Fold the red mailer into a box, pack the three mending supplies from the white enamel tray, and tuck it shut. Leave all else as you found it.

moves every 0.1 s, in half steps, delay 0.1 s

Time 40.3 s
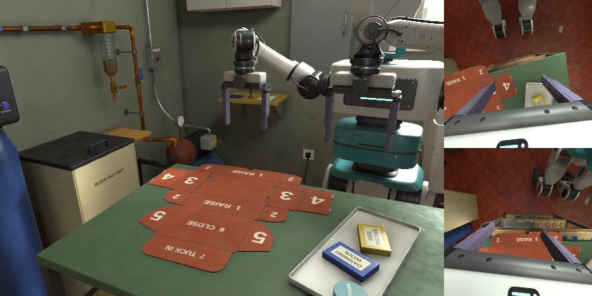C520 R517577504500600500584500446128e522512579 L583572439500600500585500447128e656517427

hold
R500494500 L500494500
R500480500e500482500 L500480500e500482500
R500464500e500464500 L500464500e500464500
R500458500e500456500 L500458500e500456500
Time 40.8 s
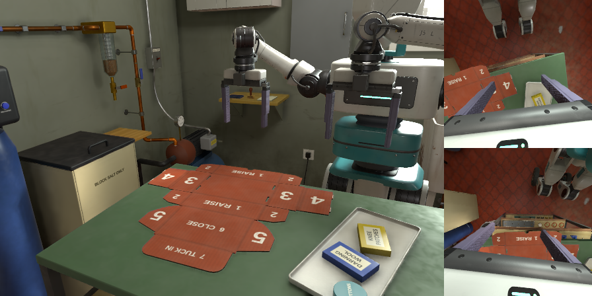C520 R517574504500600500584500446128e522510579 L583568439500600500584500447128e656515427

R500462500e500460500 L500462500e500460500
R500470500e498466501 L500470500e501466497
R500486500 L500486500
hold
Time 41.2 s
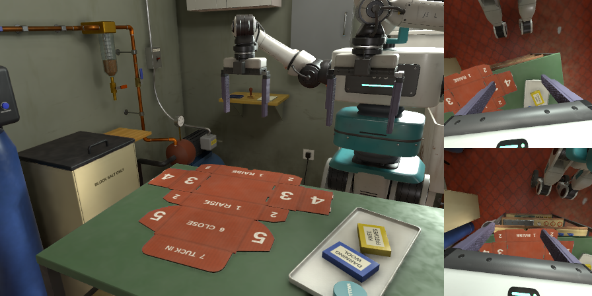C520 R517566504500600500584500446128e522502579 L583561439500600500585500447128e656506427

hold
hold
hold
hold
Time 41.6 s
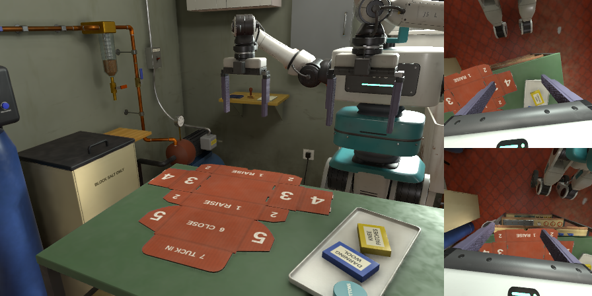C520 R517566504500600500584500446128e522501579 L583561439500600500585500447128e656506427

B500500496
B500500490
B500500482
B500500474
R499500503 B500500466
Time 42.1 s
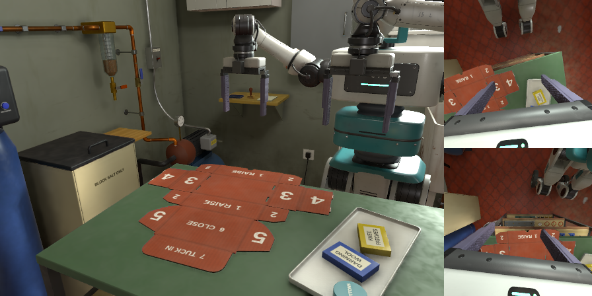C520 R516566508500600500583500444128e524501583 L580561440500600500583500444128e653506426

B500500459
B500500452
L498500501 B500500446
B500500441
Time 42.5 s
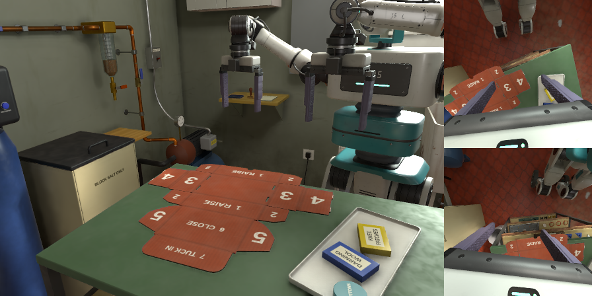C520 R514566524500600500575500434128e531501597 L569561449500600500575500434128e640506426

R501500502 B500500436
B500500431
B500500427
B500500423
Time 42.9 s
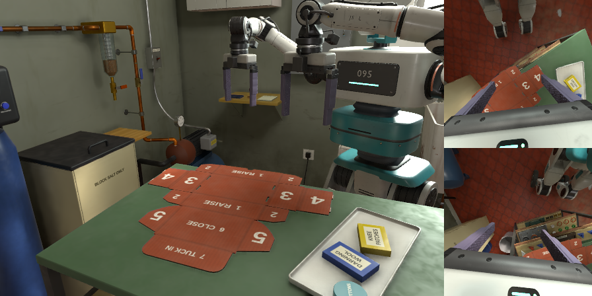C520 R515566549500600500561500420128e546502618 L554561465500600500561500421128e618506428

B500500421
B500500420
B500500419
B500500419
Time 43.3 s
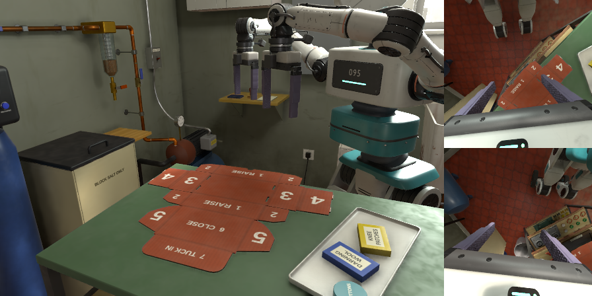C520 R523566579500600500540500408128e570502639 L540561488500600500540500408128e594506437

B500500420
B500500422
B500500424
B500500426
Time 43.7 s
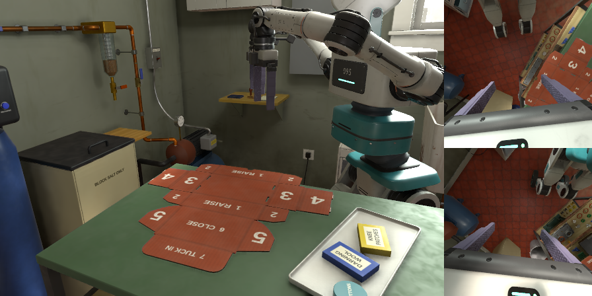C520 R539566607500600500516500401128e598502653 L532561514500600500516500401128e572506452

B500500430
B500500435
B500500440
B500500445
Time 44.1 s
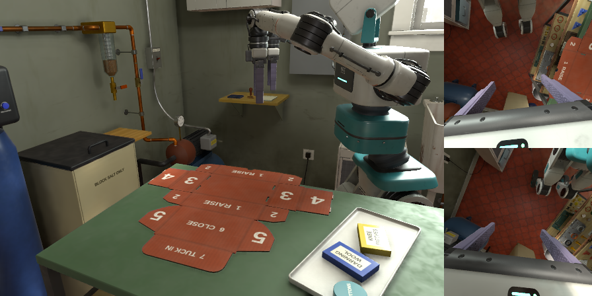C520 R557566627500600500494500400128e626502659 L531561538500600500494500400128e556506469

B500500452
B500500459
B500500465
R497500499 B500500472
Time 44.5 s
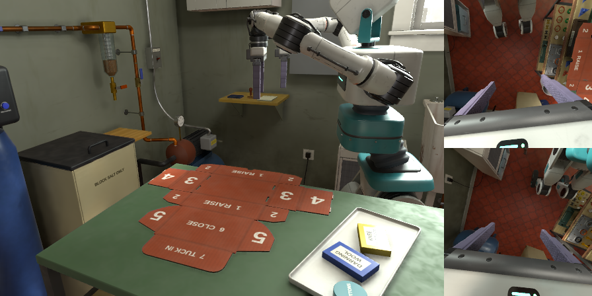C520 R573566639500600500479500402128e645502660 L534561555500600500479500402128e547506482

B500500481
L499500498 B500500489
B501500496
B509500499
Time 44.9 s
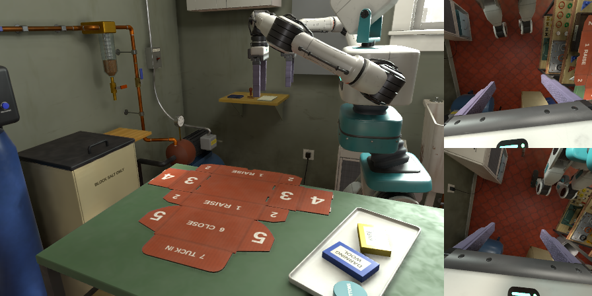C520 R580566643500600500472500404128e653501660 L535561562500600500473500404128e544506488

L499500498 B522500500
L496502500 B535500500
B547500500
B555500500
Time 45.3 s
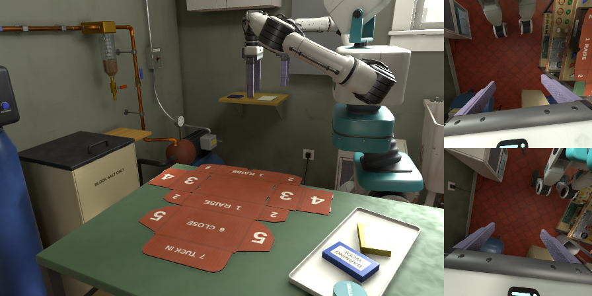C520 R572566646500600500472500404128e645501662 L527561564500600500472500404128e536506491

B559500500
B559500500
B555500500
B548500500
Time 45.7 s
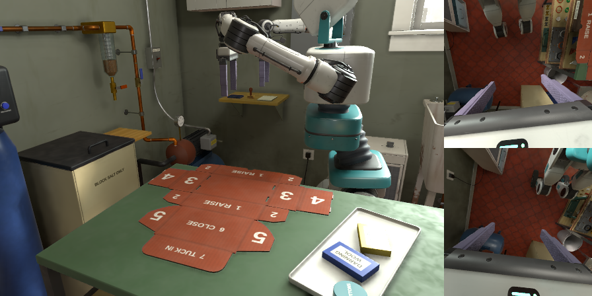C520 R547566653500600500472500404128e620501669 L502561571500600500472500404128e511506498

B537500500
R502498499 B525500500
B511500501
B502500504
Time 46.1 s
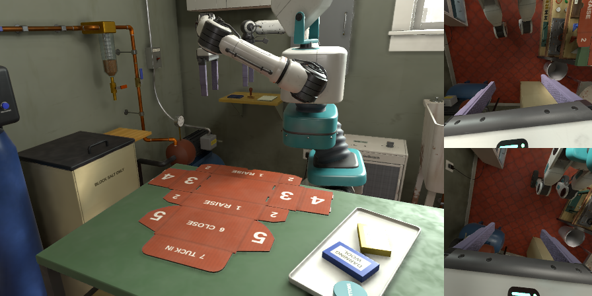C520 R530566658500600500472500404128e603501674 L485561576500600500472500404128e494506503

B499500510
B500500518
B502500527
R497500499 B503500535
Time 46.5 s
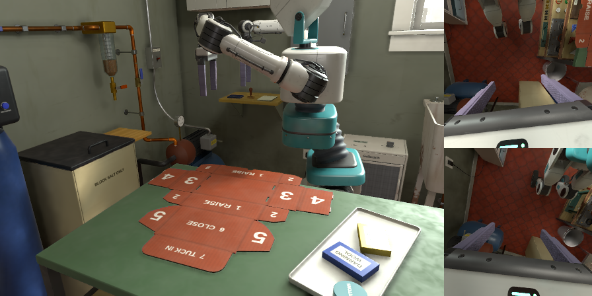C520 R526566656500600500475500403128e599501674 L484561573500600500475500403128e495506500

L499500498 B503500543
R499500498 B504500550
B504500556
L499500498 B504500562
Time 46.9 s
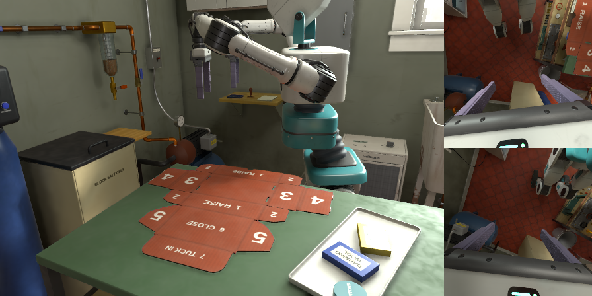C520 R511566647500600500488500401128e581501674 L480561559500600500488500401128e501506488

B505501567
B505501571
R499500498 B505500574
B505500577
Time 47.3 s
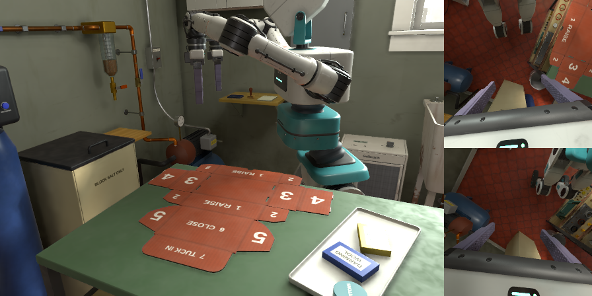C520 R490566628500600500508500400128e553501670 L478561536500600500509500400128e513506471

R500500500 B505500579
B505501580
B505501581
L502500499 B506500580
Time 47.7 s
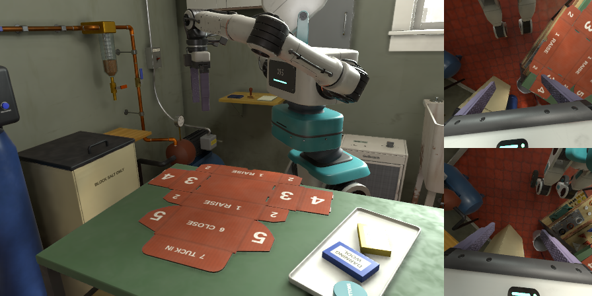C520 R471566602500600500532500405128e522501657 L482561510500600500533500405128e531506454

B505500577
B505500574
B505500571
B505500567
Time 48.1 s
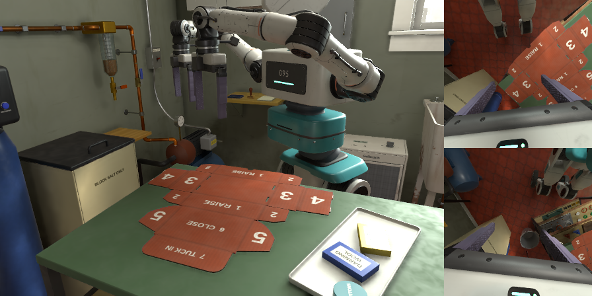C520 R459566572500600500554500416128e495501637 L491561485500600500554500416128e553506443

B504501562
B503501556
B503500550
L498500501 B503500543
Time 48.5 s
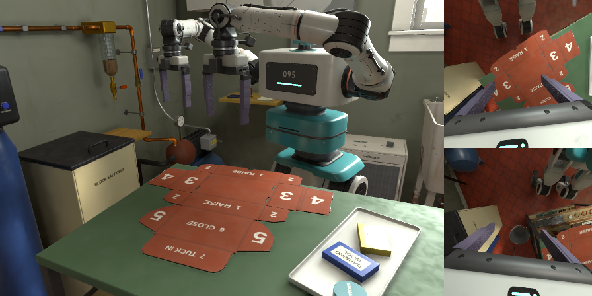C520 R455566546500600500569500428128e477501617 L504561467500600500570500428128e572506438

B503500535
R499500503 B502500527
L501500502 B501500519
L499500503 B500500511
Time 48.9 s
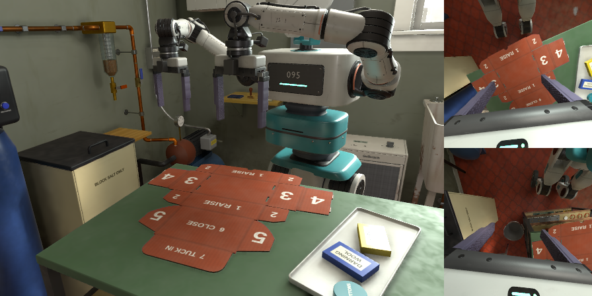C520 R455566530500600500577500436128e469501604 L512561457500600500577500437128e583506437

hold
L498500501
hold
hold
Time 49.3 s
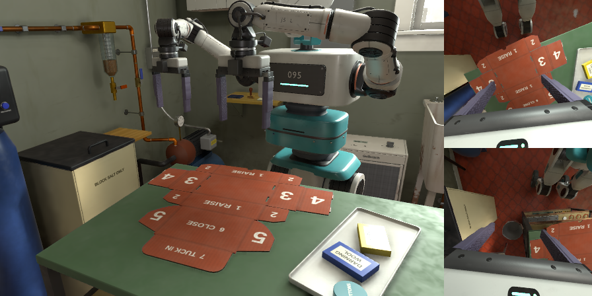C520 R455566528500600500578500438128e468501602 L513561456500600500579500438128e585506437

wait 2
L496502498499500503500
L492502493498502505500
L484504488499504510500
L476506482499506514500
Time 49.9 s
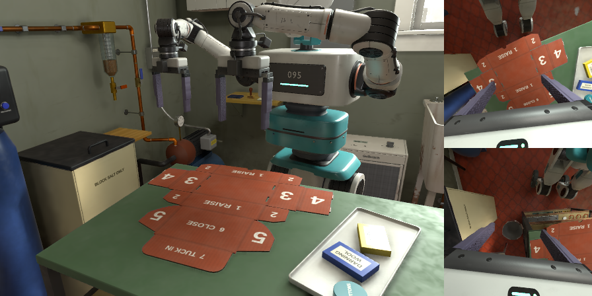C520 R455566528500600500578500438128e468501602 L512561456498600499578501438128e585506436

L470508476497508520500
L464506470493510525500
L459504464491512528500
L452500460491516533500e529514479
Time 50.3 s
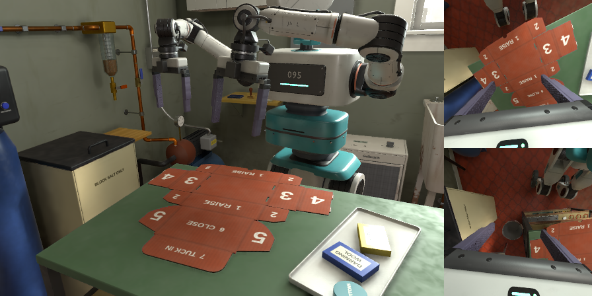C520 R455566528500600500578500438128e468501602 L506563450484599497573510433128e589509433

L449496455488518536500e536514478
L448488453485520538500
L448480453481522543500
L448470453476526546500
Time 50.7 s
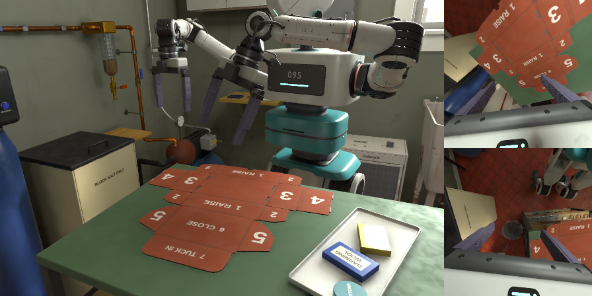C520 R455566528500600500578500438128e468501602 L495562441458590492559521422128e596513428

L455460457472528548500
L460448463469530550500e554526478
L470438471464532550500e563526481
L481430483458534551500e564532482
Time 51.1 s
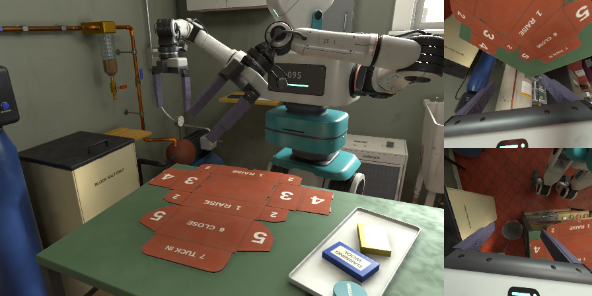C520 R455566528500600500578500438128e468501602 L485553431426567488533519407128e607519423

L493420495452534553500e563534485
L503410505443534553500e559532490
L506404515433534552500e545524495
L502408520421532547500e529516498
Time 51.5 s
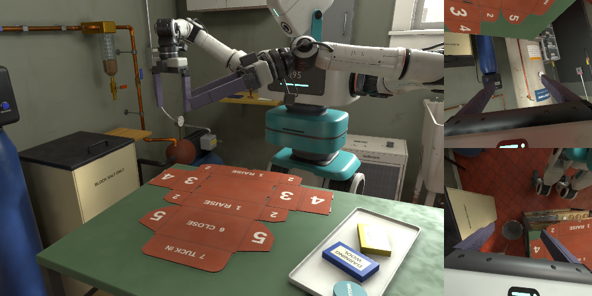C520 R455566528500600500578500438128e468501602 L483535429405529493504489401128e621526420

L500416525414526542500e515510498
L504432535412524539500
L510452547411526534500
L517472555409526531500
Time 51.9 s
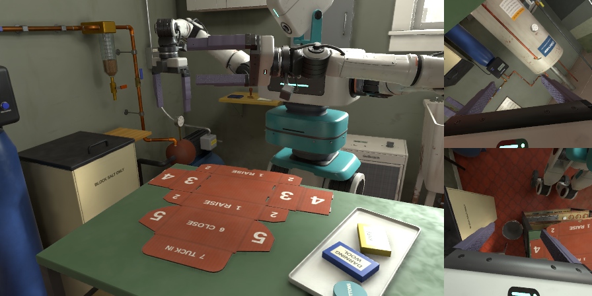C520 R455566528500600500578500438128e468501602 L484517435400497507497430429128e625528420

L523494561408526529500
L527518563410526523500e506510499
L529540559412526520500e506510499
L532558553412528515500e506510499
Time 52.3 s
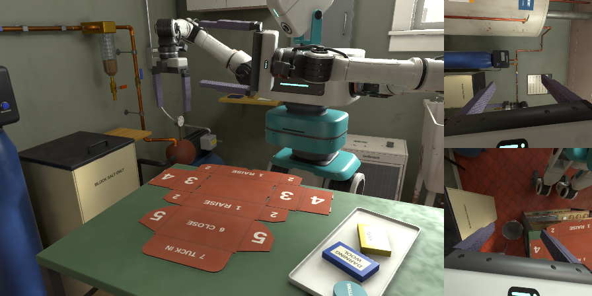C520 R455566528500600500578500438128e468501602 L488516448406491533507401491128e626529419

L534576543415528512500e504504500
L535590529418528510500e504504500
L537596516422528505500e504504500
L538600502427528500500e504502500
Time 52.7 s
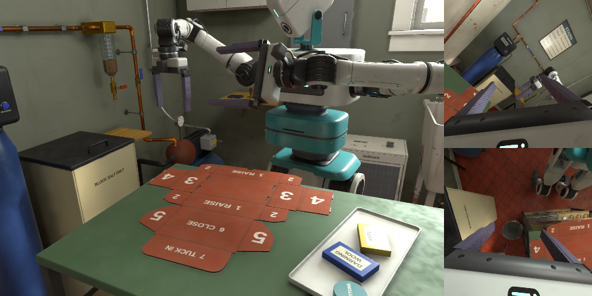C520 R455566528500600500578500438128e468501602 L496532458415511552521417551128e628531419

L537600488430528498500e504502500
L538598478435526495500e504502500
L540594468440522492500e503498501
L538586462447520491500e503498501
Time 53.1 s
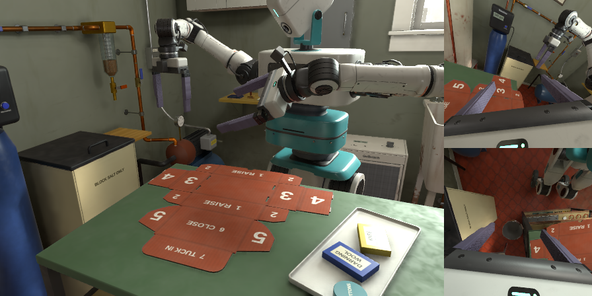C520 R455566528500600500578500438128e468501602 L504554456427541554535454582128e629532419

L536576459453520490500e500500500
L535564457457518490500e500500500
L534554458463514491500e500502500
L528546461469512490500e500500500
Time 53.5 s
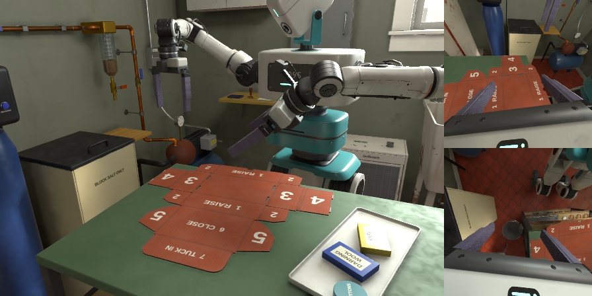C520 R455566528500600500578500438128e468501602 L513571447438565545546483587128e629532419

L522538467474510491500e500500500
L519528473480508493500
L514518480487506494500
L509510488491504496500
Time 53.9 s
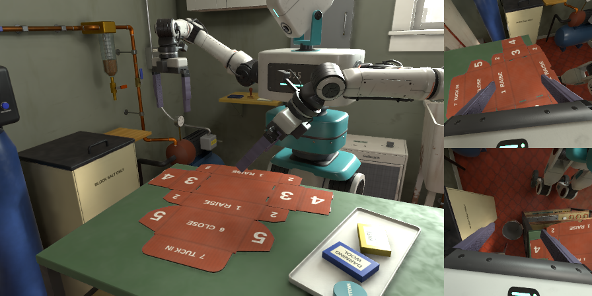C520 R455566528500600500578500438128e468501602 L518580440446577535552498585128e630532419

hold
hold
L500500500
hold
R502500499499504498500
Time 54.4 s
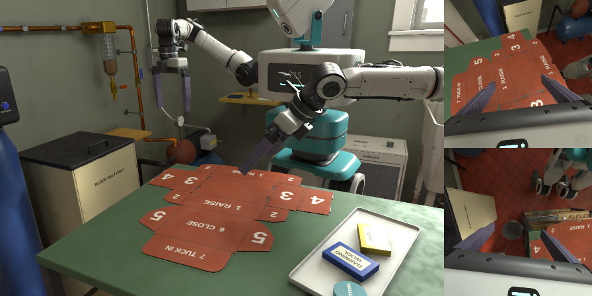C520 R455566528500600500578500438128e468501602 L520581438448579533553500585128e630532419

R501502497496508498500
R502504495494512497500
R502504492491516496500
R503502489489520493500e502508515
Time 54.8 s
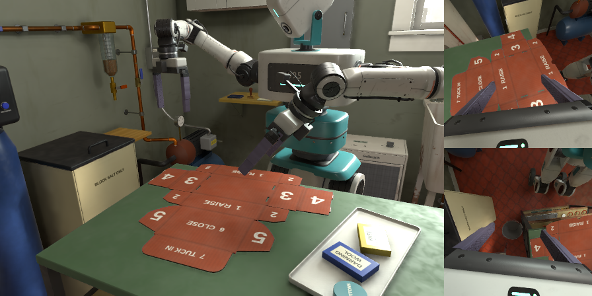C520 R455566528502600497575497433128e467502603 L520581438448579533553500585128e630532419

R504504486485524490500e503510517
R506504483484530488500e502516520
R507504480482534485500e500522521
R508502477481538483500e501526522
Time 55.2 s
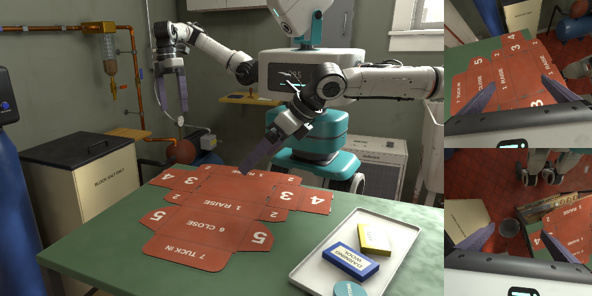C520 R456567525507599486560485422128e468505607 L520581438448579533553500585128e630532419

R509500472481540479500e500526521
R509498467479544475500e498532522
R511496462479546471500e498538524
R511492459478548464500e497542523
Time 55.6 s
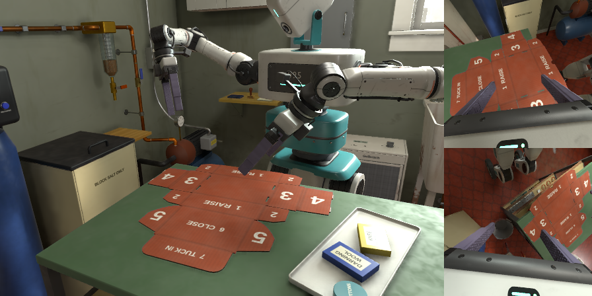C520 R458567518516593468529465411128e468511612 L520581438448579533553500585128e630532419

R513488454477550460500e496544521
R513484449477550456500e496544518
R513478446479550450500e494550513
R516472443479548443500e492554509
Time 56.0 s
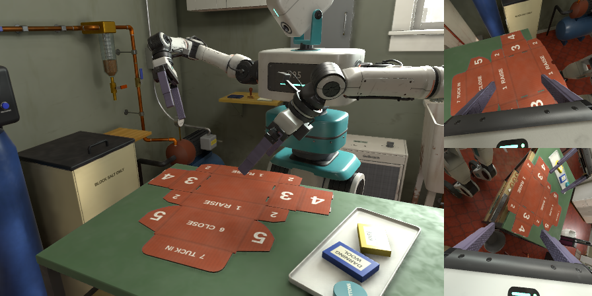C520 R461565508526579445481448417128e467521616 L520581438448579533553500585128e630532419

R517466440481546437500e489558504
R517464440483544434500e487558498
R518464442487540429500e486554492
R521468447494534425500
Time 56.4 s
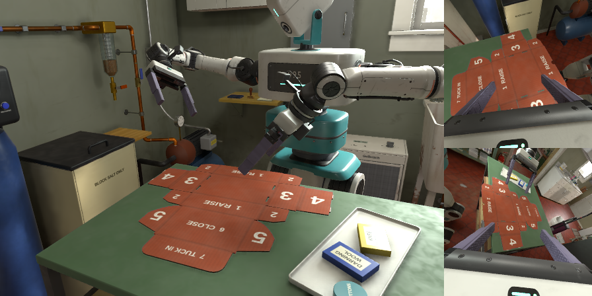C520 R465558495534555424431459440128e464533617 L520581438448579533553500585128e630532419

R524478454503526425500e480554477
R531492462511516427500e477552467
R539504467521510431500e477544460
R548512468530504435500e476540454
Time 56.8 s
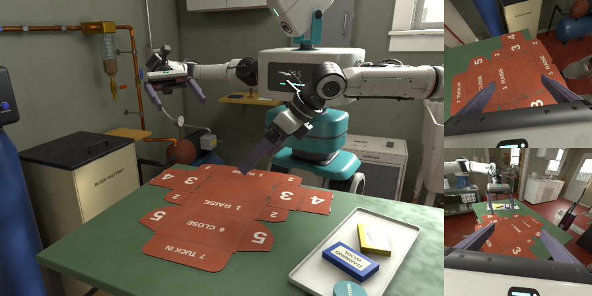C520 R470553485544535417410508456128e460545612 L520581438448579533553500585128e630531419

R558518469536498438500e476534449
R565520472541496442500e476528442
R570518474547494446500e476520433
R576518475551494453500e478514432
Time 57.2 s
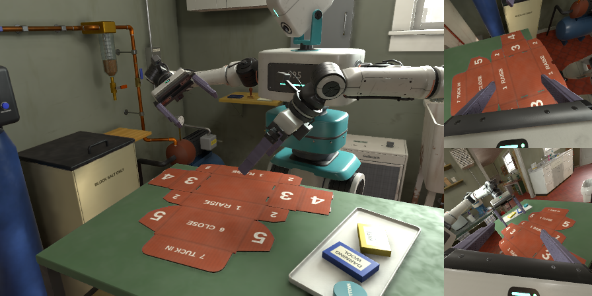C520 R483557478560532426427559466128e455553600 L520581438448579533553500585128e630532419

R577520477555494460500e479502427
R577522482560494464500e481492426
R577524486562496472500e484482419
R573526491565498481500e487474425
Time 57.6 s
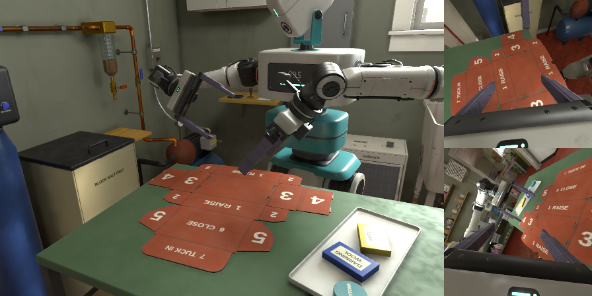C520 R500561474575538445453588496128e450554583 L520581438448579533553500585128e630532419

R567530497568500489500e491466420
R558534501569504496500e496458424
R550536506568510503500e501450428
R540536510567514513500e506446434
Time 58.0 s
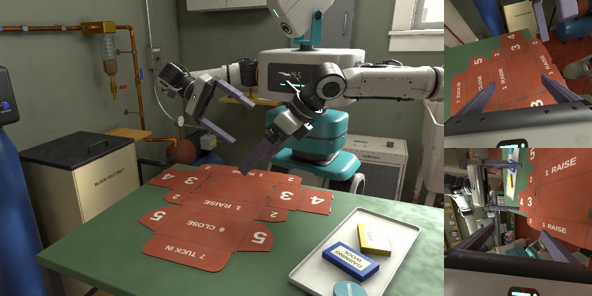C520 R515568473579553469461582541128e449546566 L520581438448579533553500585128e630532419

R528538514565518518500e510442437 Le497504499
R515538514561522523500e516434443
R502538515558528529500e521434447
R493534516554532534500e523436452
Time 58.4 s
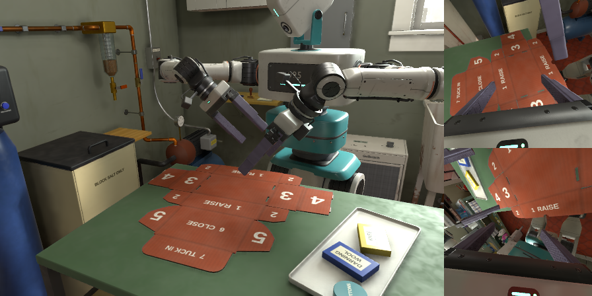C520 R522576475568573491461546580128e451533552 L520581438448579533553500585128e630533419

R482532517548534537500e528434456
R470526517543538540500e532432463
R460520515538540543500e535434469
R455514514534542543500e537438472
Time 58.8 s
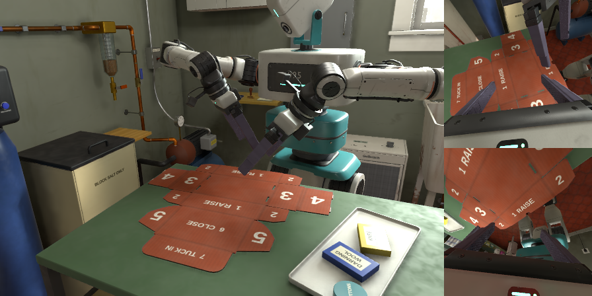C520 R518583479544589507479503598128e457519542 L520581438448579533553500585128e630532419

R451506511526542543500e539440476
R456500507519540542500e543440478
R466494501512538541500e548440480
R486490492504534535500e552440482
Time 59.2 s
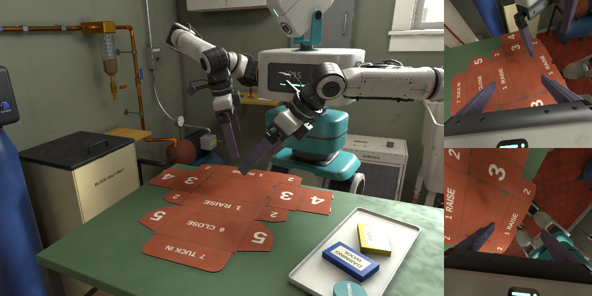C520 R508585481517597517514480597128e466505537 L520581438448579533553500585128e630532419

R510488481494526526500e556442485
R532490475488518519500e557448486
R550494474485508511500e553456488
R555498476484502504500e546464492
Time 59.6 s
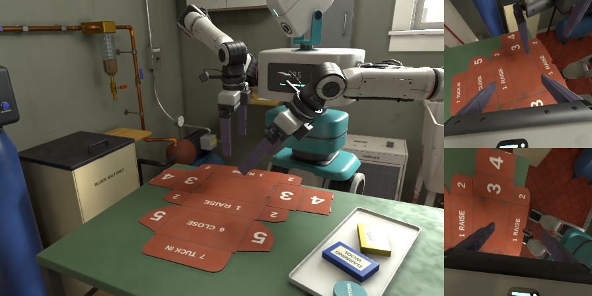C520 R509583478500599512538489592128e478493534 L520581438448579533553500585128e630532419

R553502479487500501500e538472494
R546502483487500498500e532480496
R539502487490498499500e525484500
R532502491492498498500e521488500
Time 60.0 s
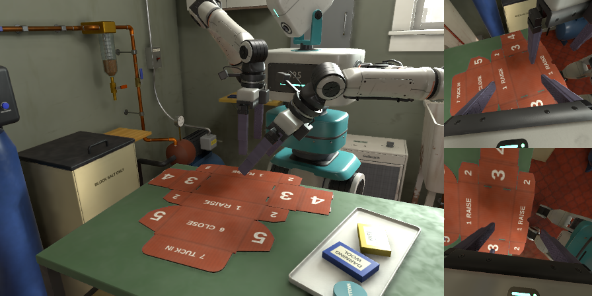C520 R521583473497600502539499592128e488486532 L520581438448579533553500585128e630532419

R525502495e516490500
R517502497496500498500e509492500
R510500497
hold
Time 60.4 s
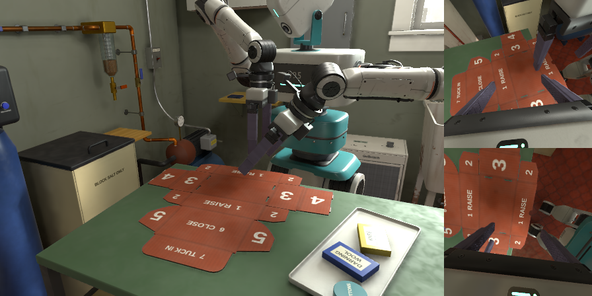C520 R526583472499600497538503592128e492484532 L520581438448579533553500585128e630532419

hold
hold
R500536500500500500491 L500536500500500500466
R500570500498498501488 L500570500500500500460
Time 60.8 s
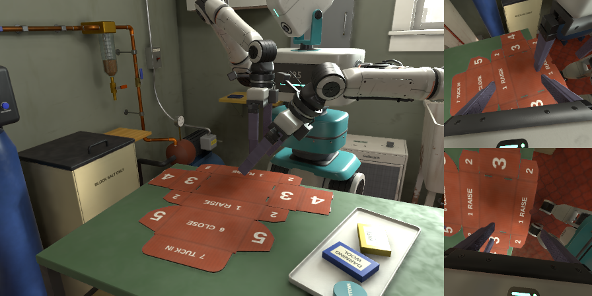C520 R527584472499600497538503592128e492483531 L520582438448579533553500585128e630532419

R498572501 L500572500502500499460
R498554501 L500554500500500500460
R501528502 L498528501500500500460
R500508500 L500508500
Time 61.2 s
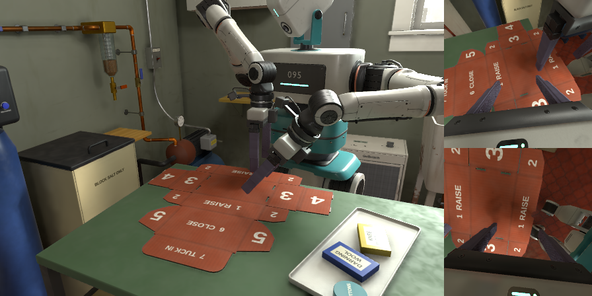C520 R526598472499600496537504593116e493487526 L520596438448579533554500584088e630538419

hold
hold
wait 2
R501514497 L499514498
R501528497 L499528498
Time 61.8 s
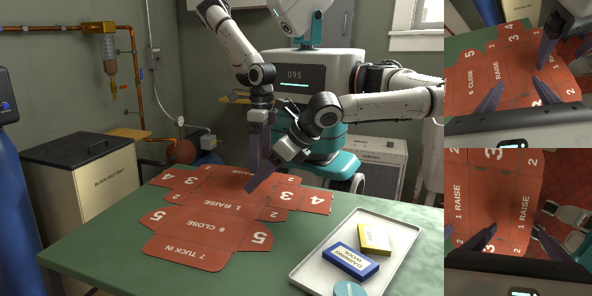C520 R526598472499600496537504593116e493488525 L520596438448579533554499584080e630539419

R499534498 L501534497
R499532498 L501534497498498501500
R500528500 L501530497
R502524499 L499524498
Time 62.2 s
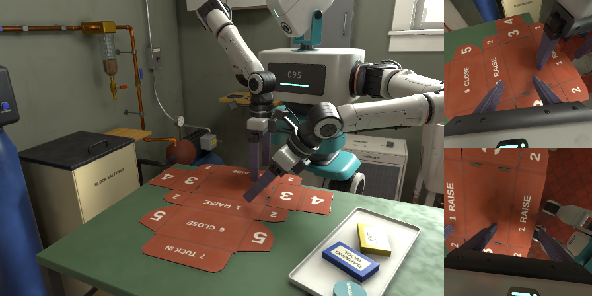C520 R526605471498600496537504593116e494490522 L520603438448579533553500585080e629542419

R500514500 L499514498
hold
R500504500502500499500 L500506500500500500500
hold
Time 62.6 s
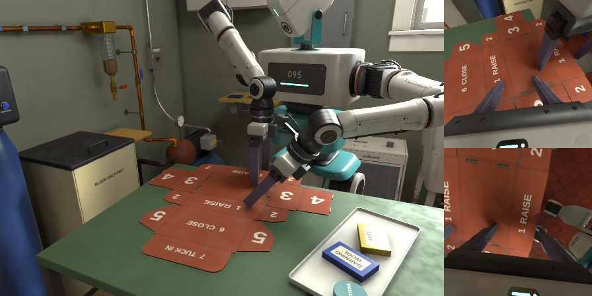C520 R527608471498600496537505593116e494491520 L520605437448579532553500585080e629543419

R499504498 L500508500
R495502491 L500514500
R492500486 L500522500
R490500483502502499500 L500524500
R494500485
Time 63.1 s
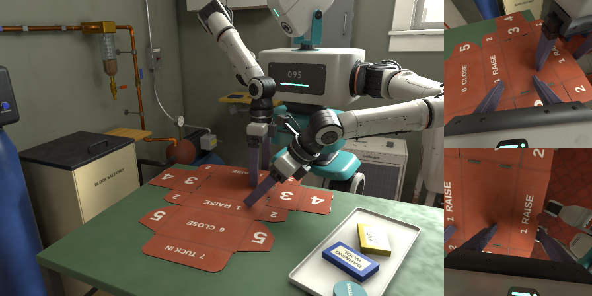C520 R526608470498600496537504593116e494492519 L520605437447578533553500585080e630544419

R495496491
R496492493
R498494497
R501498502
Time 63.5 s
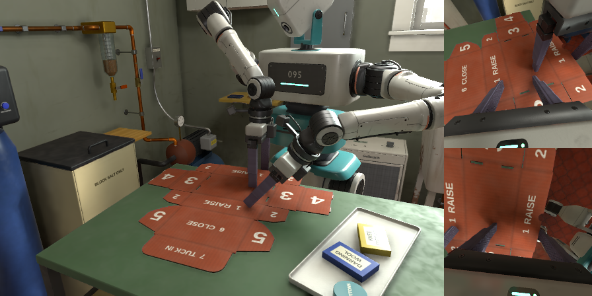C520 R525607469499600497538503592116e493493519 L520605437447578533553500585080e630544419

R502500508
R504502511
R501506506
R499508498
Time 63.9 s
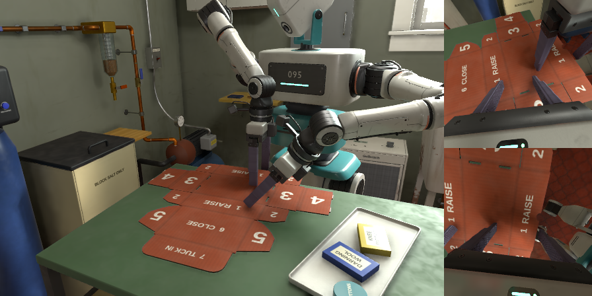C520 R526607470499600496538504592116e494492520 L520605437447578533553500585080e630544419

R496506493
R493502488
R492500486
R495500487
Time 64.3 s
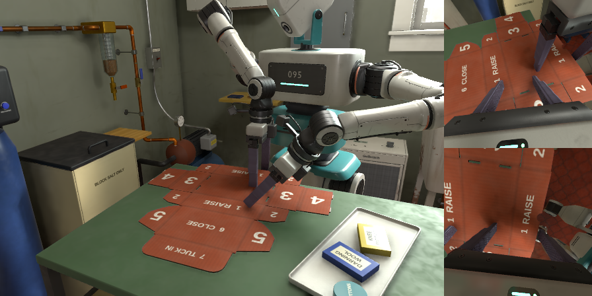C520 R526608469499600496538504592116e494493519 L520605437447578533553500585080e630544419

R497496490
R497492490
R497484490
R496474489
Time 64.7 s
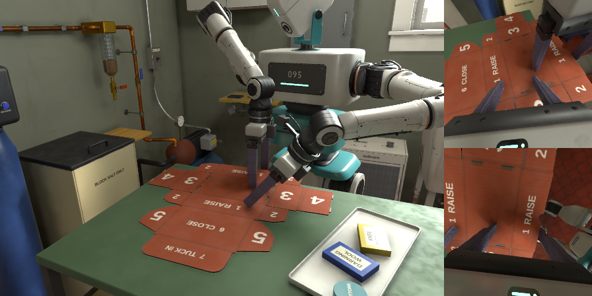C520 R525607469499600497538503593117e493493519 L520605437447578533553500585080e630544419

R494470485
R492468482
R492468477
R490470474
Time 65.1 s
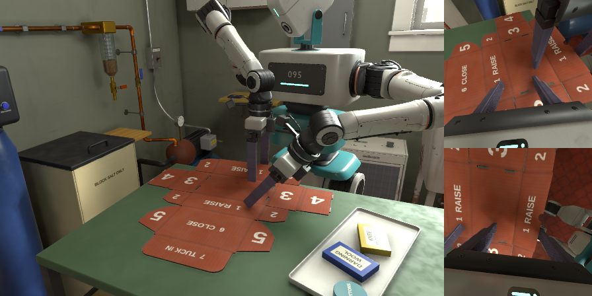C520 R525601468499600498538503593117e493491521 L520605437447578533553500585080e630544419

R488472470
R488476467
R487480466
R487486466
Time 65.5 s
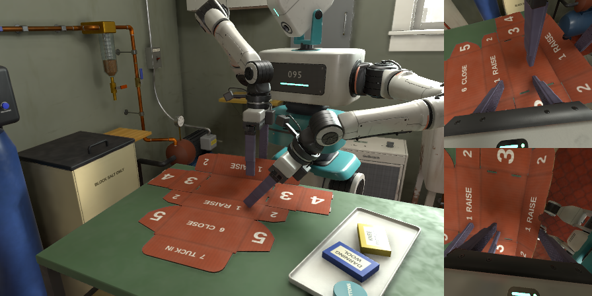C520 R523595464499600498538502593117e492491522 L520605437447578533553500585080e630544419

R487496468
R490508474496500500460
R492510482496500500460
R496506489495500503460
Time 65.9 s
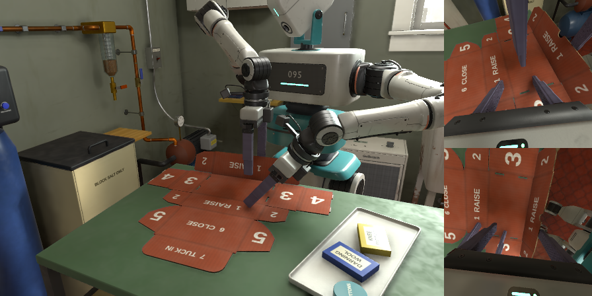C520 R522593459500600499538501593117e492493520 L520605437447578533553500585080e630544419

hold
R496502493498500501460
R496502493497500499471
hold
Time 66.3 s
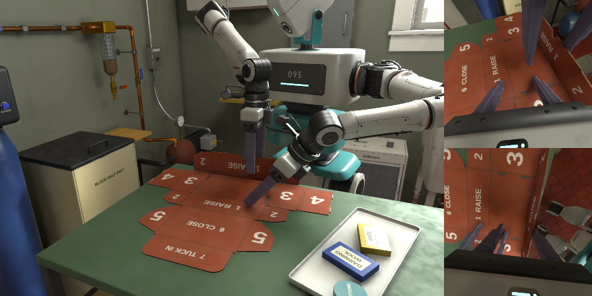C520 R521594459499600498538503593077e492493520 L520605437447578533553500585080e630544419

hold
R495502496500500500500
hold
hold
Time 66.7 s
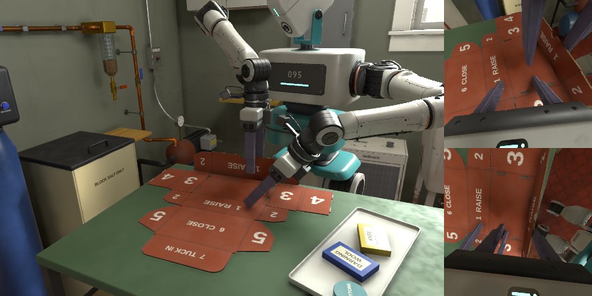C520 R521594458499600497538503593077e492493520 L520605437447578533553500585080e630544419

hold
R496504498500500500460
R503514510500500500460
R507520521503500501470
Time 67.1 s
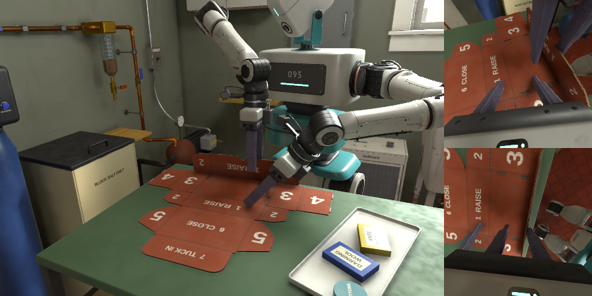C520 R521594459499600497538503593040e492493520 L520605437447578533553500585080e630544419

R509520527504500500500
R509518527503500498500
R504510516
hold
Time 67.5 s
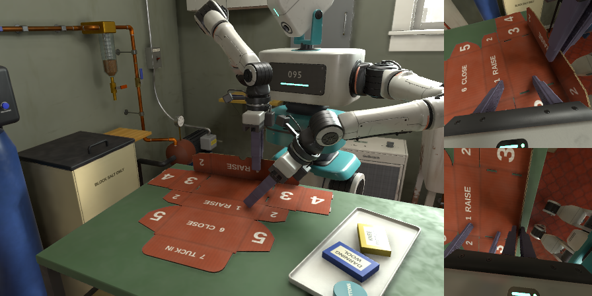C520 R524597465500600500538500593010e491492521 L520605437447578533553500585080e630544419

R499502498
R499502498500500500490
hold
hold
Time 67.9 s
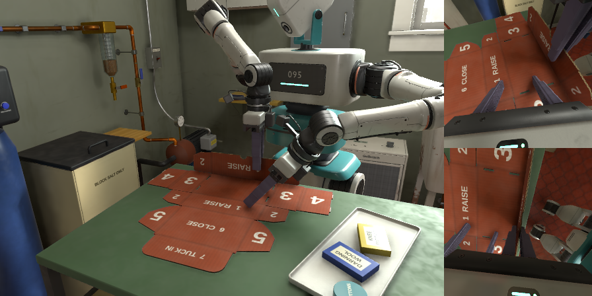C520 R524598465500600499538501593010e491492521 L520605437447578533553500585080e630544419

hold
hold
hold
hold
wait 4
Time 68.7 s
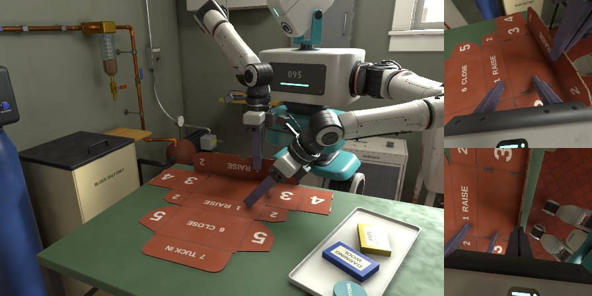C520 R524598465500600499538501593002e491492521 L520605437447578533553500585080e630544419

hold
L501506502e497492499
L502488499e502482499
L507466496
R498500501 L512450493
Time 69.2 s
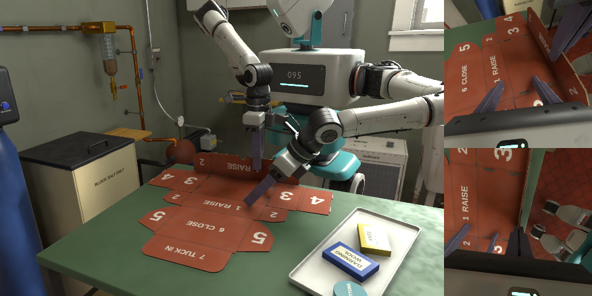C520 R524598465500600500538500593002e491492522 L520604437448579533553500585080e630542419

R489500509500492500500 L517446490
R477500516502484499500 L518444487
R464500522502474499500 L515450489
R454502528502466499500 L511458491500500500495
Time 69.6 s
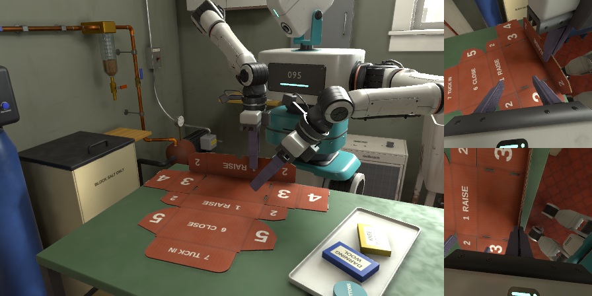C520 R520597467500600500530500595002e489492523 L524591435447579532553500585080e634538419

R451502530502462499500 L502476495501500502500
R450502529500462500500 L492492498504500502490
R450502526500464500500 L486500499504500502500
R449502524503464501500 L486500499502500503493
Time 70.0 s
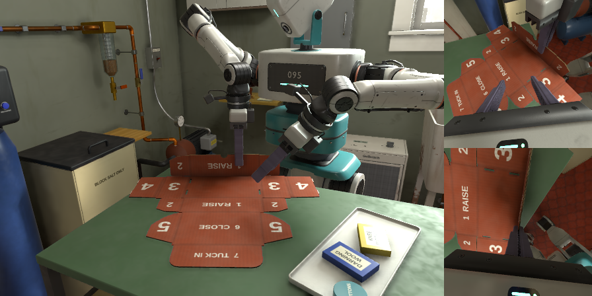C520 R509597473500600499501501600002e479494531 L523587434446578533552500585070e635536420

R450500521503464501500 L486500499503500505500
R450502521503464501500 L486500499503500505496
R450502517500464500500 L485498497503500505500
R451502514500464500500 L483498498503500505495
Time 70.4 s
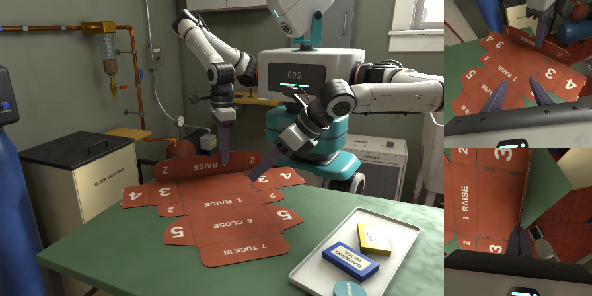C520 R498598478500600500473500596002e471497539 L520587434444575535553500585061e633538419

R451500511501462502500 L481498499503500505500
R452500509503462501500 L481498499503498505495
R452500509501464502500 L480498497504498507500
R455500505500464500500 L480498497504500507495
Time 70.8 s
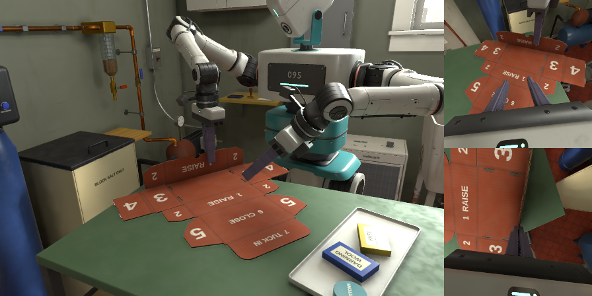C520 R487597480500600500447500585002e464501546 L516586433441572536552500585051e631539419

R454502501501464502500 L480500497503500505500
R456502500501462502500 L480498497503500505495
R457500497501462502500 L480498497504498507500
R458500494501464502500 L480498497504498507496
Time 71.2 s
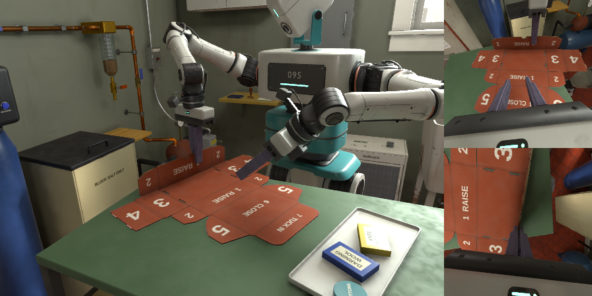C520 R477598481501600500425501566002e460506550 L512585433437568538552500585041e628541419

R461500492501464502500 L480498497504500507500
R462502489500462500500 L478498498504500507495
R463502487500462500500e497510495 L479498500504500507500
R466502485501464502500 L480496497504500507500
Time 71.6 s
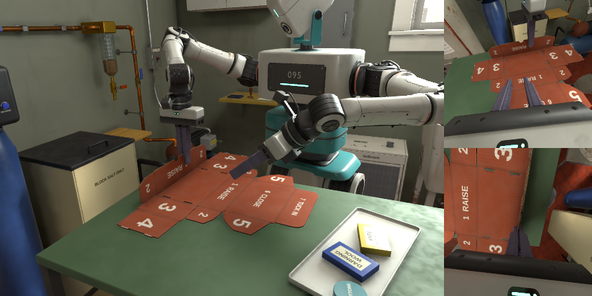C520 R468598478501600500410501543002e458510550 L507585432434563540552500586032e626543419

R470500483501464502500 L480496497503498505500
R471500482501462502500 L480498497503498505500e488504500
R472502479500462500500 L480498497504500507500e488502500
R475500475500464500500 L480498497504500507500e491508500
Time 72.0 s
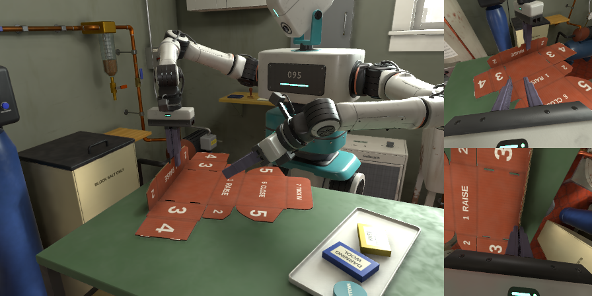C520 R461598474501600500401501516002e458512548 L503584432431559541551500586032e623545418

R476500474499464503500 L480498497504500507500
R479500475499462503500 L480498497504500507500
R482500471499462503500 L480498497503498505500
R483502470498464501500 L478496498503498505500
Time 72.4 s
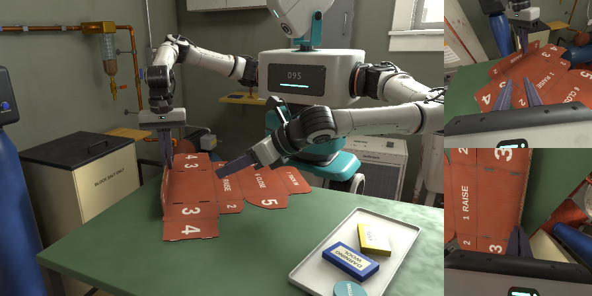C520 R456597469501600500401501487002e458516543 L498584431428554543551500586032e621547419

R487502468498464501500 L478496498504500507500
R488500467499464503500 L480498497504500507500
R492500465499462503500 L483498498504500507500
R496500465498462501500 L483496498503498505500
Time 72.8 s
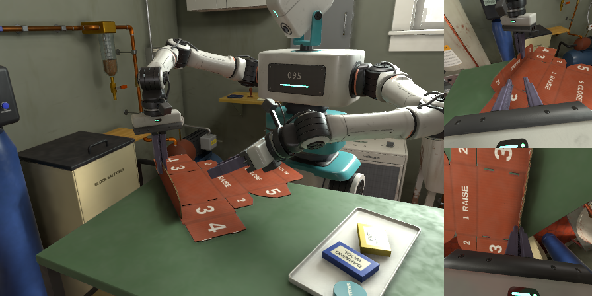C520 R454597461500600500408501460002e460519536 L494583431425550544551500586032e617550419

R498502464498464501500 L483498498503498505500
R501500461498464501500 L483498498503500505500
R503500461498464501500 L485498497503500505500
R506500462498462501500 L485498497503500505500
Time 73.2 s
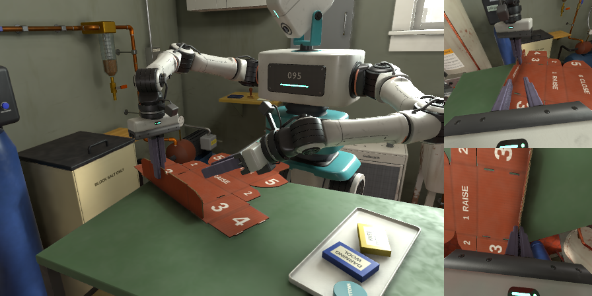C520 R454597454501600501423501436002e464523528 L490583430423546545550500586032e615552419

R509500463498462501500 L486498499503500505500
R511500462498464501500 L486500499
R510502469498472501500 L487498498502498503500
R508502477498480501500 L487500498502498503500
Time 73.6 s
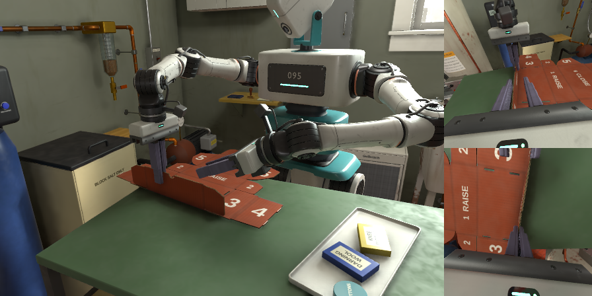C520 R456597446501600501444501417002e470526520 L487582430422542546550500586032e612554420

R505500488498490501500 L486520499501500502500
L483542498
L482554496
L483552498
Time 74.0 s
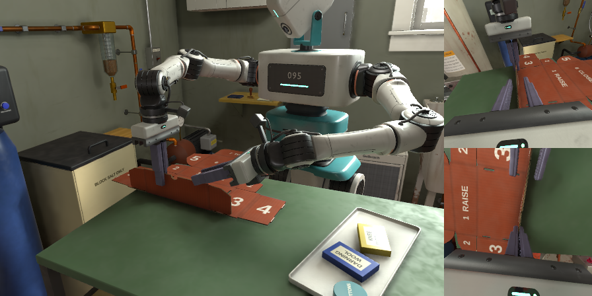C520 R457598443500600500449500414002e472527517 L483588429421541546550500587032e609557421

L484548504
L485540506
L493524504
L498508501
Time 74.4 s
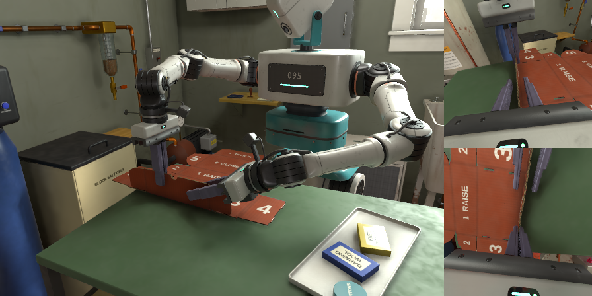C520 R457597444500600500449500414002e472527517 L480598430421541546550500586032e604563423

hold
L499498498500500500468
hold
L500500500
hold
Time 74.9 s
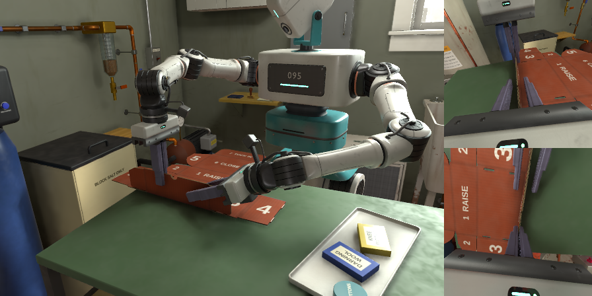C520 R457597444500600500449500414002e472527517 L480598430421541546550500587032e604563423

hold
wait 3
R500500500500500500540
R500500500500500500540
R500502500500500500540
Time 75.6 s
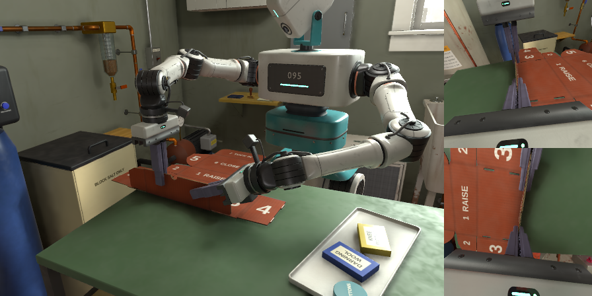C520 R457597443500600500449500414002e472527517 L480598430421541546550500586003e604564423

R500502500500500500540
R500500500500498500537
hold
hold
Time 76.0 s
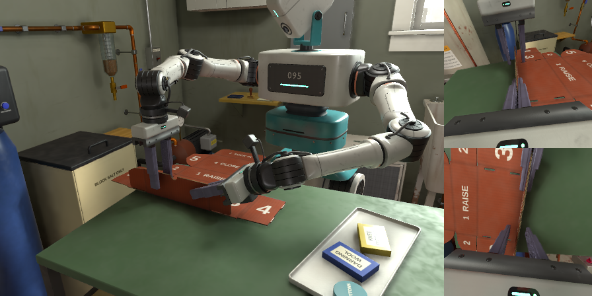C520 R457598443500600500450500413042e472527517 L480598430421541546550500586003e604564423

hold
R493500504497502499500
R480502514494502501500e476488530
R466504521489500501500e463484548
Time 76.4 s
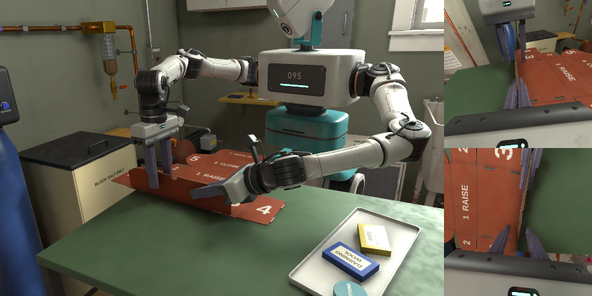C520 R456598444500600499449499414045e471527518 L480598430421541546550500587003e604563423

R457506529485500502500
R452504532485500502500
R452504534485502502500
R452504532483502503500
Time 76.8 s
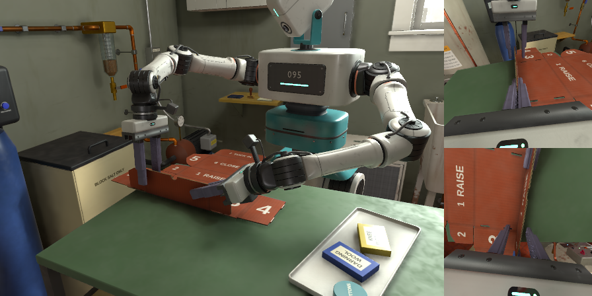C520 R446599451498599488449489415045e462524530 L480598430421541546550500586003e604563423

R450504533483500503500
R465502536489500501500
R490502540496500500500
R509500541
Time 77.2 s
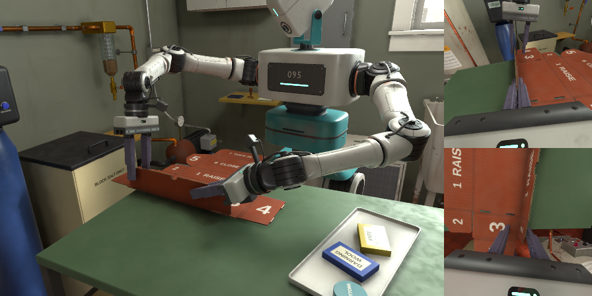C520 R438599458497597478449479416045e455525545 L480598430421541546550500586003e604563423

R522500538
R529502532
R535502526
R541502516e501486518
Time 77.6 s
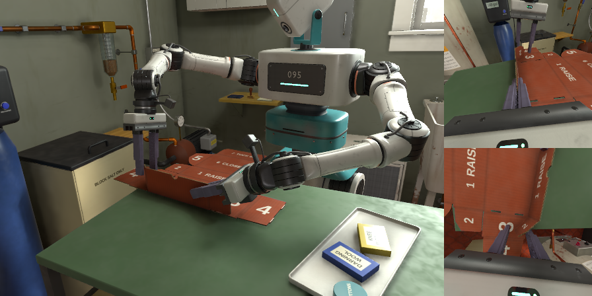C520 R443599466497597477449479417045e452523554 L480598431422541547552500586003e603563424

R544500505
R544498493
R542500485
R537500477
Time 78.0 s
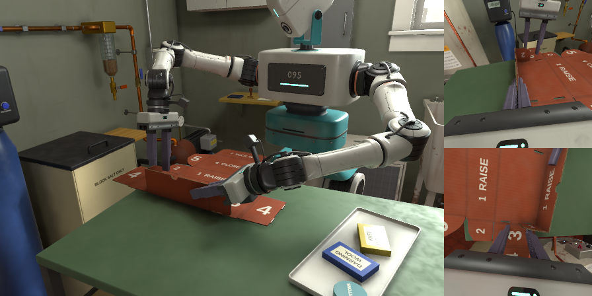C520 R452599466496597478449479417045e453521556 L480598430421541546550500586003e604563423

R531500469
R520500463
R513500458
R505500465
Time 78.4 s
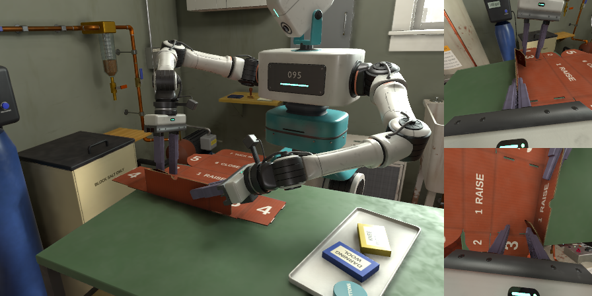C520 R458600459497598478449480417045e454521549 L480598430421541546550500586003e604563423

R502500483
R500490496
R497472499
R497456499
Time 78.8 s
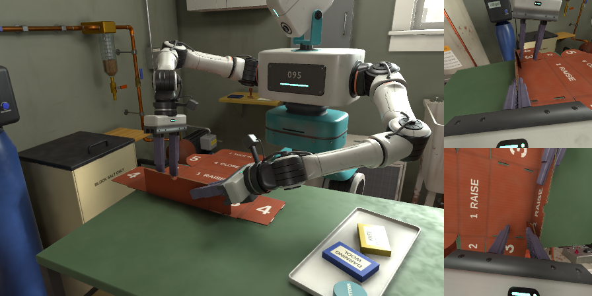C520 R459598456497598478449480416045e456521545 L480598430421541546550500587003e604563423

R498444501
R501446522500500500503
R504462560500500500500e491476560
R505480573499508498504e489480570
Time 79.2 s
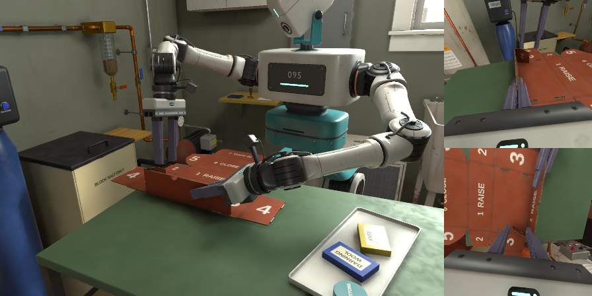C520 R459587459497597478449479416045e456517547 L480598430421541546550500587003e604563423

R502494556502522496500
R500502537506532494500
R498506529505536493500
R497508527505538493504
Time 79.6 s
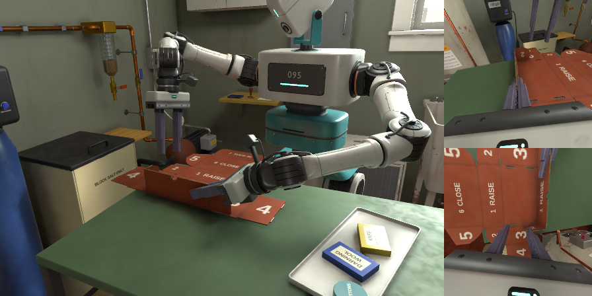C520 R459585471496598480434482427049e454513559 L480598430421541546550500587003e604563423

R498508529505536493500
R499508526503536494500
R497508527503536494500
R498508529506536494504
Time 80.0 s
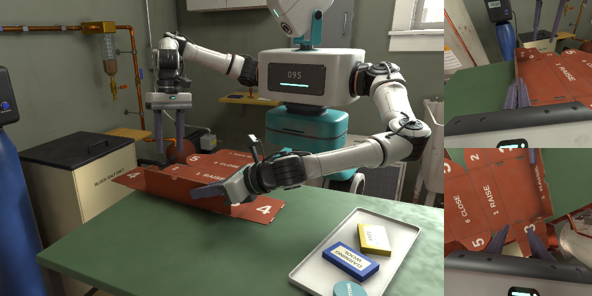C520 R458587477496599484415488448053e454513562 L480598430421541546550500587003e604563423

R500508528506536494500
R500510528503536494500
R497510527503536494500e501496513
R499508526505536493505
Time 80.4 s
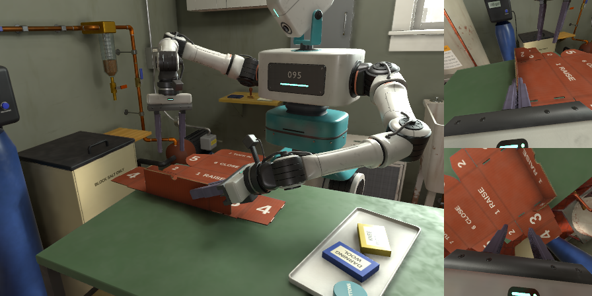C520 R458589483497599488404494474057e454514565 L480598430421541546550500587003e604563423

R500508525505536493500
R499512523504536495500
R499516519504536495500
R501518513503536494504
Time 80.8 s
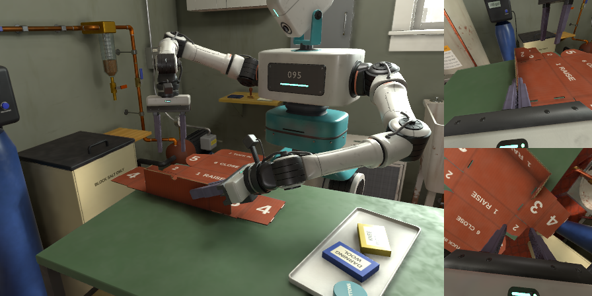C520 R458592489499600492400499501062e454513568 L480598430421541546550500587003e604563423

R500520509503536494500
R499522507505536493500
R500526504505536493500
R501528502503536494504e500500488
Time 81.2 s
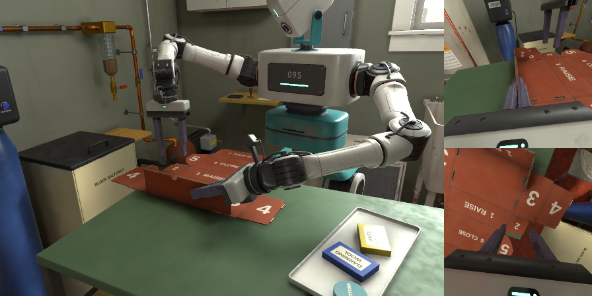C520 R458596491503600495405504529066e453515568 L480598430421541546550500587003e604563423

R503526501504536495500e499504489
R502518499502526496500e496512493
R500510500501512497500e497510499
hold
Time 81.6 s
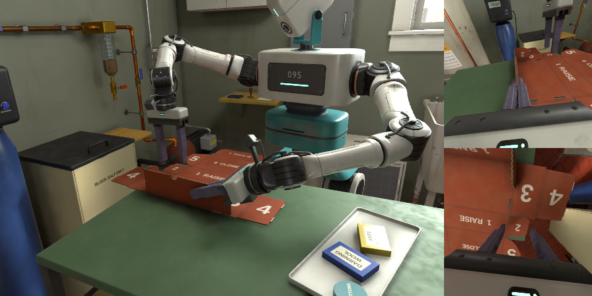C520 R458601491505600497414506550070e452516566 L480598430421541546550500587003e604563423

hold
hold
R498514501
R497528499
R497532499500498500500
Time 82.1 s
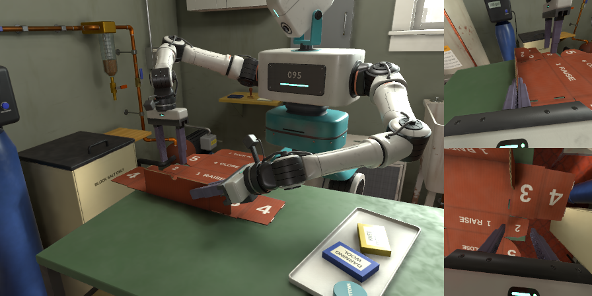C520 R458602491505600497414506551070e452517566 L480598430421541546550500587003e604563423

R499526498
R505514497
R512502493
R517500490
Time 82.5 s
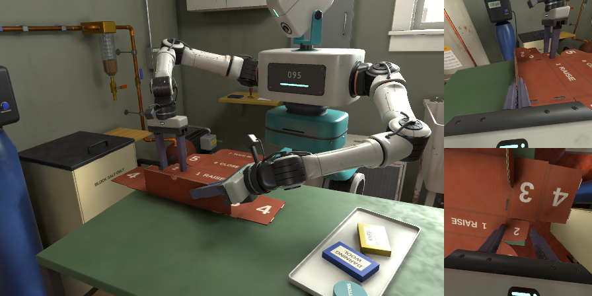C520 R458608491505600497414506550070e452519565 L480598430421541546550500587003e604563423

R516500488
R513496490500500500500
R509494492500500500500
R511486491504500507500
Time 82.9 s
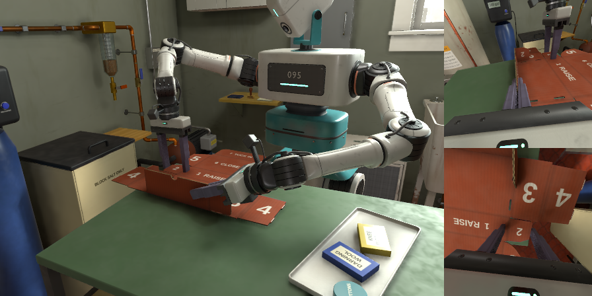C520 R460608490505600497414505550071e452519563 L480598430421541546551500586003e604563423

R513478490509500516500
R513474490510498522500
R513478490510498522500
R515480487512500521500
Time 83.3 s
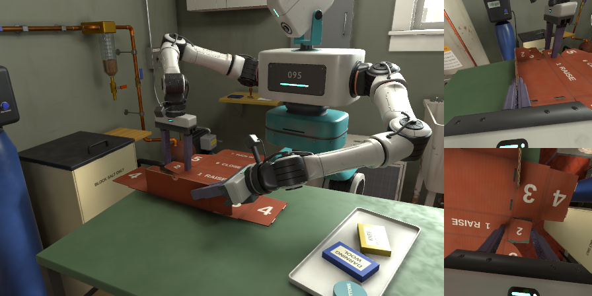C520 R461604489494600504414493550071e454514557 L481598429421541546551501586003e604563423

R517484486511500519500
R515490489506498510500
R506498494499498498500
R478512510488498484500
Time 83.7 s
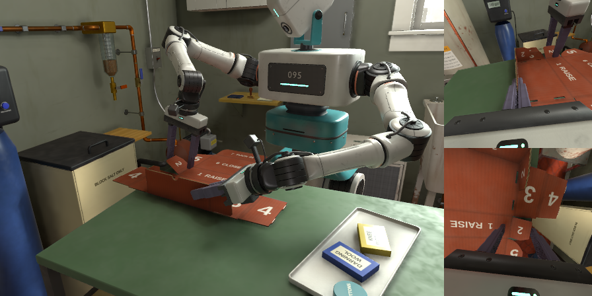C520 R463600488479597513416476549071e459509547 L481598429421541546551501586003e604563423

R454524524482498471500e456552594
R460530523481500467500e461562589
R484530509482500469500
R512518493487498482500
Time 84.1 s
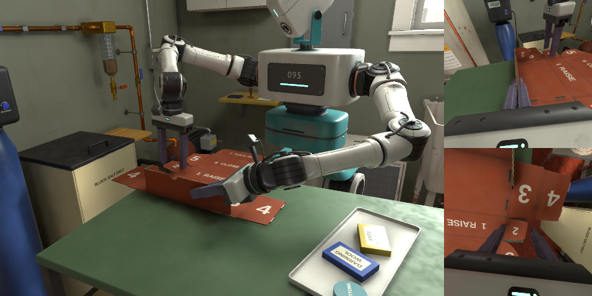C520 R457605491497600502414496550070e452518562 L480598430421541546550500586003e604563423

R524502486494500494500
R523482487
R516466491
R517460490
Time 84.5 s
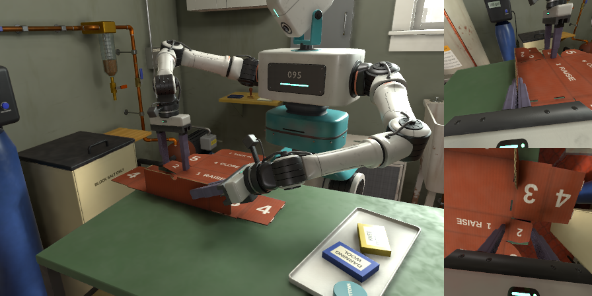C520 R460605489505600497414506550070e451521564 L480598430421541546550500586003e604563423

R521464488501500502500
R525470483497500506500
R529478482491500512500
R531492482487500514500
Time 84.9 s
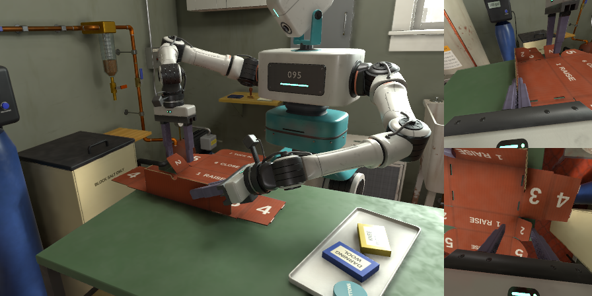C520 R465598487503600496414504550070e453517563 L480598430421541546550500586003e604563423

R533506481487500514500e507484492
R533518481487500517500e508484486
R530522483485500518500e507488484
R528522484481500520500
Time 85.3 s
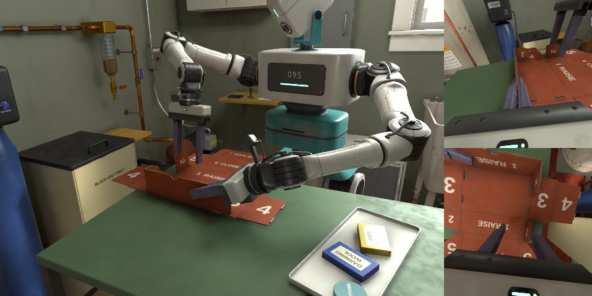C520 R472598482490598486413499550070e454513561 L480598430421541546550500586003e604563423

R528520484477498524500
R525524488476496527500
R520528491479498523500
R510520494486500512500
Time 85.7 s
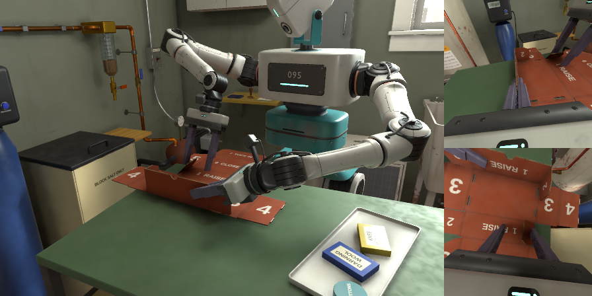C520 R478603479473591470414490549070e456511556 L480598430421541546550500586003e604563423

hold
hold
hold
L502484503486498508500
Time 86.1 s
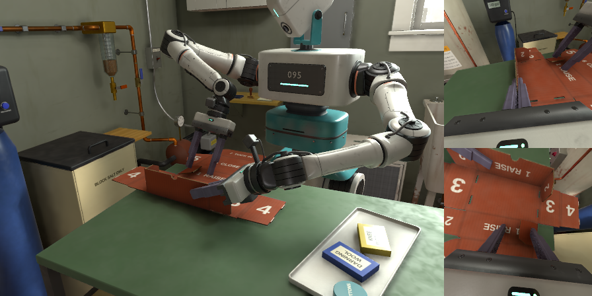C520 R479605479467587464414488550069e456512553 L480598430421541546551500586003e604563423

L505468509475498517500
L507462512471500518500
L507462517470500517500
L508464518470500517500
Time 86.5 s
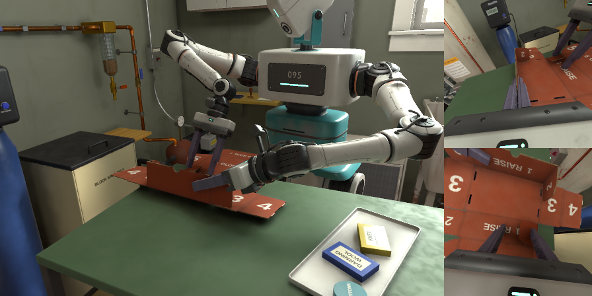C520 R479605479467587464414489550069e456512553 L481593432417540539549518585003e610561422

L511466519470500517500
L511468524470500517500e532470491
L512470525470500517500
L512472525472500516500
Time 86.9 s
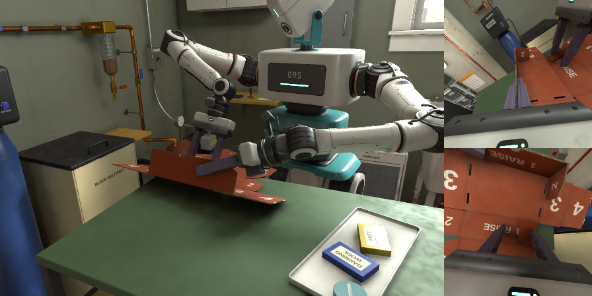C520 R479604479468587464414489550069e456512553 L484585436412536530545544578003e618557420

L513476527472500516500
L508482523477500513500
L505488518484500509500
L505492513487500505500e503466498
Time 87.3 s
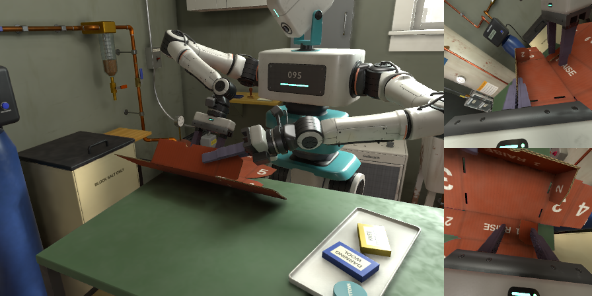C520 R479605479468587464414489550069e456512553 L487579441408531523538564567003e623549419

L505492513487500505500e502474499
L507492524484502509500e508522502
L511490528477500513500e523572508
L515490531474500515500e524590514
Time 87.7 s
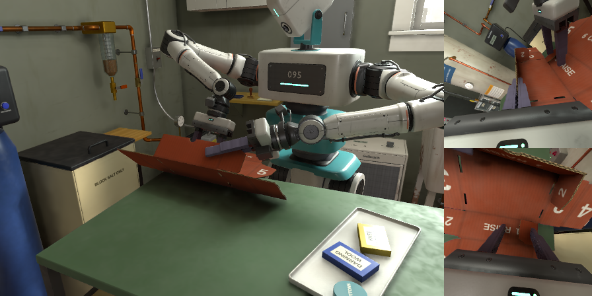C520 R479605479468587464414489550069e456512553 L489577445406528520534573559003e625546419

L515492531474500515500e520582519
L514492533472500516500e516572521
L515496535471500518500
L515498535471500518500
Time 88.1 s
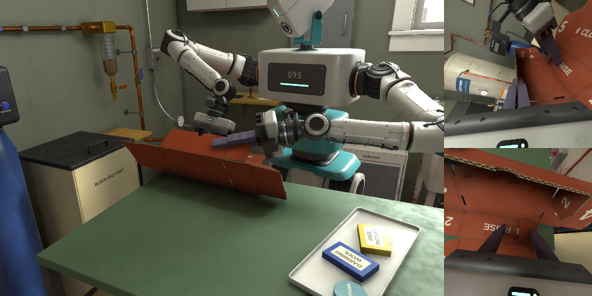C520 R479605479467587464414489550069e456512553 L493574452403520515524588541003e631564422

L515500535470500517500e514572533
R505496509504500495500 L515504535470500517500e515572540
R514482533510500490500 L515508535471500518500e516576548
R522466554517502486500 L517510534471500518500e518582561
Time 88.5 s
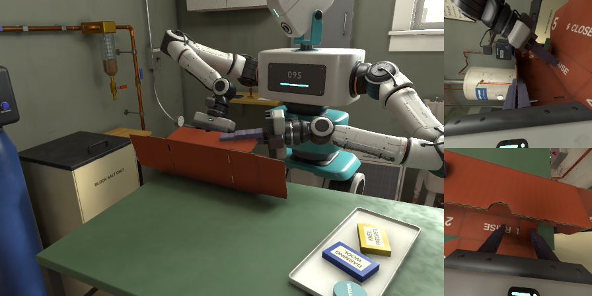C520 R480604480468588465414489550070e456512554 L498573460401509511511597520003e635579430

R524454571522504483500 L518514531470498517500e522588575
R514450573524500482489 L515516522476498514500e520570567
R490448568519490485500 L507514508
R464450557513482490475
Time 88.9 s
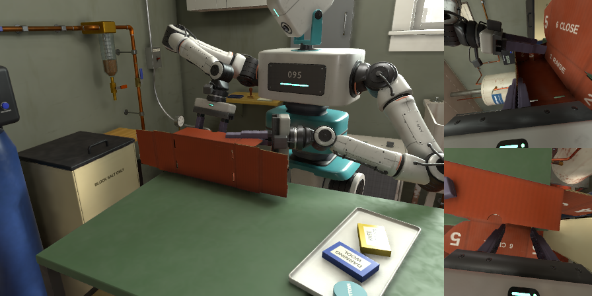C520 R484595494479595479413492549070e456507566 L502574468401499511499600499003e639595443

R442454544509478495500
R428456536505476497486
R426458535505474497500e504532571
R426458532503474498486e507526558
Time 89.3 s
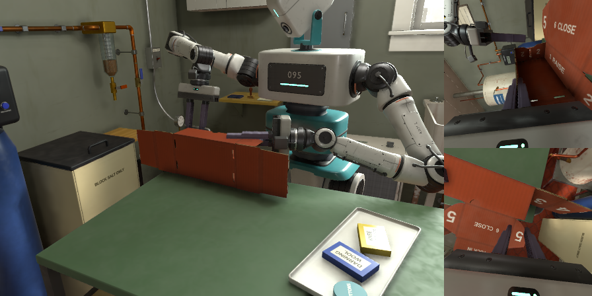C520 R472585504487598482406494534031e455514586 L502574468401499511499600498003e639596444

R426460528503474498500e507520540
R424464511503472498483
R424470483504472500500
R427476461504472500500
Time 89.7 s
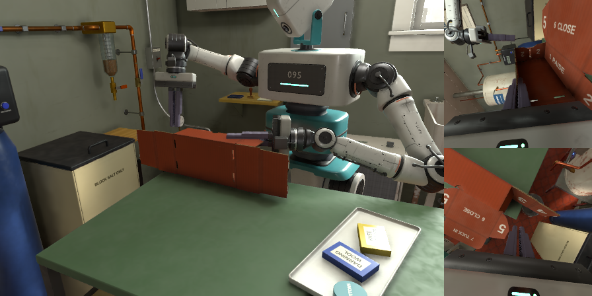C520 R456576510494598482401496514000e456519596 L502575468401499511499600498003e639595444

R431480447503472498500
R432484440502474499500
R434490436502474499500
R444506438502472499500
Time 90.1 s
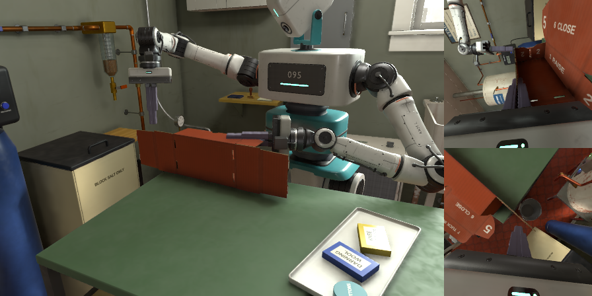C520 R440571499499599484400498493000e454514583 L502575468401499511499600498003e639596444

R460534445503472501500e497500430
R475554459501474502500
R488560479500478500500
R497548495500486500500
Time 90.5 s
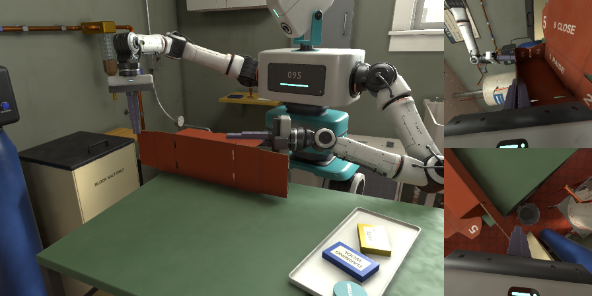C520 R431577487504599487404500472000e453515567 L502575468401499511499600498003e639596444

R500524500
hold
R500500500500500500500
R500500500
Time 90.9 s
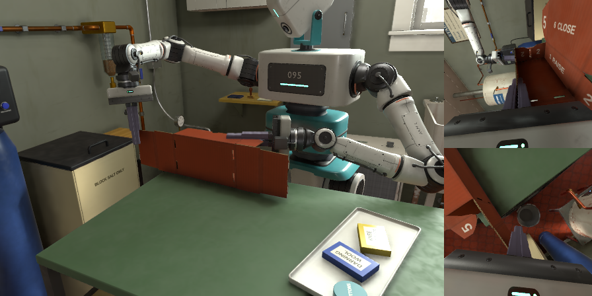C520 R431583487504599487406500466000e452517566 L502575468401499511499600498003e639596444

hold
R506500510
R513500532
R520502548497500499500
R527502551
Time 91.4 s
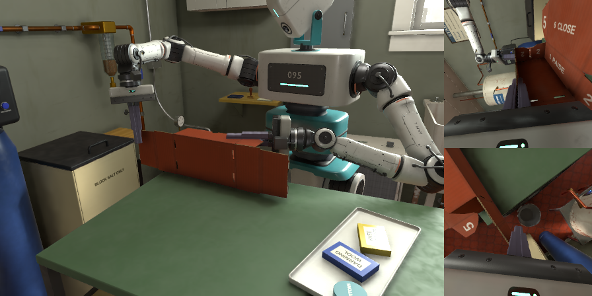C520 R432583490504599487406500466000e452518570 L502575468401499511499600498003e639596444

R531500547496500498500
R536500544
R540500542496500498510e507510553
R545500534
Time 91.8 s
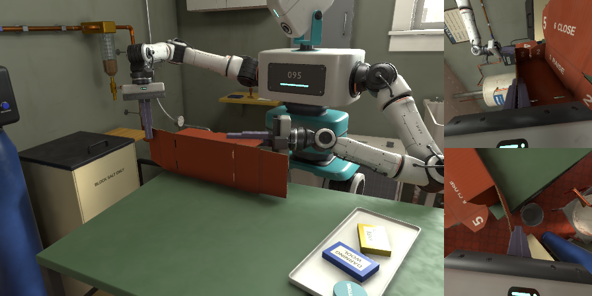C520 R439584501505599484406499466000e452521585 L502574469401499512499600498003e639595443

R549500530496500498531
R552502523495500496500
R555500512495500496540
R557500500495500496536
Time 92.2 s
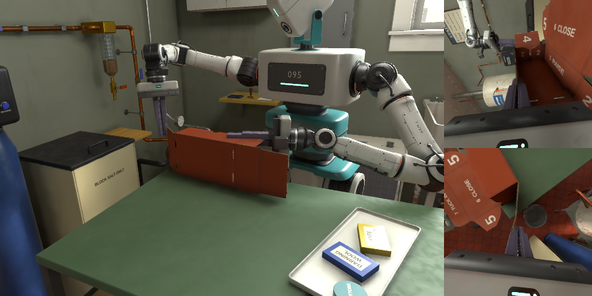C520 R449584508506598480406499466014e454524595 L502574469401499512499600498003e639594443

R559500490495498496500
R558500485496498498500
R553500484496500498500
R542500485
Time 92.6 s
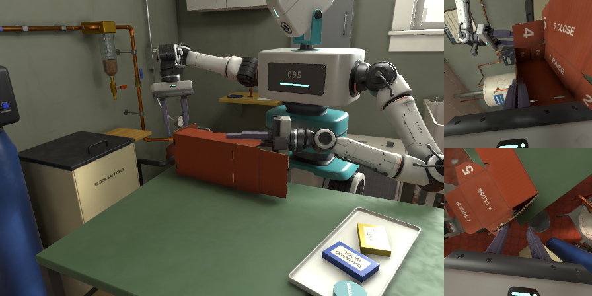C520 R462584506508597477406500466050e455525597 L502575468401499512498600498003e639595443

R532500484e499486489
R528500480496500498500e499486487
R526504476492504498500e500494491
R520510475488514495500
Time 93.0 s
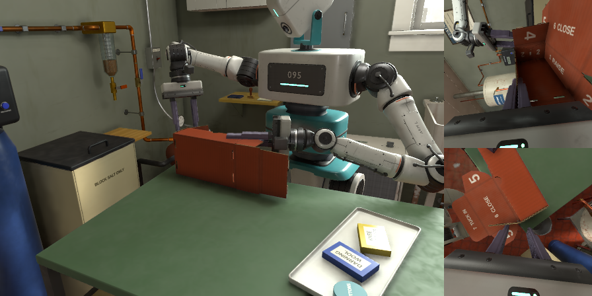C520 R470583503509596475406500466049e454522594 L502575468401499512498600498003e639595443

R512514477488524495500
R505514481489530497500
R503514485490534499497
R501514486490536499500
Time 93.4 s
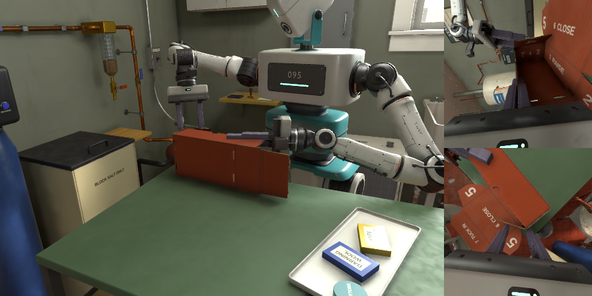C520 R473586498506594466402500482050e454524595 L502575467401499510498600498003e639596444

R499514487491536500500
R498512488493534499500
R498514488493534499497
R499518489492536502500e498488485
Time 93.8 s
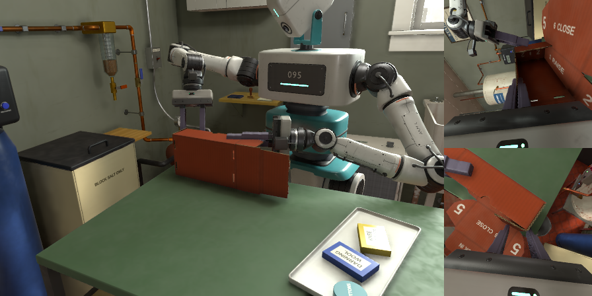C520 R474589496497592460400500508047e454524594 L502575467400499510498600498003e639596444

R498522488492536502497
R495522487494534501500
R494526485494534501500 L499504503500502500500
R491526484494534501500
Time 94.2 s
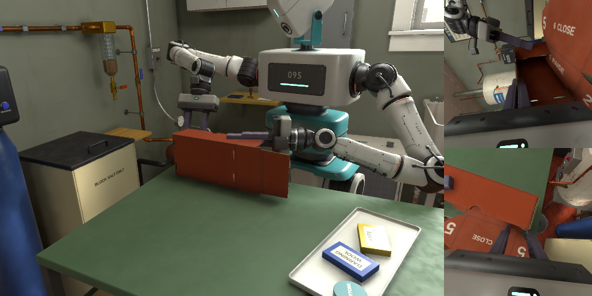C520 R473592494483589457406499535042e453522590 L502575467400499510499600498003e639596444

R489524488495534503500
R485522490495536503500 L498504501
R483520491493536504474e497488446
R482520492494536506500
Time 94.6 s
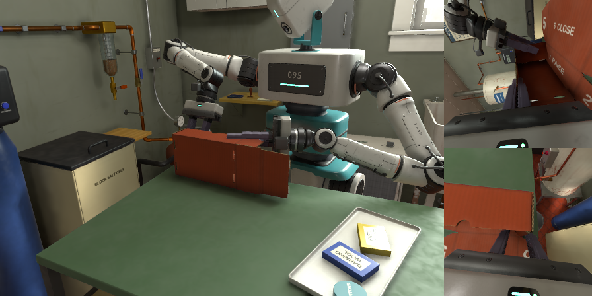C520 R471597491471586459419500558042e452520580 L502575468400499510498600498003e639597444

R483516498496528505460
R491510500498512501490
R497512502500502500491
R491512505502502499492
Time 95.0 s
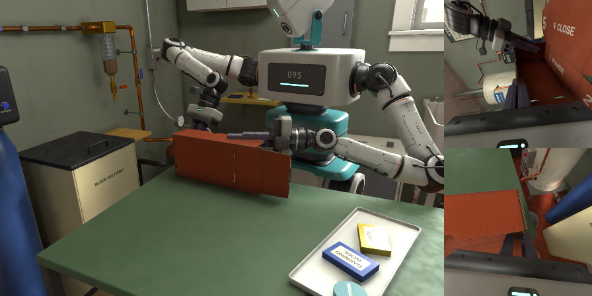C520 R468599491460584462431500572016e452519574 L502575467400499509498600497003e640596444

R490512506502504499492
R490508503501504502477
hold
hold
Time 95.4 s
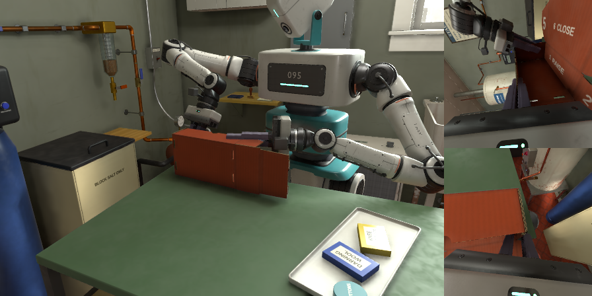C520 R467600491461584461431501572016e451520575 L502575468401498510498600497003e639596444

R497500502503504501500
hold
hold
hold
hold
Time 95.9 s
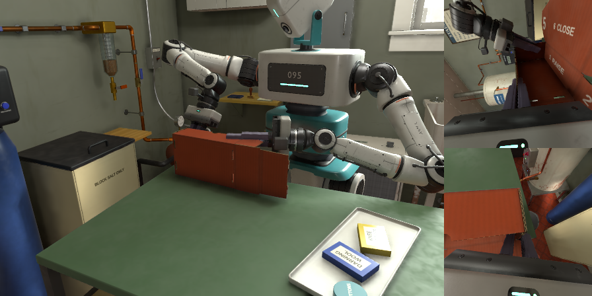C520 R467600492462584461430501571015e451521576 L502575468401498511498600497003e639596444

R492490498513504495500 L491494484513498490500e488494491
R492480493524504489500 L485486469525500483500e477482476
R495476491529504486500 L486484464530500481500e478478473
R502480496531502485500 L491488468532500480500e482478476
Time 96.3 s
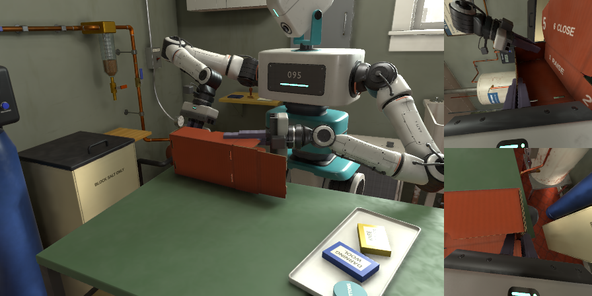C520 R467597490468590470429498571015e452518574 L499573464401504512505599509003e637593441

R507484501531504485500 L496492472532502480500e489468472
R512488500531504485500 L499498473530504481500
R515490503530504483500 L501502477529504479500
R517492506530506483500 L502502478531506478500
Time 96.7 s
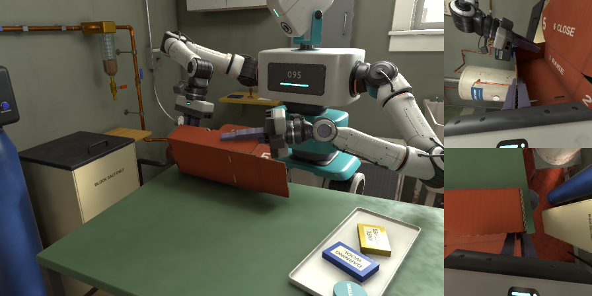C520 R469594490481598491428493569014e454513566 L498572457402514516519593531003e634587435

R519492505530506483500 L503506480531506478500
R519494505529506482500 L504508479529506479500
R519498505529504482500 L504514482529506479500
R517504506529504482500 L503518485529506479500
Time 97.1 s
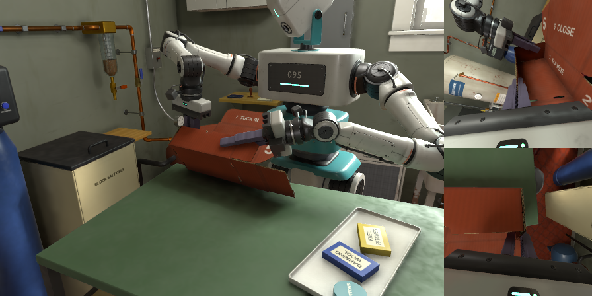C520 R474592491497599511427490568012e455513556 L498574453406524525533581549003e634579429

R515508503529506482500 L500524484530506476500
R513510502527504482500 L497526483530506476500
R510512501516502491500 L496528484531504478500
R504514500505498502500e507498484 L496532484531504478500
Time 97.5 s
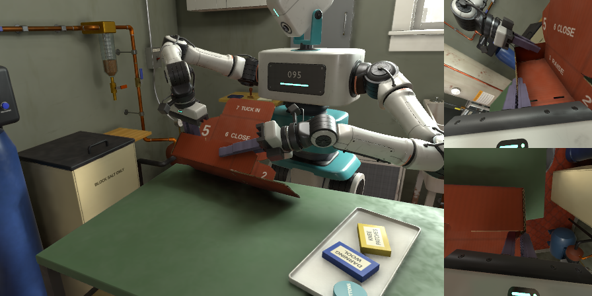C520 R478593492513595529426490567011e457516546 L497580449412532535547563562003e630577428

R500520496497496511500 L494540481532502475500
R495522491492494518500 L491548475534500471500
R495524491492492518500 L491554475534500471500
R491522492493492520500 L490554478533498472500
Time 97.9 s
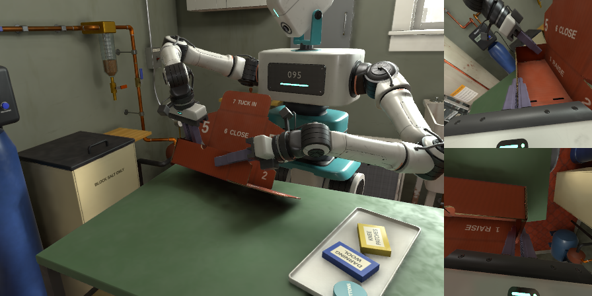C520 R478594490514596525425494566011e457517546 L495585445418536545557541571003e623577427

R489522493492492523500 L491554480531496473500
R491522496492492523500 L492556482531494473500
R489522497493492520500 L493556483529494474500
R489520497493490520500 L493554483527494475500
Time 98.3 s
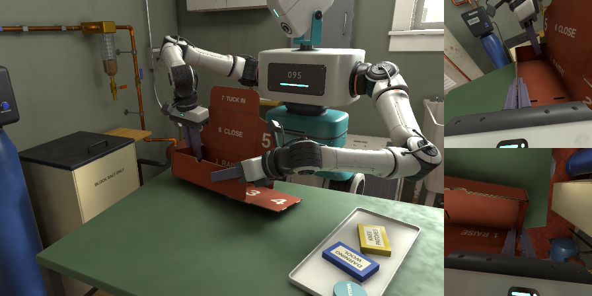C520 R476597488507598518424493564011e456517547 L492594442426540554563514576003e614578428

R494516501 L498538488517494486500
R497510506502494512500 L502522492506492494523
R499508507510496506500
R499508507516496500500 L501514493
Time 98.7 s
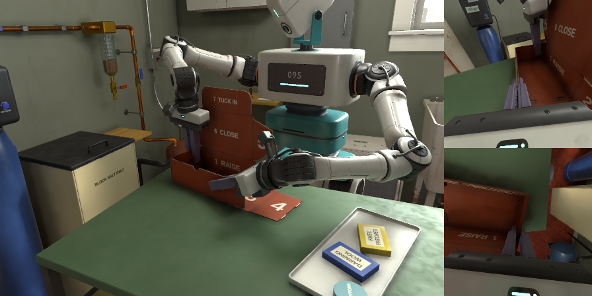C520 R475599486504599516423493563010e456517548 L492598441429540558564501577003e609578428

R500506509515496498500
L500504496
L500484500501502502500
R503510510514494501500 L501466502501510502500
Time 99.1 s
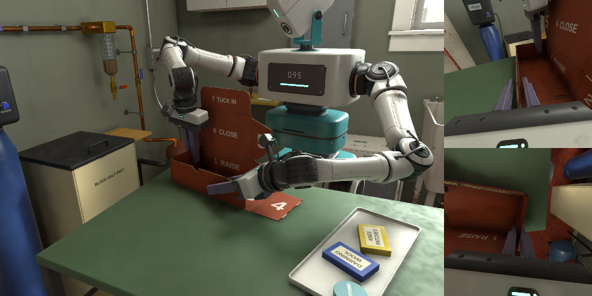C520 R475599486505598517423493564010e456517547 L492599440428541557562500578026e610578428

L500448504498516501500
L498438508497520502492
L483444530499524503500
L466458554499528503500
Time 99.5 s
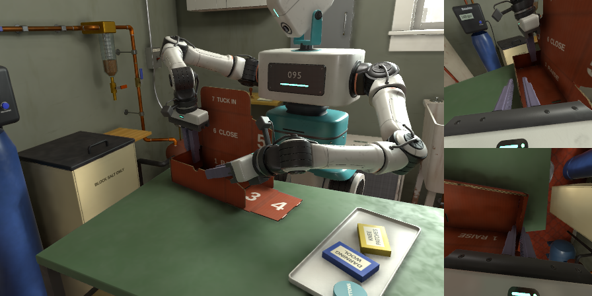C520 R475599486505598517423492564010e456517546 L491587442436540565572502570026e605573427

L455472567498528504500
L451482572498526504492
L445492570498518501500
L440498564498512501496
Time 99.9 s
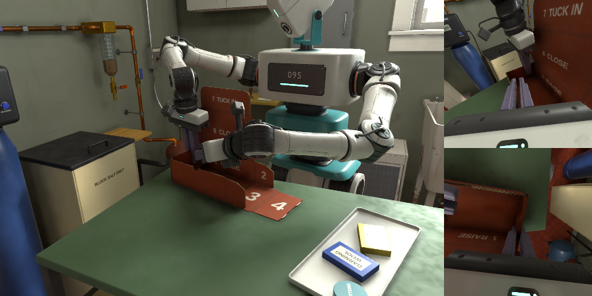C520 R475599486505598517423492564010e456517546 L481582457449540577585505553010e587567431

L438504556
L438506549500500500497
L447506539
L458504531
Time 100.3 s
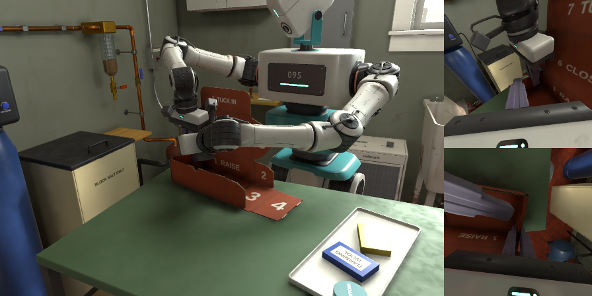C520 R475599486505598517423492564010e456517546 L468582470453540578587505550000e572563439

L477504516
hold
hold
hold
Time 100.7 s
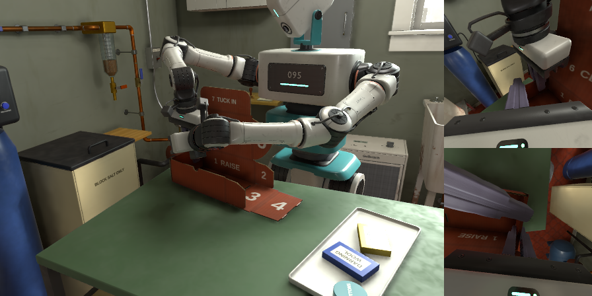C520 R475599486505598517423492563010e456517546 L464583473452540578586505550000e567561444

hold
hold
hold
L499500498
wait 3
L503510505500504500500
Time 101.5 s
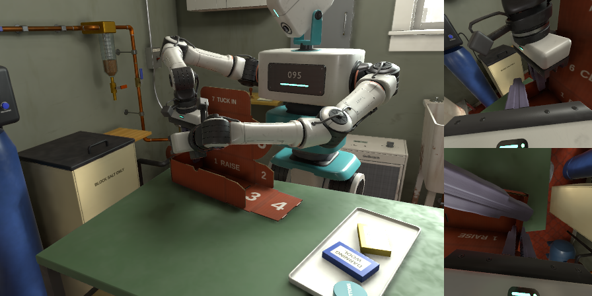C520 R475599486505598517423492563010e456517546 L464583473452540578586505550000e567561443

L508520509500508500500
L506524506
L501524502
L500526500
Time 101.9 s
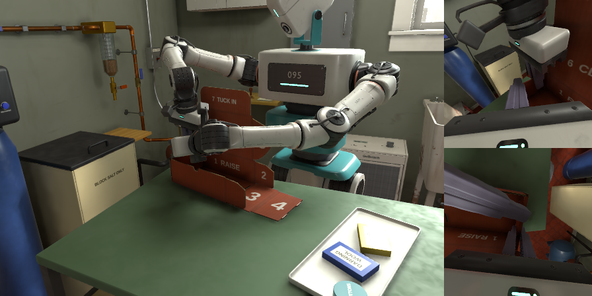C520 R475599486504598517423492563010e456517546 L465585474455539580588506547000e566562445

L502536499
L502544496
L502552495
L502554495
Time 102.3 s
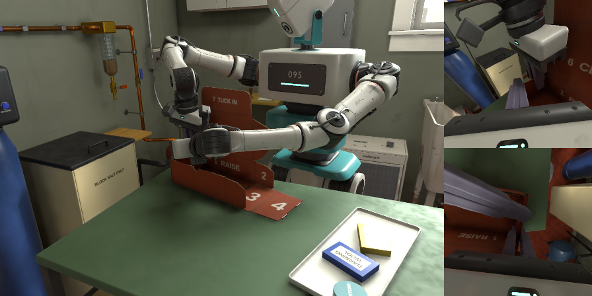C520 R475599486504598517423492563010e456517546 L465586475454536581588507547000e566563445

hold
hold
R500512509512496498506
R500518509
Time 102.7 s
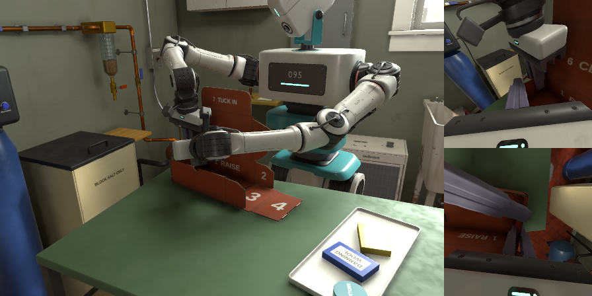C520 R475599486504598517423492563010e456517546 L465586474453535581588507547000e566563446

R500522509
R499528510
R499534510
R499538510511496499506
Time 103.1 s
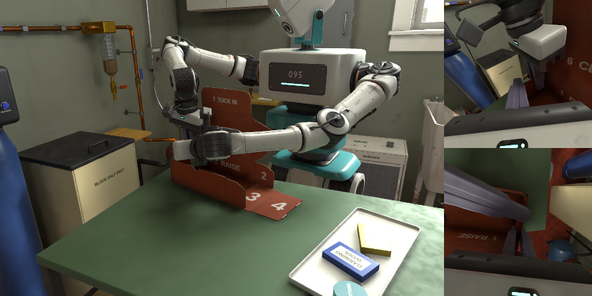C520 R475599486503598519423491563012e456518545 L465586474453535581588507548000e566563446

R500536509510496497506
R500530509508496498517
R499522507
R497490499
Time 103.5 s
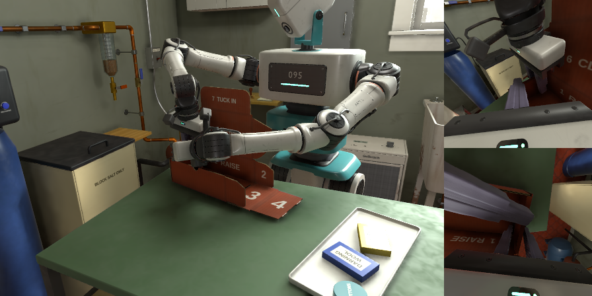C520 R475603488504597522422489562030e457519544 L465586474453535581588507547000e566564446

R499486498
hold
R496502498502500499500
R496500498 L501548497
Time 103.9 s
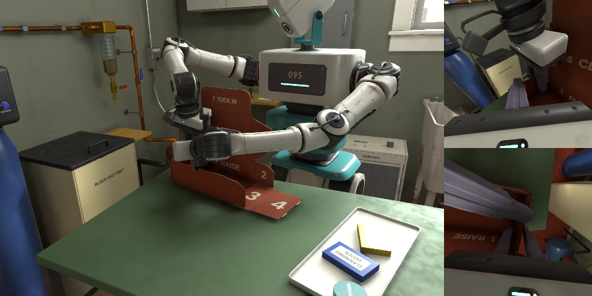C520 R476601488504597523422489561030e457519544 L465586474454535581588507547000e566564446

R496490498
R496482498
R497488499
hold
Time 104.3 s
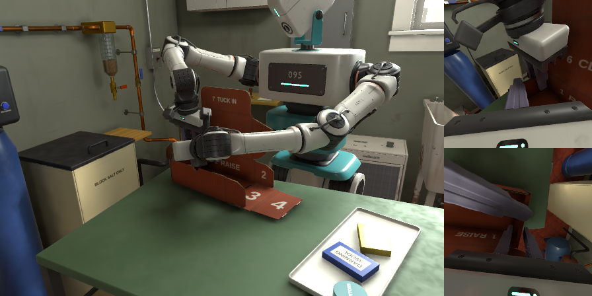C520 R476598488504597523422489561030e457518544 L465586474454535581588507547000e566564446

hold
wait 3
R494504497
R492506498
hold
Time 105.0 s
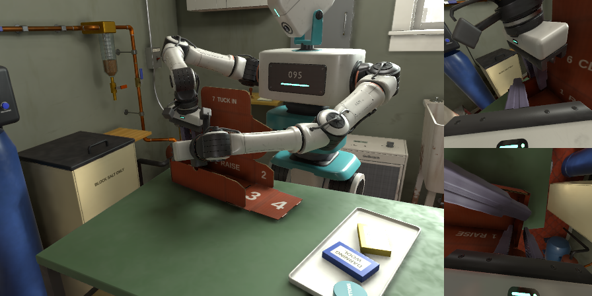C520 R475598487504597523422489561030e457517544 L465586474454535581588507547000e566564446

R496504498
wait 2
R495508496497500499500
R495516491492502498497
R493520488489502497500 L502532495
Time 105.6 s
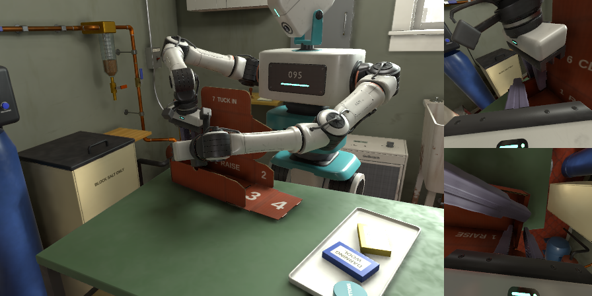C520 R475599487504597522422489562030e457518544 L465586474454535581588507547000e566564446

R493522488488502495500 L503508494
R493520488486502496500 L522492478
R496518489487502498473 L545478458496500498510
R500510491492502498500 L566478442
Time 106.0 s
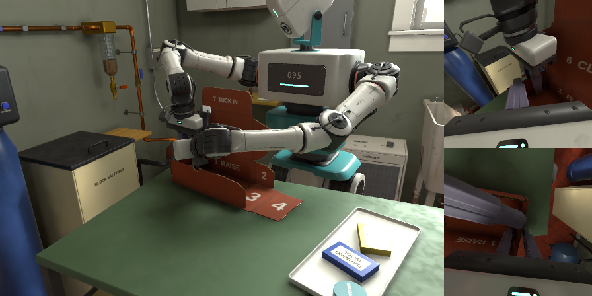C520 R474603485507599513423497563027e455520548 L467586472455539580588505547000e569564443

L573486438499500498540
L573490438500500500540
R499506498 L573492438500502500540
L575498437501502497540
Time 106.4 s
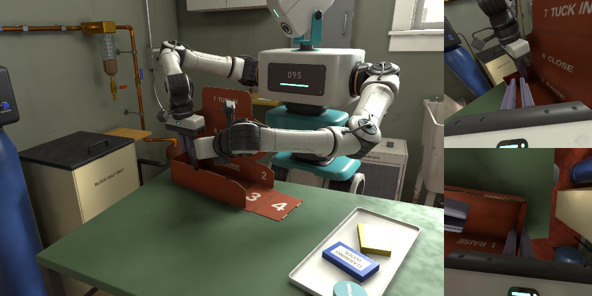C520 R474604484508599510423500564009e454521549 L482582459454540579588506548023e583565433

L576504439501502497540
L577510441501502497540
L577514441502500495540
L577514441502500495526
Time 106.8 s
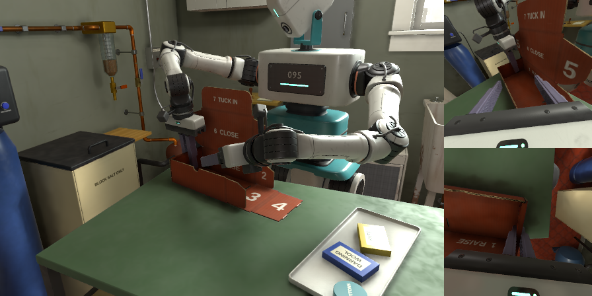C520 R474604484508599510423500564009e454521549 L499582446455541580588504547102e595566427

L575516441500502496500
L568528445500502496500
L558544453
L538560469501500497500
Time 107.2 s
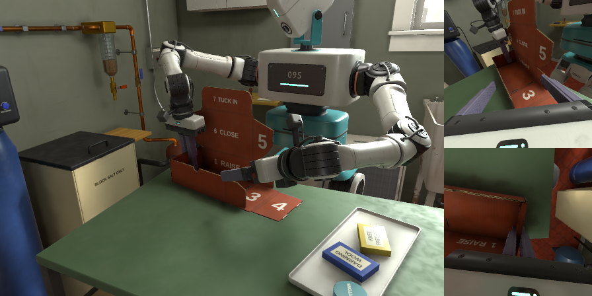C520 R474604484508599510423500564009e454521549 L516586433457542580588501547128e605566424

L516570488
R499506498498500501500 L507552512
L512522533499498498500
L517504546500496500500
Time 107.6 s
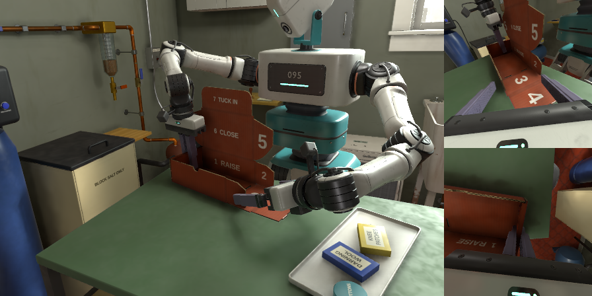C520 R474604484508599510423500564009e454521549 L522599430457542580588500547128e608570425

L518500547500494500500
L510500538500488500500
L496500525500478500500e562508504
L489500518500472500500
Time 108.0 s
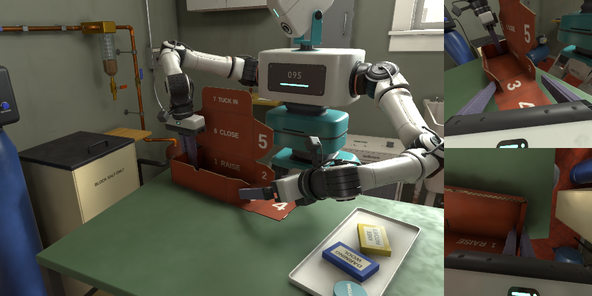C520 R474604484508599510423500563009e454521549 L525599440452543577585500553128e622575426

L489500518502472499500
L488500516503472501500
L489500513501472502481
L487500505500480500500
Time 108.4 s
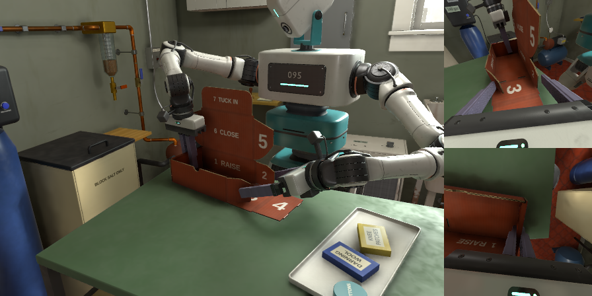C520 R474604484508599510423500563009e454521549 L522599443436542564571500571128e635576428

L484500493500494500462
L481500488
L480500486
L487502489500500500500
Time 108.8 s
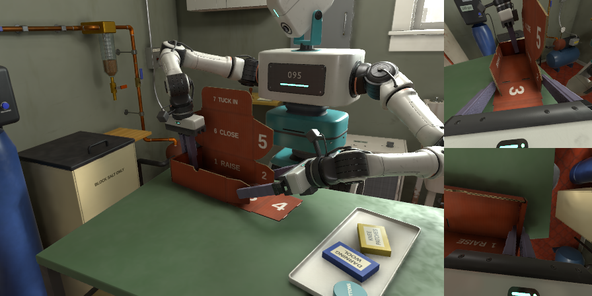C520 R474604484508599510423500564009e454521549 L519599442430542558564500577128e636577429

hold
hold
hold
L501500497500500500490
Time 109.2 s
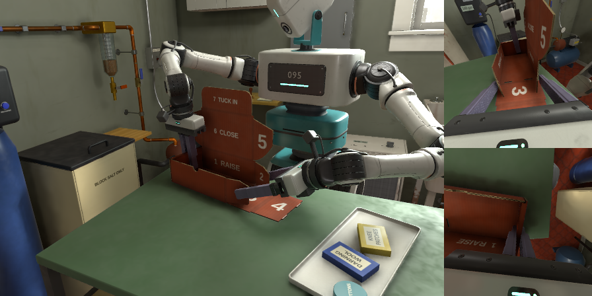C520 R474604484508599510423500564009e454521549 L517599441430542558564500577106e634577428

L501500497500500500490
L499500498
hold
hold
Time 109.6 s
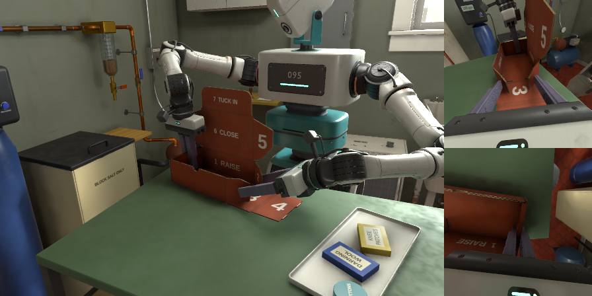C520 R474604484508599510423500564009e454521549 L518599441430542558564500577094e635577428

hold
L498500501500500500497
hold
hold
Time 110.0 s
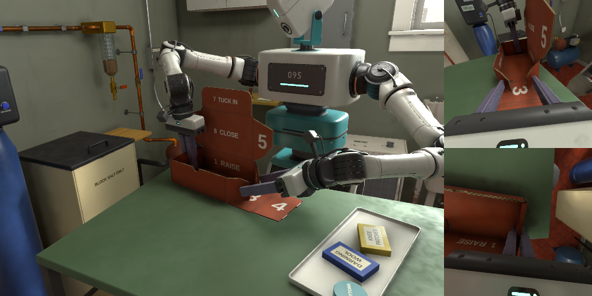C520 R474604484508599510423500564009e454521549 L518599441430542558564500577078e635577428

hold
L488502511
L473502522
L463500532500500500503
L460500534
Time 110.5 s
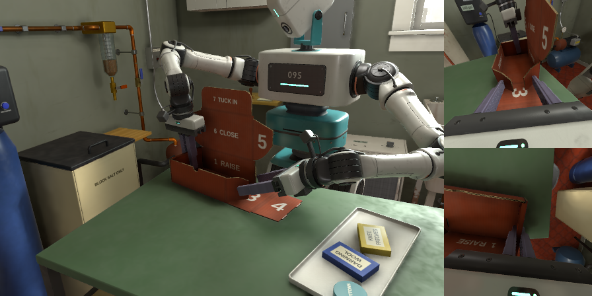C520 R474604484508599510423500564009e454521549 L515599443430542558564500577078e633577428

L458500535
L457500538500500500508
L458500540
L462500535
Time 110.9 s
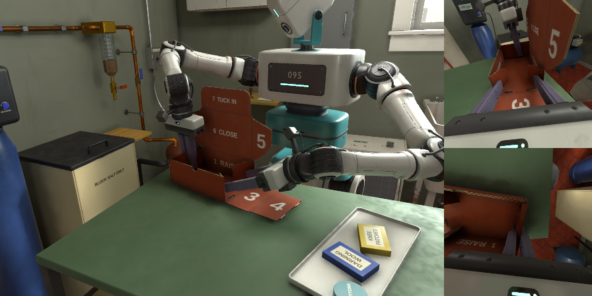C520 R473604484508599510424500565009e454521549 L507599449430543558564500577088e626579428

L475500521
hold
hold
hold
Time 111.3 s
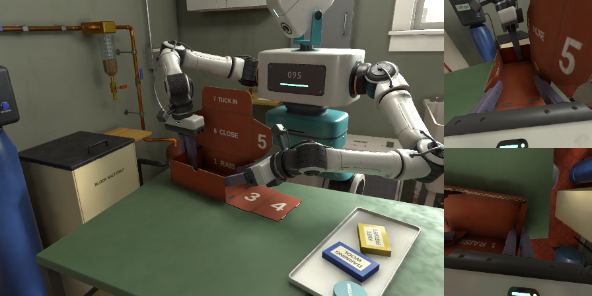C520 R473604484508599510423500564009e454521549 L502599454430542558564500577089e622579428

L500488500
L500468500
L499448498
L499442498
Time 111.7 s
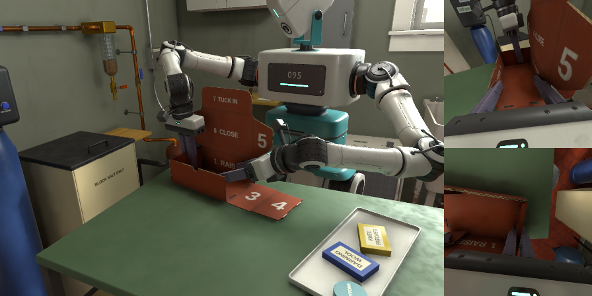C520 R473604484508599510423500564009e454521549 L502594454430542558564500577089e622578428

L500458500
L500482500
hold
hold
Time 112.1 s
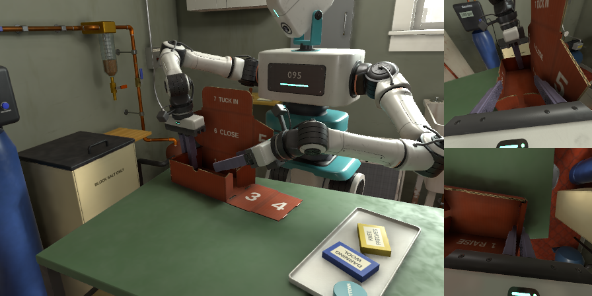C520 R473604484508599510423500564009e454521549 L502587454430543558564500577089e621574426

hold
hold
hold
hold
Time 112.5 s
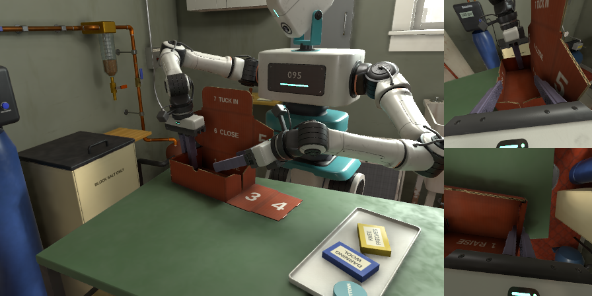C520 R473604484508599510423500564009e454521549 L502587454430542558564500577089e621575426

hold
L517494486509494488484
L533486472518488478468
L539482467518484476500
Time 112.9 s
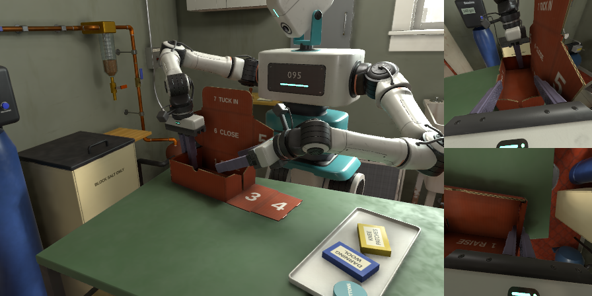C520 R473604484508599510423500564009e454521549 L504586452431544558561493579089e622574425

R502504499 L539482467517484474460
R502492499e503488501 L539482467519484473460
R502478499 L537482468519484473460
R500466500 L539482467517484474477
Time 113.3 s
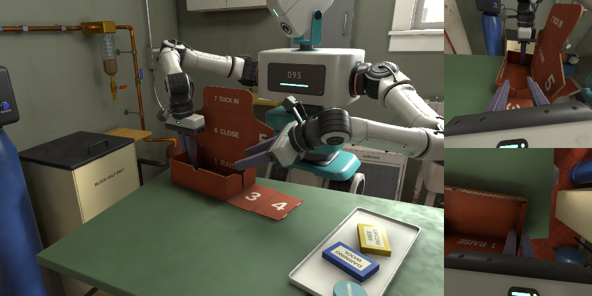C520 R473603483508599509423500564009e454520549 L513582445433549556547470583049e629568423

R500464500 L539482467518486476461
R500464500 L540482468518486476500
R500468500 L538482469517484474474
R500482500 L538482469517484474500
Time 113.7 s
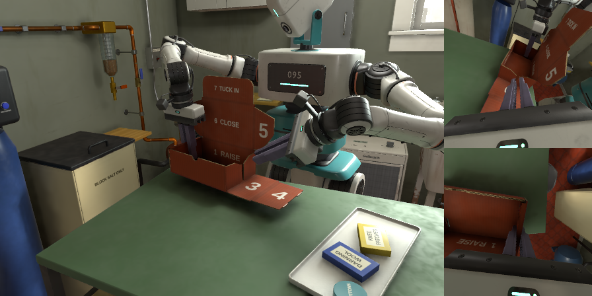C520 R474595484508599509423500564009e455517550 L522578438436554555530451582000e634562422

R500494500 L540484468519484473500
L539490471520486475500
L537500472518486476500
L536514475517484474500
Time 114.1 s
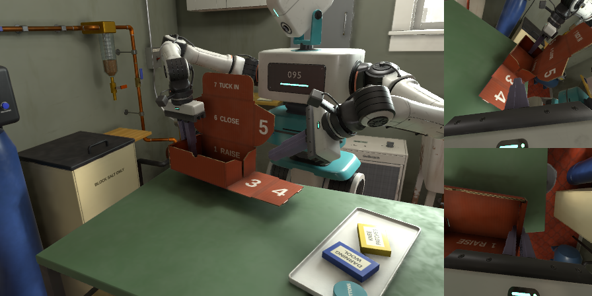C520 R474593484508599509423500564009e455516551 L530575431440557556509435576000e637557422

L536524478517484474500
L536532478517484474500
L534536479517484474500
L535536480517486474500
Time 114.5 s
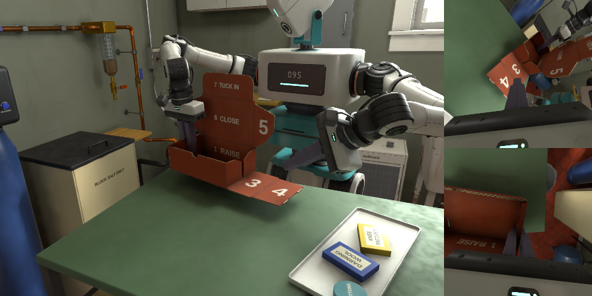C520 R474593484508599509423500564009e455516551 L538581426445561557486426565000e640556422

L535536480519486473500
L537538479519484473500
L535538480518484476500
L528542484517486477500
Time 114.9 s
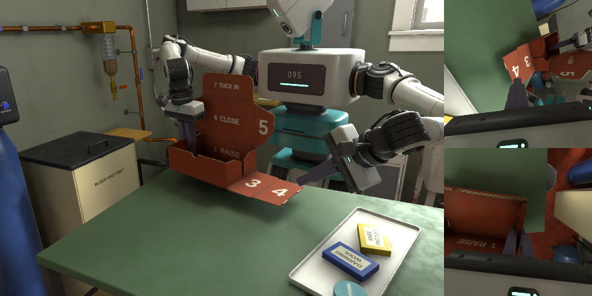C520 R474593484508599509423500564009e455516551 L546589421450562560463422550000e641556423

L518550492513488479500
L497558506
L479562519501498497500
L467538528e488512500
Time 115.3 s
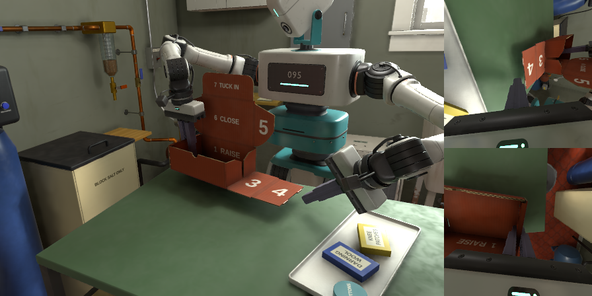C520 R474593484508599509423500564009e455516551 L548600421453563562451423541000e641559423

R500502500 L465506531500500500500e486500496
R500512500 L475476521
R500524500 L489460509
R500538500 L490464506
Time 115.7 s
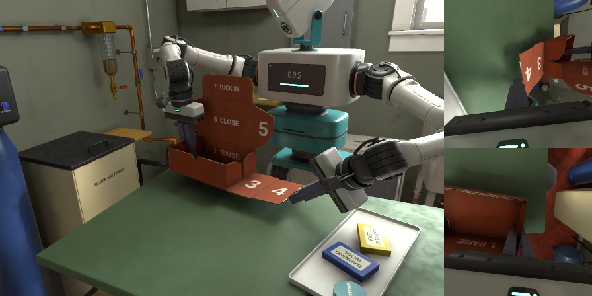C520 R473595484508599509423500564009e455516550 L542600426453563562451423541000e638560423

R500548500 L486474512500500500511
R500540500 L480470518
R500524500 L477460520500500500534
R501510502 L473460522
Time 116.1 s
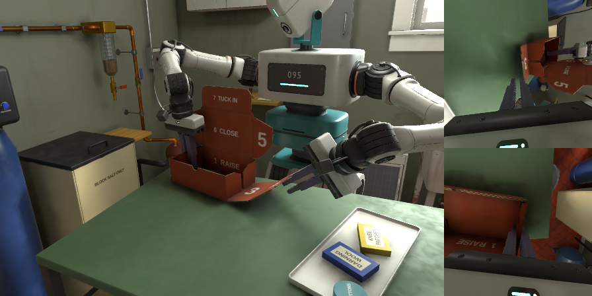C520 R473604484508599509423501564009e454520550 L539593429453563562451423541021e637557422

L470466524500500500523
L466474529
L460476534501500502506
L456482536
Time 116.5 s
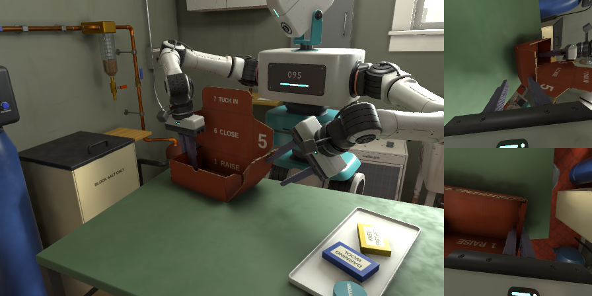C520 R473604483508599509423500564009e454521549 L532586435453563562451423541060e633555421

L454486537
L455490539
L455492539
L461496533
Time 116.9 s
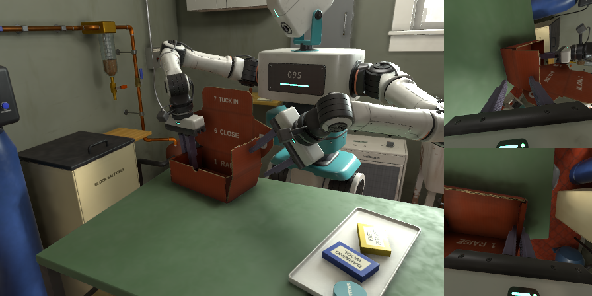C520 R473604483508599509423500564009e454521549 L522583443453563562451423541060e626555420

L469500527
L472506523
L472510523499500498496
L475514521493500492500
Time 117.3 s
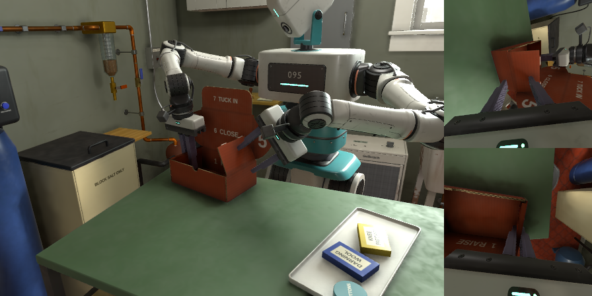C520 R473604483508599509423500564009e454521549 L515583449453563562451423541060e619555420

L477514520487500485500
L483516514481500479510
L489518509479500475500
L493518508478502473503
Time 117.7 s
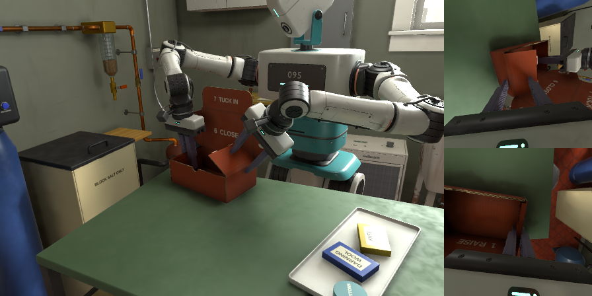C520 R473604484508599510423500564009e454521549 L511586452462575554441435549056e611552420

L493522508478502473500
L496522509476500474486
L501520506475500473482
L506518506477500472500
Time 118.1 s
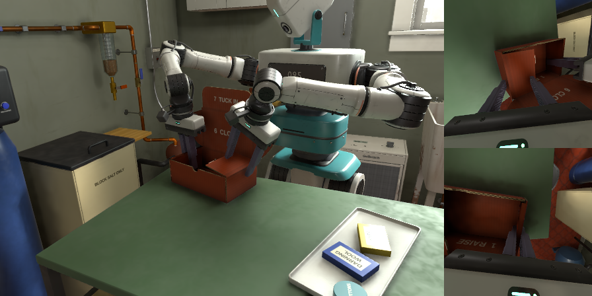C520 R473604484508599510423500564009e454521549 L510591454480589540430458558057e599544421

L502514512480500472494
L505518513482502471500
L505518513482502473496
L507520512482502473500
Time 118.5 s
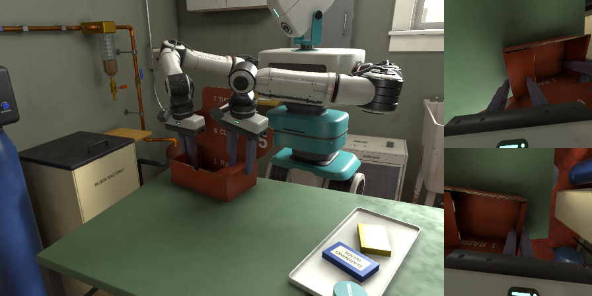C520 R473604484508599510422499563009e454521549 L511593454500597524424485563045e586536427

L510522513484502472495
L512522509484500472500
L514522508484500472475e451490539
L517520506482500471500e451484544
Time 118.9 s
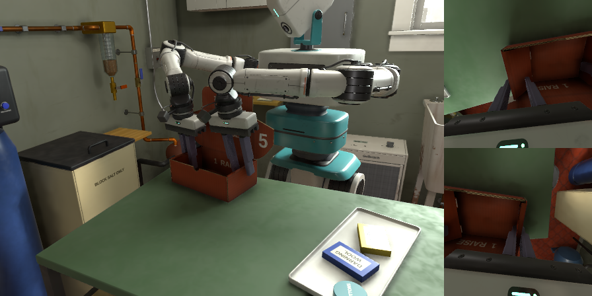C520 R473604484508599510422499563009e454521549 L514596454522597509423511563033e574533434

L511522515485502474476e453486547
L512520509492502482500e473490529
L515516506497502490500e492494509
L517516502e499494503
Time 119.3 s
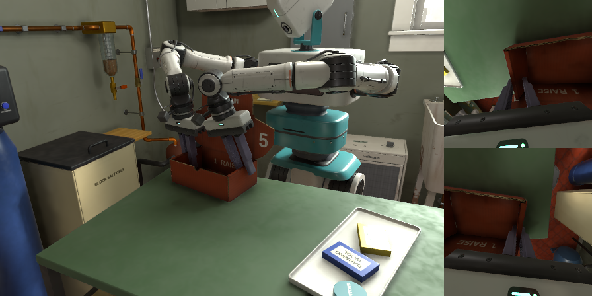C520 R473604484508599510422499562009e454521549 L516596454533595500425526561026e567528441

L520514498e497498502
Le495504503
hold
hold
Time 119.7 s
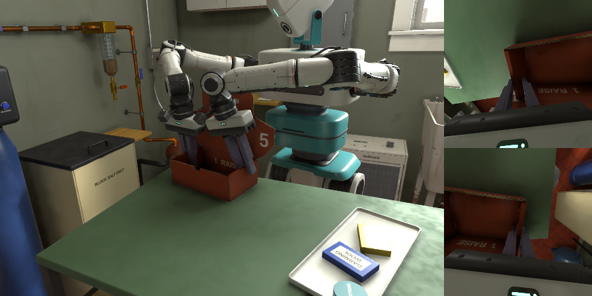C520 R473604484508599510422500562009e454521549 L516596454531595501425524562024e569526440

hold
hold
L521516493
L525516491
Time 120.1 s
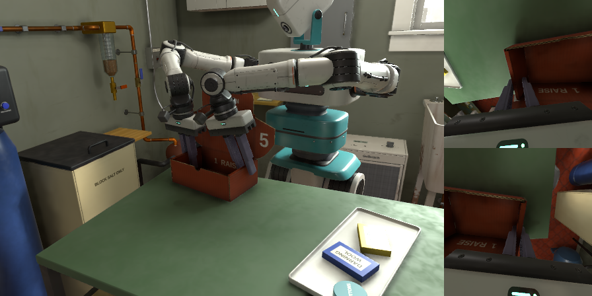C520 R473604484508599510422500562009e454521549 L516596454531595501425524562024e569525440

L524516489
L520516491
L516516496
L511516499
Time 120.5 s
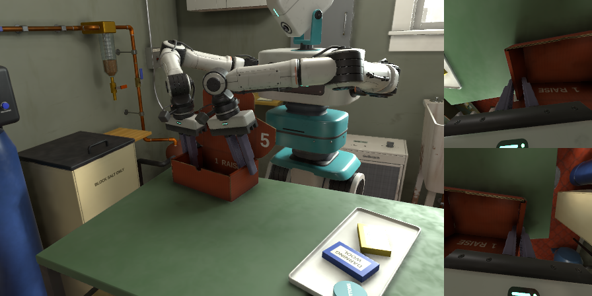C520 R474604484508599510422500562009e454521549 L517596454530595501425523562022e570525439

hold
hold
L514514497491502480500
L516514496487502477500
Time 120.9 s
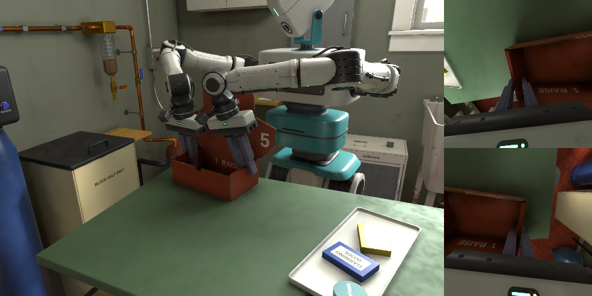C520 R474604484508599510422500562009e454521549 L517596454531595501425524561022e570525440

L517516493494502485500
L517518493502502496500
L518518492508500502500
L520520491509500504500
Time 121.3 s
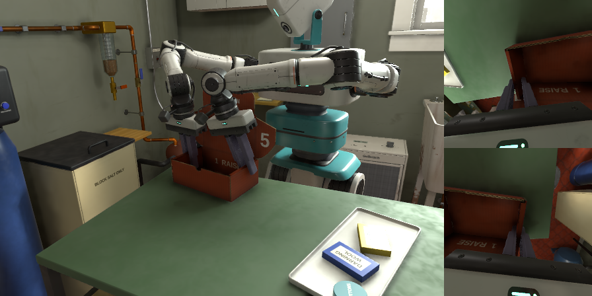C520 R474604484508599510422500562009e454521549 L517596454531595502425523562018e569525440

hold
hold
L511520499493502483500
L506518503487502477500
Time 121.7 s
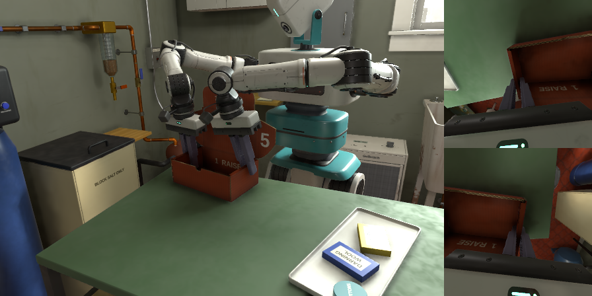C520 R474604484508599510422500562009e454521549 L518596453527596505424518562013e574525436

L505518504489504481500
hold
hold
R496506498498506501523 L505518504498502492493
hold
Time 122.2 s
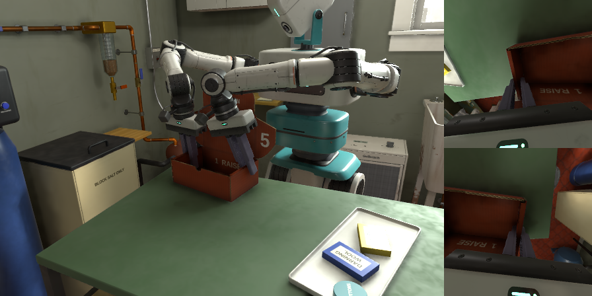C520 R474604484508599510422500562009e454521549 L518596453533594500425526561015e569525440

hold
hold
hold
hold
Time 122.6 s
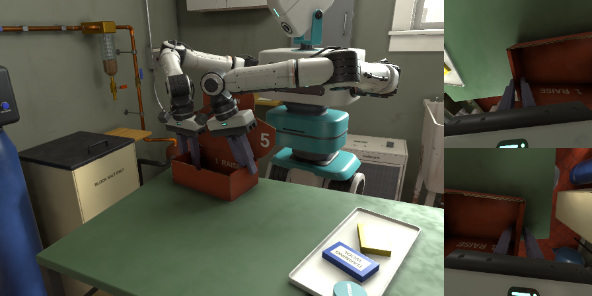C520 R474605484508599509423500564032e454521549 L518596453533594500425527561015e569525440

hold
hold
R497498499
R493484492496494498500
R488464486489486497500
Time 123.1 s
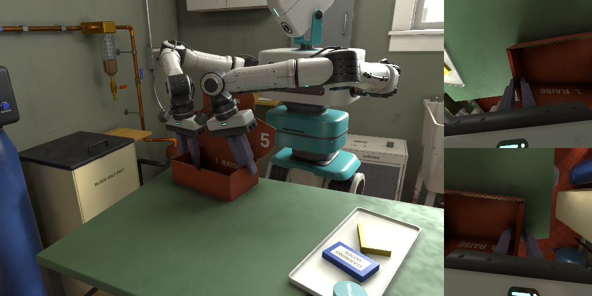C520 R474604484508599509423500564032e454521550 L518596453534594500425527561015e569525441

R483444482484480495500
R481434479481478495500
R485442474478474494500
R492456470476472495500e498494524
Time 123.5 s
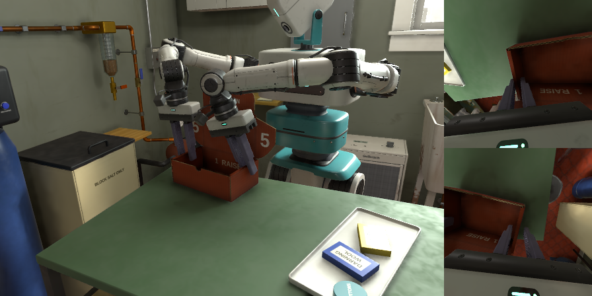C520 R471593480510599499415509552032e453519555 L518596453534594500425527561015e568525441

R500474475476474495500
R504488482476474495500
R506496483475472493500
R508498482477472492496
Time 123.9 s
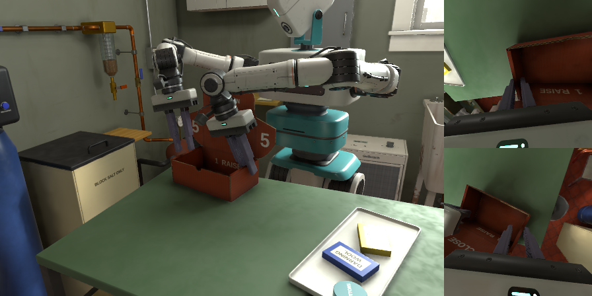C520 R470586475516597484407520531032e452519561 L518596453534594500425527561015e568525441

R510498481478472494500
R511498480476474495491
R512498481475474493500
R511498482475472493495
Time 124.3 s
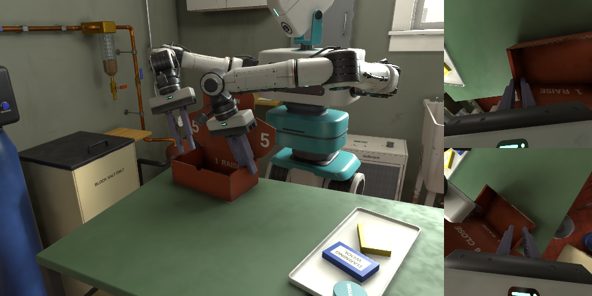C520 R473585470525592471404528506023e450524565 L518596453534594500425527561015e568525441

R510498481475472493500
R511498482477474492496
R511498482478474494500
R512496481476472495496
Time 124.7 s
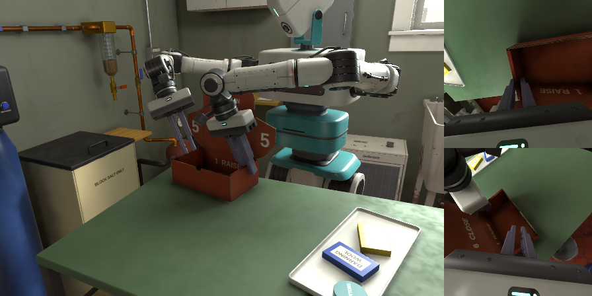C520 R476584467537584461407532480014e449530568 L518596453534594500425527561015e568525441

R512496484475472493500
R512496484475474493497
R512496484476474495500
R512496484476472495497
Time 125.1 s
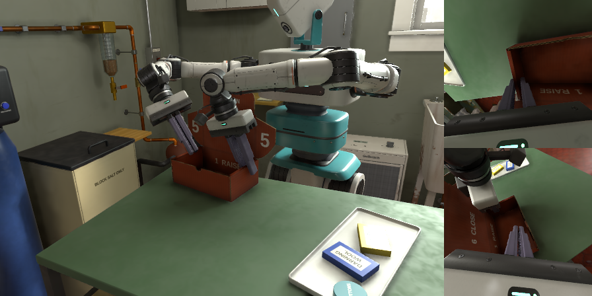C520 R478583463550575456415530456004e449536568 L518596453534594499425527561015e568525441

R512498484475472493500
R513498486475472493500
R514496488476472495500
R513496486476474495500e502518476
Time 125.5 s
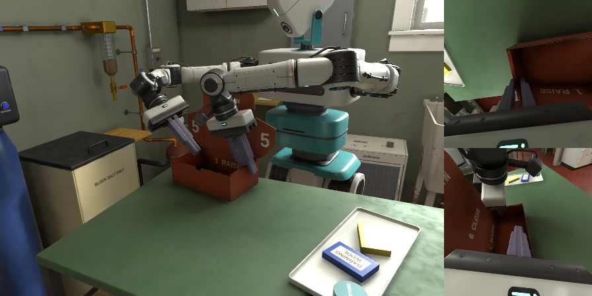C520 R481582460563564455429523434000e449542565 L518596453534594499425527561015e568525441

R515498487478472494500
R518500483478472494500
R538502465475474493500
R562506447476474495500
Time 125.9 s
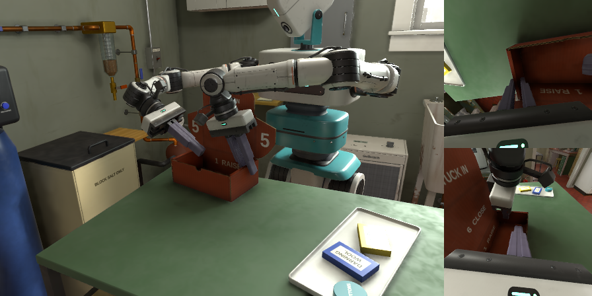C520 R485581457574553459446513417000e450547558 L518596453534594499425527561016e568525441

R569510440479476496500
R567510444481478495500
R556508452484482495500
R542506465486486496500
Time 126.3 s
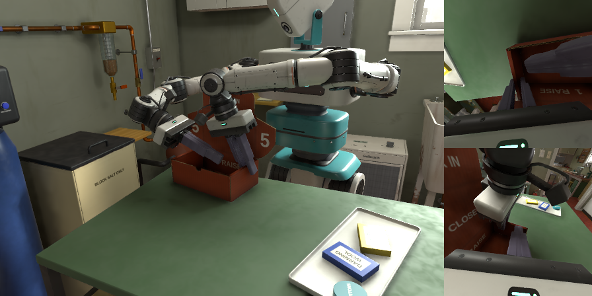C520 R500583445584543467463500407000e455553541 L518596453534594499425527561016e568525441

R521502481492492498500
R506502494
hold
hold
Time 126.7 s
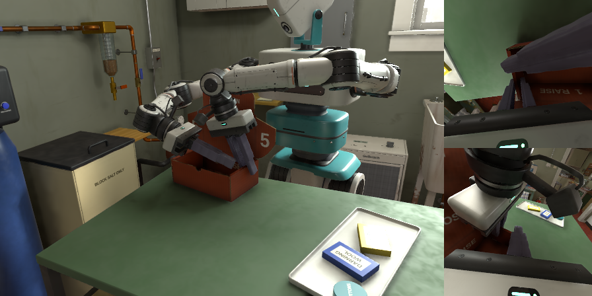C520 R506583440587540470470495405000e459555534 L518596453534594499425527561016e568525441

hold
R497502499
R503506501500498500500
R512512505500494500500
R513518506500494500500
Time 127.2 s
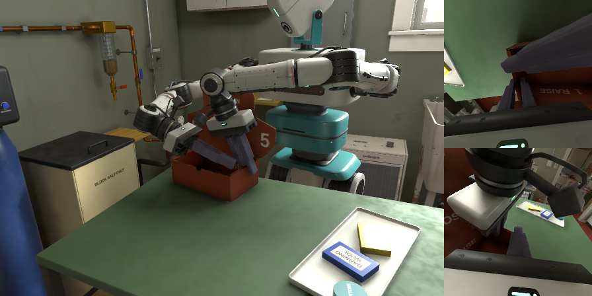C520 R507584440587540471471495405000e459556534 L518596453534594499425527561016e568525441

R504522502500496500500
R498522501e502504496
R498526501e500500500
R497536502e501508502
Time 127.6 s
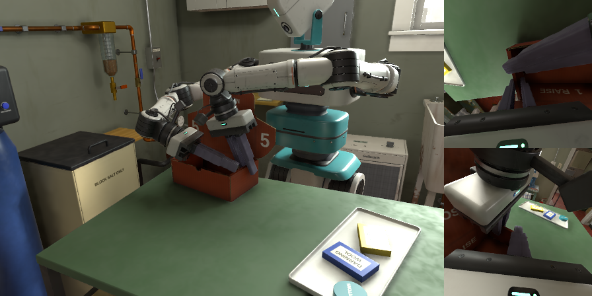C520 R508586441588539473473494404000e460557533 L518596453534594499425527561016e568526441

R494544501 L505518504502502495500
R495548503
R495550503
hold
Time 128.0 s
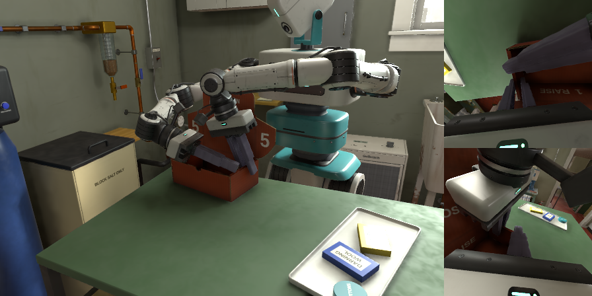C520 R508586441589536472473493404000e460558533 L518596453534594499425527561016e568526441

hold
L505522504502502495506
L505526504
L506530503
L506534503
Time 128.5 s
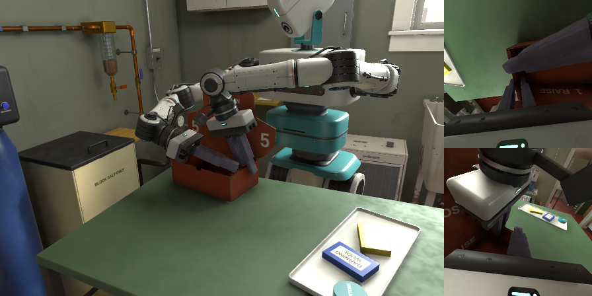C520 R508586441589535472473493404000e460558533 L518596453534594499425527561016e568526441

L506536503502502495506
L506538503
L505538502504502495506
L505536502504502495517
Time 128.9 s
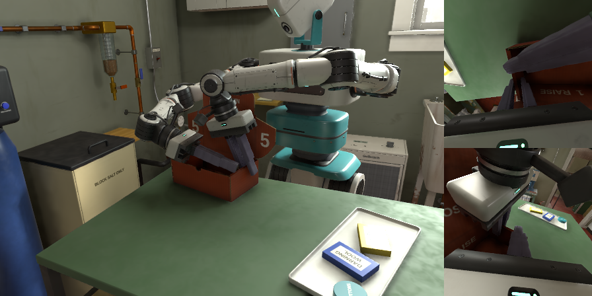C520 R508587441589535472473493404000e460558533 L518596453534594498426529561017e568526441

L505526502
L501492497
L497486499
hold
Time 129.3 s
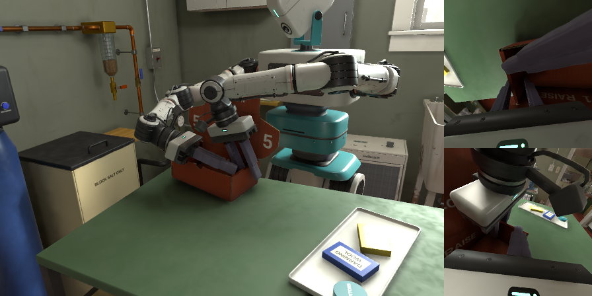C520 R507591442589538473473494404000e460559533 L519599454536593499427529562034e568528441

hold
R503512498 L500500500
L500490500
L499480498
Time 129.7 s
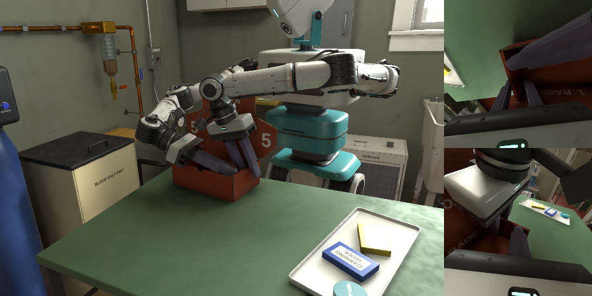C520 R507591441588539473473494404000e460559533 L519598454536593499427529562034e568527441

L499484498
hold
L502502499
hold
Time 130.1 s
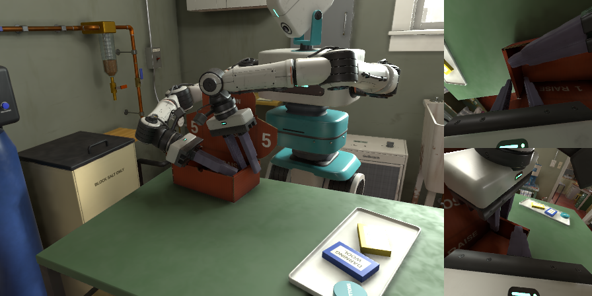C520 R507591441588539473473494404000e460558533 L518595454536593499427529562034e568525441

R502508499
R502490503501498502500
R496472509501494502500 L499498498
R480460518500494500500 L496478500e497476511
R466464529500496500500 L492454502e495458519
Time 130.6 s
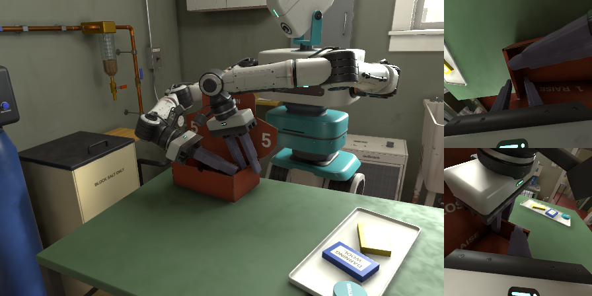C520 R507588442588540475475494403000e460557533 L519595453536593499427529562034e568525441

R453474536 L489438501e495454524
R450482538 L490438499e494456526
R448486539 L493462499e496472518
R452486534 L498488501e498490505
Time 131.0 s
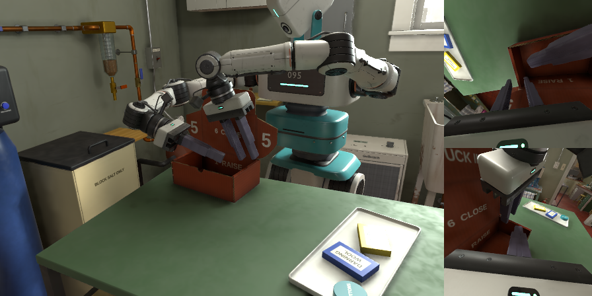C520 R498582449588540476477494403000e457554538 L517583454536593499427529562034e567516446

R472492520 Le498498501
R492498507
hold
hold
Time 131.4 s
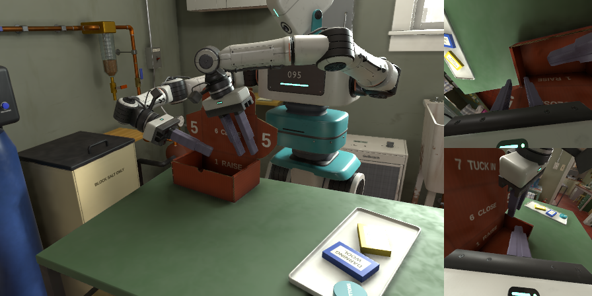C520 R491580454589540476477494403000e455552541 L516581454536593499427529562034e567514447

hold
hold
R503500501
R503498501
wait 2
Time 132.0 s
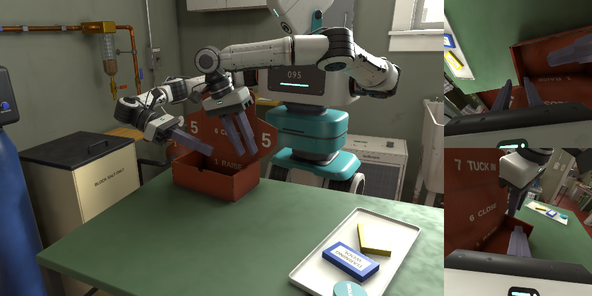C520 R491580454589540477477494403000e455552542 L516581454536593499427529562034e567514447

hold
R473494525502506499510 L526506469498494505504
R444488552502514496513 L552510441497490511508
R436486562500516496500 L563510432498488513500
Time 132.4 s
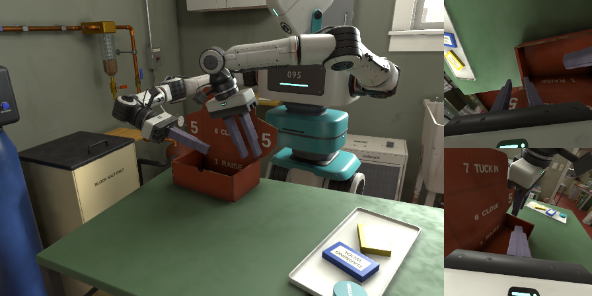C520 R487579458588540474473495404000e454552544 L520582449534594499424528559036e570514444

R436488562501516497520 L563512432497490511504
R435488560502516496500 L562512431497490511500
R435486560502514495507 L560512432497490511503
R438486561500514496500 L561512433497488511500
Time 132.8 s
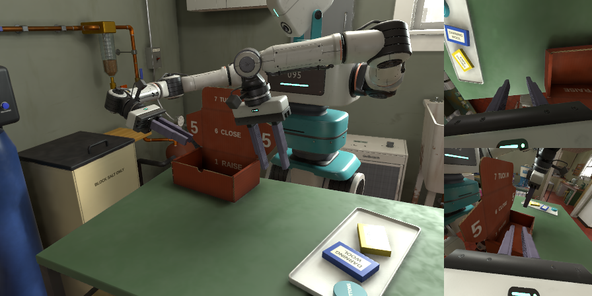C520 R473576471585537463461497408027e450552562 L534585434524597499417521552050e590512431

R435488560501516497506 L561512433497488511504
R435488560502516496500e499488551 L563510432495490512500
R435486560502516496507e500482548 L560510432495490512504
R438486561501514497500 L560512432497490511500e582508490
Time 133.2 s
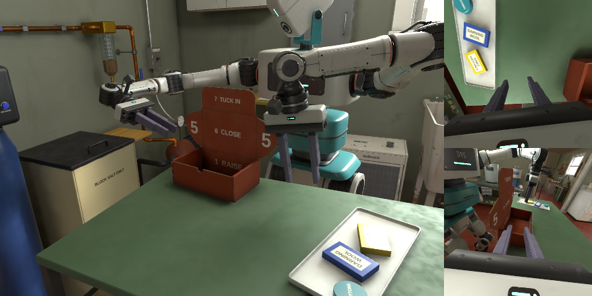C520 R458573485581535453450499413040e449550575 L548587419515599498412514545058e610513424

R440488557501514497500 L563512432497490511504
R464492534501508497500 L561510433495488512500
R489500509 L561512433497488511504
L560512432496490509500
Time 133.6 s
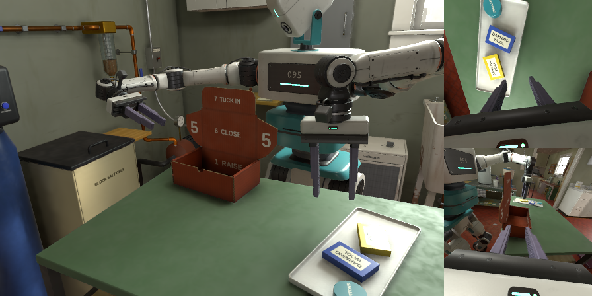C520 R448570494577534446443500418040e450548583 L562590404506600497407507536066e629516423

L557512433496490509503
L551508444496490509500
R500500500 L542506456498492508500
L522504474
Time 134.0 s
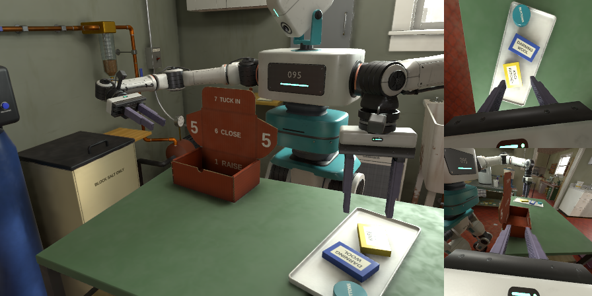C520 R448571494577534447443500418040e449548582 L574592391499600494404501529068e643522424

L507502492
hold
hold
hold
hold
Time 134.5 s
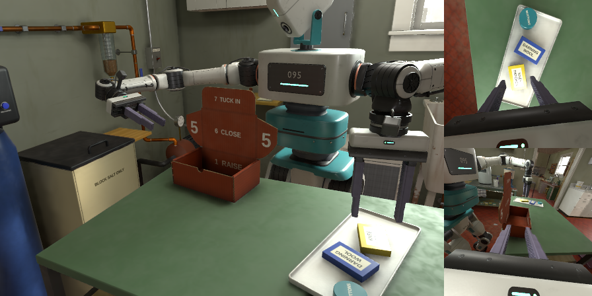C520 R448571494577534447443500418040e449548582 L576592389498600494404500528068e645523425

L498500501
hold
hold
hold
L500520500498500501500
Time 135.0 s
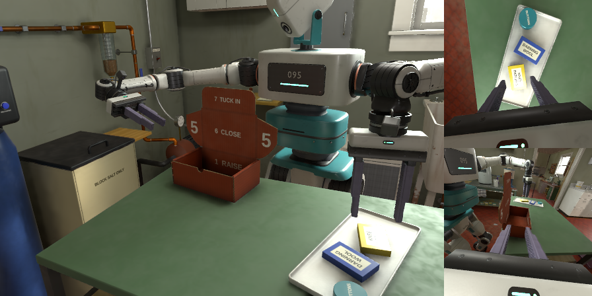C520 R448571494577534447443500418040e449548582 L576592389498600494404500528068e645523425

L499540498
L498548497e496506498
L498546497
L499538498
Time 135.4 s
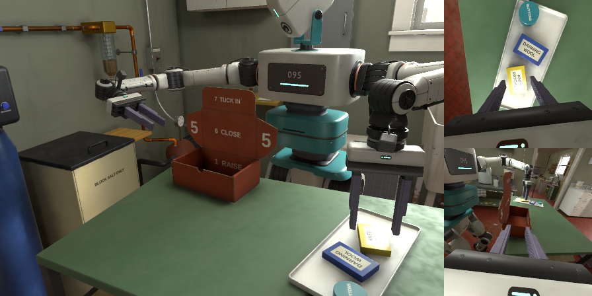C520 R448571494577534447443500418040e449548582 L575601389498600493404500528068e645524424

L500532500
L500518500
hold
hold
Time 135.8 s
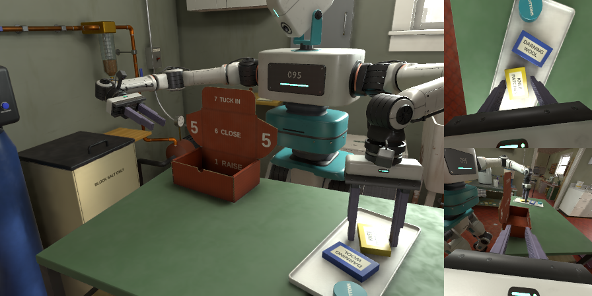C520 R448571494577534447443500418040e449548582 L575606388498600493404500528068e644526424

L500500500500500500497
hold
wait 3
L500500500499500498497
hold
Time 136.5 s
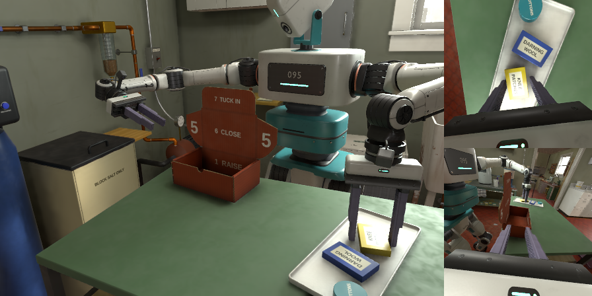C520 R448571494577534447443500418040e449548582 L575606388498600493404500528065e644526424

L500500500500500500497
hold
L500500500500500500497
hold
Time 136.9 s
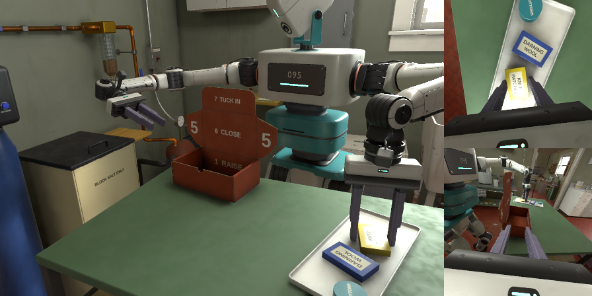C520 R448571494577534447443500418040e449548582 L575606388498600493404500528059e644526423

L500500500500500500497
hold
L500500500500500500497
hold
hold
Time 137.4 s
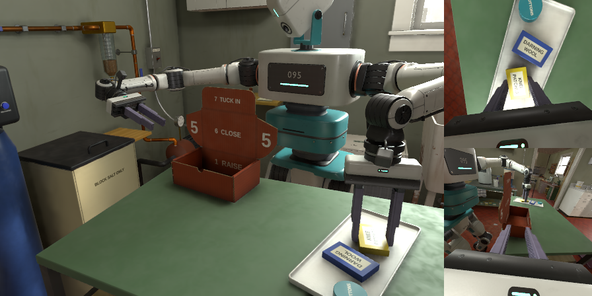C520 R448571494577534447443500418040e449548582 L575606388498600493404500528053e644526423

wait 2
L500476500
L494456506
L472454523500504500500
L451464544500506500500
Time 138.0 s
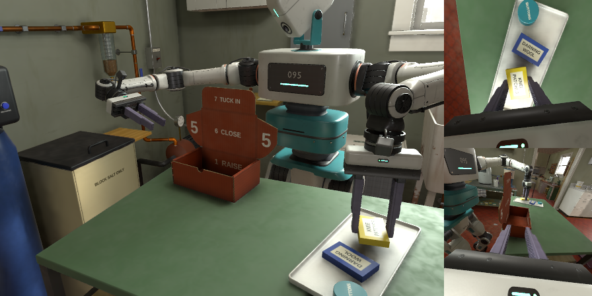C520 R448571494577534447443500418040e449548582 L574600389498600493404500529053e644525424

L438474556500508500500
L431482560500508500500
L430484563500508500500e445476497
L430484563501510502500e442476499
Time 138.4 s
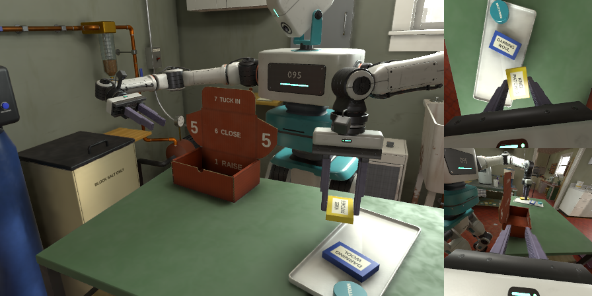C520 R448571494577534447443500418040e449548582 L560595402498600493406501534053e636521423

L430484563501510502500e438478501
L430486563500508500500
L430484563500508500500
L430484563503508501500
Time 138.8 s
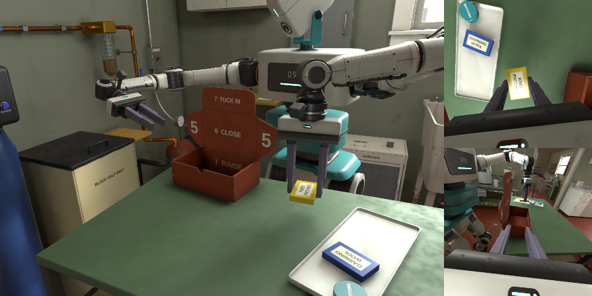C520 R448571494577534447443500418040e449548582 L544591416498600493409501541053e622516423

L430484563501508502500
L429484561500508500500
L430484563500510500500
L430484563501510502500
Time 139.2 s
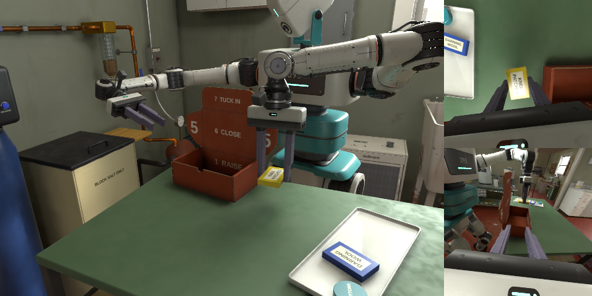C520 R448571494577534447443500418040e449548582 L528588429498600493411501547053e606513425

L430486563501508502500e430486530
L429486561501508502500
L429492561498508501500
L430498563500508500500
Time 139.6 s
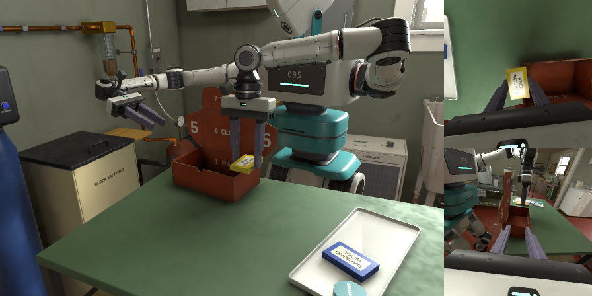C520 R448571494577534447443500418040e449548582 L512585443497600494415501552053e590510432

L432502559501508502500
L443504550501508502500
L468504529
L489502509
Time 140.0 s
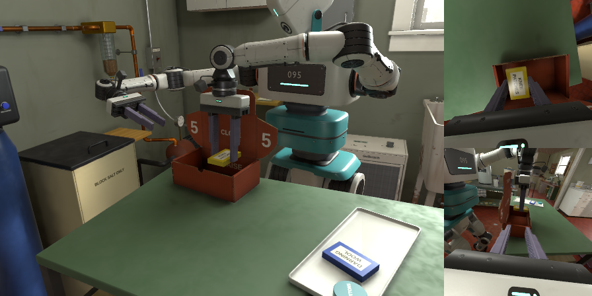C520 R448571494577534447443500418040e449548582 L499585455497600494418501557053e575512441

hold
hold
hold
hold
hold
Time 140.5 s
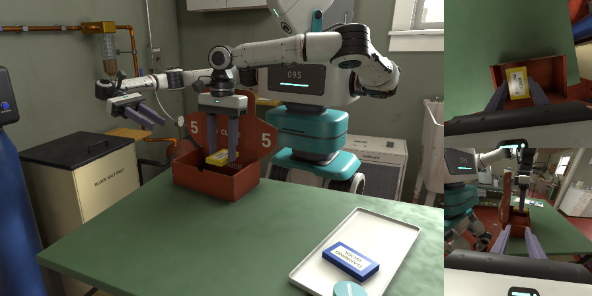C520 R448571494577534447443500418040e449548582 L498585455496600494418500557053e574512441

L502498499
hold
hold
hold
L500522500
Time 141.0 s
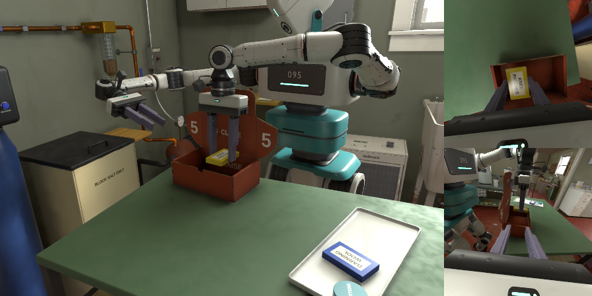C520 R448571494577534447443500418040e449548582 L498585455496600494418500557053e574512441

L500546500
L501560502
L501564502
L501562502
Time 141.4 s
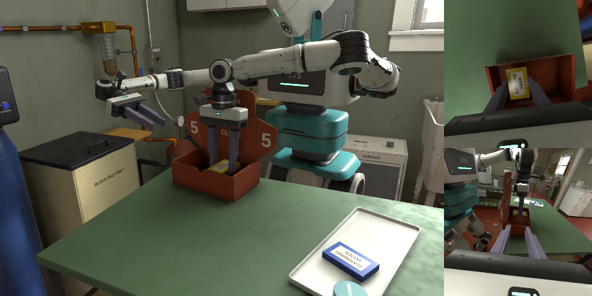C520 R448571494577534447443500418040e449548582 L499595456496600494418500557053e573516440

L500552500
L500538500
L501528502500500500509
L500514500
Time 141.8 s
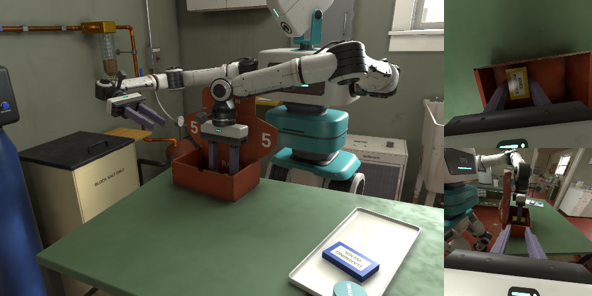C520 R448571494577534447443500418040e449548582 L499606456496600494418500557053e572522439

hold
hold
hold
hold
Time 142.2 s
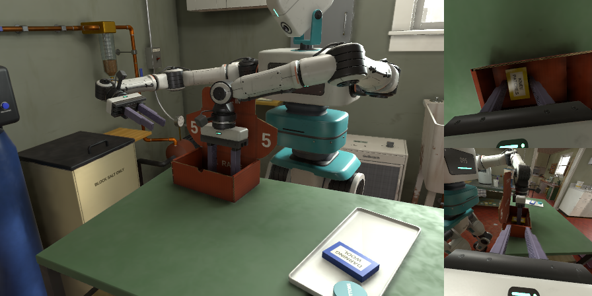C520 R448571494577534447443500418040e449548582 L499607456496600494418500557062e571522439

L500500500
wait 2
L500482500
L500462500
L500446500
L500438500
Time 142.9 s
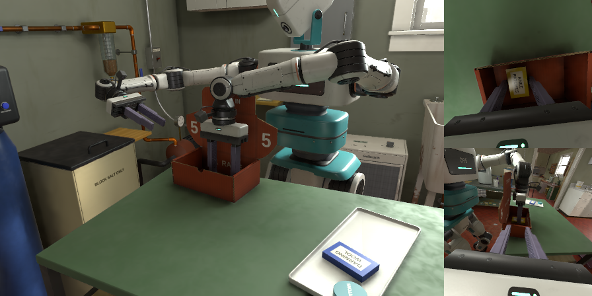C520 R448571494577534447443500418040e449548582 L499603456496600494418500557062e572521439

L500428500
L502428496500502500500
L517452477500516500500
L531480457500528500500
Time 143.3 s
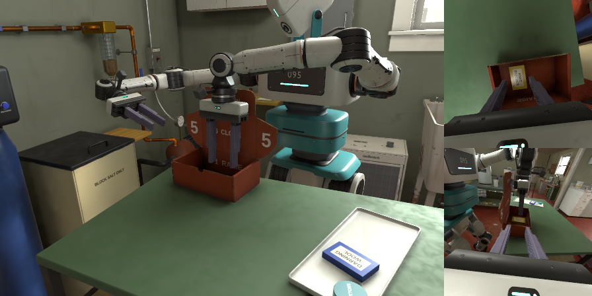C520 R448571494578534447443500418040e449548582 L499588455496600494418500558062e574514440

L538490446500534500500
L538490446500536500503
L538492446500536500500e549498472
L537492444499536498500
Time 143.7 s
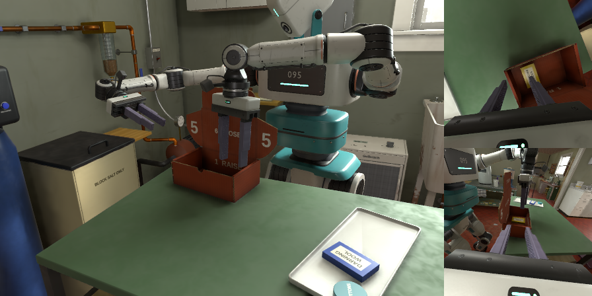C520 R448571494578534447443500418040e449548582 L507584445494600495435500576062e584513433

L537490444499536498500
L537490447500536500500
L538490446500536500500
L538490446499534498500
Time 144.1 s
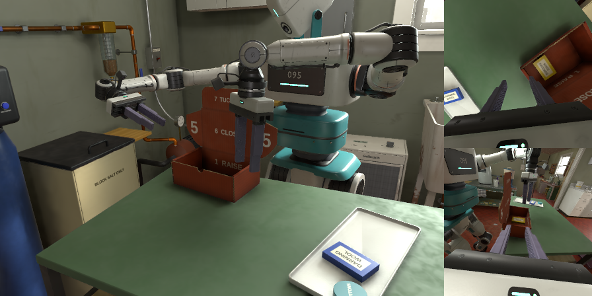C520 R448571494577534447443500418040e449548582 L515582433493600497459500591065e595514428

L537492447499534498500
L538494446500536500500
L538498446500536500500
L538502446499536498503
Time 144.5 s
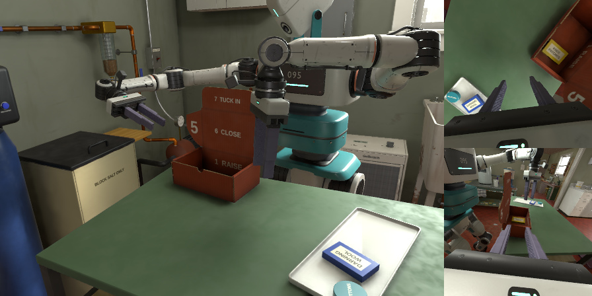C520 R448571494577534447443500418040e449548582 L524580421493600499485500599065e604517424

L537504447499536498500
L537506447500536500500
L537510447500536500500
L538514446500536500500
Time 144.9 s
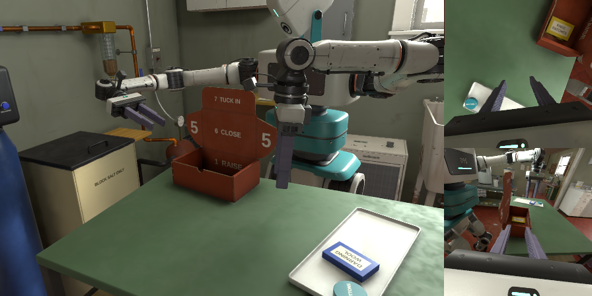C520 R448571494577534447443500418040e449548582 L532581409493600501512500599065e611520422

L538516446499536498500
L537518447499534498500
L538518449500534500500
L539518448500536500500
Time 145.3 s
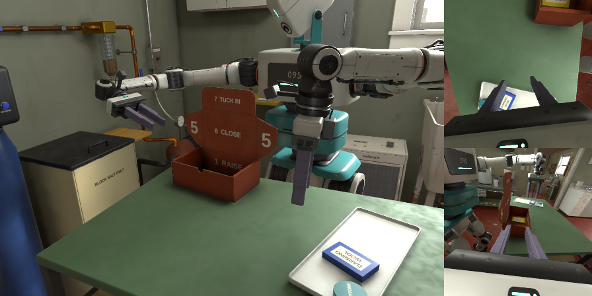C520 R448571494577534447443500418040e449548582 L541584397494600502539500592068e616524420

L537516447500536500503
L537516447499536498500
L537516447497536499500
L537516447498536501500
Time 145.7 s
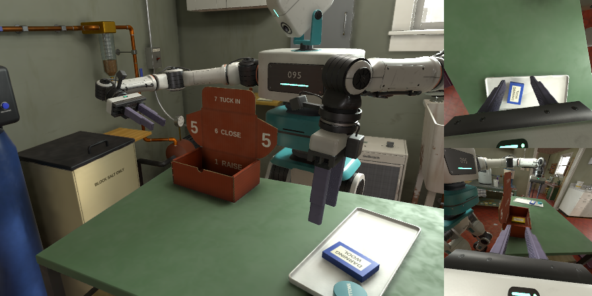C520 R448571494577534447443500418040e449548582 L549588385495600505562500578071e618527420

L536516450500534500500
L531514457499530498500
L517510474499518498500
hold
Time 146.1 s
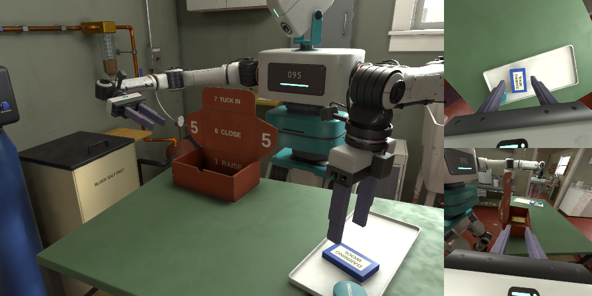C520 R448571494577534447443500418040e449548582 L557592375496600506580500560071e617530419

hold
hold
hold
L501520502e504498500
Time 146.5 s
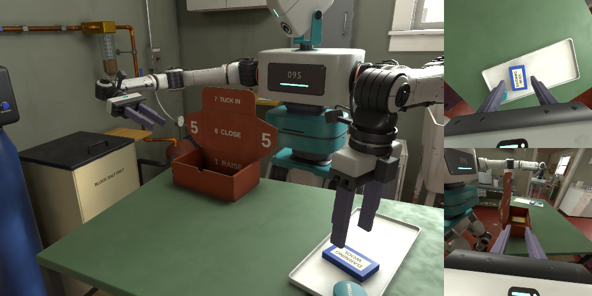C520 R448571494577534447443500418040e449548582 L558592373496600506582500558071e617530419

L501540502e509510500
L501548502
L499548503501500502500
L500542500
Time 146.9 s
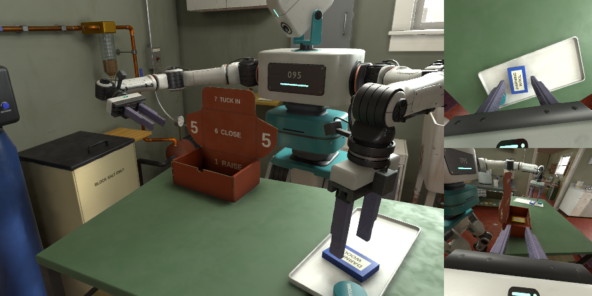C520 R448571494577534447443500418040e449548582 L558599374496600505582500558071e618532419

L500532500
L500518500
hold
hold
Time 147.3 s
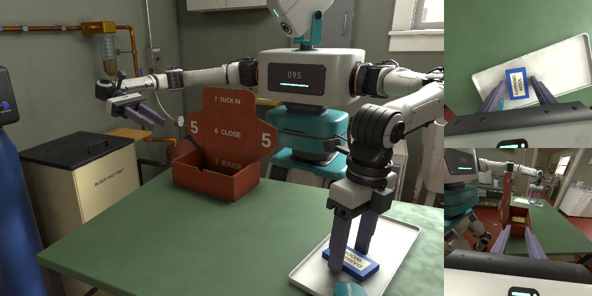C520 R448571494577534447443500418040e449548582 L558606374496600506582500558071e618536419

L500500500500500500497
hold
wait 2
L500500500500500500497
hold
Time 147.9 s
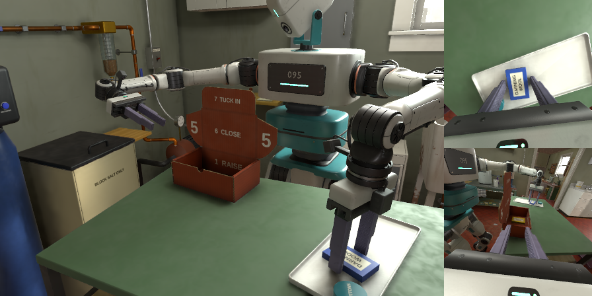C520 R448571494577534447443500418040e449548582 L558606374496600506582500558068e618536419

L500500500500500500497
hold
L500500500500500500497
hold
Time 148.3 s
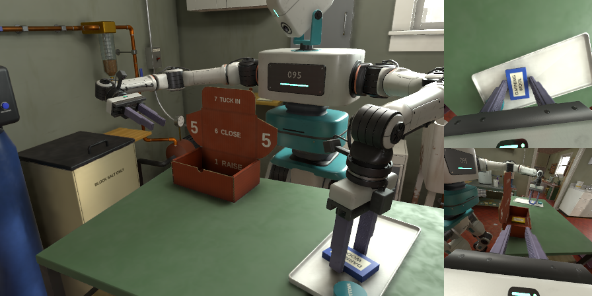C520 R448571494577534447443500418040e449548582 L558606374496600506582500558062e618536419

L500500500500500500497
hold
L500500500500500500497
hold
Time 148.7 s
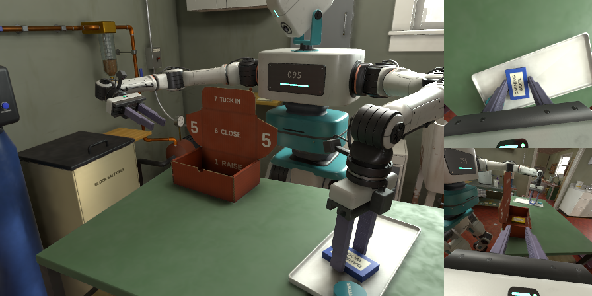C520 R448571494577534447443500418040e449548582 L558606374496600506582500558056e618536419

L500500500500500500497
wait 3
L499476503
L496456505
L486456520500488500500
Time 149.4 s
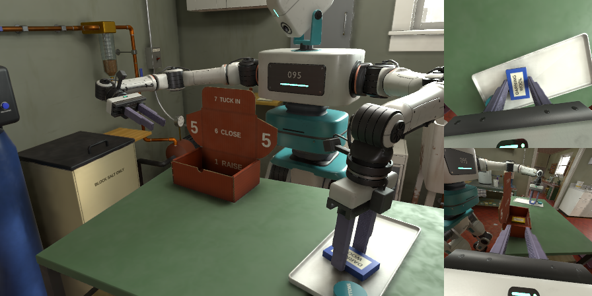C520 R448571494577534447443500418040e449548582 L558604374496600506582500558053e618535419

L476468534500476500500
L468478546500468500500
L464484550500464500500
L463488553500464500500
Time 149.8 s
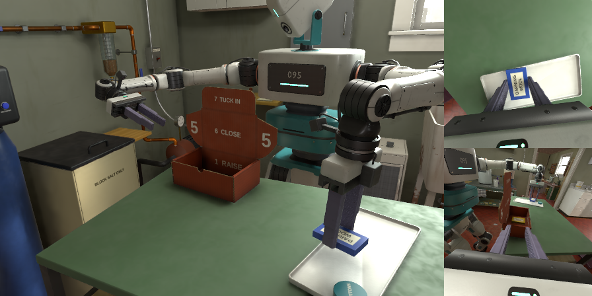C520 R448571494577534447443500418040e449548582 L553597381495600505571500570053e619531419

L462488554500464500500
L462490554502464499500e489484504
L461490552503464501500e484480504
L461488552501464502500e486486503
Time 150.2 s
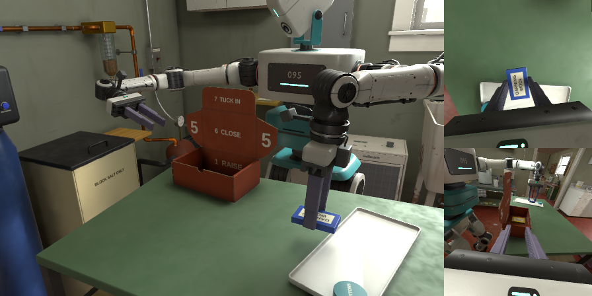C520 R448571494577534447443500418040e449548582 L545594392494600503549500587053e618528420

L463488553500464500500
L463488553500464500500
L463488553501464502500
L463488553501464502500
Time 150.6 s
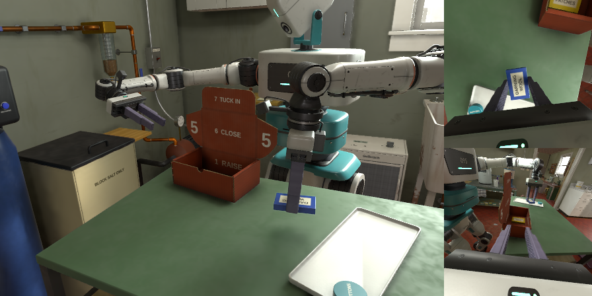C520 R448571494577534447443500418040e449548582 L536592404493600501524501597053e614525420

L462488551502464499500
L461488552502466499500
L463490553501464502500
L463490553501464502500
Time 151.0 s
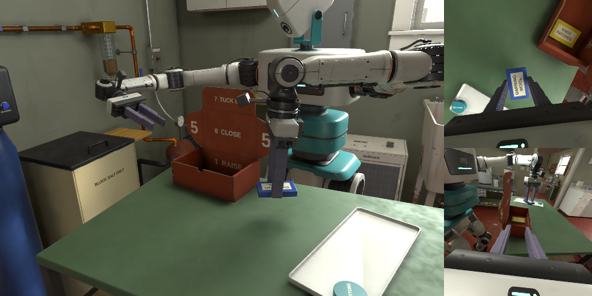C520 R448571494577534447443500418040e449548582 L527589416493600500497500600053e607522422

L463488553500464500500
L462488551500464500500e460476518
L463488553500464500500
L463490553500464500500
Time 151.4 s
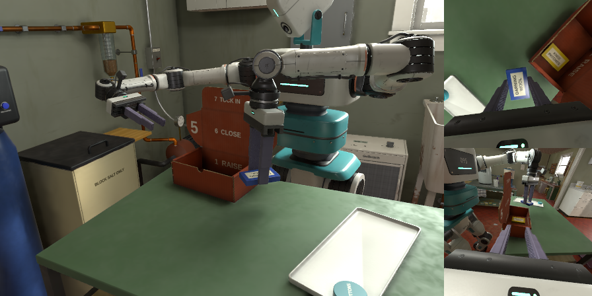C520 R448571494578534447443500418040e449548582 L519587428493600498469500595053e599518425

L463490553501464502500
L463492553501464502500
L463494553500464500500
L462498554500464500500
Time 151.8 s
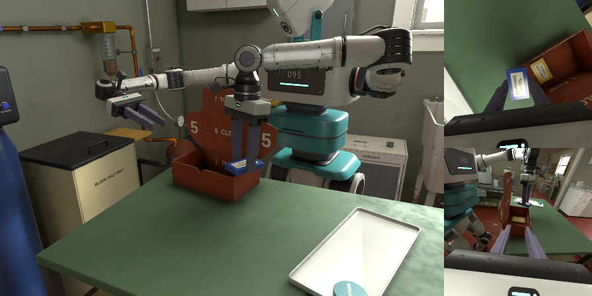C520 R448571494577534447443500418040e449548582 L511584439494600496444500583053e589515430

L462502554501466502500
L462504551501466502500
L467504547500466500500
L480502530500480500500
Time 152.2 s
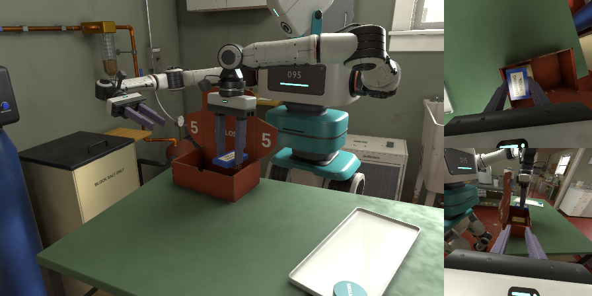C520 R448571494577534447443500418040e449548582 L502585451495600495424500565053e578513437

hold
L500500500
hold
L500500500500500500500
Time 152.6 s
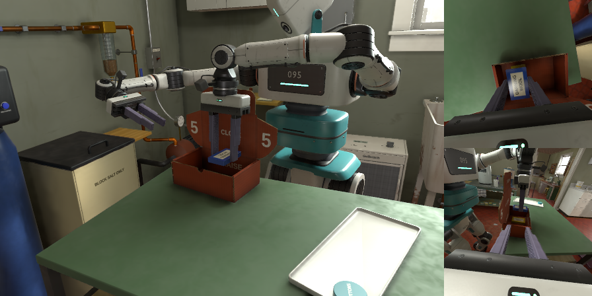C520 R448571494577534447443500418040e449548582 L500585455496600494418500558053e575513440

L500500500
L500516500
L500540500
L499560498
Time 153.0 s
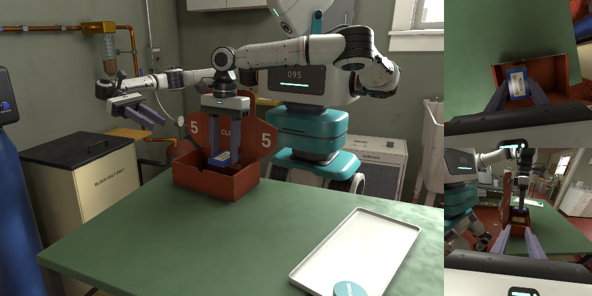C520 R448571494577534447443500418040e449548582 L500587455496600494418500557053e575514440

L499566498
L500560500
L500544500
L500526500500498500511
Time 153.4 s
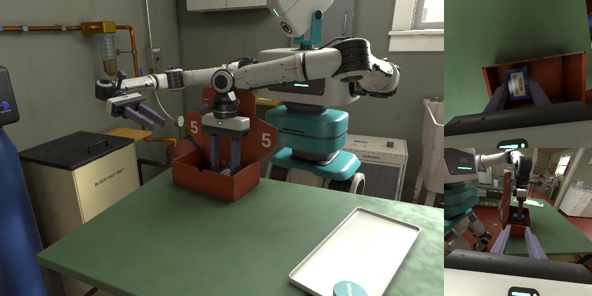C520 R448571494577534447443500418040e449548582 L499601455496600494418500558053e573520438

L500510500
hold
hold
hold
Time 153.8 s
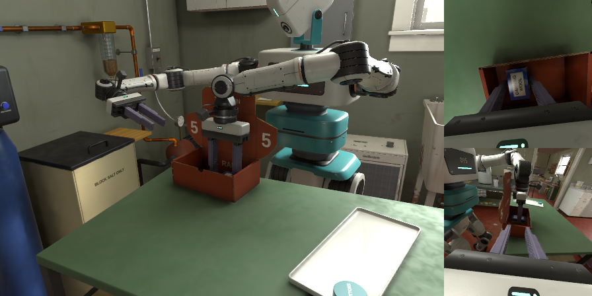C520 R448571494577534447443500418040e449548582 L499603455496600494418500557064e573522438

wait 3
L500486500
L500470500
L500456500
L500450500
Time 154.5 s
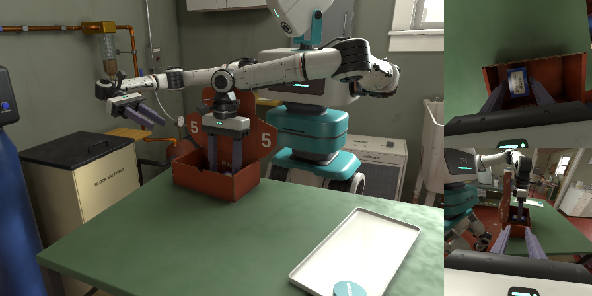C520 R448571494577534447443500418040e449548582 L499599455496600494418500557064e573520438

L500442500
L503440494e511468507
L518456462498500501500
L536478429497500502500
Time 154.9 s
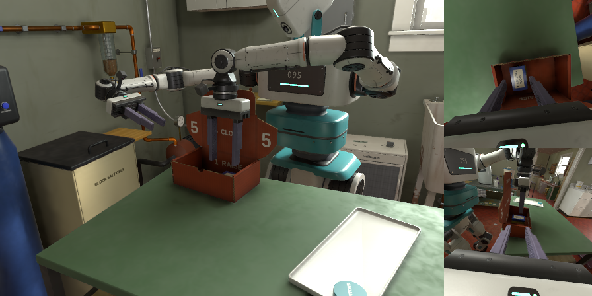C520 R448571494578534447443500418040e449548582 L500586453496600494418500557064e575514439

L543488414
L545488413498500501500
L543488414497498502500
L543488414497498502503
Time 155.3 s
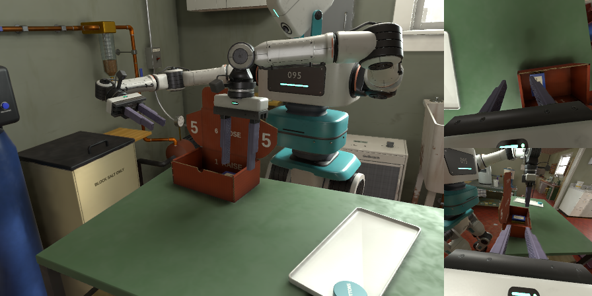C520 R448571494577534447443500418040e449548582 L510583435494600492418500557064e587513432

L543488414497500502500
L542488412497500502500
L543490414496498500500
L543494414496498500500
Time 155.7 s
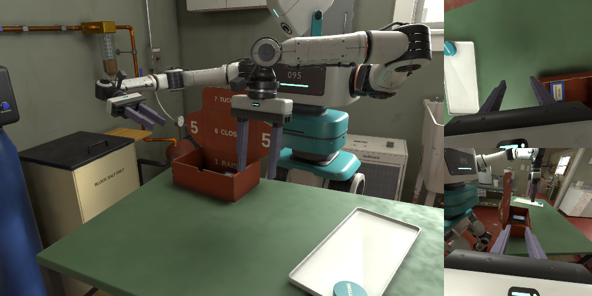C520 R448571494577534447443500418040e449548582 L519580415492599490417499556067e599514427

L543500414497500502500
L543506414497500502500e535506489
L543510414495498503500
L541514415
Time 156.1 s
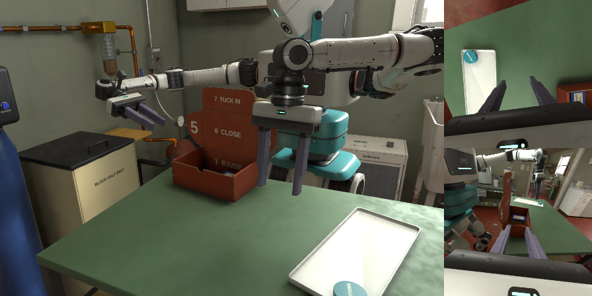C520 R448571494577534447443500418040e449548582 L529581396491599487417500556067e607515424

L543518414497500502500
L541520415497500502500
L541520415497498502500
L541520415495498503500
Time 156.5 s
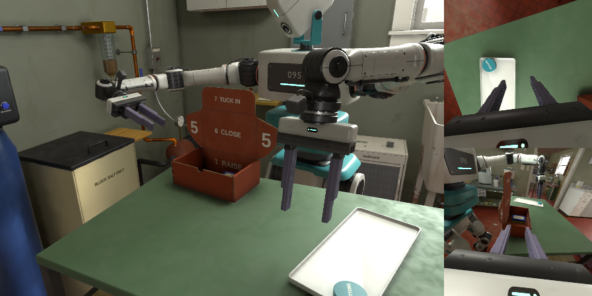C520 R448571494577534447443500418040e449548582 L539585377489598485417499555067e613520422

L541518415
L540518417496500500500
L534516430496500500500
L528512443497498502500
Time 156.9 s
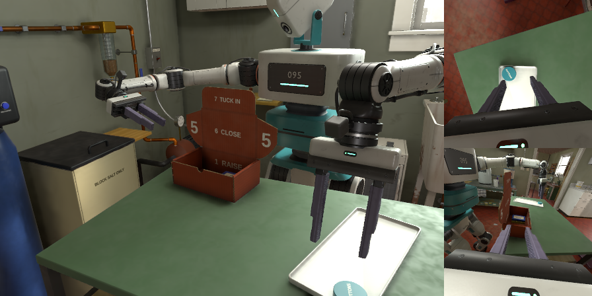C520 R448571494577534447443500418040e449548582 L548589359488598483416500555067e613525420

L515506469
L504502491
hold
hold
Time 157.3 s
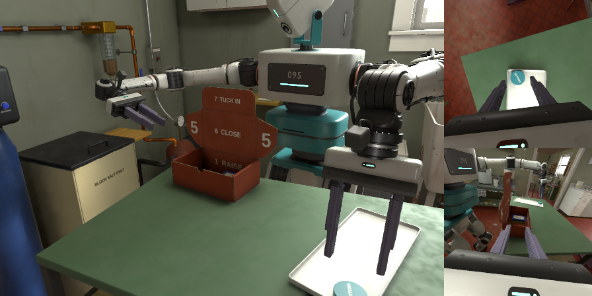C520 R448571494577534447443500418040e449548582 L551590353488597482416500554067e611527420

L497520495
L494540490
L492550491
L496546493498500501500
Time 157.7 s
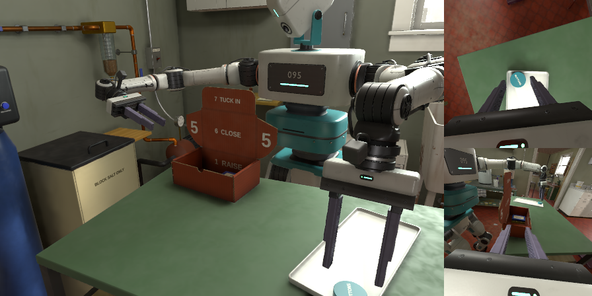C520 R448571494577534447443500418040e449548582 L551596352488597481416500554067e610530420

L498540497
L499532498
L499518498
L500506500
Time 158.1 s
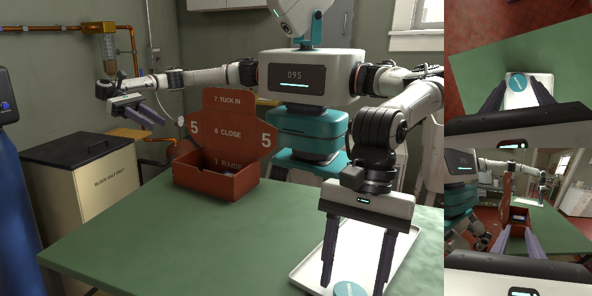C520 R448571494577534447443500418040e449548582 L550604351487597481416500554067e609534420

hold
L500498500500500500497
hold
hold
hold
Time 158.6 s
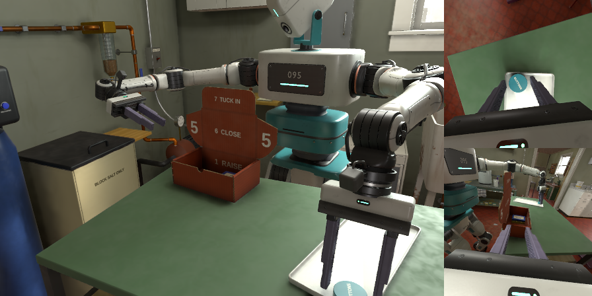C520 R448571494577534447443500418040e449548582 L550604351487597481416500554067e609534420

L500500500500500500497
hold
L500500500500500500497
hold
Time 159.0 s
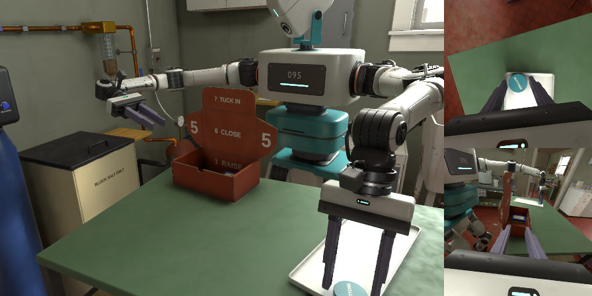C520 R448571494577534447443500418040e449548582 L550604351487597481416500554061e609534420

L500500500500500500497
hold
L500500500500500500497
hold
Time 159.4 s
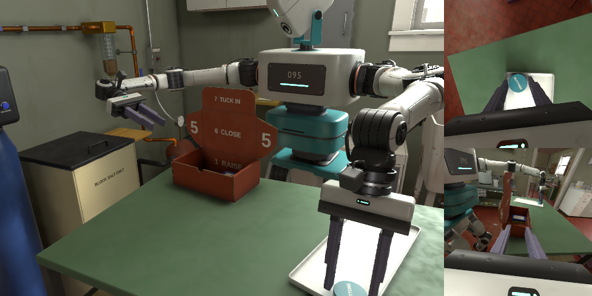C520 R448571494577534447443500418040e449548582 L550604351487597481416500554055e609534420

L500500500500500500497
hold
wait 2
L499478503
L497456506500504500500
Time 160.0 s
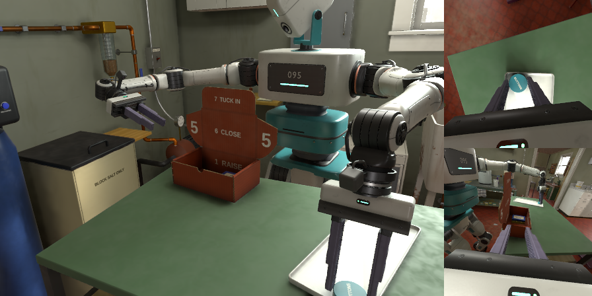C520 R448571494577534447443500418040e449548582 L550604351488597481416500554051e609534420

L485454527500514500500
L470468549500526500500
L465480564499534498500e518476499
L462486570500536500500
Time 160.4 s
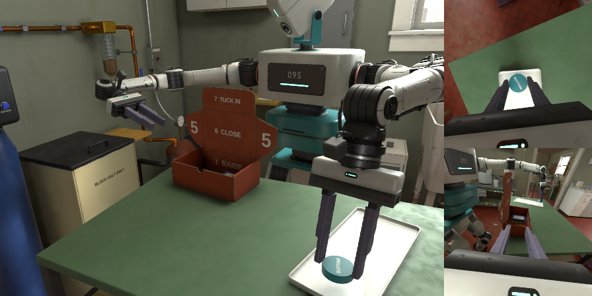C520 R448571494577534447443500418040e449548582 L545595358485597482425500566051e612530420

L459488574502536499500
L458490572502536499500
L456488573500538500500
L459488574500538500500
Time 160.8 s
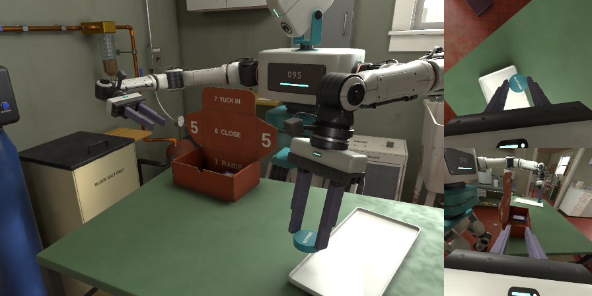C520 R448571494578534447443500418040e449548582 L536593374481597487446501584051e614526420

L461490573503536501500
L460490571503536501500
L460490571502538499500
L459488574500538500500
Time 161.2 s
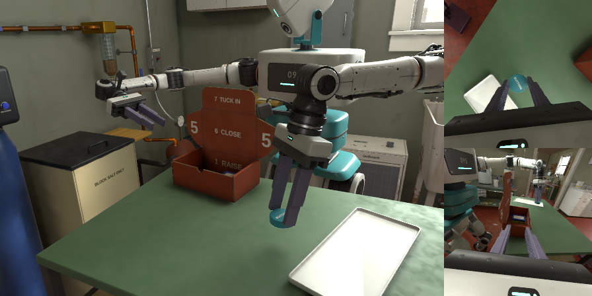C520 R448571494578534447443500418040e449548582 L527590391478597493472501596051e613525420

L459488574500536500500e476488507
L461488573500536500500
L461488573502536499500
L461490573502536499500
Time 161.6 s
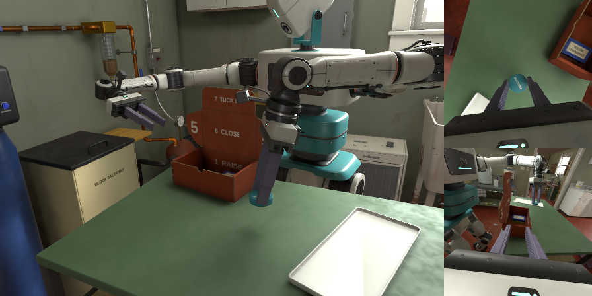C520 R448571494578534447443500418040e449548582 L518587407478597499500501600051e608523422

L461490573500538500500
L461490573501538502500
L461488573503536501500
L463488572502536499500
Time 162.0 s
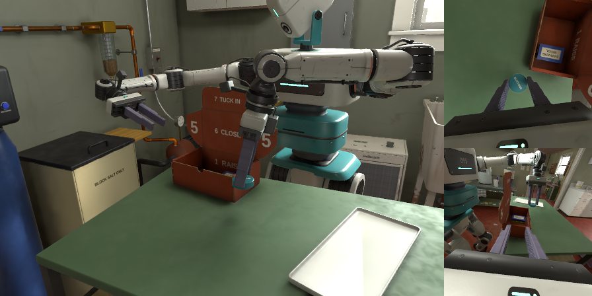C520 R448571494577534447443500418040e449548582 L509585423478597506529501596051e600523424

L461488573500536500500
L461490573500536500500
L463490572500538500500
L463492572501538502500
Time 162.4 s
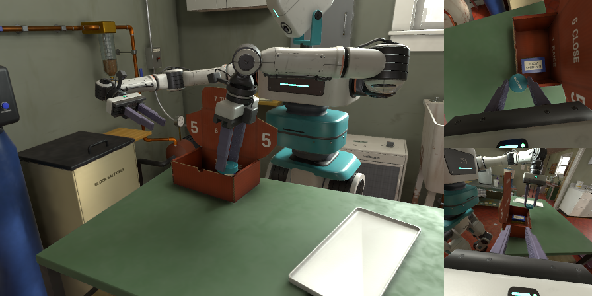C520 R448571494577534447443500418040e449548582 L500583439482598512555500584051e589522428

L463494572501536502500e446496531
L463498572500536500500e445496536
L462502570500536500500
L463508572500536500500
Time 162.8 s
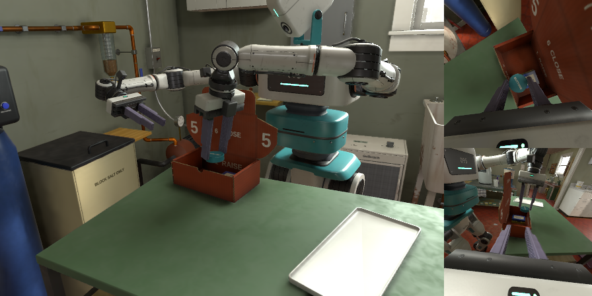C520 R448571494577534447443500418040e449548582 L492582455486598517576500565051e577522435

L463510569500536500500
L467508563501532502500
L481504539501518502500
L493502511498506501500
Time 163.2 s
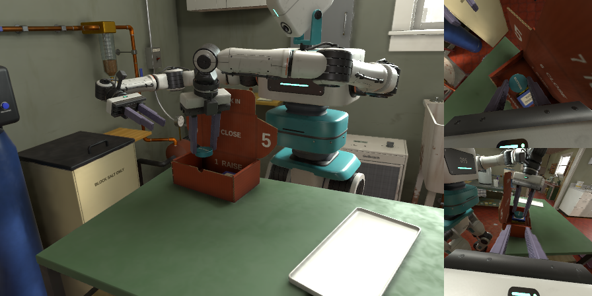C520 R448571494577534447443500418040e449548582 L484584470490597520590500543051e565524444

hold
hold
L502522499
L502544499
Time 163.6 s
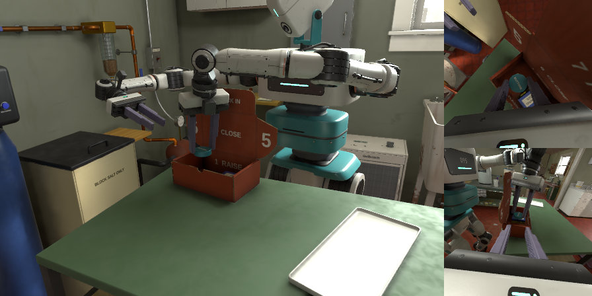C520 R448571494577534447443500418040e449548582 L483584470490598519591501542051e564524445

R500500500 L499558498
L497564499
L498560501
L500552500500502500500
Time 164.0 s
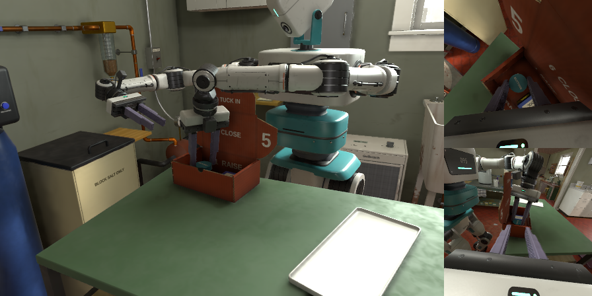C520 R448571494577534447443500418040e449548582 L483597470490598520590500543051e564530444

L500540500
L500528500500500500513
L500514500
hold
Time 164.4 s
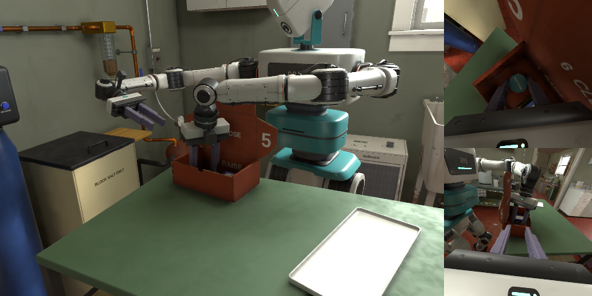C520 R448570494577534447443500418040e449548582 L483604470490598520591500542051e564535443

hold
hold
hold
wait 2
R505494493504500507500 L499482498
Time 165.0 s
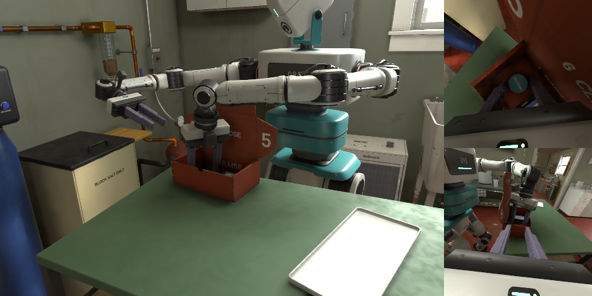C520 R448571494577534447443500418040e450548582 L483605470491598520591500542064e564535444

R512488484510502513500 L500462500
R515486482511500515500 L502446499
R514488485511500515500 L500438500
R513488483511500515500 L500428500
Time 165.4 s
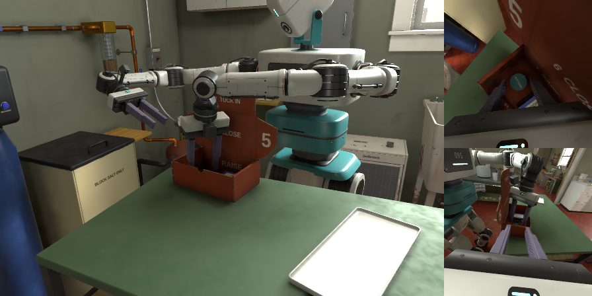C520 R450569492574543449443500418040e449545582 L483598470490598520591501542064e564532444

R512486484511500515500 L502428496503500501497
R513486483511500515500 L514446467512494509500
R515488482511500515500 L524470433521488516500
R514488480511500515500 L530480419525484520500
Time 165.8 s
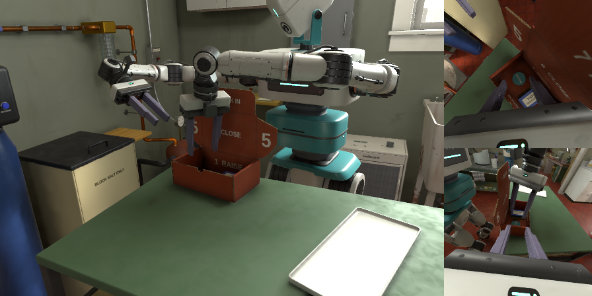C520 R453566488569555453443500418040e449541580 L484584467487597522590502544064e567526442

R513486483511500515497 L530480419525484520500
R513486486510500513500 L531478420525486520494e582524446
R512488484509500516500 L534478421525486520491
R512488484509500516500 L539480427527484519500
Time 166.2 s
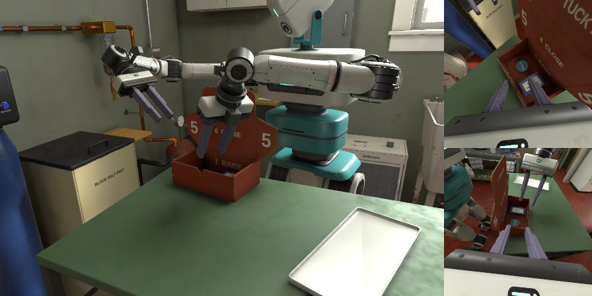C520 R456563484562566458443501418040e449537577 L491579449469587538584506555055e587531427

R513486483511500515500 L548482438527484519497
R512486484511502515500 L559484455525484520500
R513486486511500515500 L569486468526486522497
R514486488511500515500 L579488481526486522500
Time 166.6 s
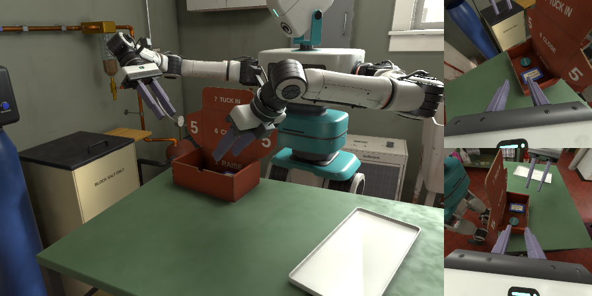C520 R458560481553576463442500418037e449533572 L502575435451572549575507566049e608540419

R512488489511500515500 L584492489525484520497
R513488495511500515500 L589492495525486520500
R514488501510500513500 L591492494525486520497
R521488513 L591492494525486520500
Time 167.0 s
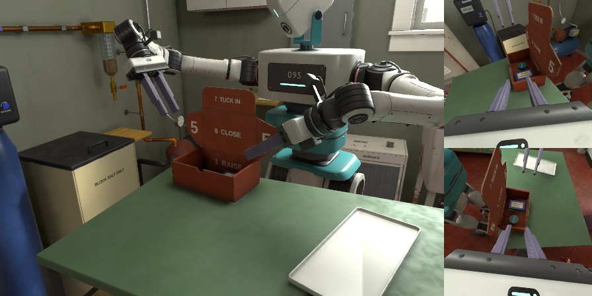C520 R461557479544585470443500418037e450528566 L521572432434552554565505576043e636549420

R528490525501500502500 L585492500524488518487e607506543
R529490534 L558490525518494515500e578496536
R526492538 L531488551511498512488
R523496537 L518488564508502509500
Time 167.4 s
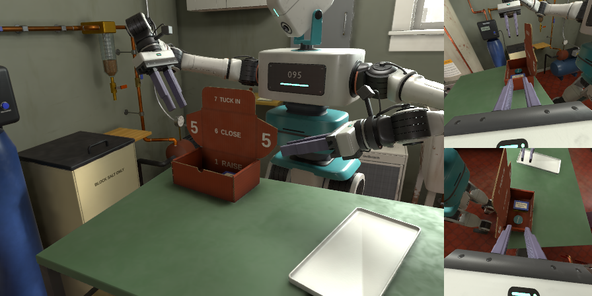C520 R467555483541587471442500418037e450527571 L538570434422533554557501582027e659551429

R523496537 L518488564505502509500
R523494533 L519488563506502510500
R521494529 L518488561506502510500
R518496527 L515490556506500510500
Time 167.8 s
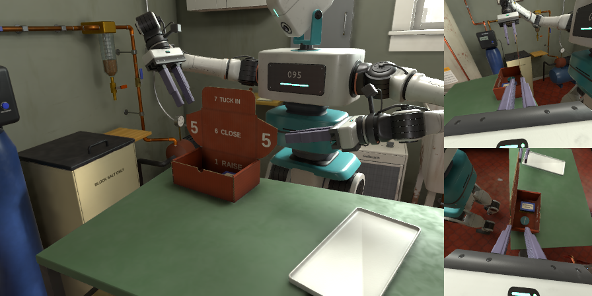C520 R472554491541587471442500418037e450528578 L542568448420524556558502582015e667549434

R513498523 L513492548505500509500
R509500511 L509496527
R502500503
R500500500 L500500500
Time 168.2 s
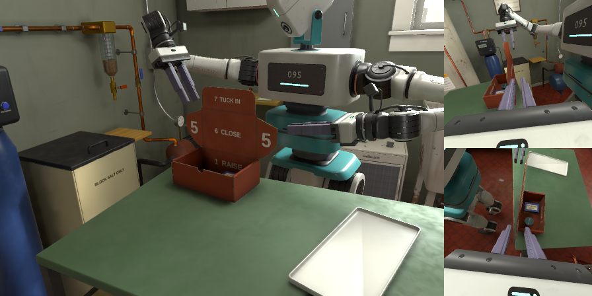C520 R475553496541586471442500418037e450529582 L545566458419518556557503582015e672547438

hold
hold
hold
R519504489499500503500 L491500505
R540508477 L485500511
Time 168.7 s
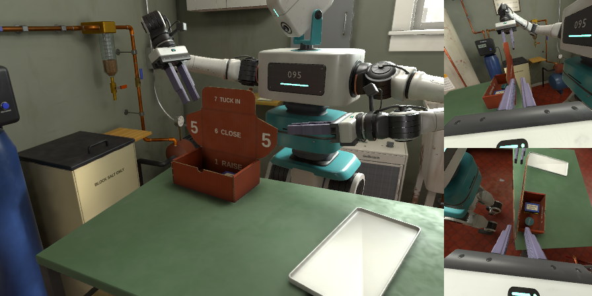C520 R475553496541586471443500418037e450529582 L545566458419518556558503582015e672548438

R556512466498500501500 L484500512
R566514458e498490469 L481498511501500502500
R570518453e500486459 L482500513
R568520450 L482500513498500501500
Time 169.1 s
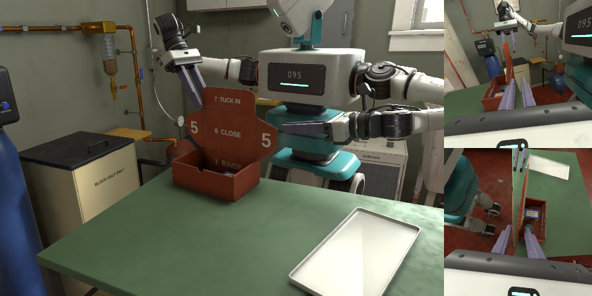C520 R487555489540587471443499418037e450527577 L541566460419517557558503582015e669550436

R559518455 L482498513
R548514466 L483500510
R527506482 L490500506
hold
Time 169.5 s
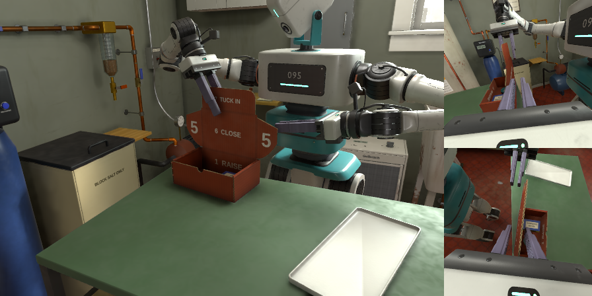C520 R500559480540587471443499418037e450525567 L537565463419517557558503581015e666552434

R500500500
R500500500500500500463
hold
hold
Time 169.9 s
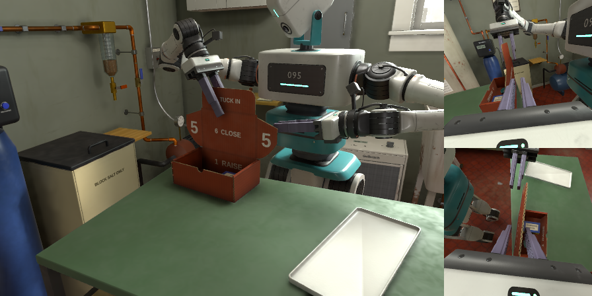C520 R501560479540587471442499418037e450525566 L537565463419517556558503582015e666552434

hold
hold
hold
L499500498500500500503
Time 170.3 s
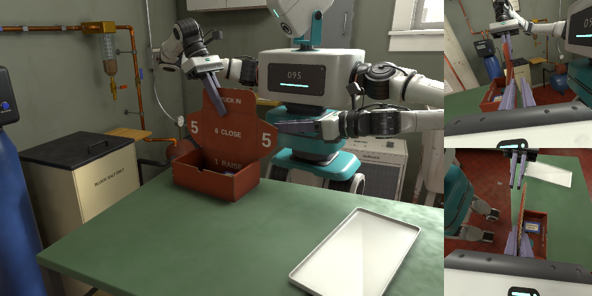C520 R501560479540587471443499418003e450525566 L537565463419517556558503582015e666552434

L494500485
L487500473500500500514e485500490
L478500473
R498500501500500500500 L471498477500500500513
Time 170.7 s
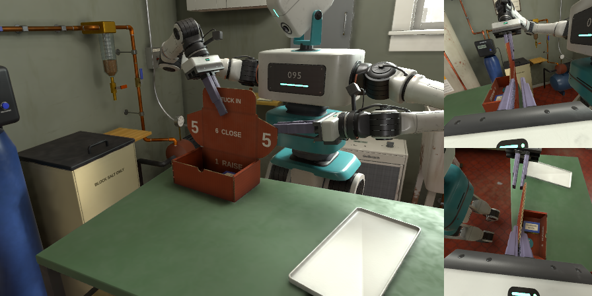C520 R501559479540587470442499418002e450525566 L536565460419517557558503581025e664552433

L465498487
R502500503 L462498498500498500503
L464500509
L465498515501498502497
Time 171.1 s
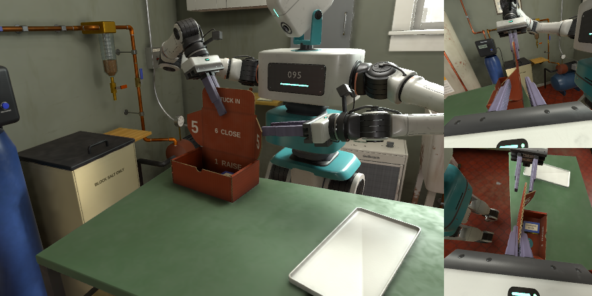C520 R501559479539587470441498419002e450525566 L528565458420518557558503581040e657554429

L469500522
L472500527500502500483
L477500532
L482500533500502500477
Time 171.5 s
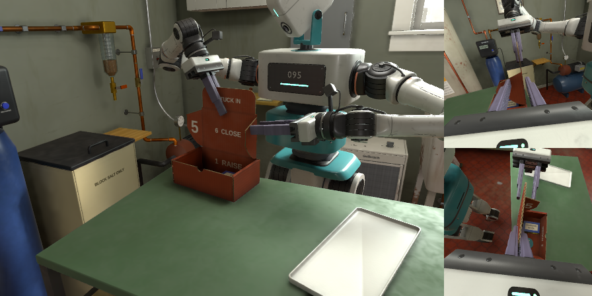C520 R501559480540587471443499418002e450525566 L521565461419517556557503582031e651556426

L485500527
L485500518498500501495
L489500513
hold
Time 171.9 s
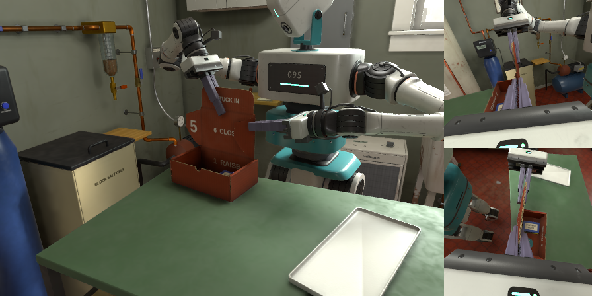C520 R500559480539587470441498419002e450525567 L519565465419517557558503582004e648556425

hold
hold
L493500511500500500490
hold
hold
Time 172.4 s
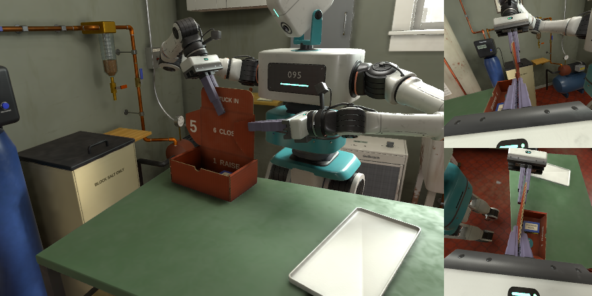C520 R500559480539587470441498419002e450525567 L519565466419517556557503582004e648556425

hold
hold
R511502496499496498528
hold
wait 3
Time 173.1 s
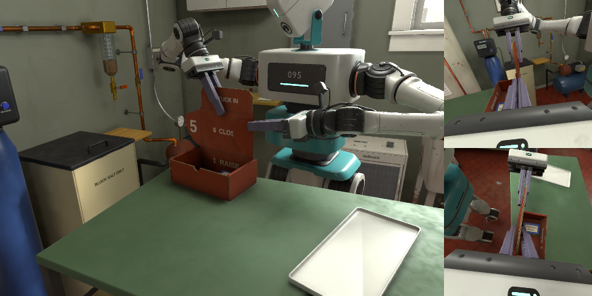C520 R501559479539587470442498418027e450525566 L518565467419518556557503582003e647556425

hold
R490502506500500500512 L501500497
R470506519502500499500 L498500497503500501500
R450510533502502499513 L497500495503500498500
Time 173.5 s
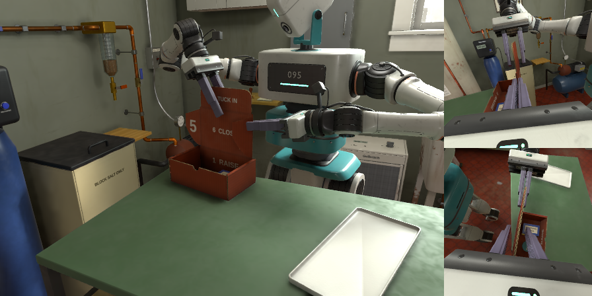C520 R500560480540587470443498418042e450525567 L518565467419518556558503582003e647556425

R435514544502500499500 L495500496503500498500
R424520545 L496500498504500500500
R420526541502500499500 L499500498
R422528533e504512539
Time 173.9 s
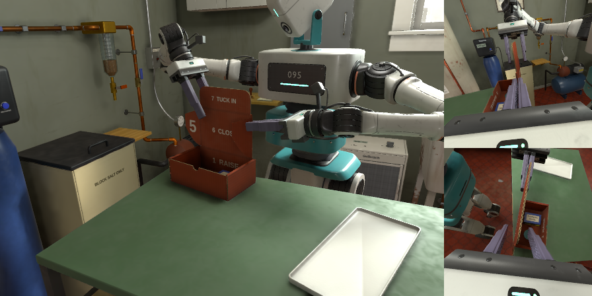C520 R487563488541587471443499418055e449530578 L517565466420518557558500582003e646556424

R432528522
R446520506
R458510482
R469502465
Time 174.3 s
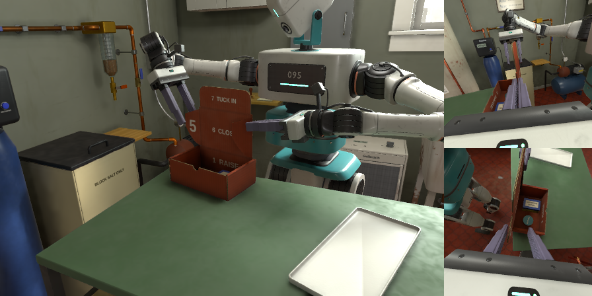C520 R472568493541586471442500418055e450533583 L517565466420517557558500582003e646556424

R476500458
R485502453 L501500502503504498500
R494504448 L497500499508506493500
R502504446 L494500497511506491500
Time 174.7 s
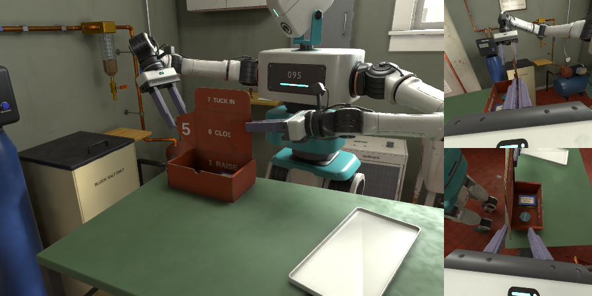C520 R466569485541587472443501418056e449532574 L517565465418517555556499583004e647556424

R511508446 L492502498513506490500
R518512451 L489504497516508488500e474498491
R516516459 L485506494521506484500
R506518467 L481510490525506479500
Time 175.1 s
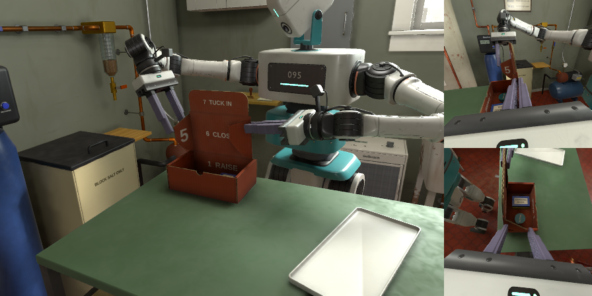C520 R467570475541587473443501418055e449532565 L516565462420516557556487582005e645556424

R501520477 L479512487527504478500
R492522482 L482514485529502479500
R491522484 L482516485528502477500
R492524486 L483518487528502477500
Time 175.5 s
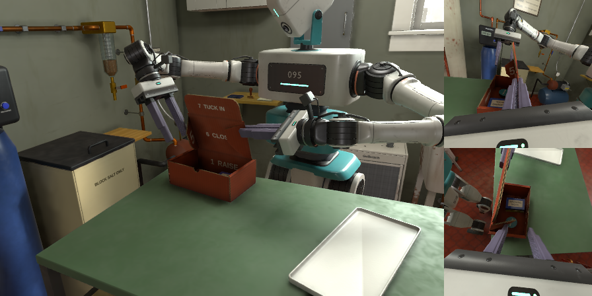C520 R466575469541587472443500418055e449533560 L512567458423515562553463576004e639557422

R493526488 L483520487529502479500
R494526490 L484522488528502480500
R495526491 L486524487528502480500
R490506499500498500500 L488522491522502483500
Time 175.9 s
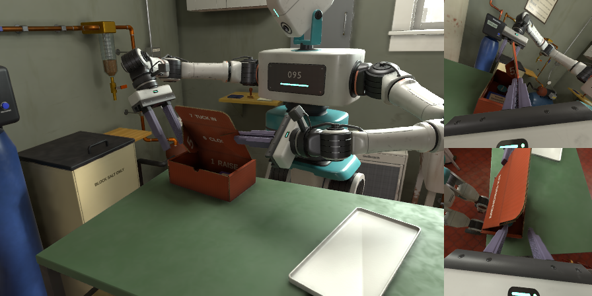C520 R464580467541587472443500418055e450535558 L509570453425514565546440566004e633558421

R483470510501494502500 L494516497515502489500
R477436520503490501503 L497512499509500495500
R474422526504486500500e508458482 L498510501507500496500
R488418523505484502509 L497510502504500495500
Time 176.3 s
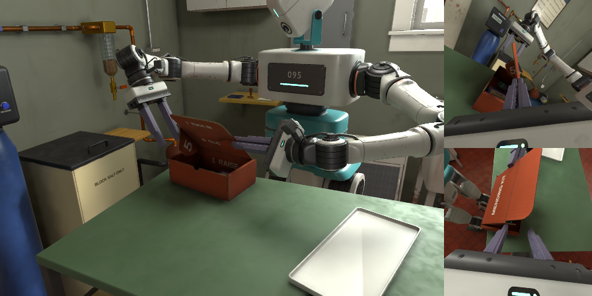C520 R461575469541587474446501416055e450533557 L507572451427512567541429557003e630559421

R511416519505482502500
R539420512507482501507
R559432506507484501500
R570444497505484502507
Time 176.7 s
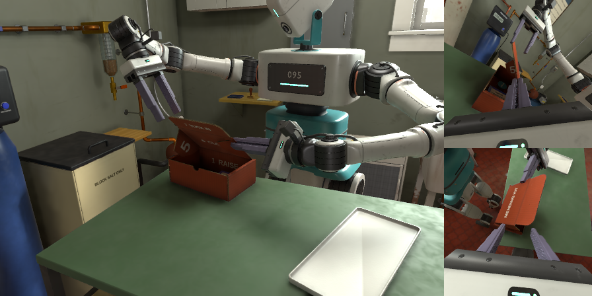C520 R463556473544588484458504409071e453524551 L507573451427512567539427556003e629559421

R576458484505484502500
R579476469507484501507
R579496457506484499500
R575508450504484500500
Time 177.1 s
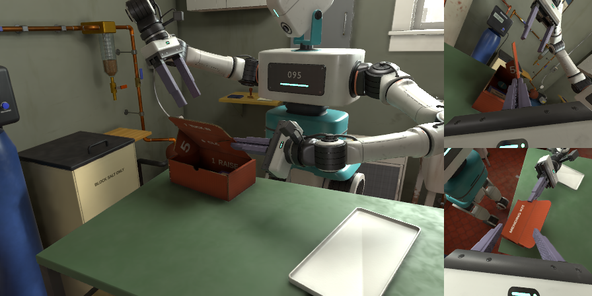C520 R479547470544590493469508405085e458518542 L507573451427512567539427556003e629559421

R573512450504484500500e540490436
R563522457503486501500
R545540470503488501500
R522546478503492501503
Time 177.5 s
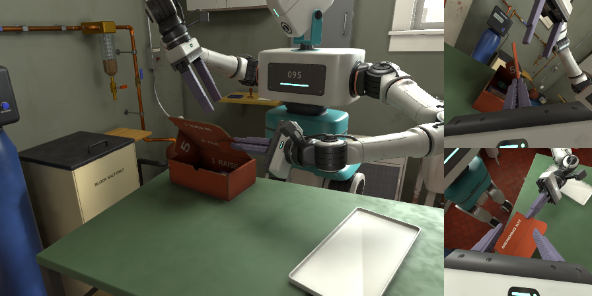C520 R496550459544590502481512403085e466516528 L507573451427512567540427556003e629559421

R500536479
R486528480
R485528481
R487532485
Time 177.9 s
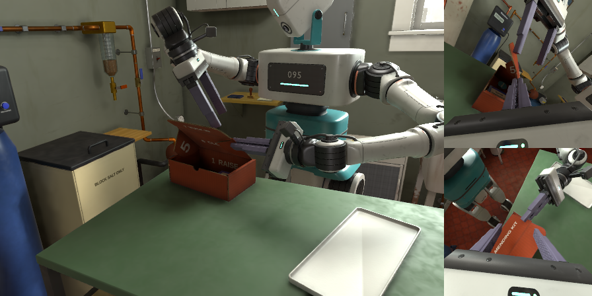C520 R497558455544590505485513402088e468520523 L507573451427512567539427556003e629559421

R490536487
R493538492
R496538498
R499538503
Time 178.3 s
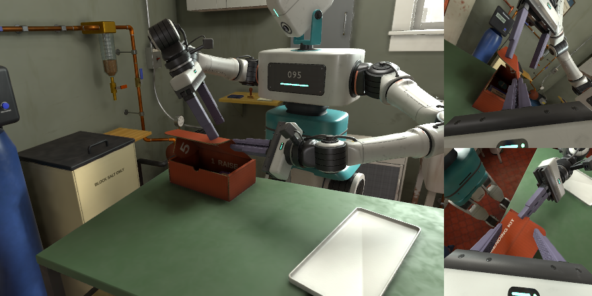C520 R496565453544590505485513402088e468523522 L506573451426512566537426556003e630559421

R502540508
R505538513
R510536517503500501500
R512532521 L503502505501504502500
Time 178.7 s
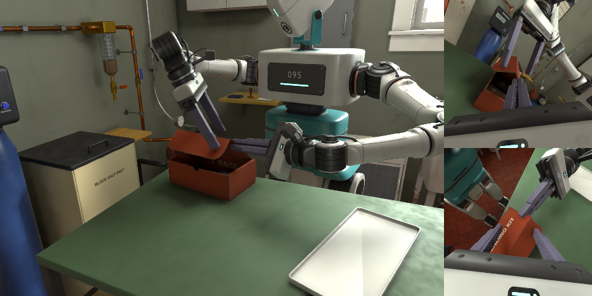C520 R497571454544590504485512402088e465527525 L506573451426512566538426556003e630559421

R515530522 L501504502504502500500
R510534517 L497510495509502495500
R504538507 L491518489519500489500
R496538498 L489524485525498483500
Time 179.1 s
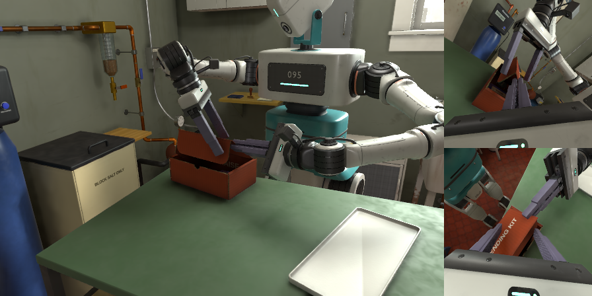C520 R499577457544590503484511402089e462530528 L506574451428511569536422551003e628559421

R493534492 L489526485527498482500
R491518480503498501511 L491522489522496485500e487506501
R492498461 L495516491511496491500
R495490459 L497510495505498497500
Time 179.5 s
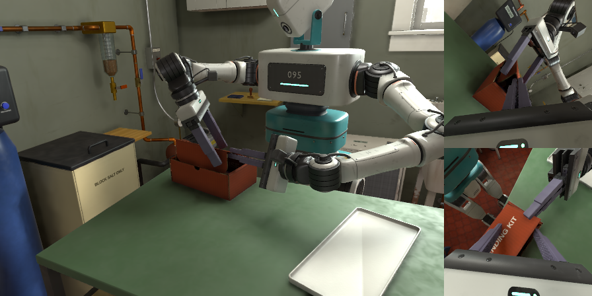C520 R497583454544590505484513402089e463533525 L505579449429507570525410535003e624561421

R497494479
hold
hold
hold
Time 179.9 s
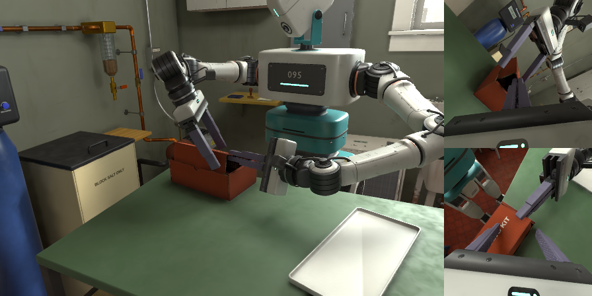C520 R497582449543590505485513402100e468532520 L504580448429507570523408532003e623562421

hold
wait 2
R499504498 L502500496498500501520
R498506497 L508498493498500501532
L513498490
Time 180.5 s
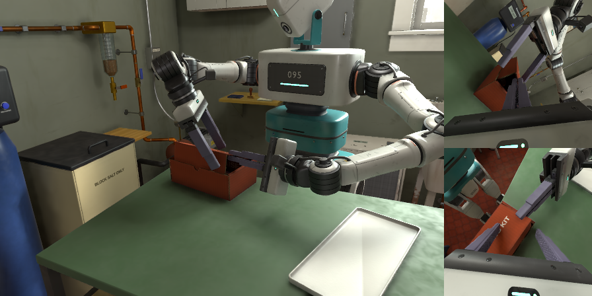C520 R496582449543590505485513402100e468532520 L505580448429507570523408533003e623561421

L518498487499500503536
L518498487
L516498488
L522496483
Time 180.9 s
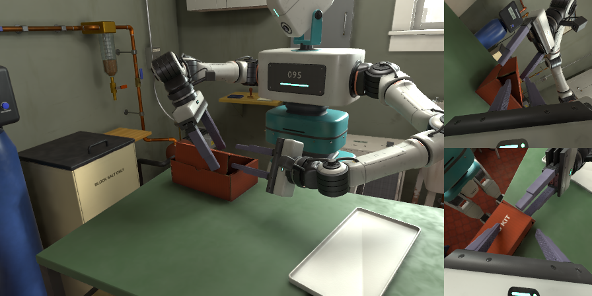C520 R496582449543590505485513402100e468532520 L508580446429507570524409533039e626561421

L533494477
L540488473
R499504498 L544482468
R497510495 L543476466
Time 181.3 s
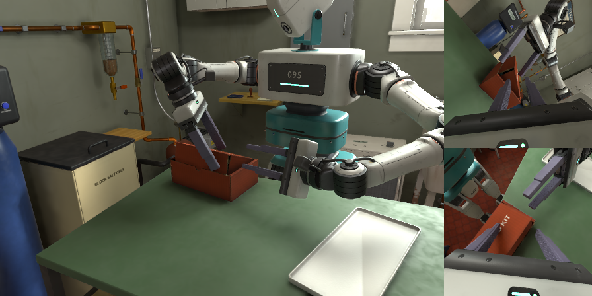C520 R496582449543590505485513402100e468532520 L516578440429507570524409533039e631560421

R494518494 L542472469
R493522492 L541470470
R493524492 L535470473
R494524494 L521482484
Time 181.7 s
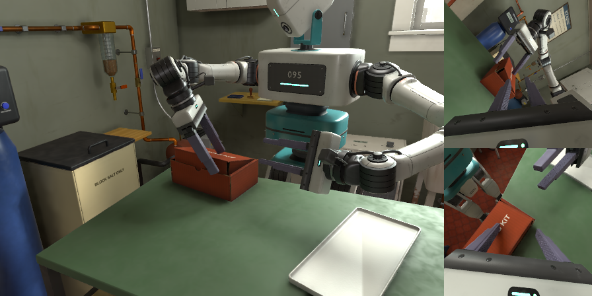C520 R496585448544590505485513402100e469533519 L526571433429507570524409533039e638557422

R494524494 L506494494
R497524495
R498522497
R498516497
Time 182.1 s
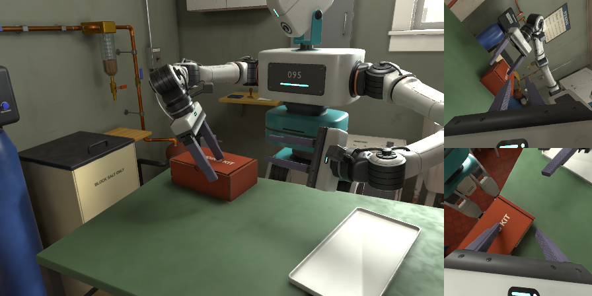C520 R495590447543590505485513402100e469536518 L527570432429507570524409533039e640555422

hold
hold
hold
hold
hold
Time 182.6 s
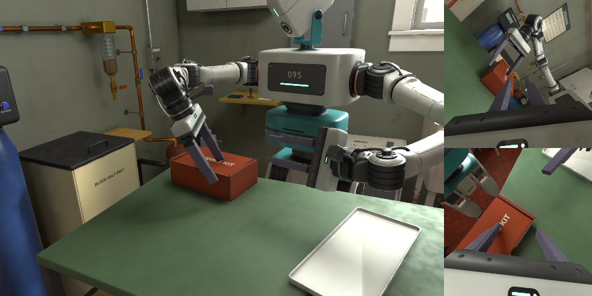C520 R495590447544590506485514402100e469536518 L527570432429507570524409533039e640555422

L497502499
hold
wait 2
R499488498 L502496496500500500518
R497470499 L506492494500500500536
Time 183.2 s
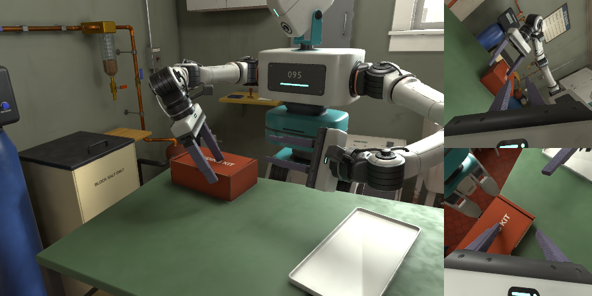C520 R495590447544590506485514402100e469536518 L527570432429507570524409533039e639556422

R490452510497500499500 L509490495
R481448527499500498505 L509492495500500500540
R466460549 L507492496500500500522
R454476565500500500512e456484564 L506492494500500500521
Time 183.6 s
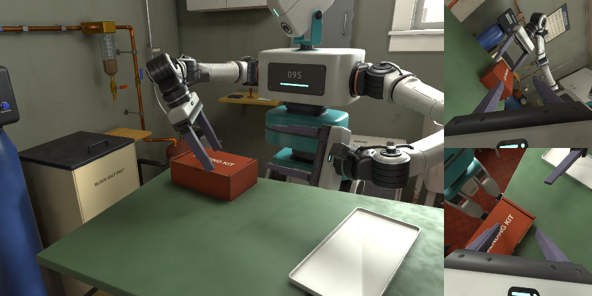C520 R493581450544590505485513402100e467532521 L529568431429507570524409533090e641555422

R448482571 L507490496
R448484571500500500512 L507490496500500500517
R450484570 L508492493
R453484568502500499508 L506492494
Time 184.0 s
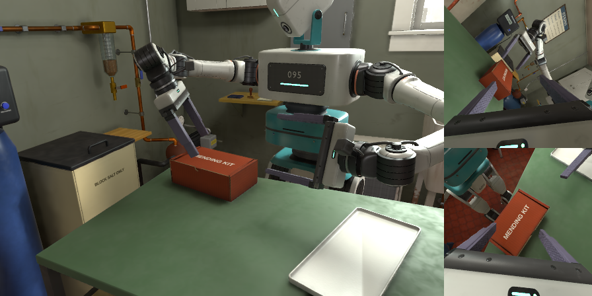C520 R482577465543590504484512402120e458530536 L530566430429507570524409533128e642554422

R459486558
R467490547 L502498499
R481494527
hold
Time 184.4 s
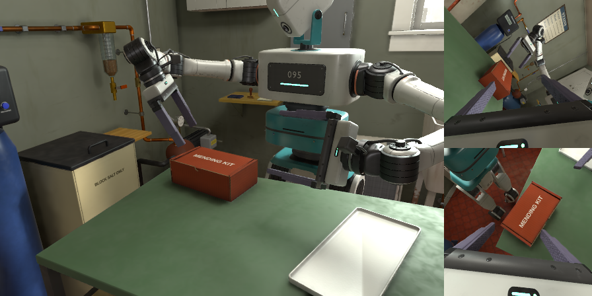C520 R472574478544590504484512402128e453530547 L531565429429507570524409533128e642553422

hold
hold
hold
hold
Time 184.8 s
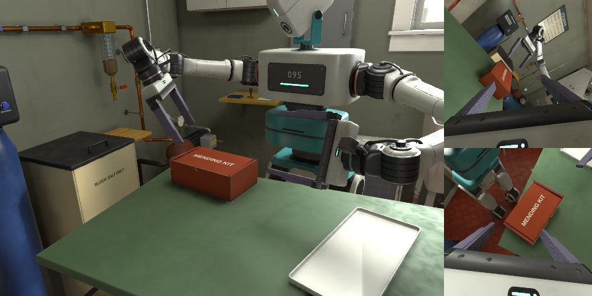C520 R472573479544590505484513402128e453530548 L531565429429507570524409533128e642553422

hold
hold
hold
hold
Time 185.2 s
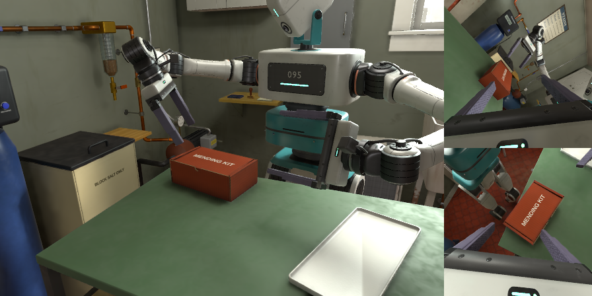C520 R472573479544590505484513402128e453530548 L531565429429507570524409533128e642553422

hold
hold
hold
hold
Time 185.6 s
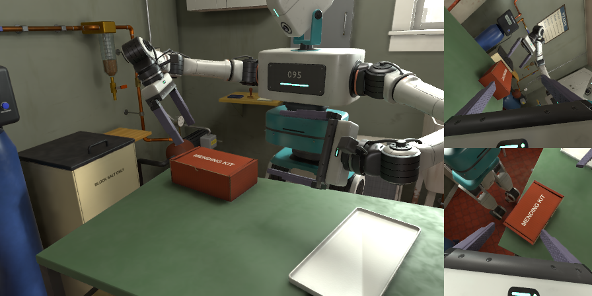C520 R472573479544590505484513402128e453530548 L531565429429507570524409533128e642553422

done
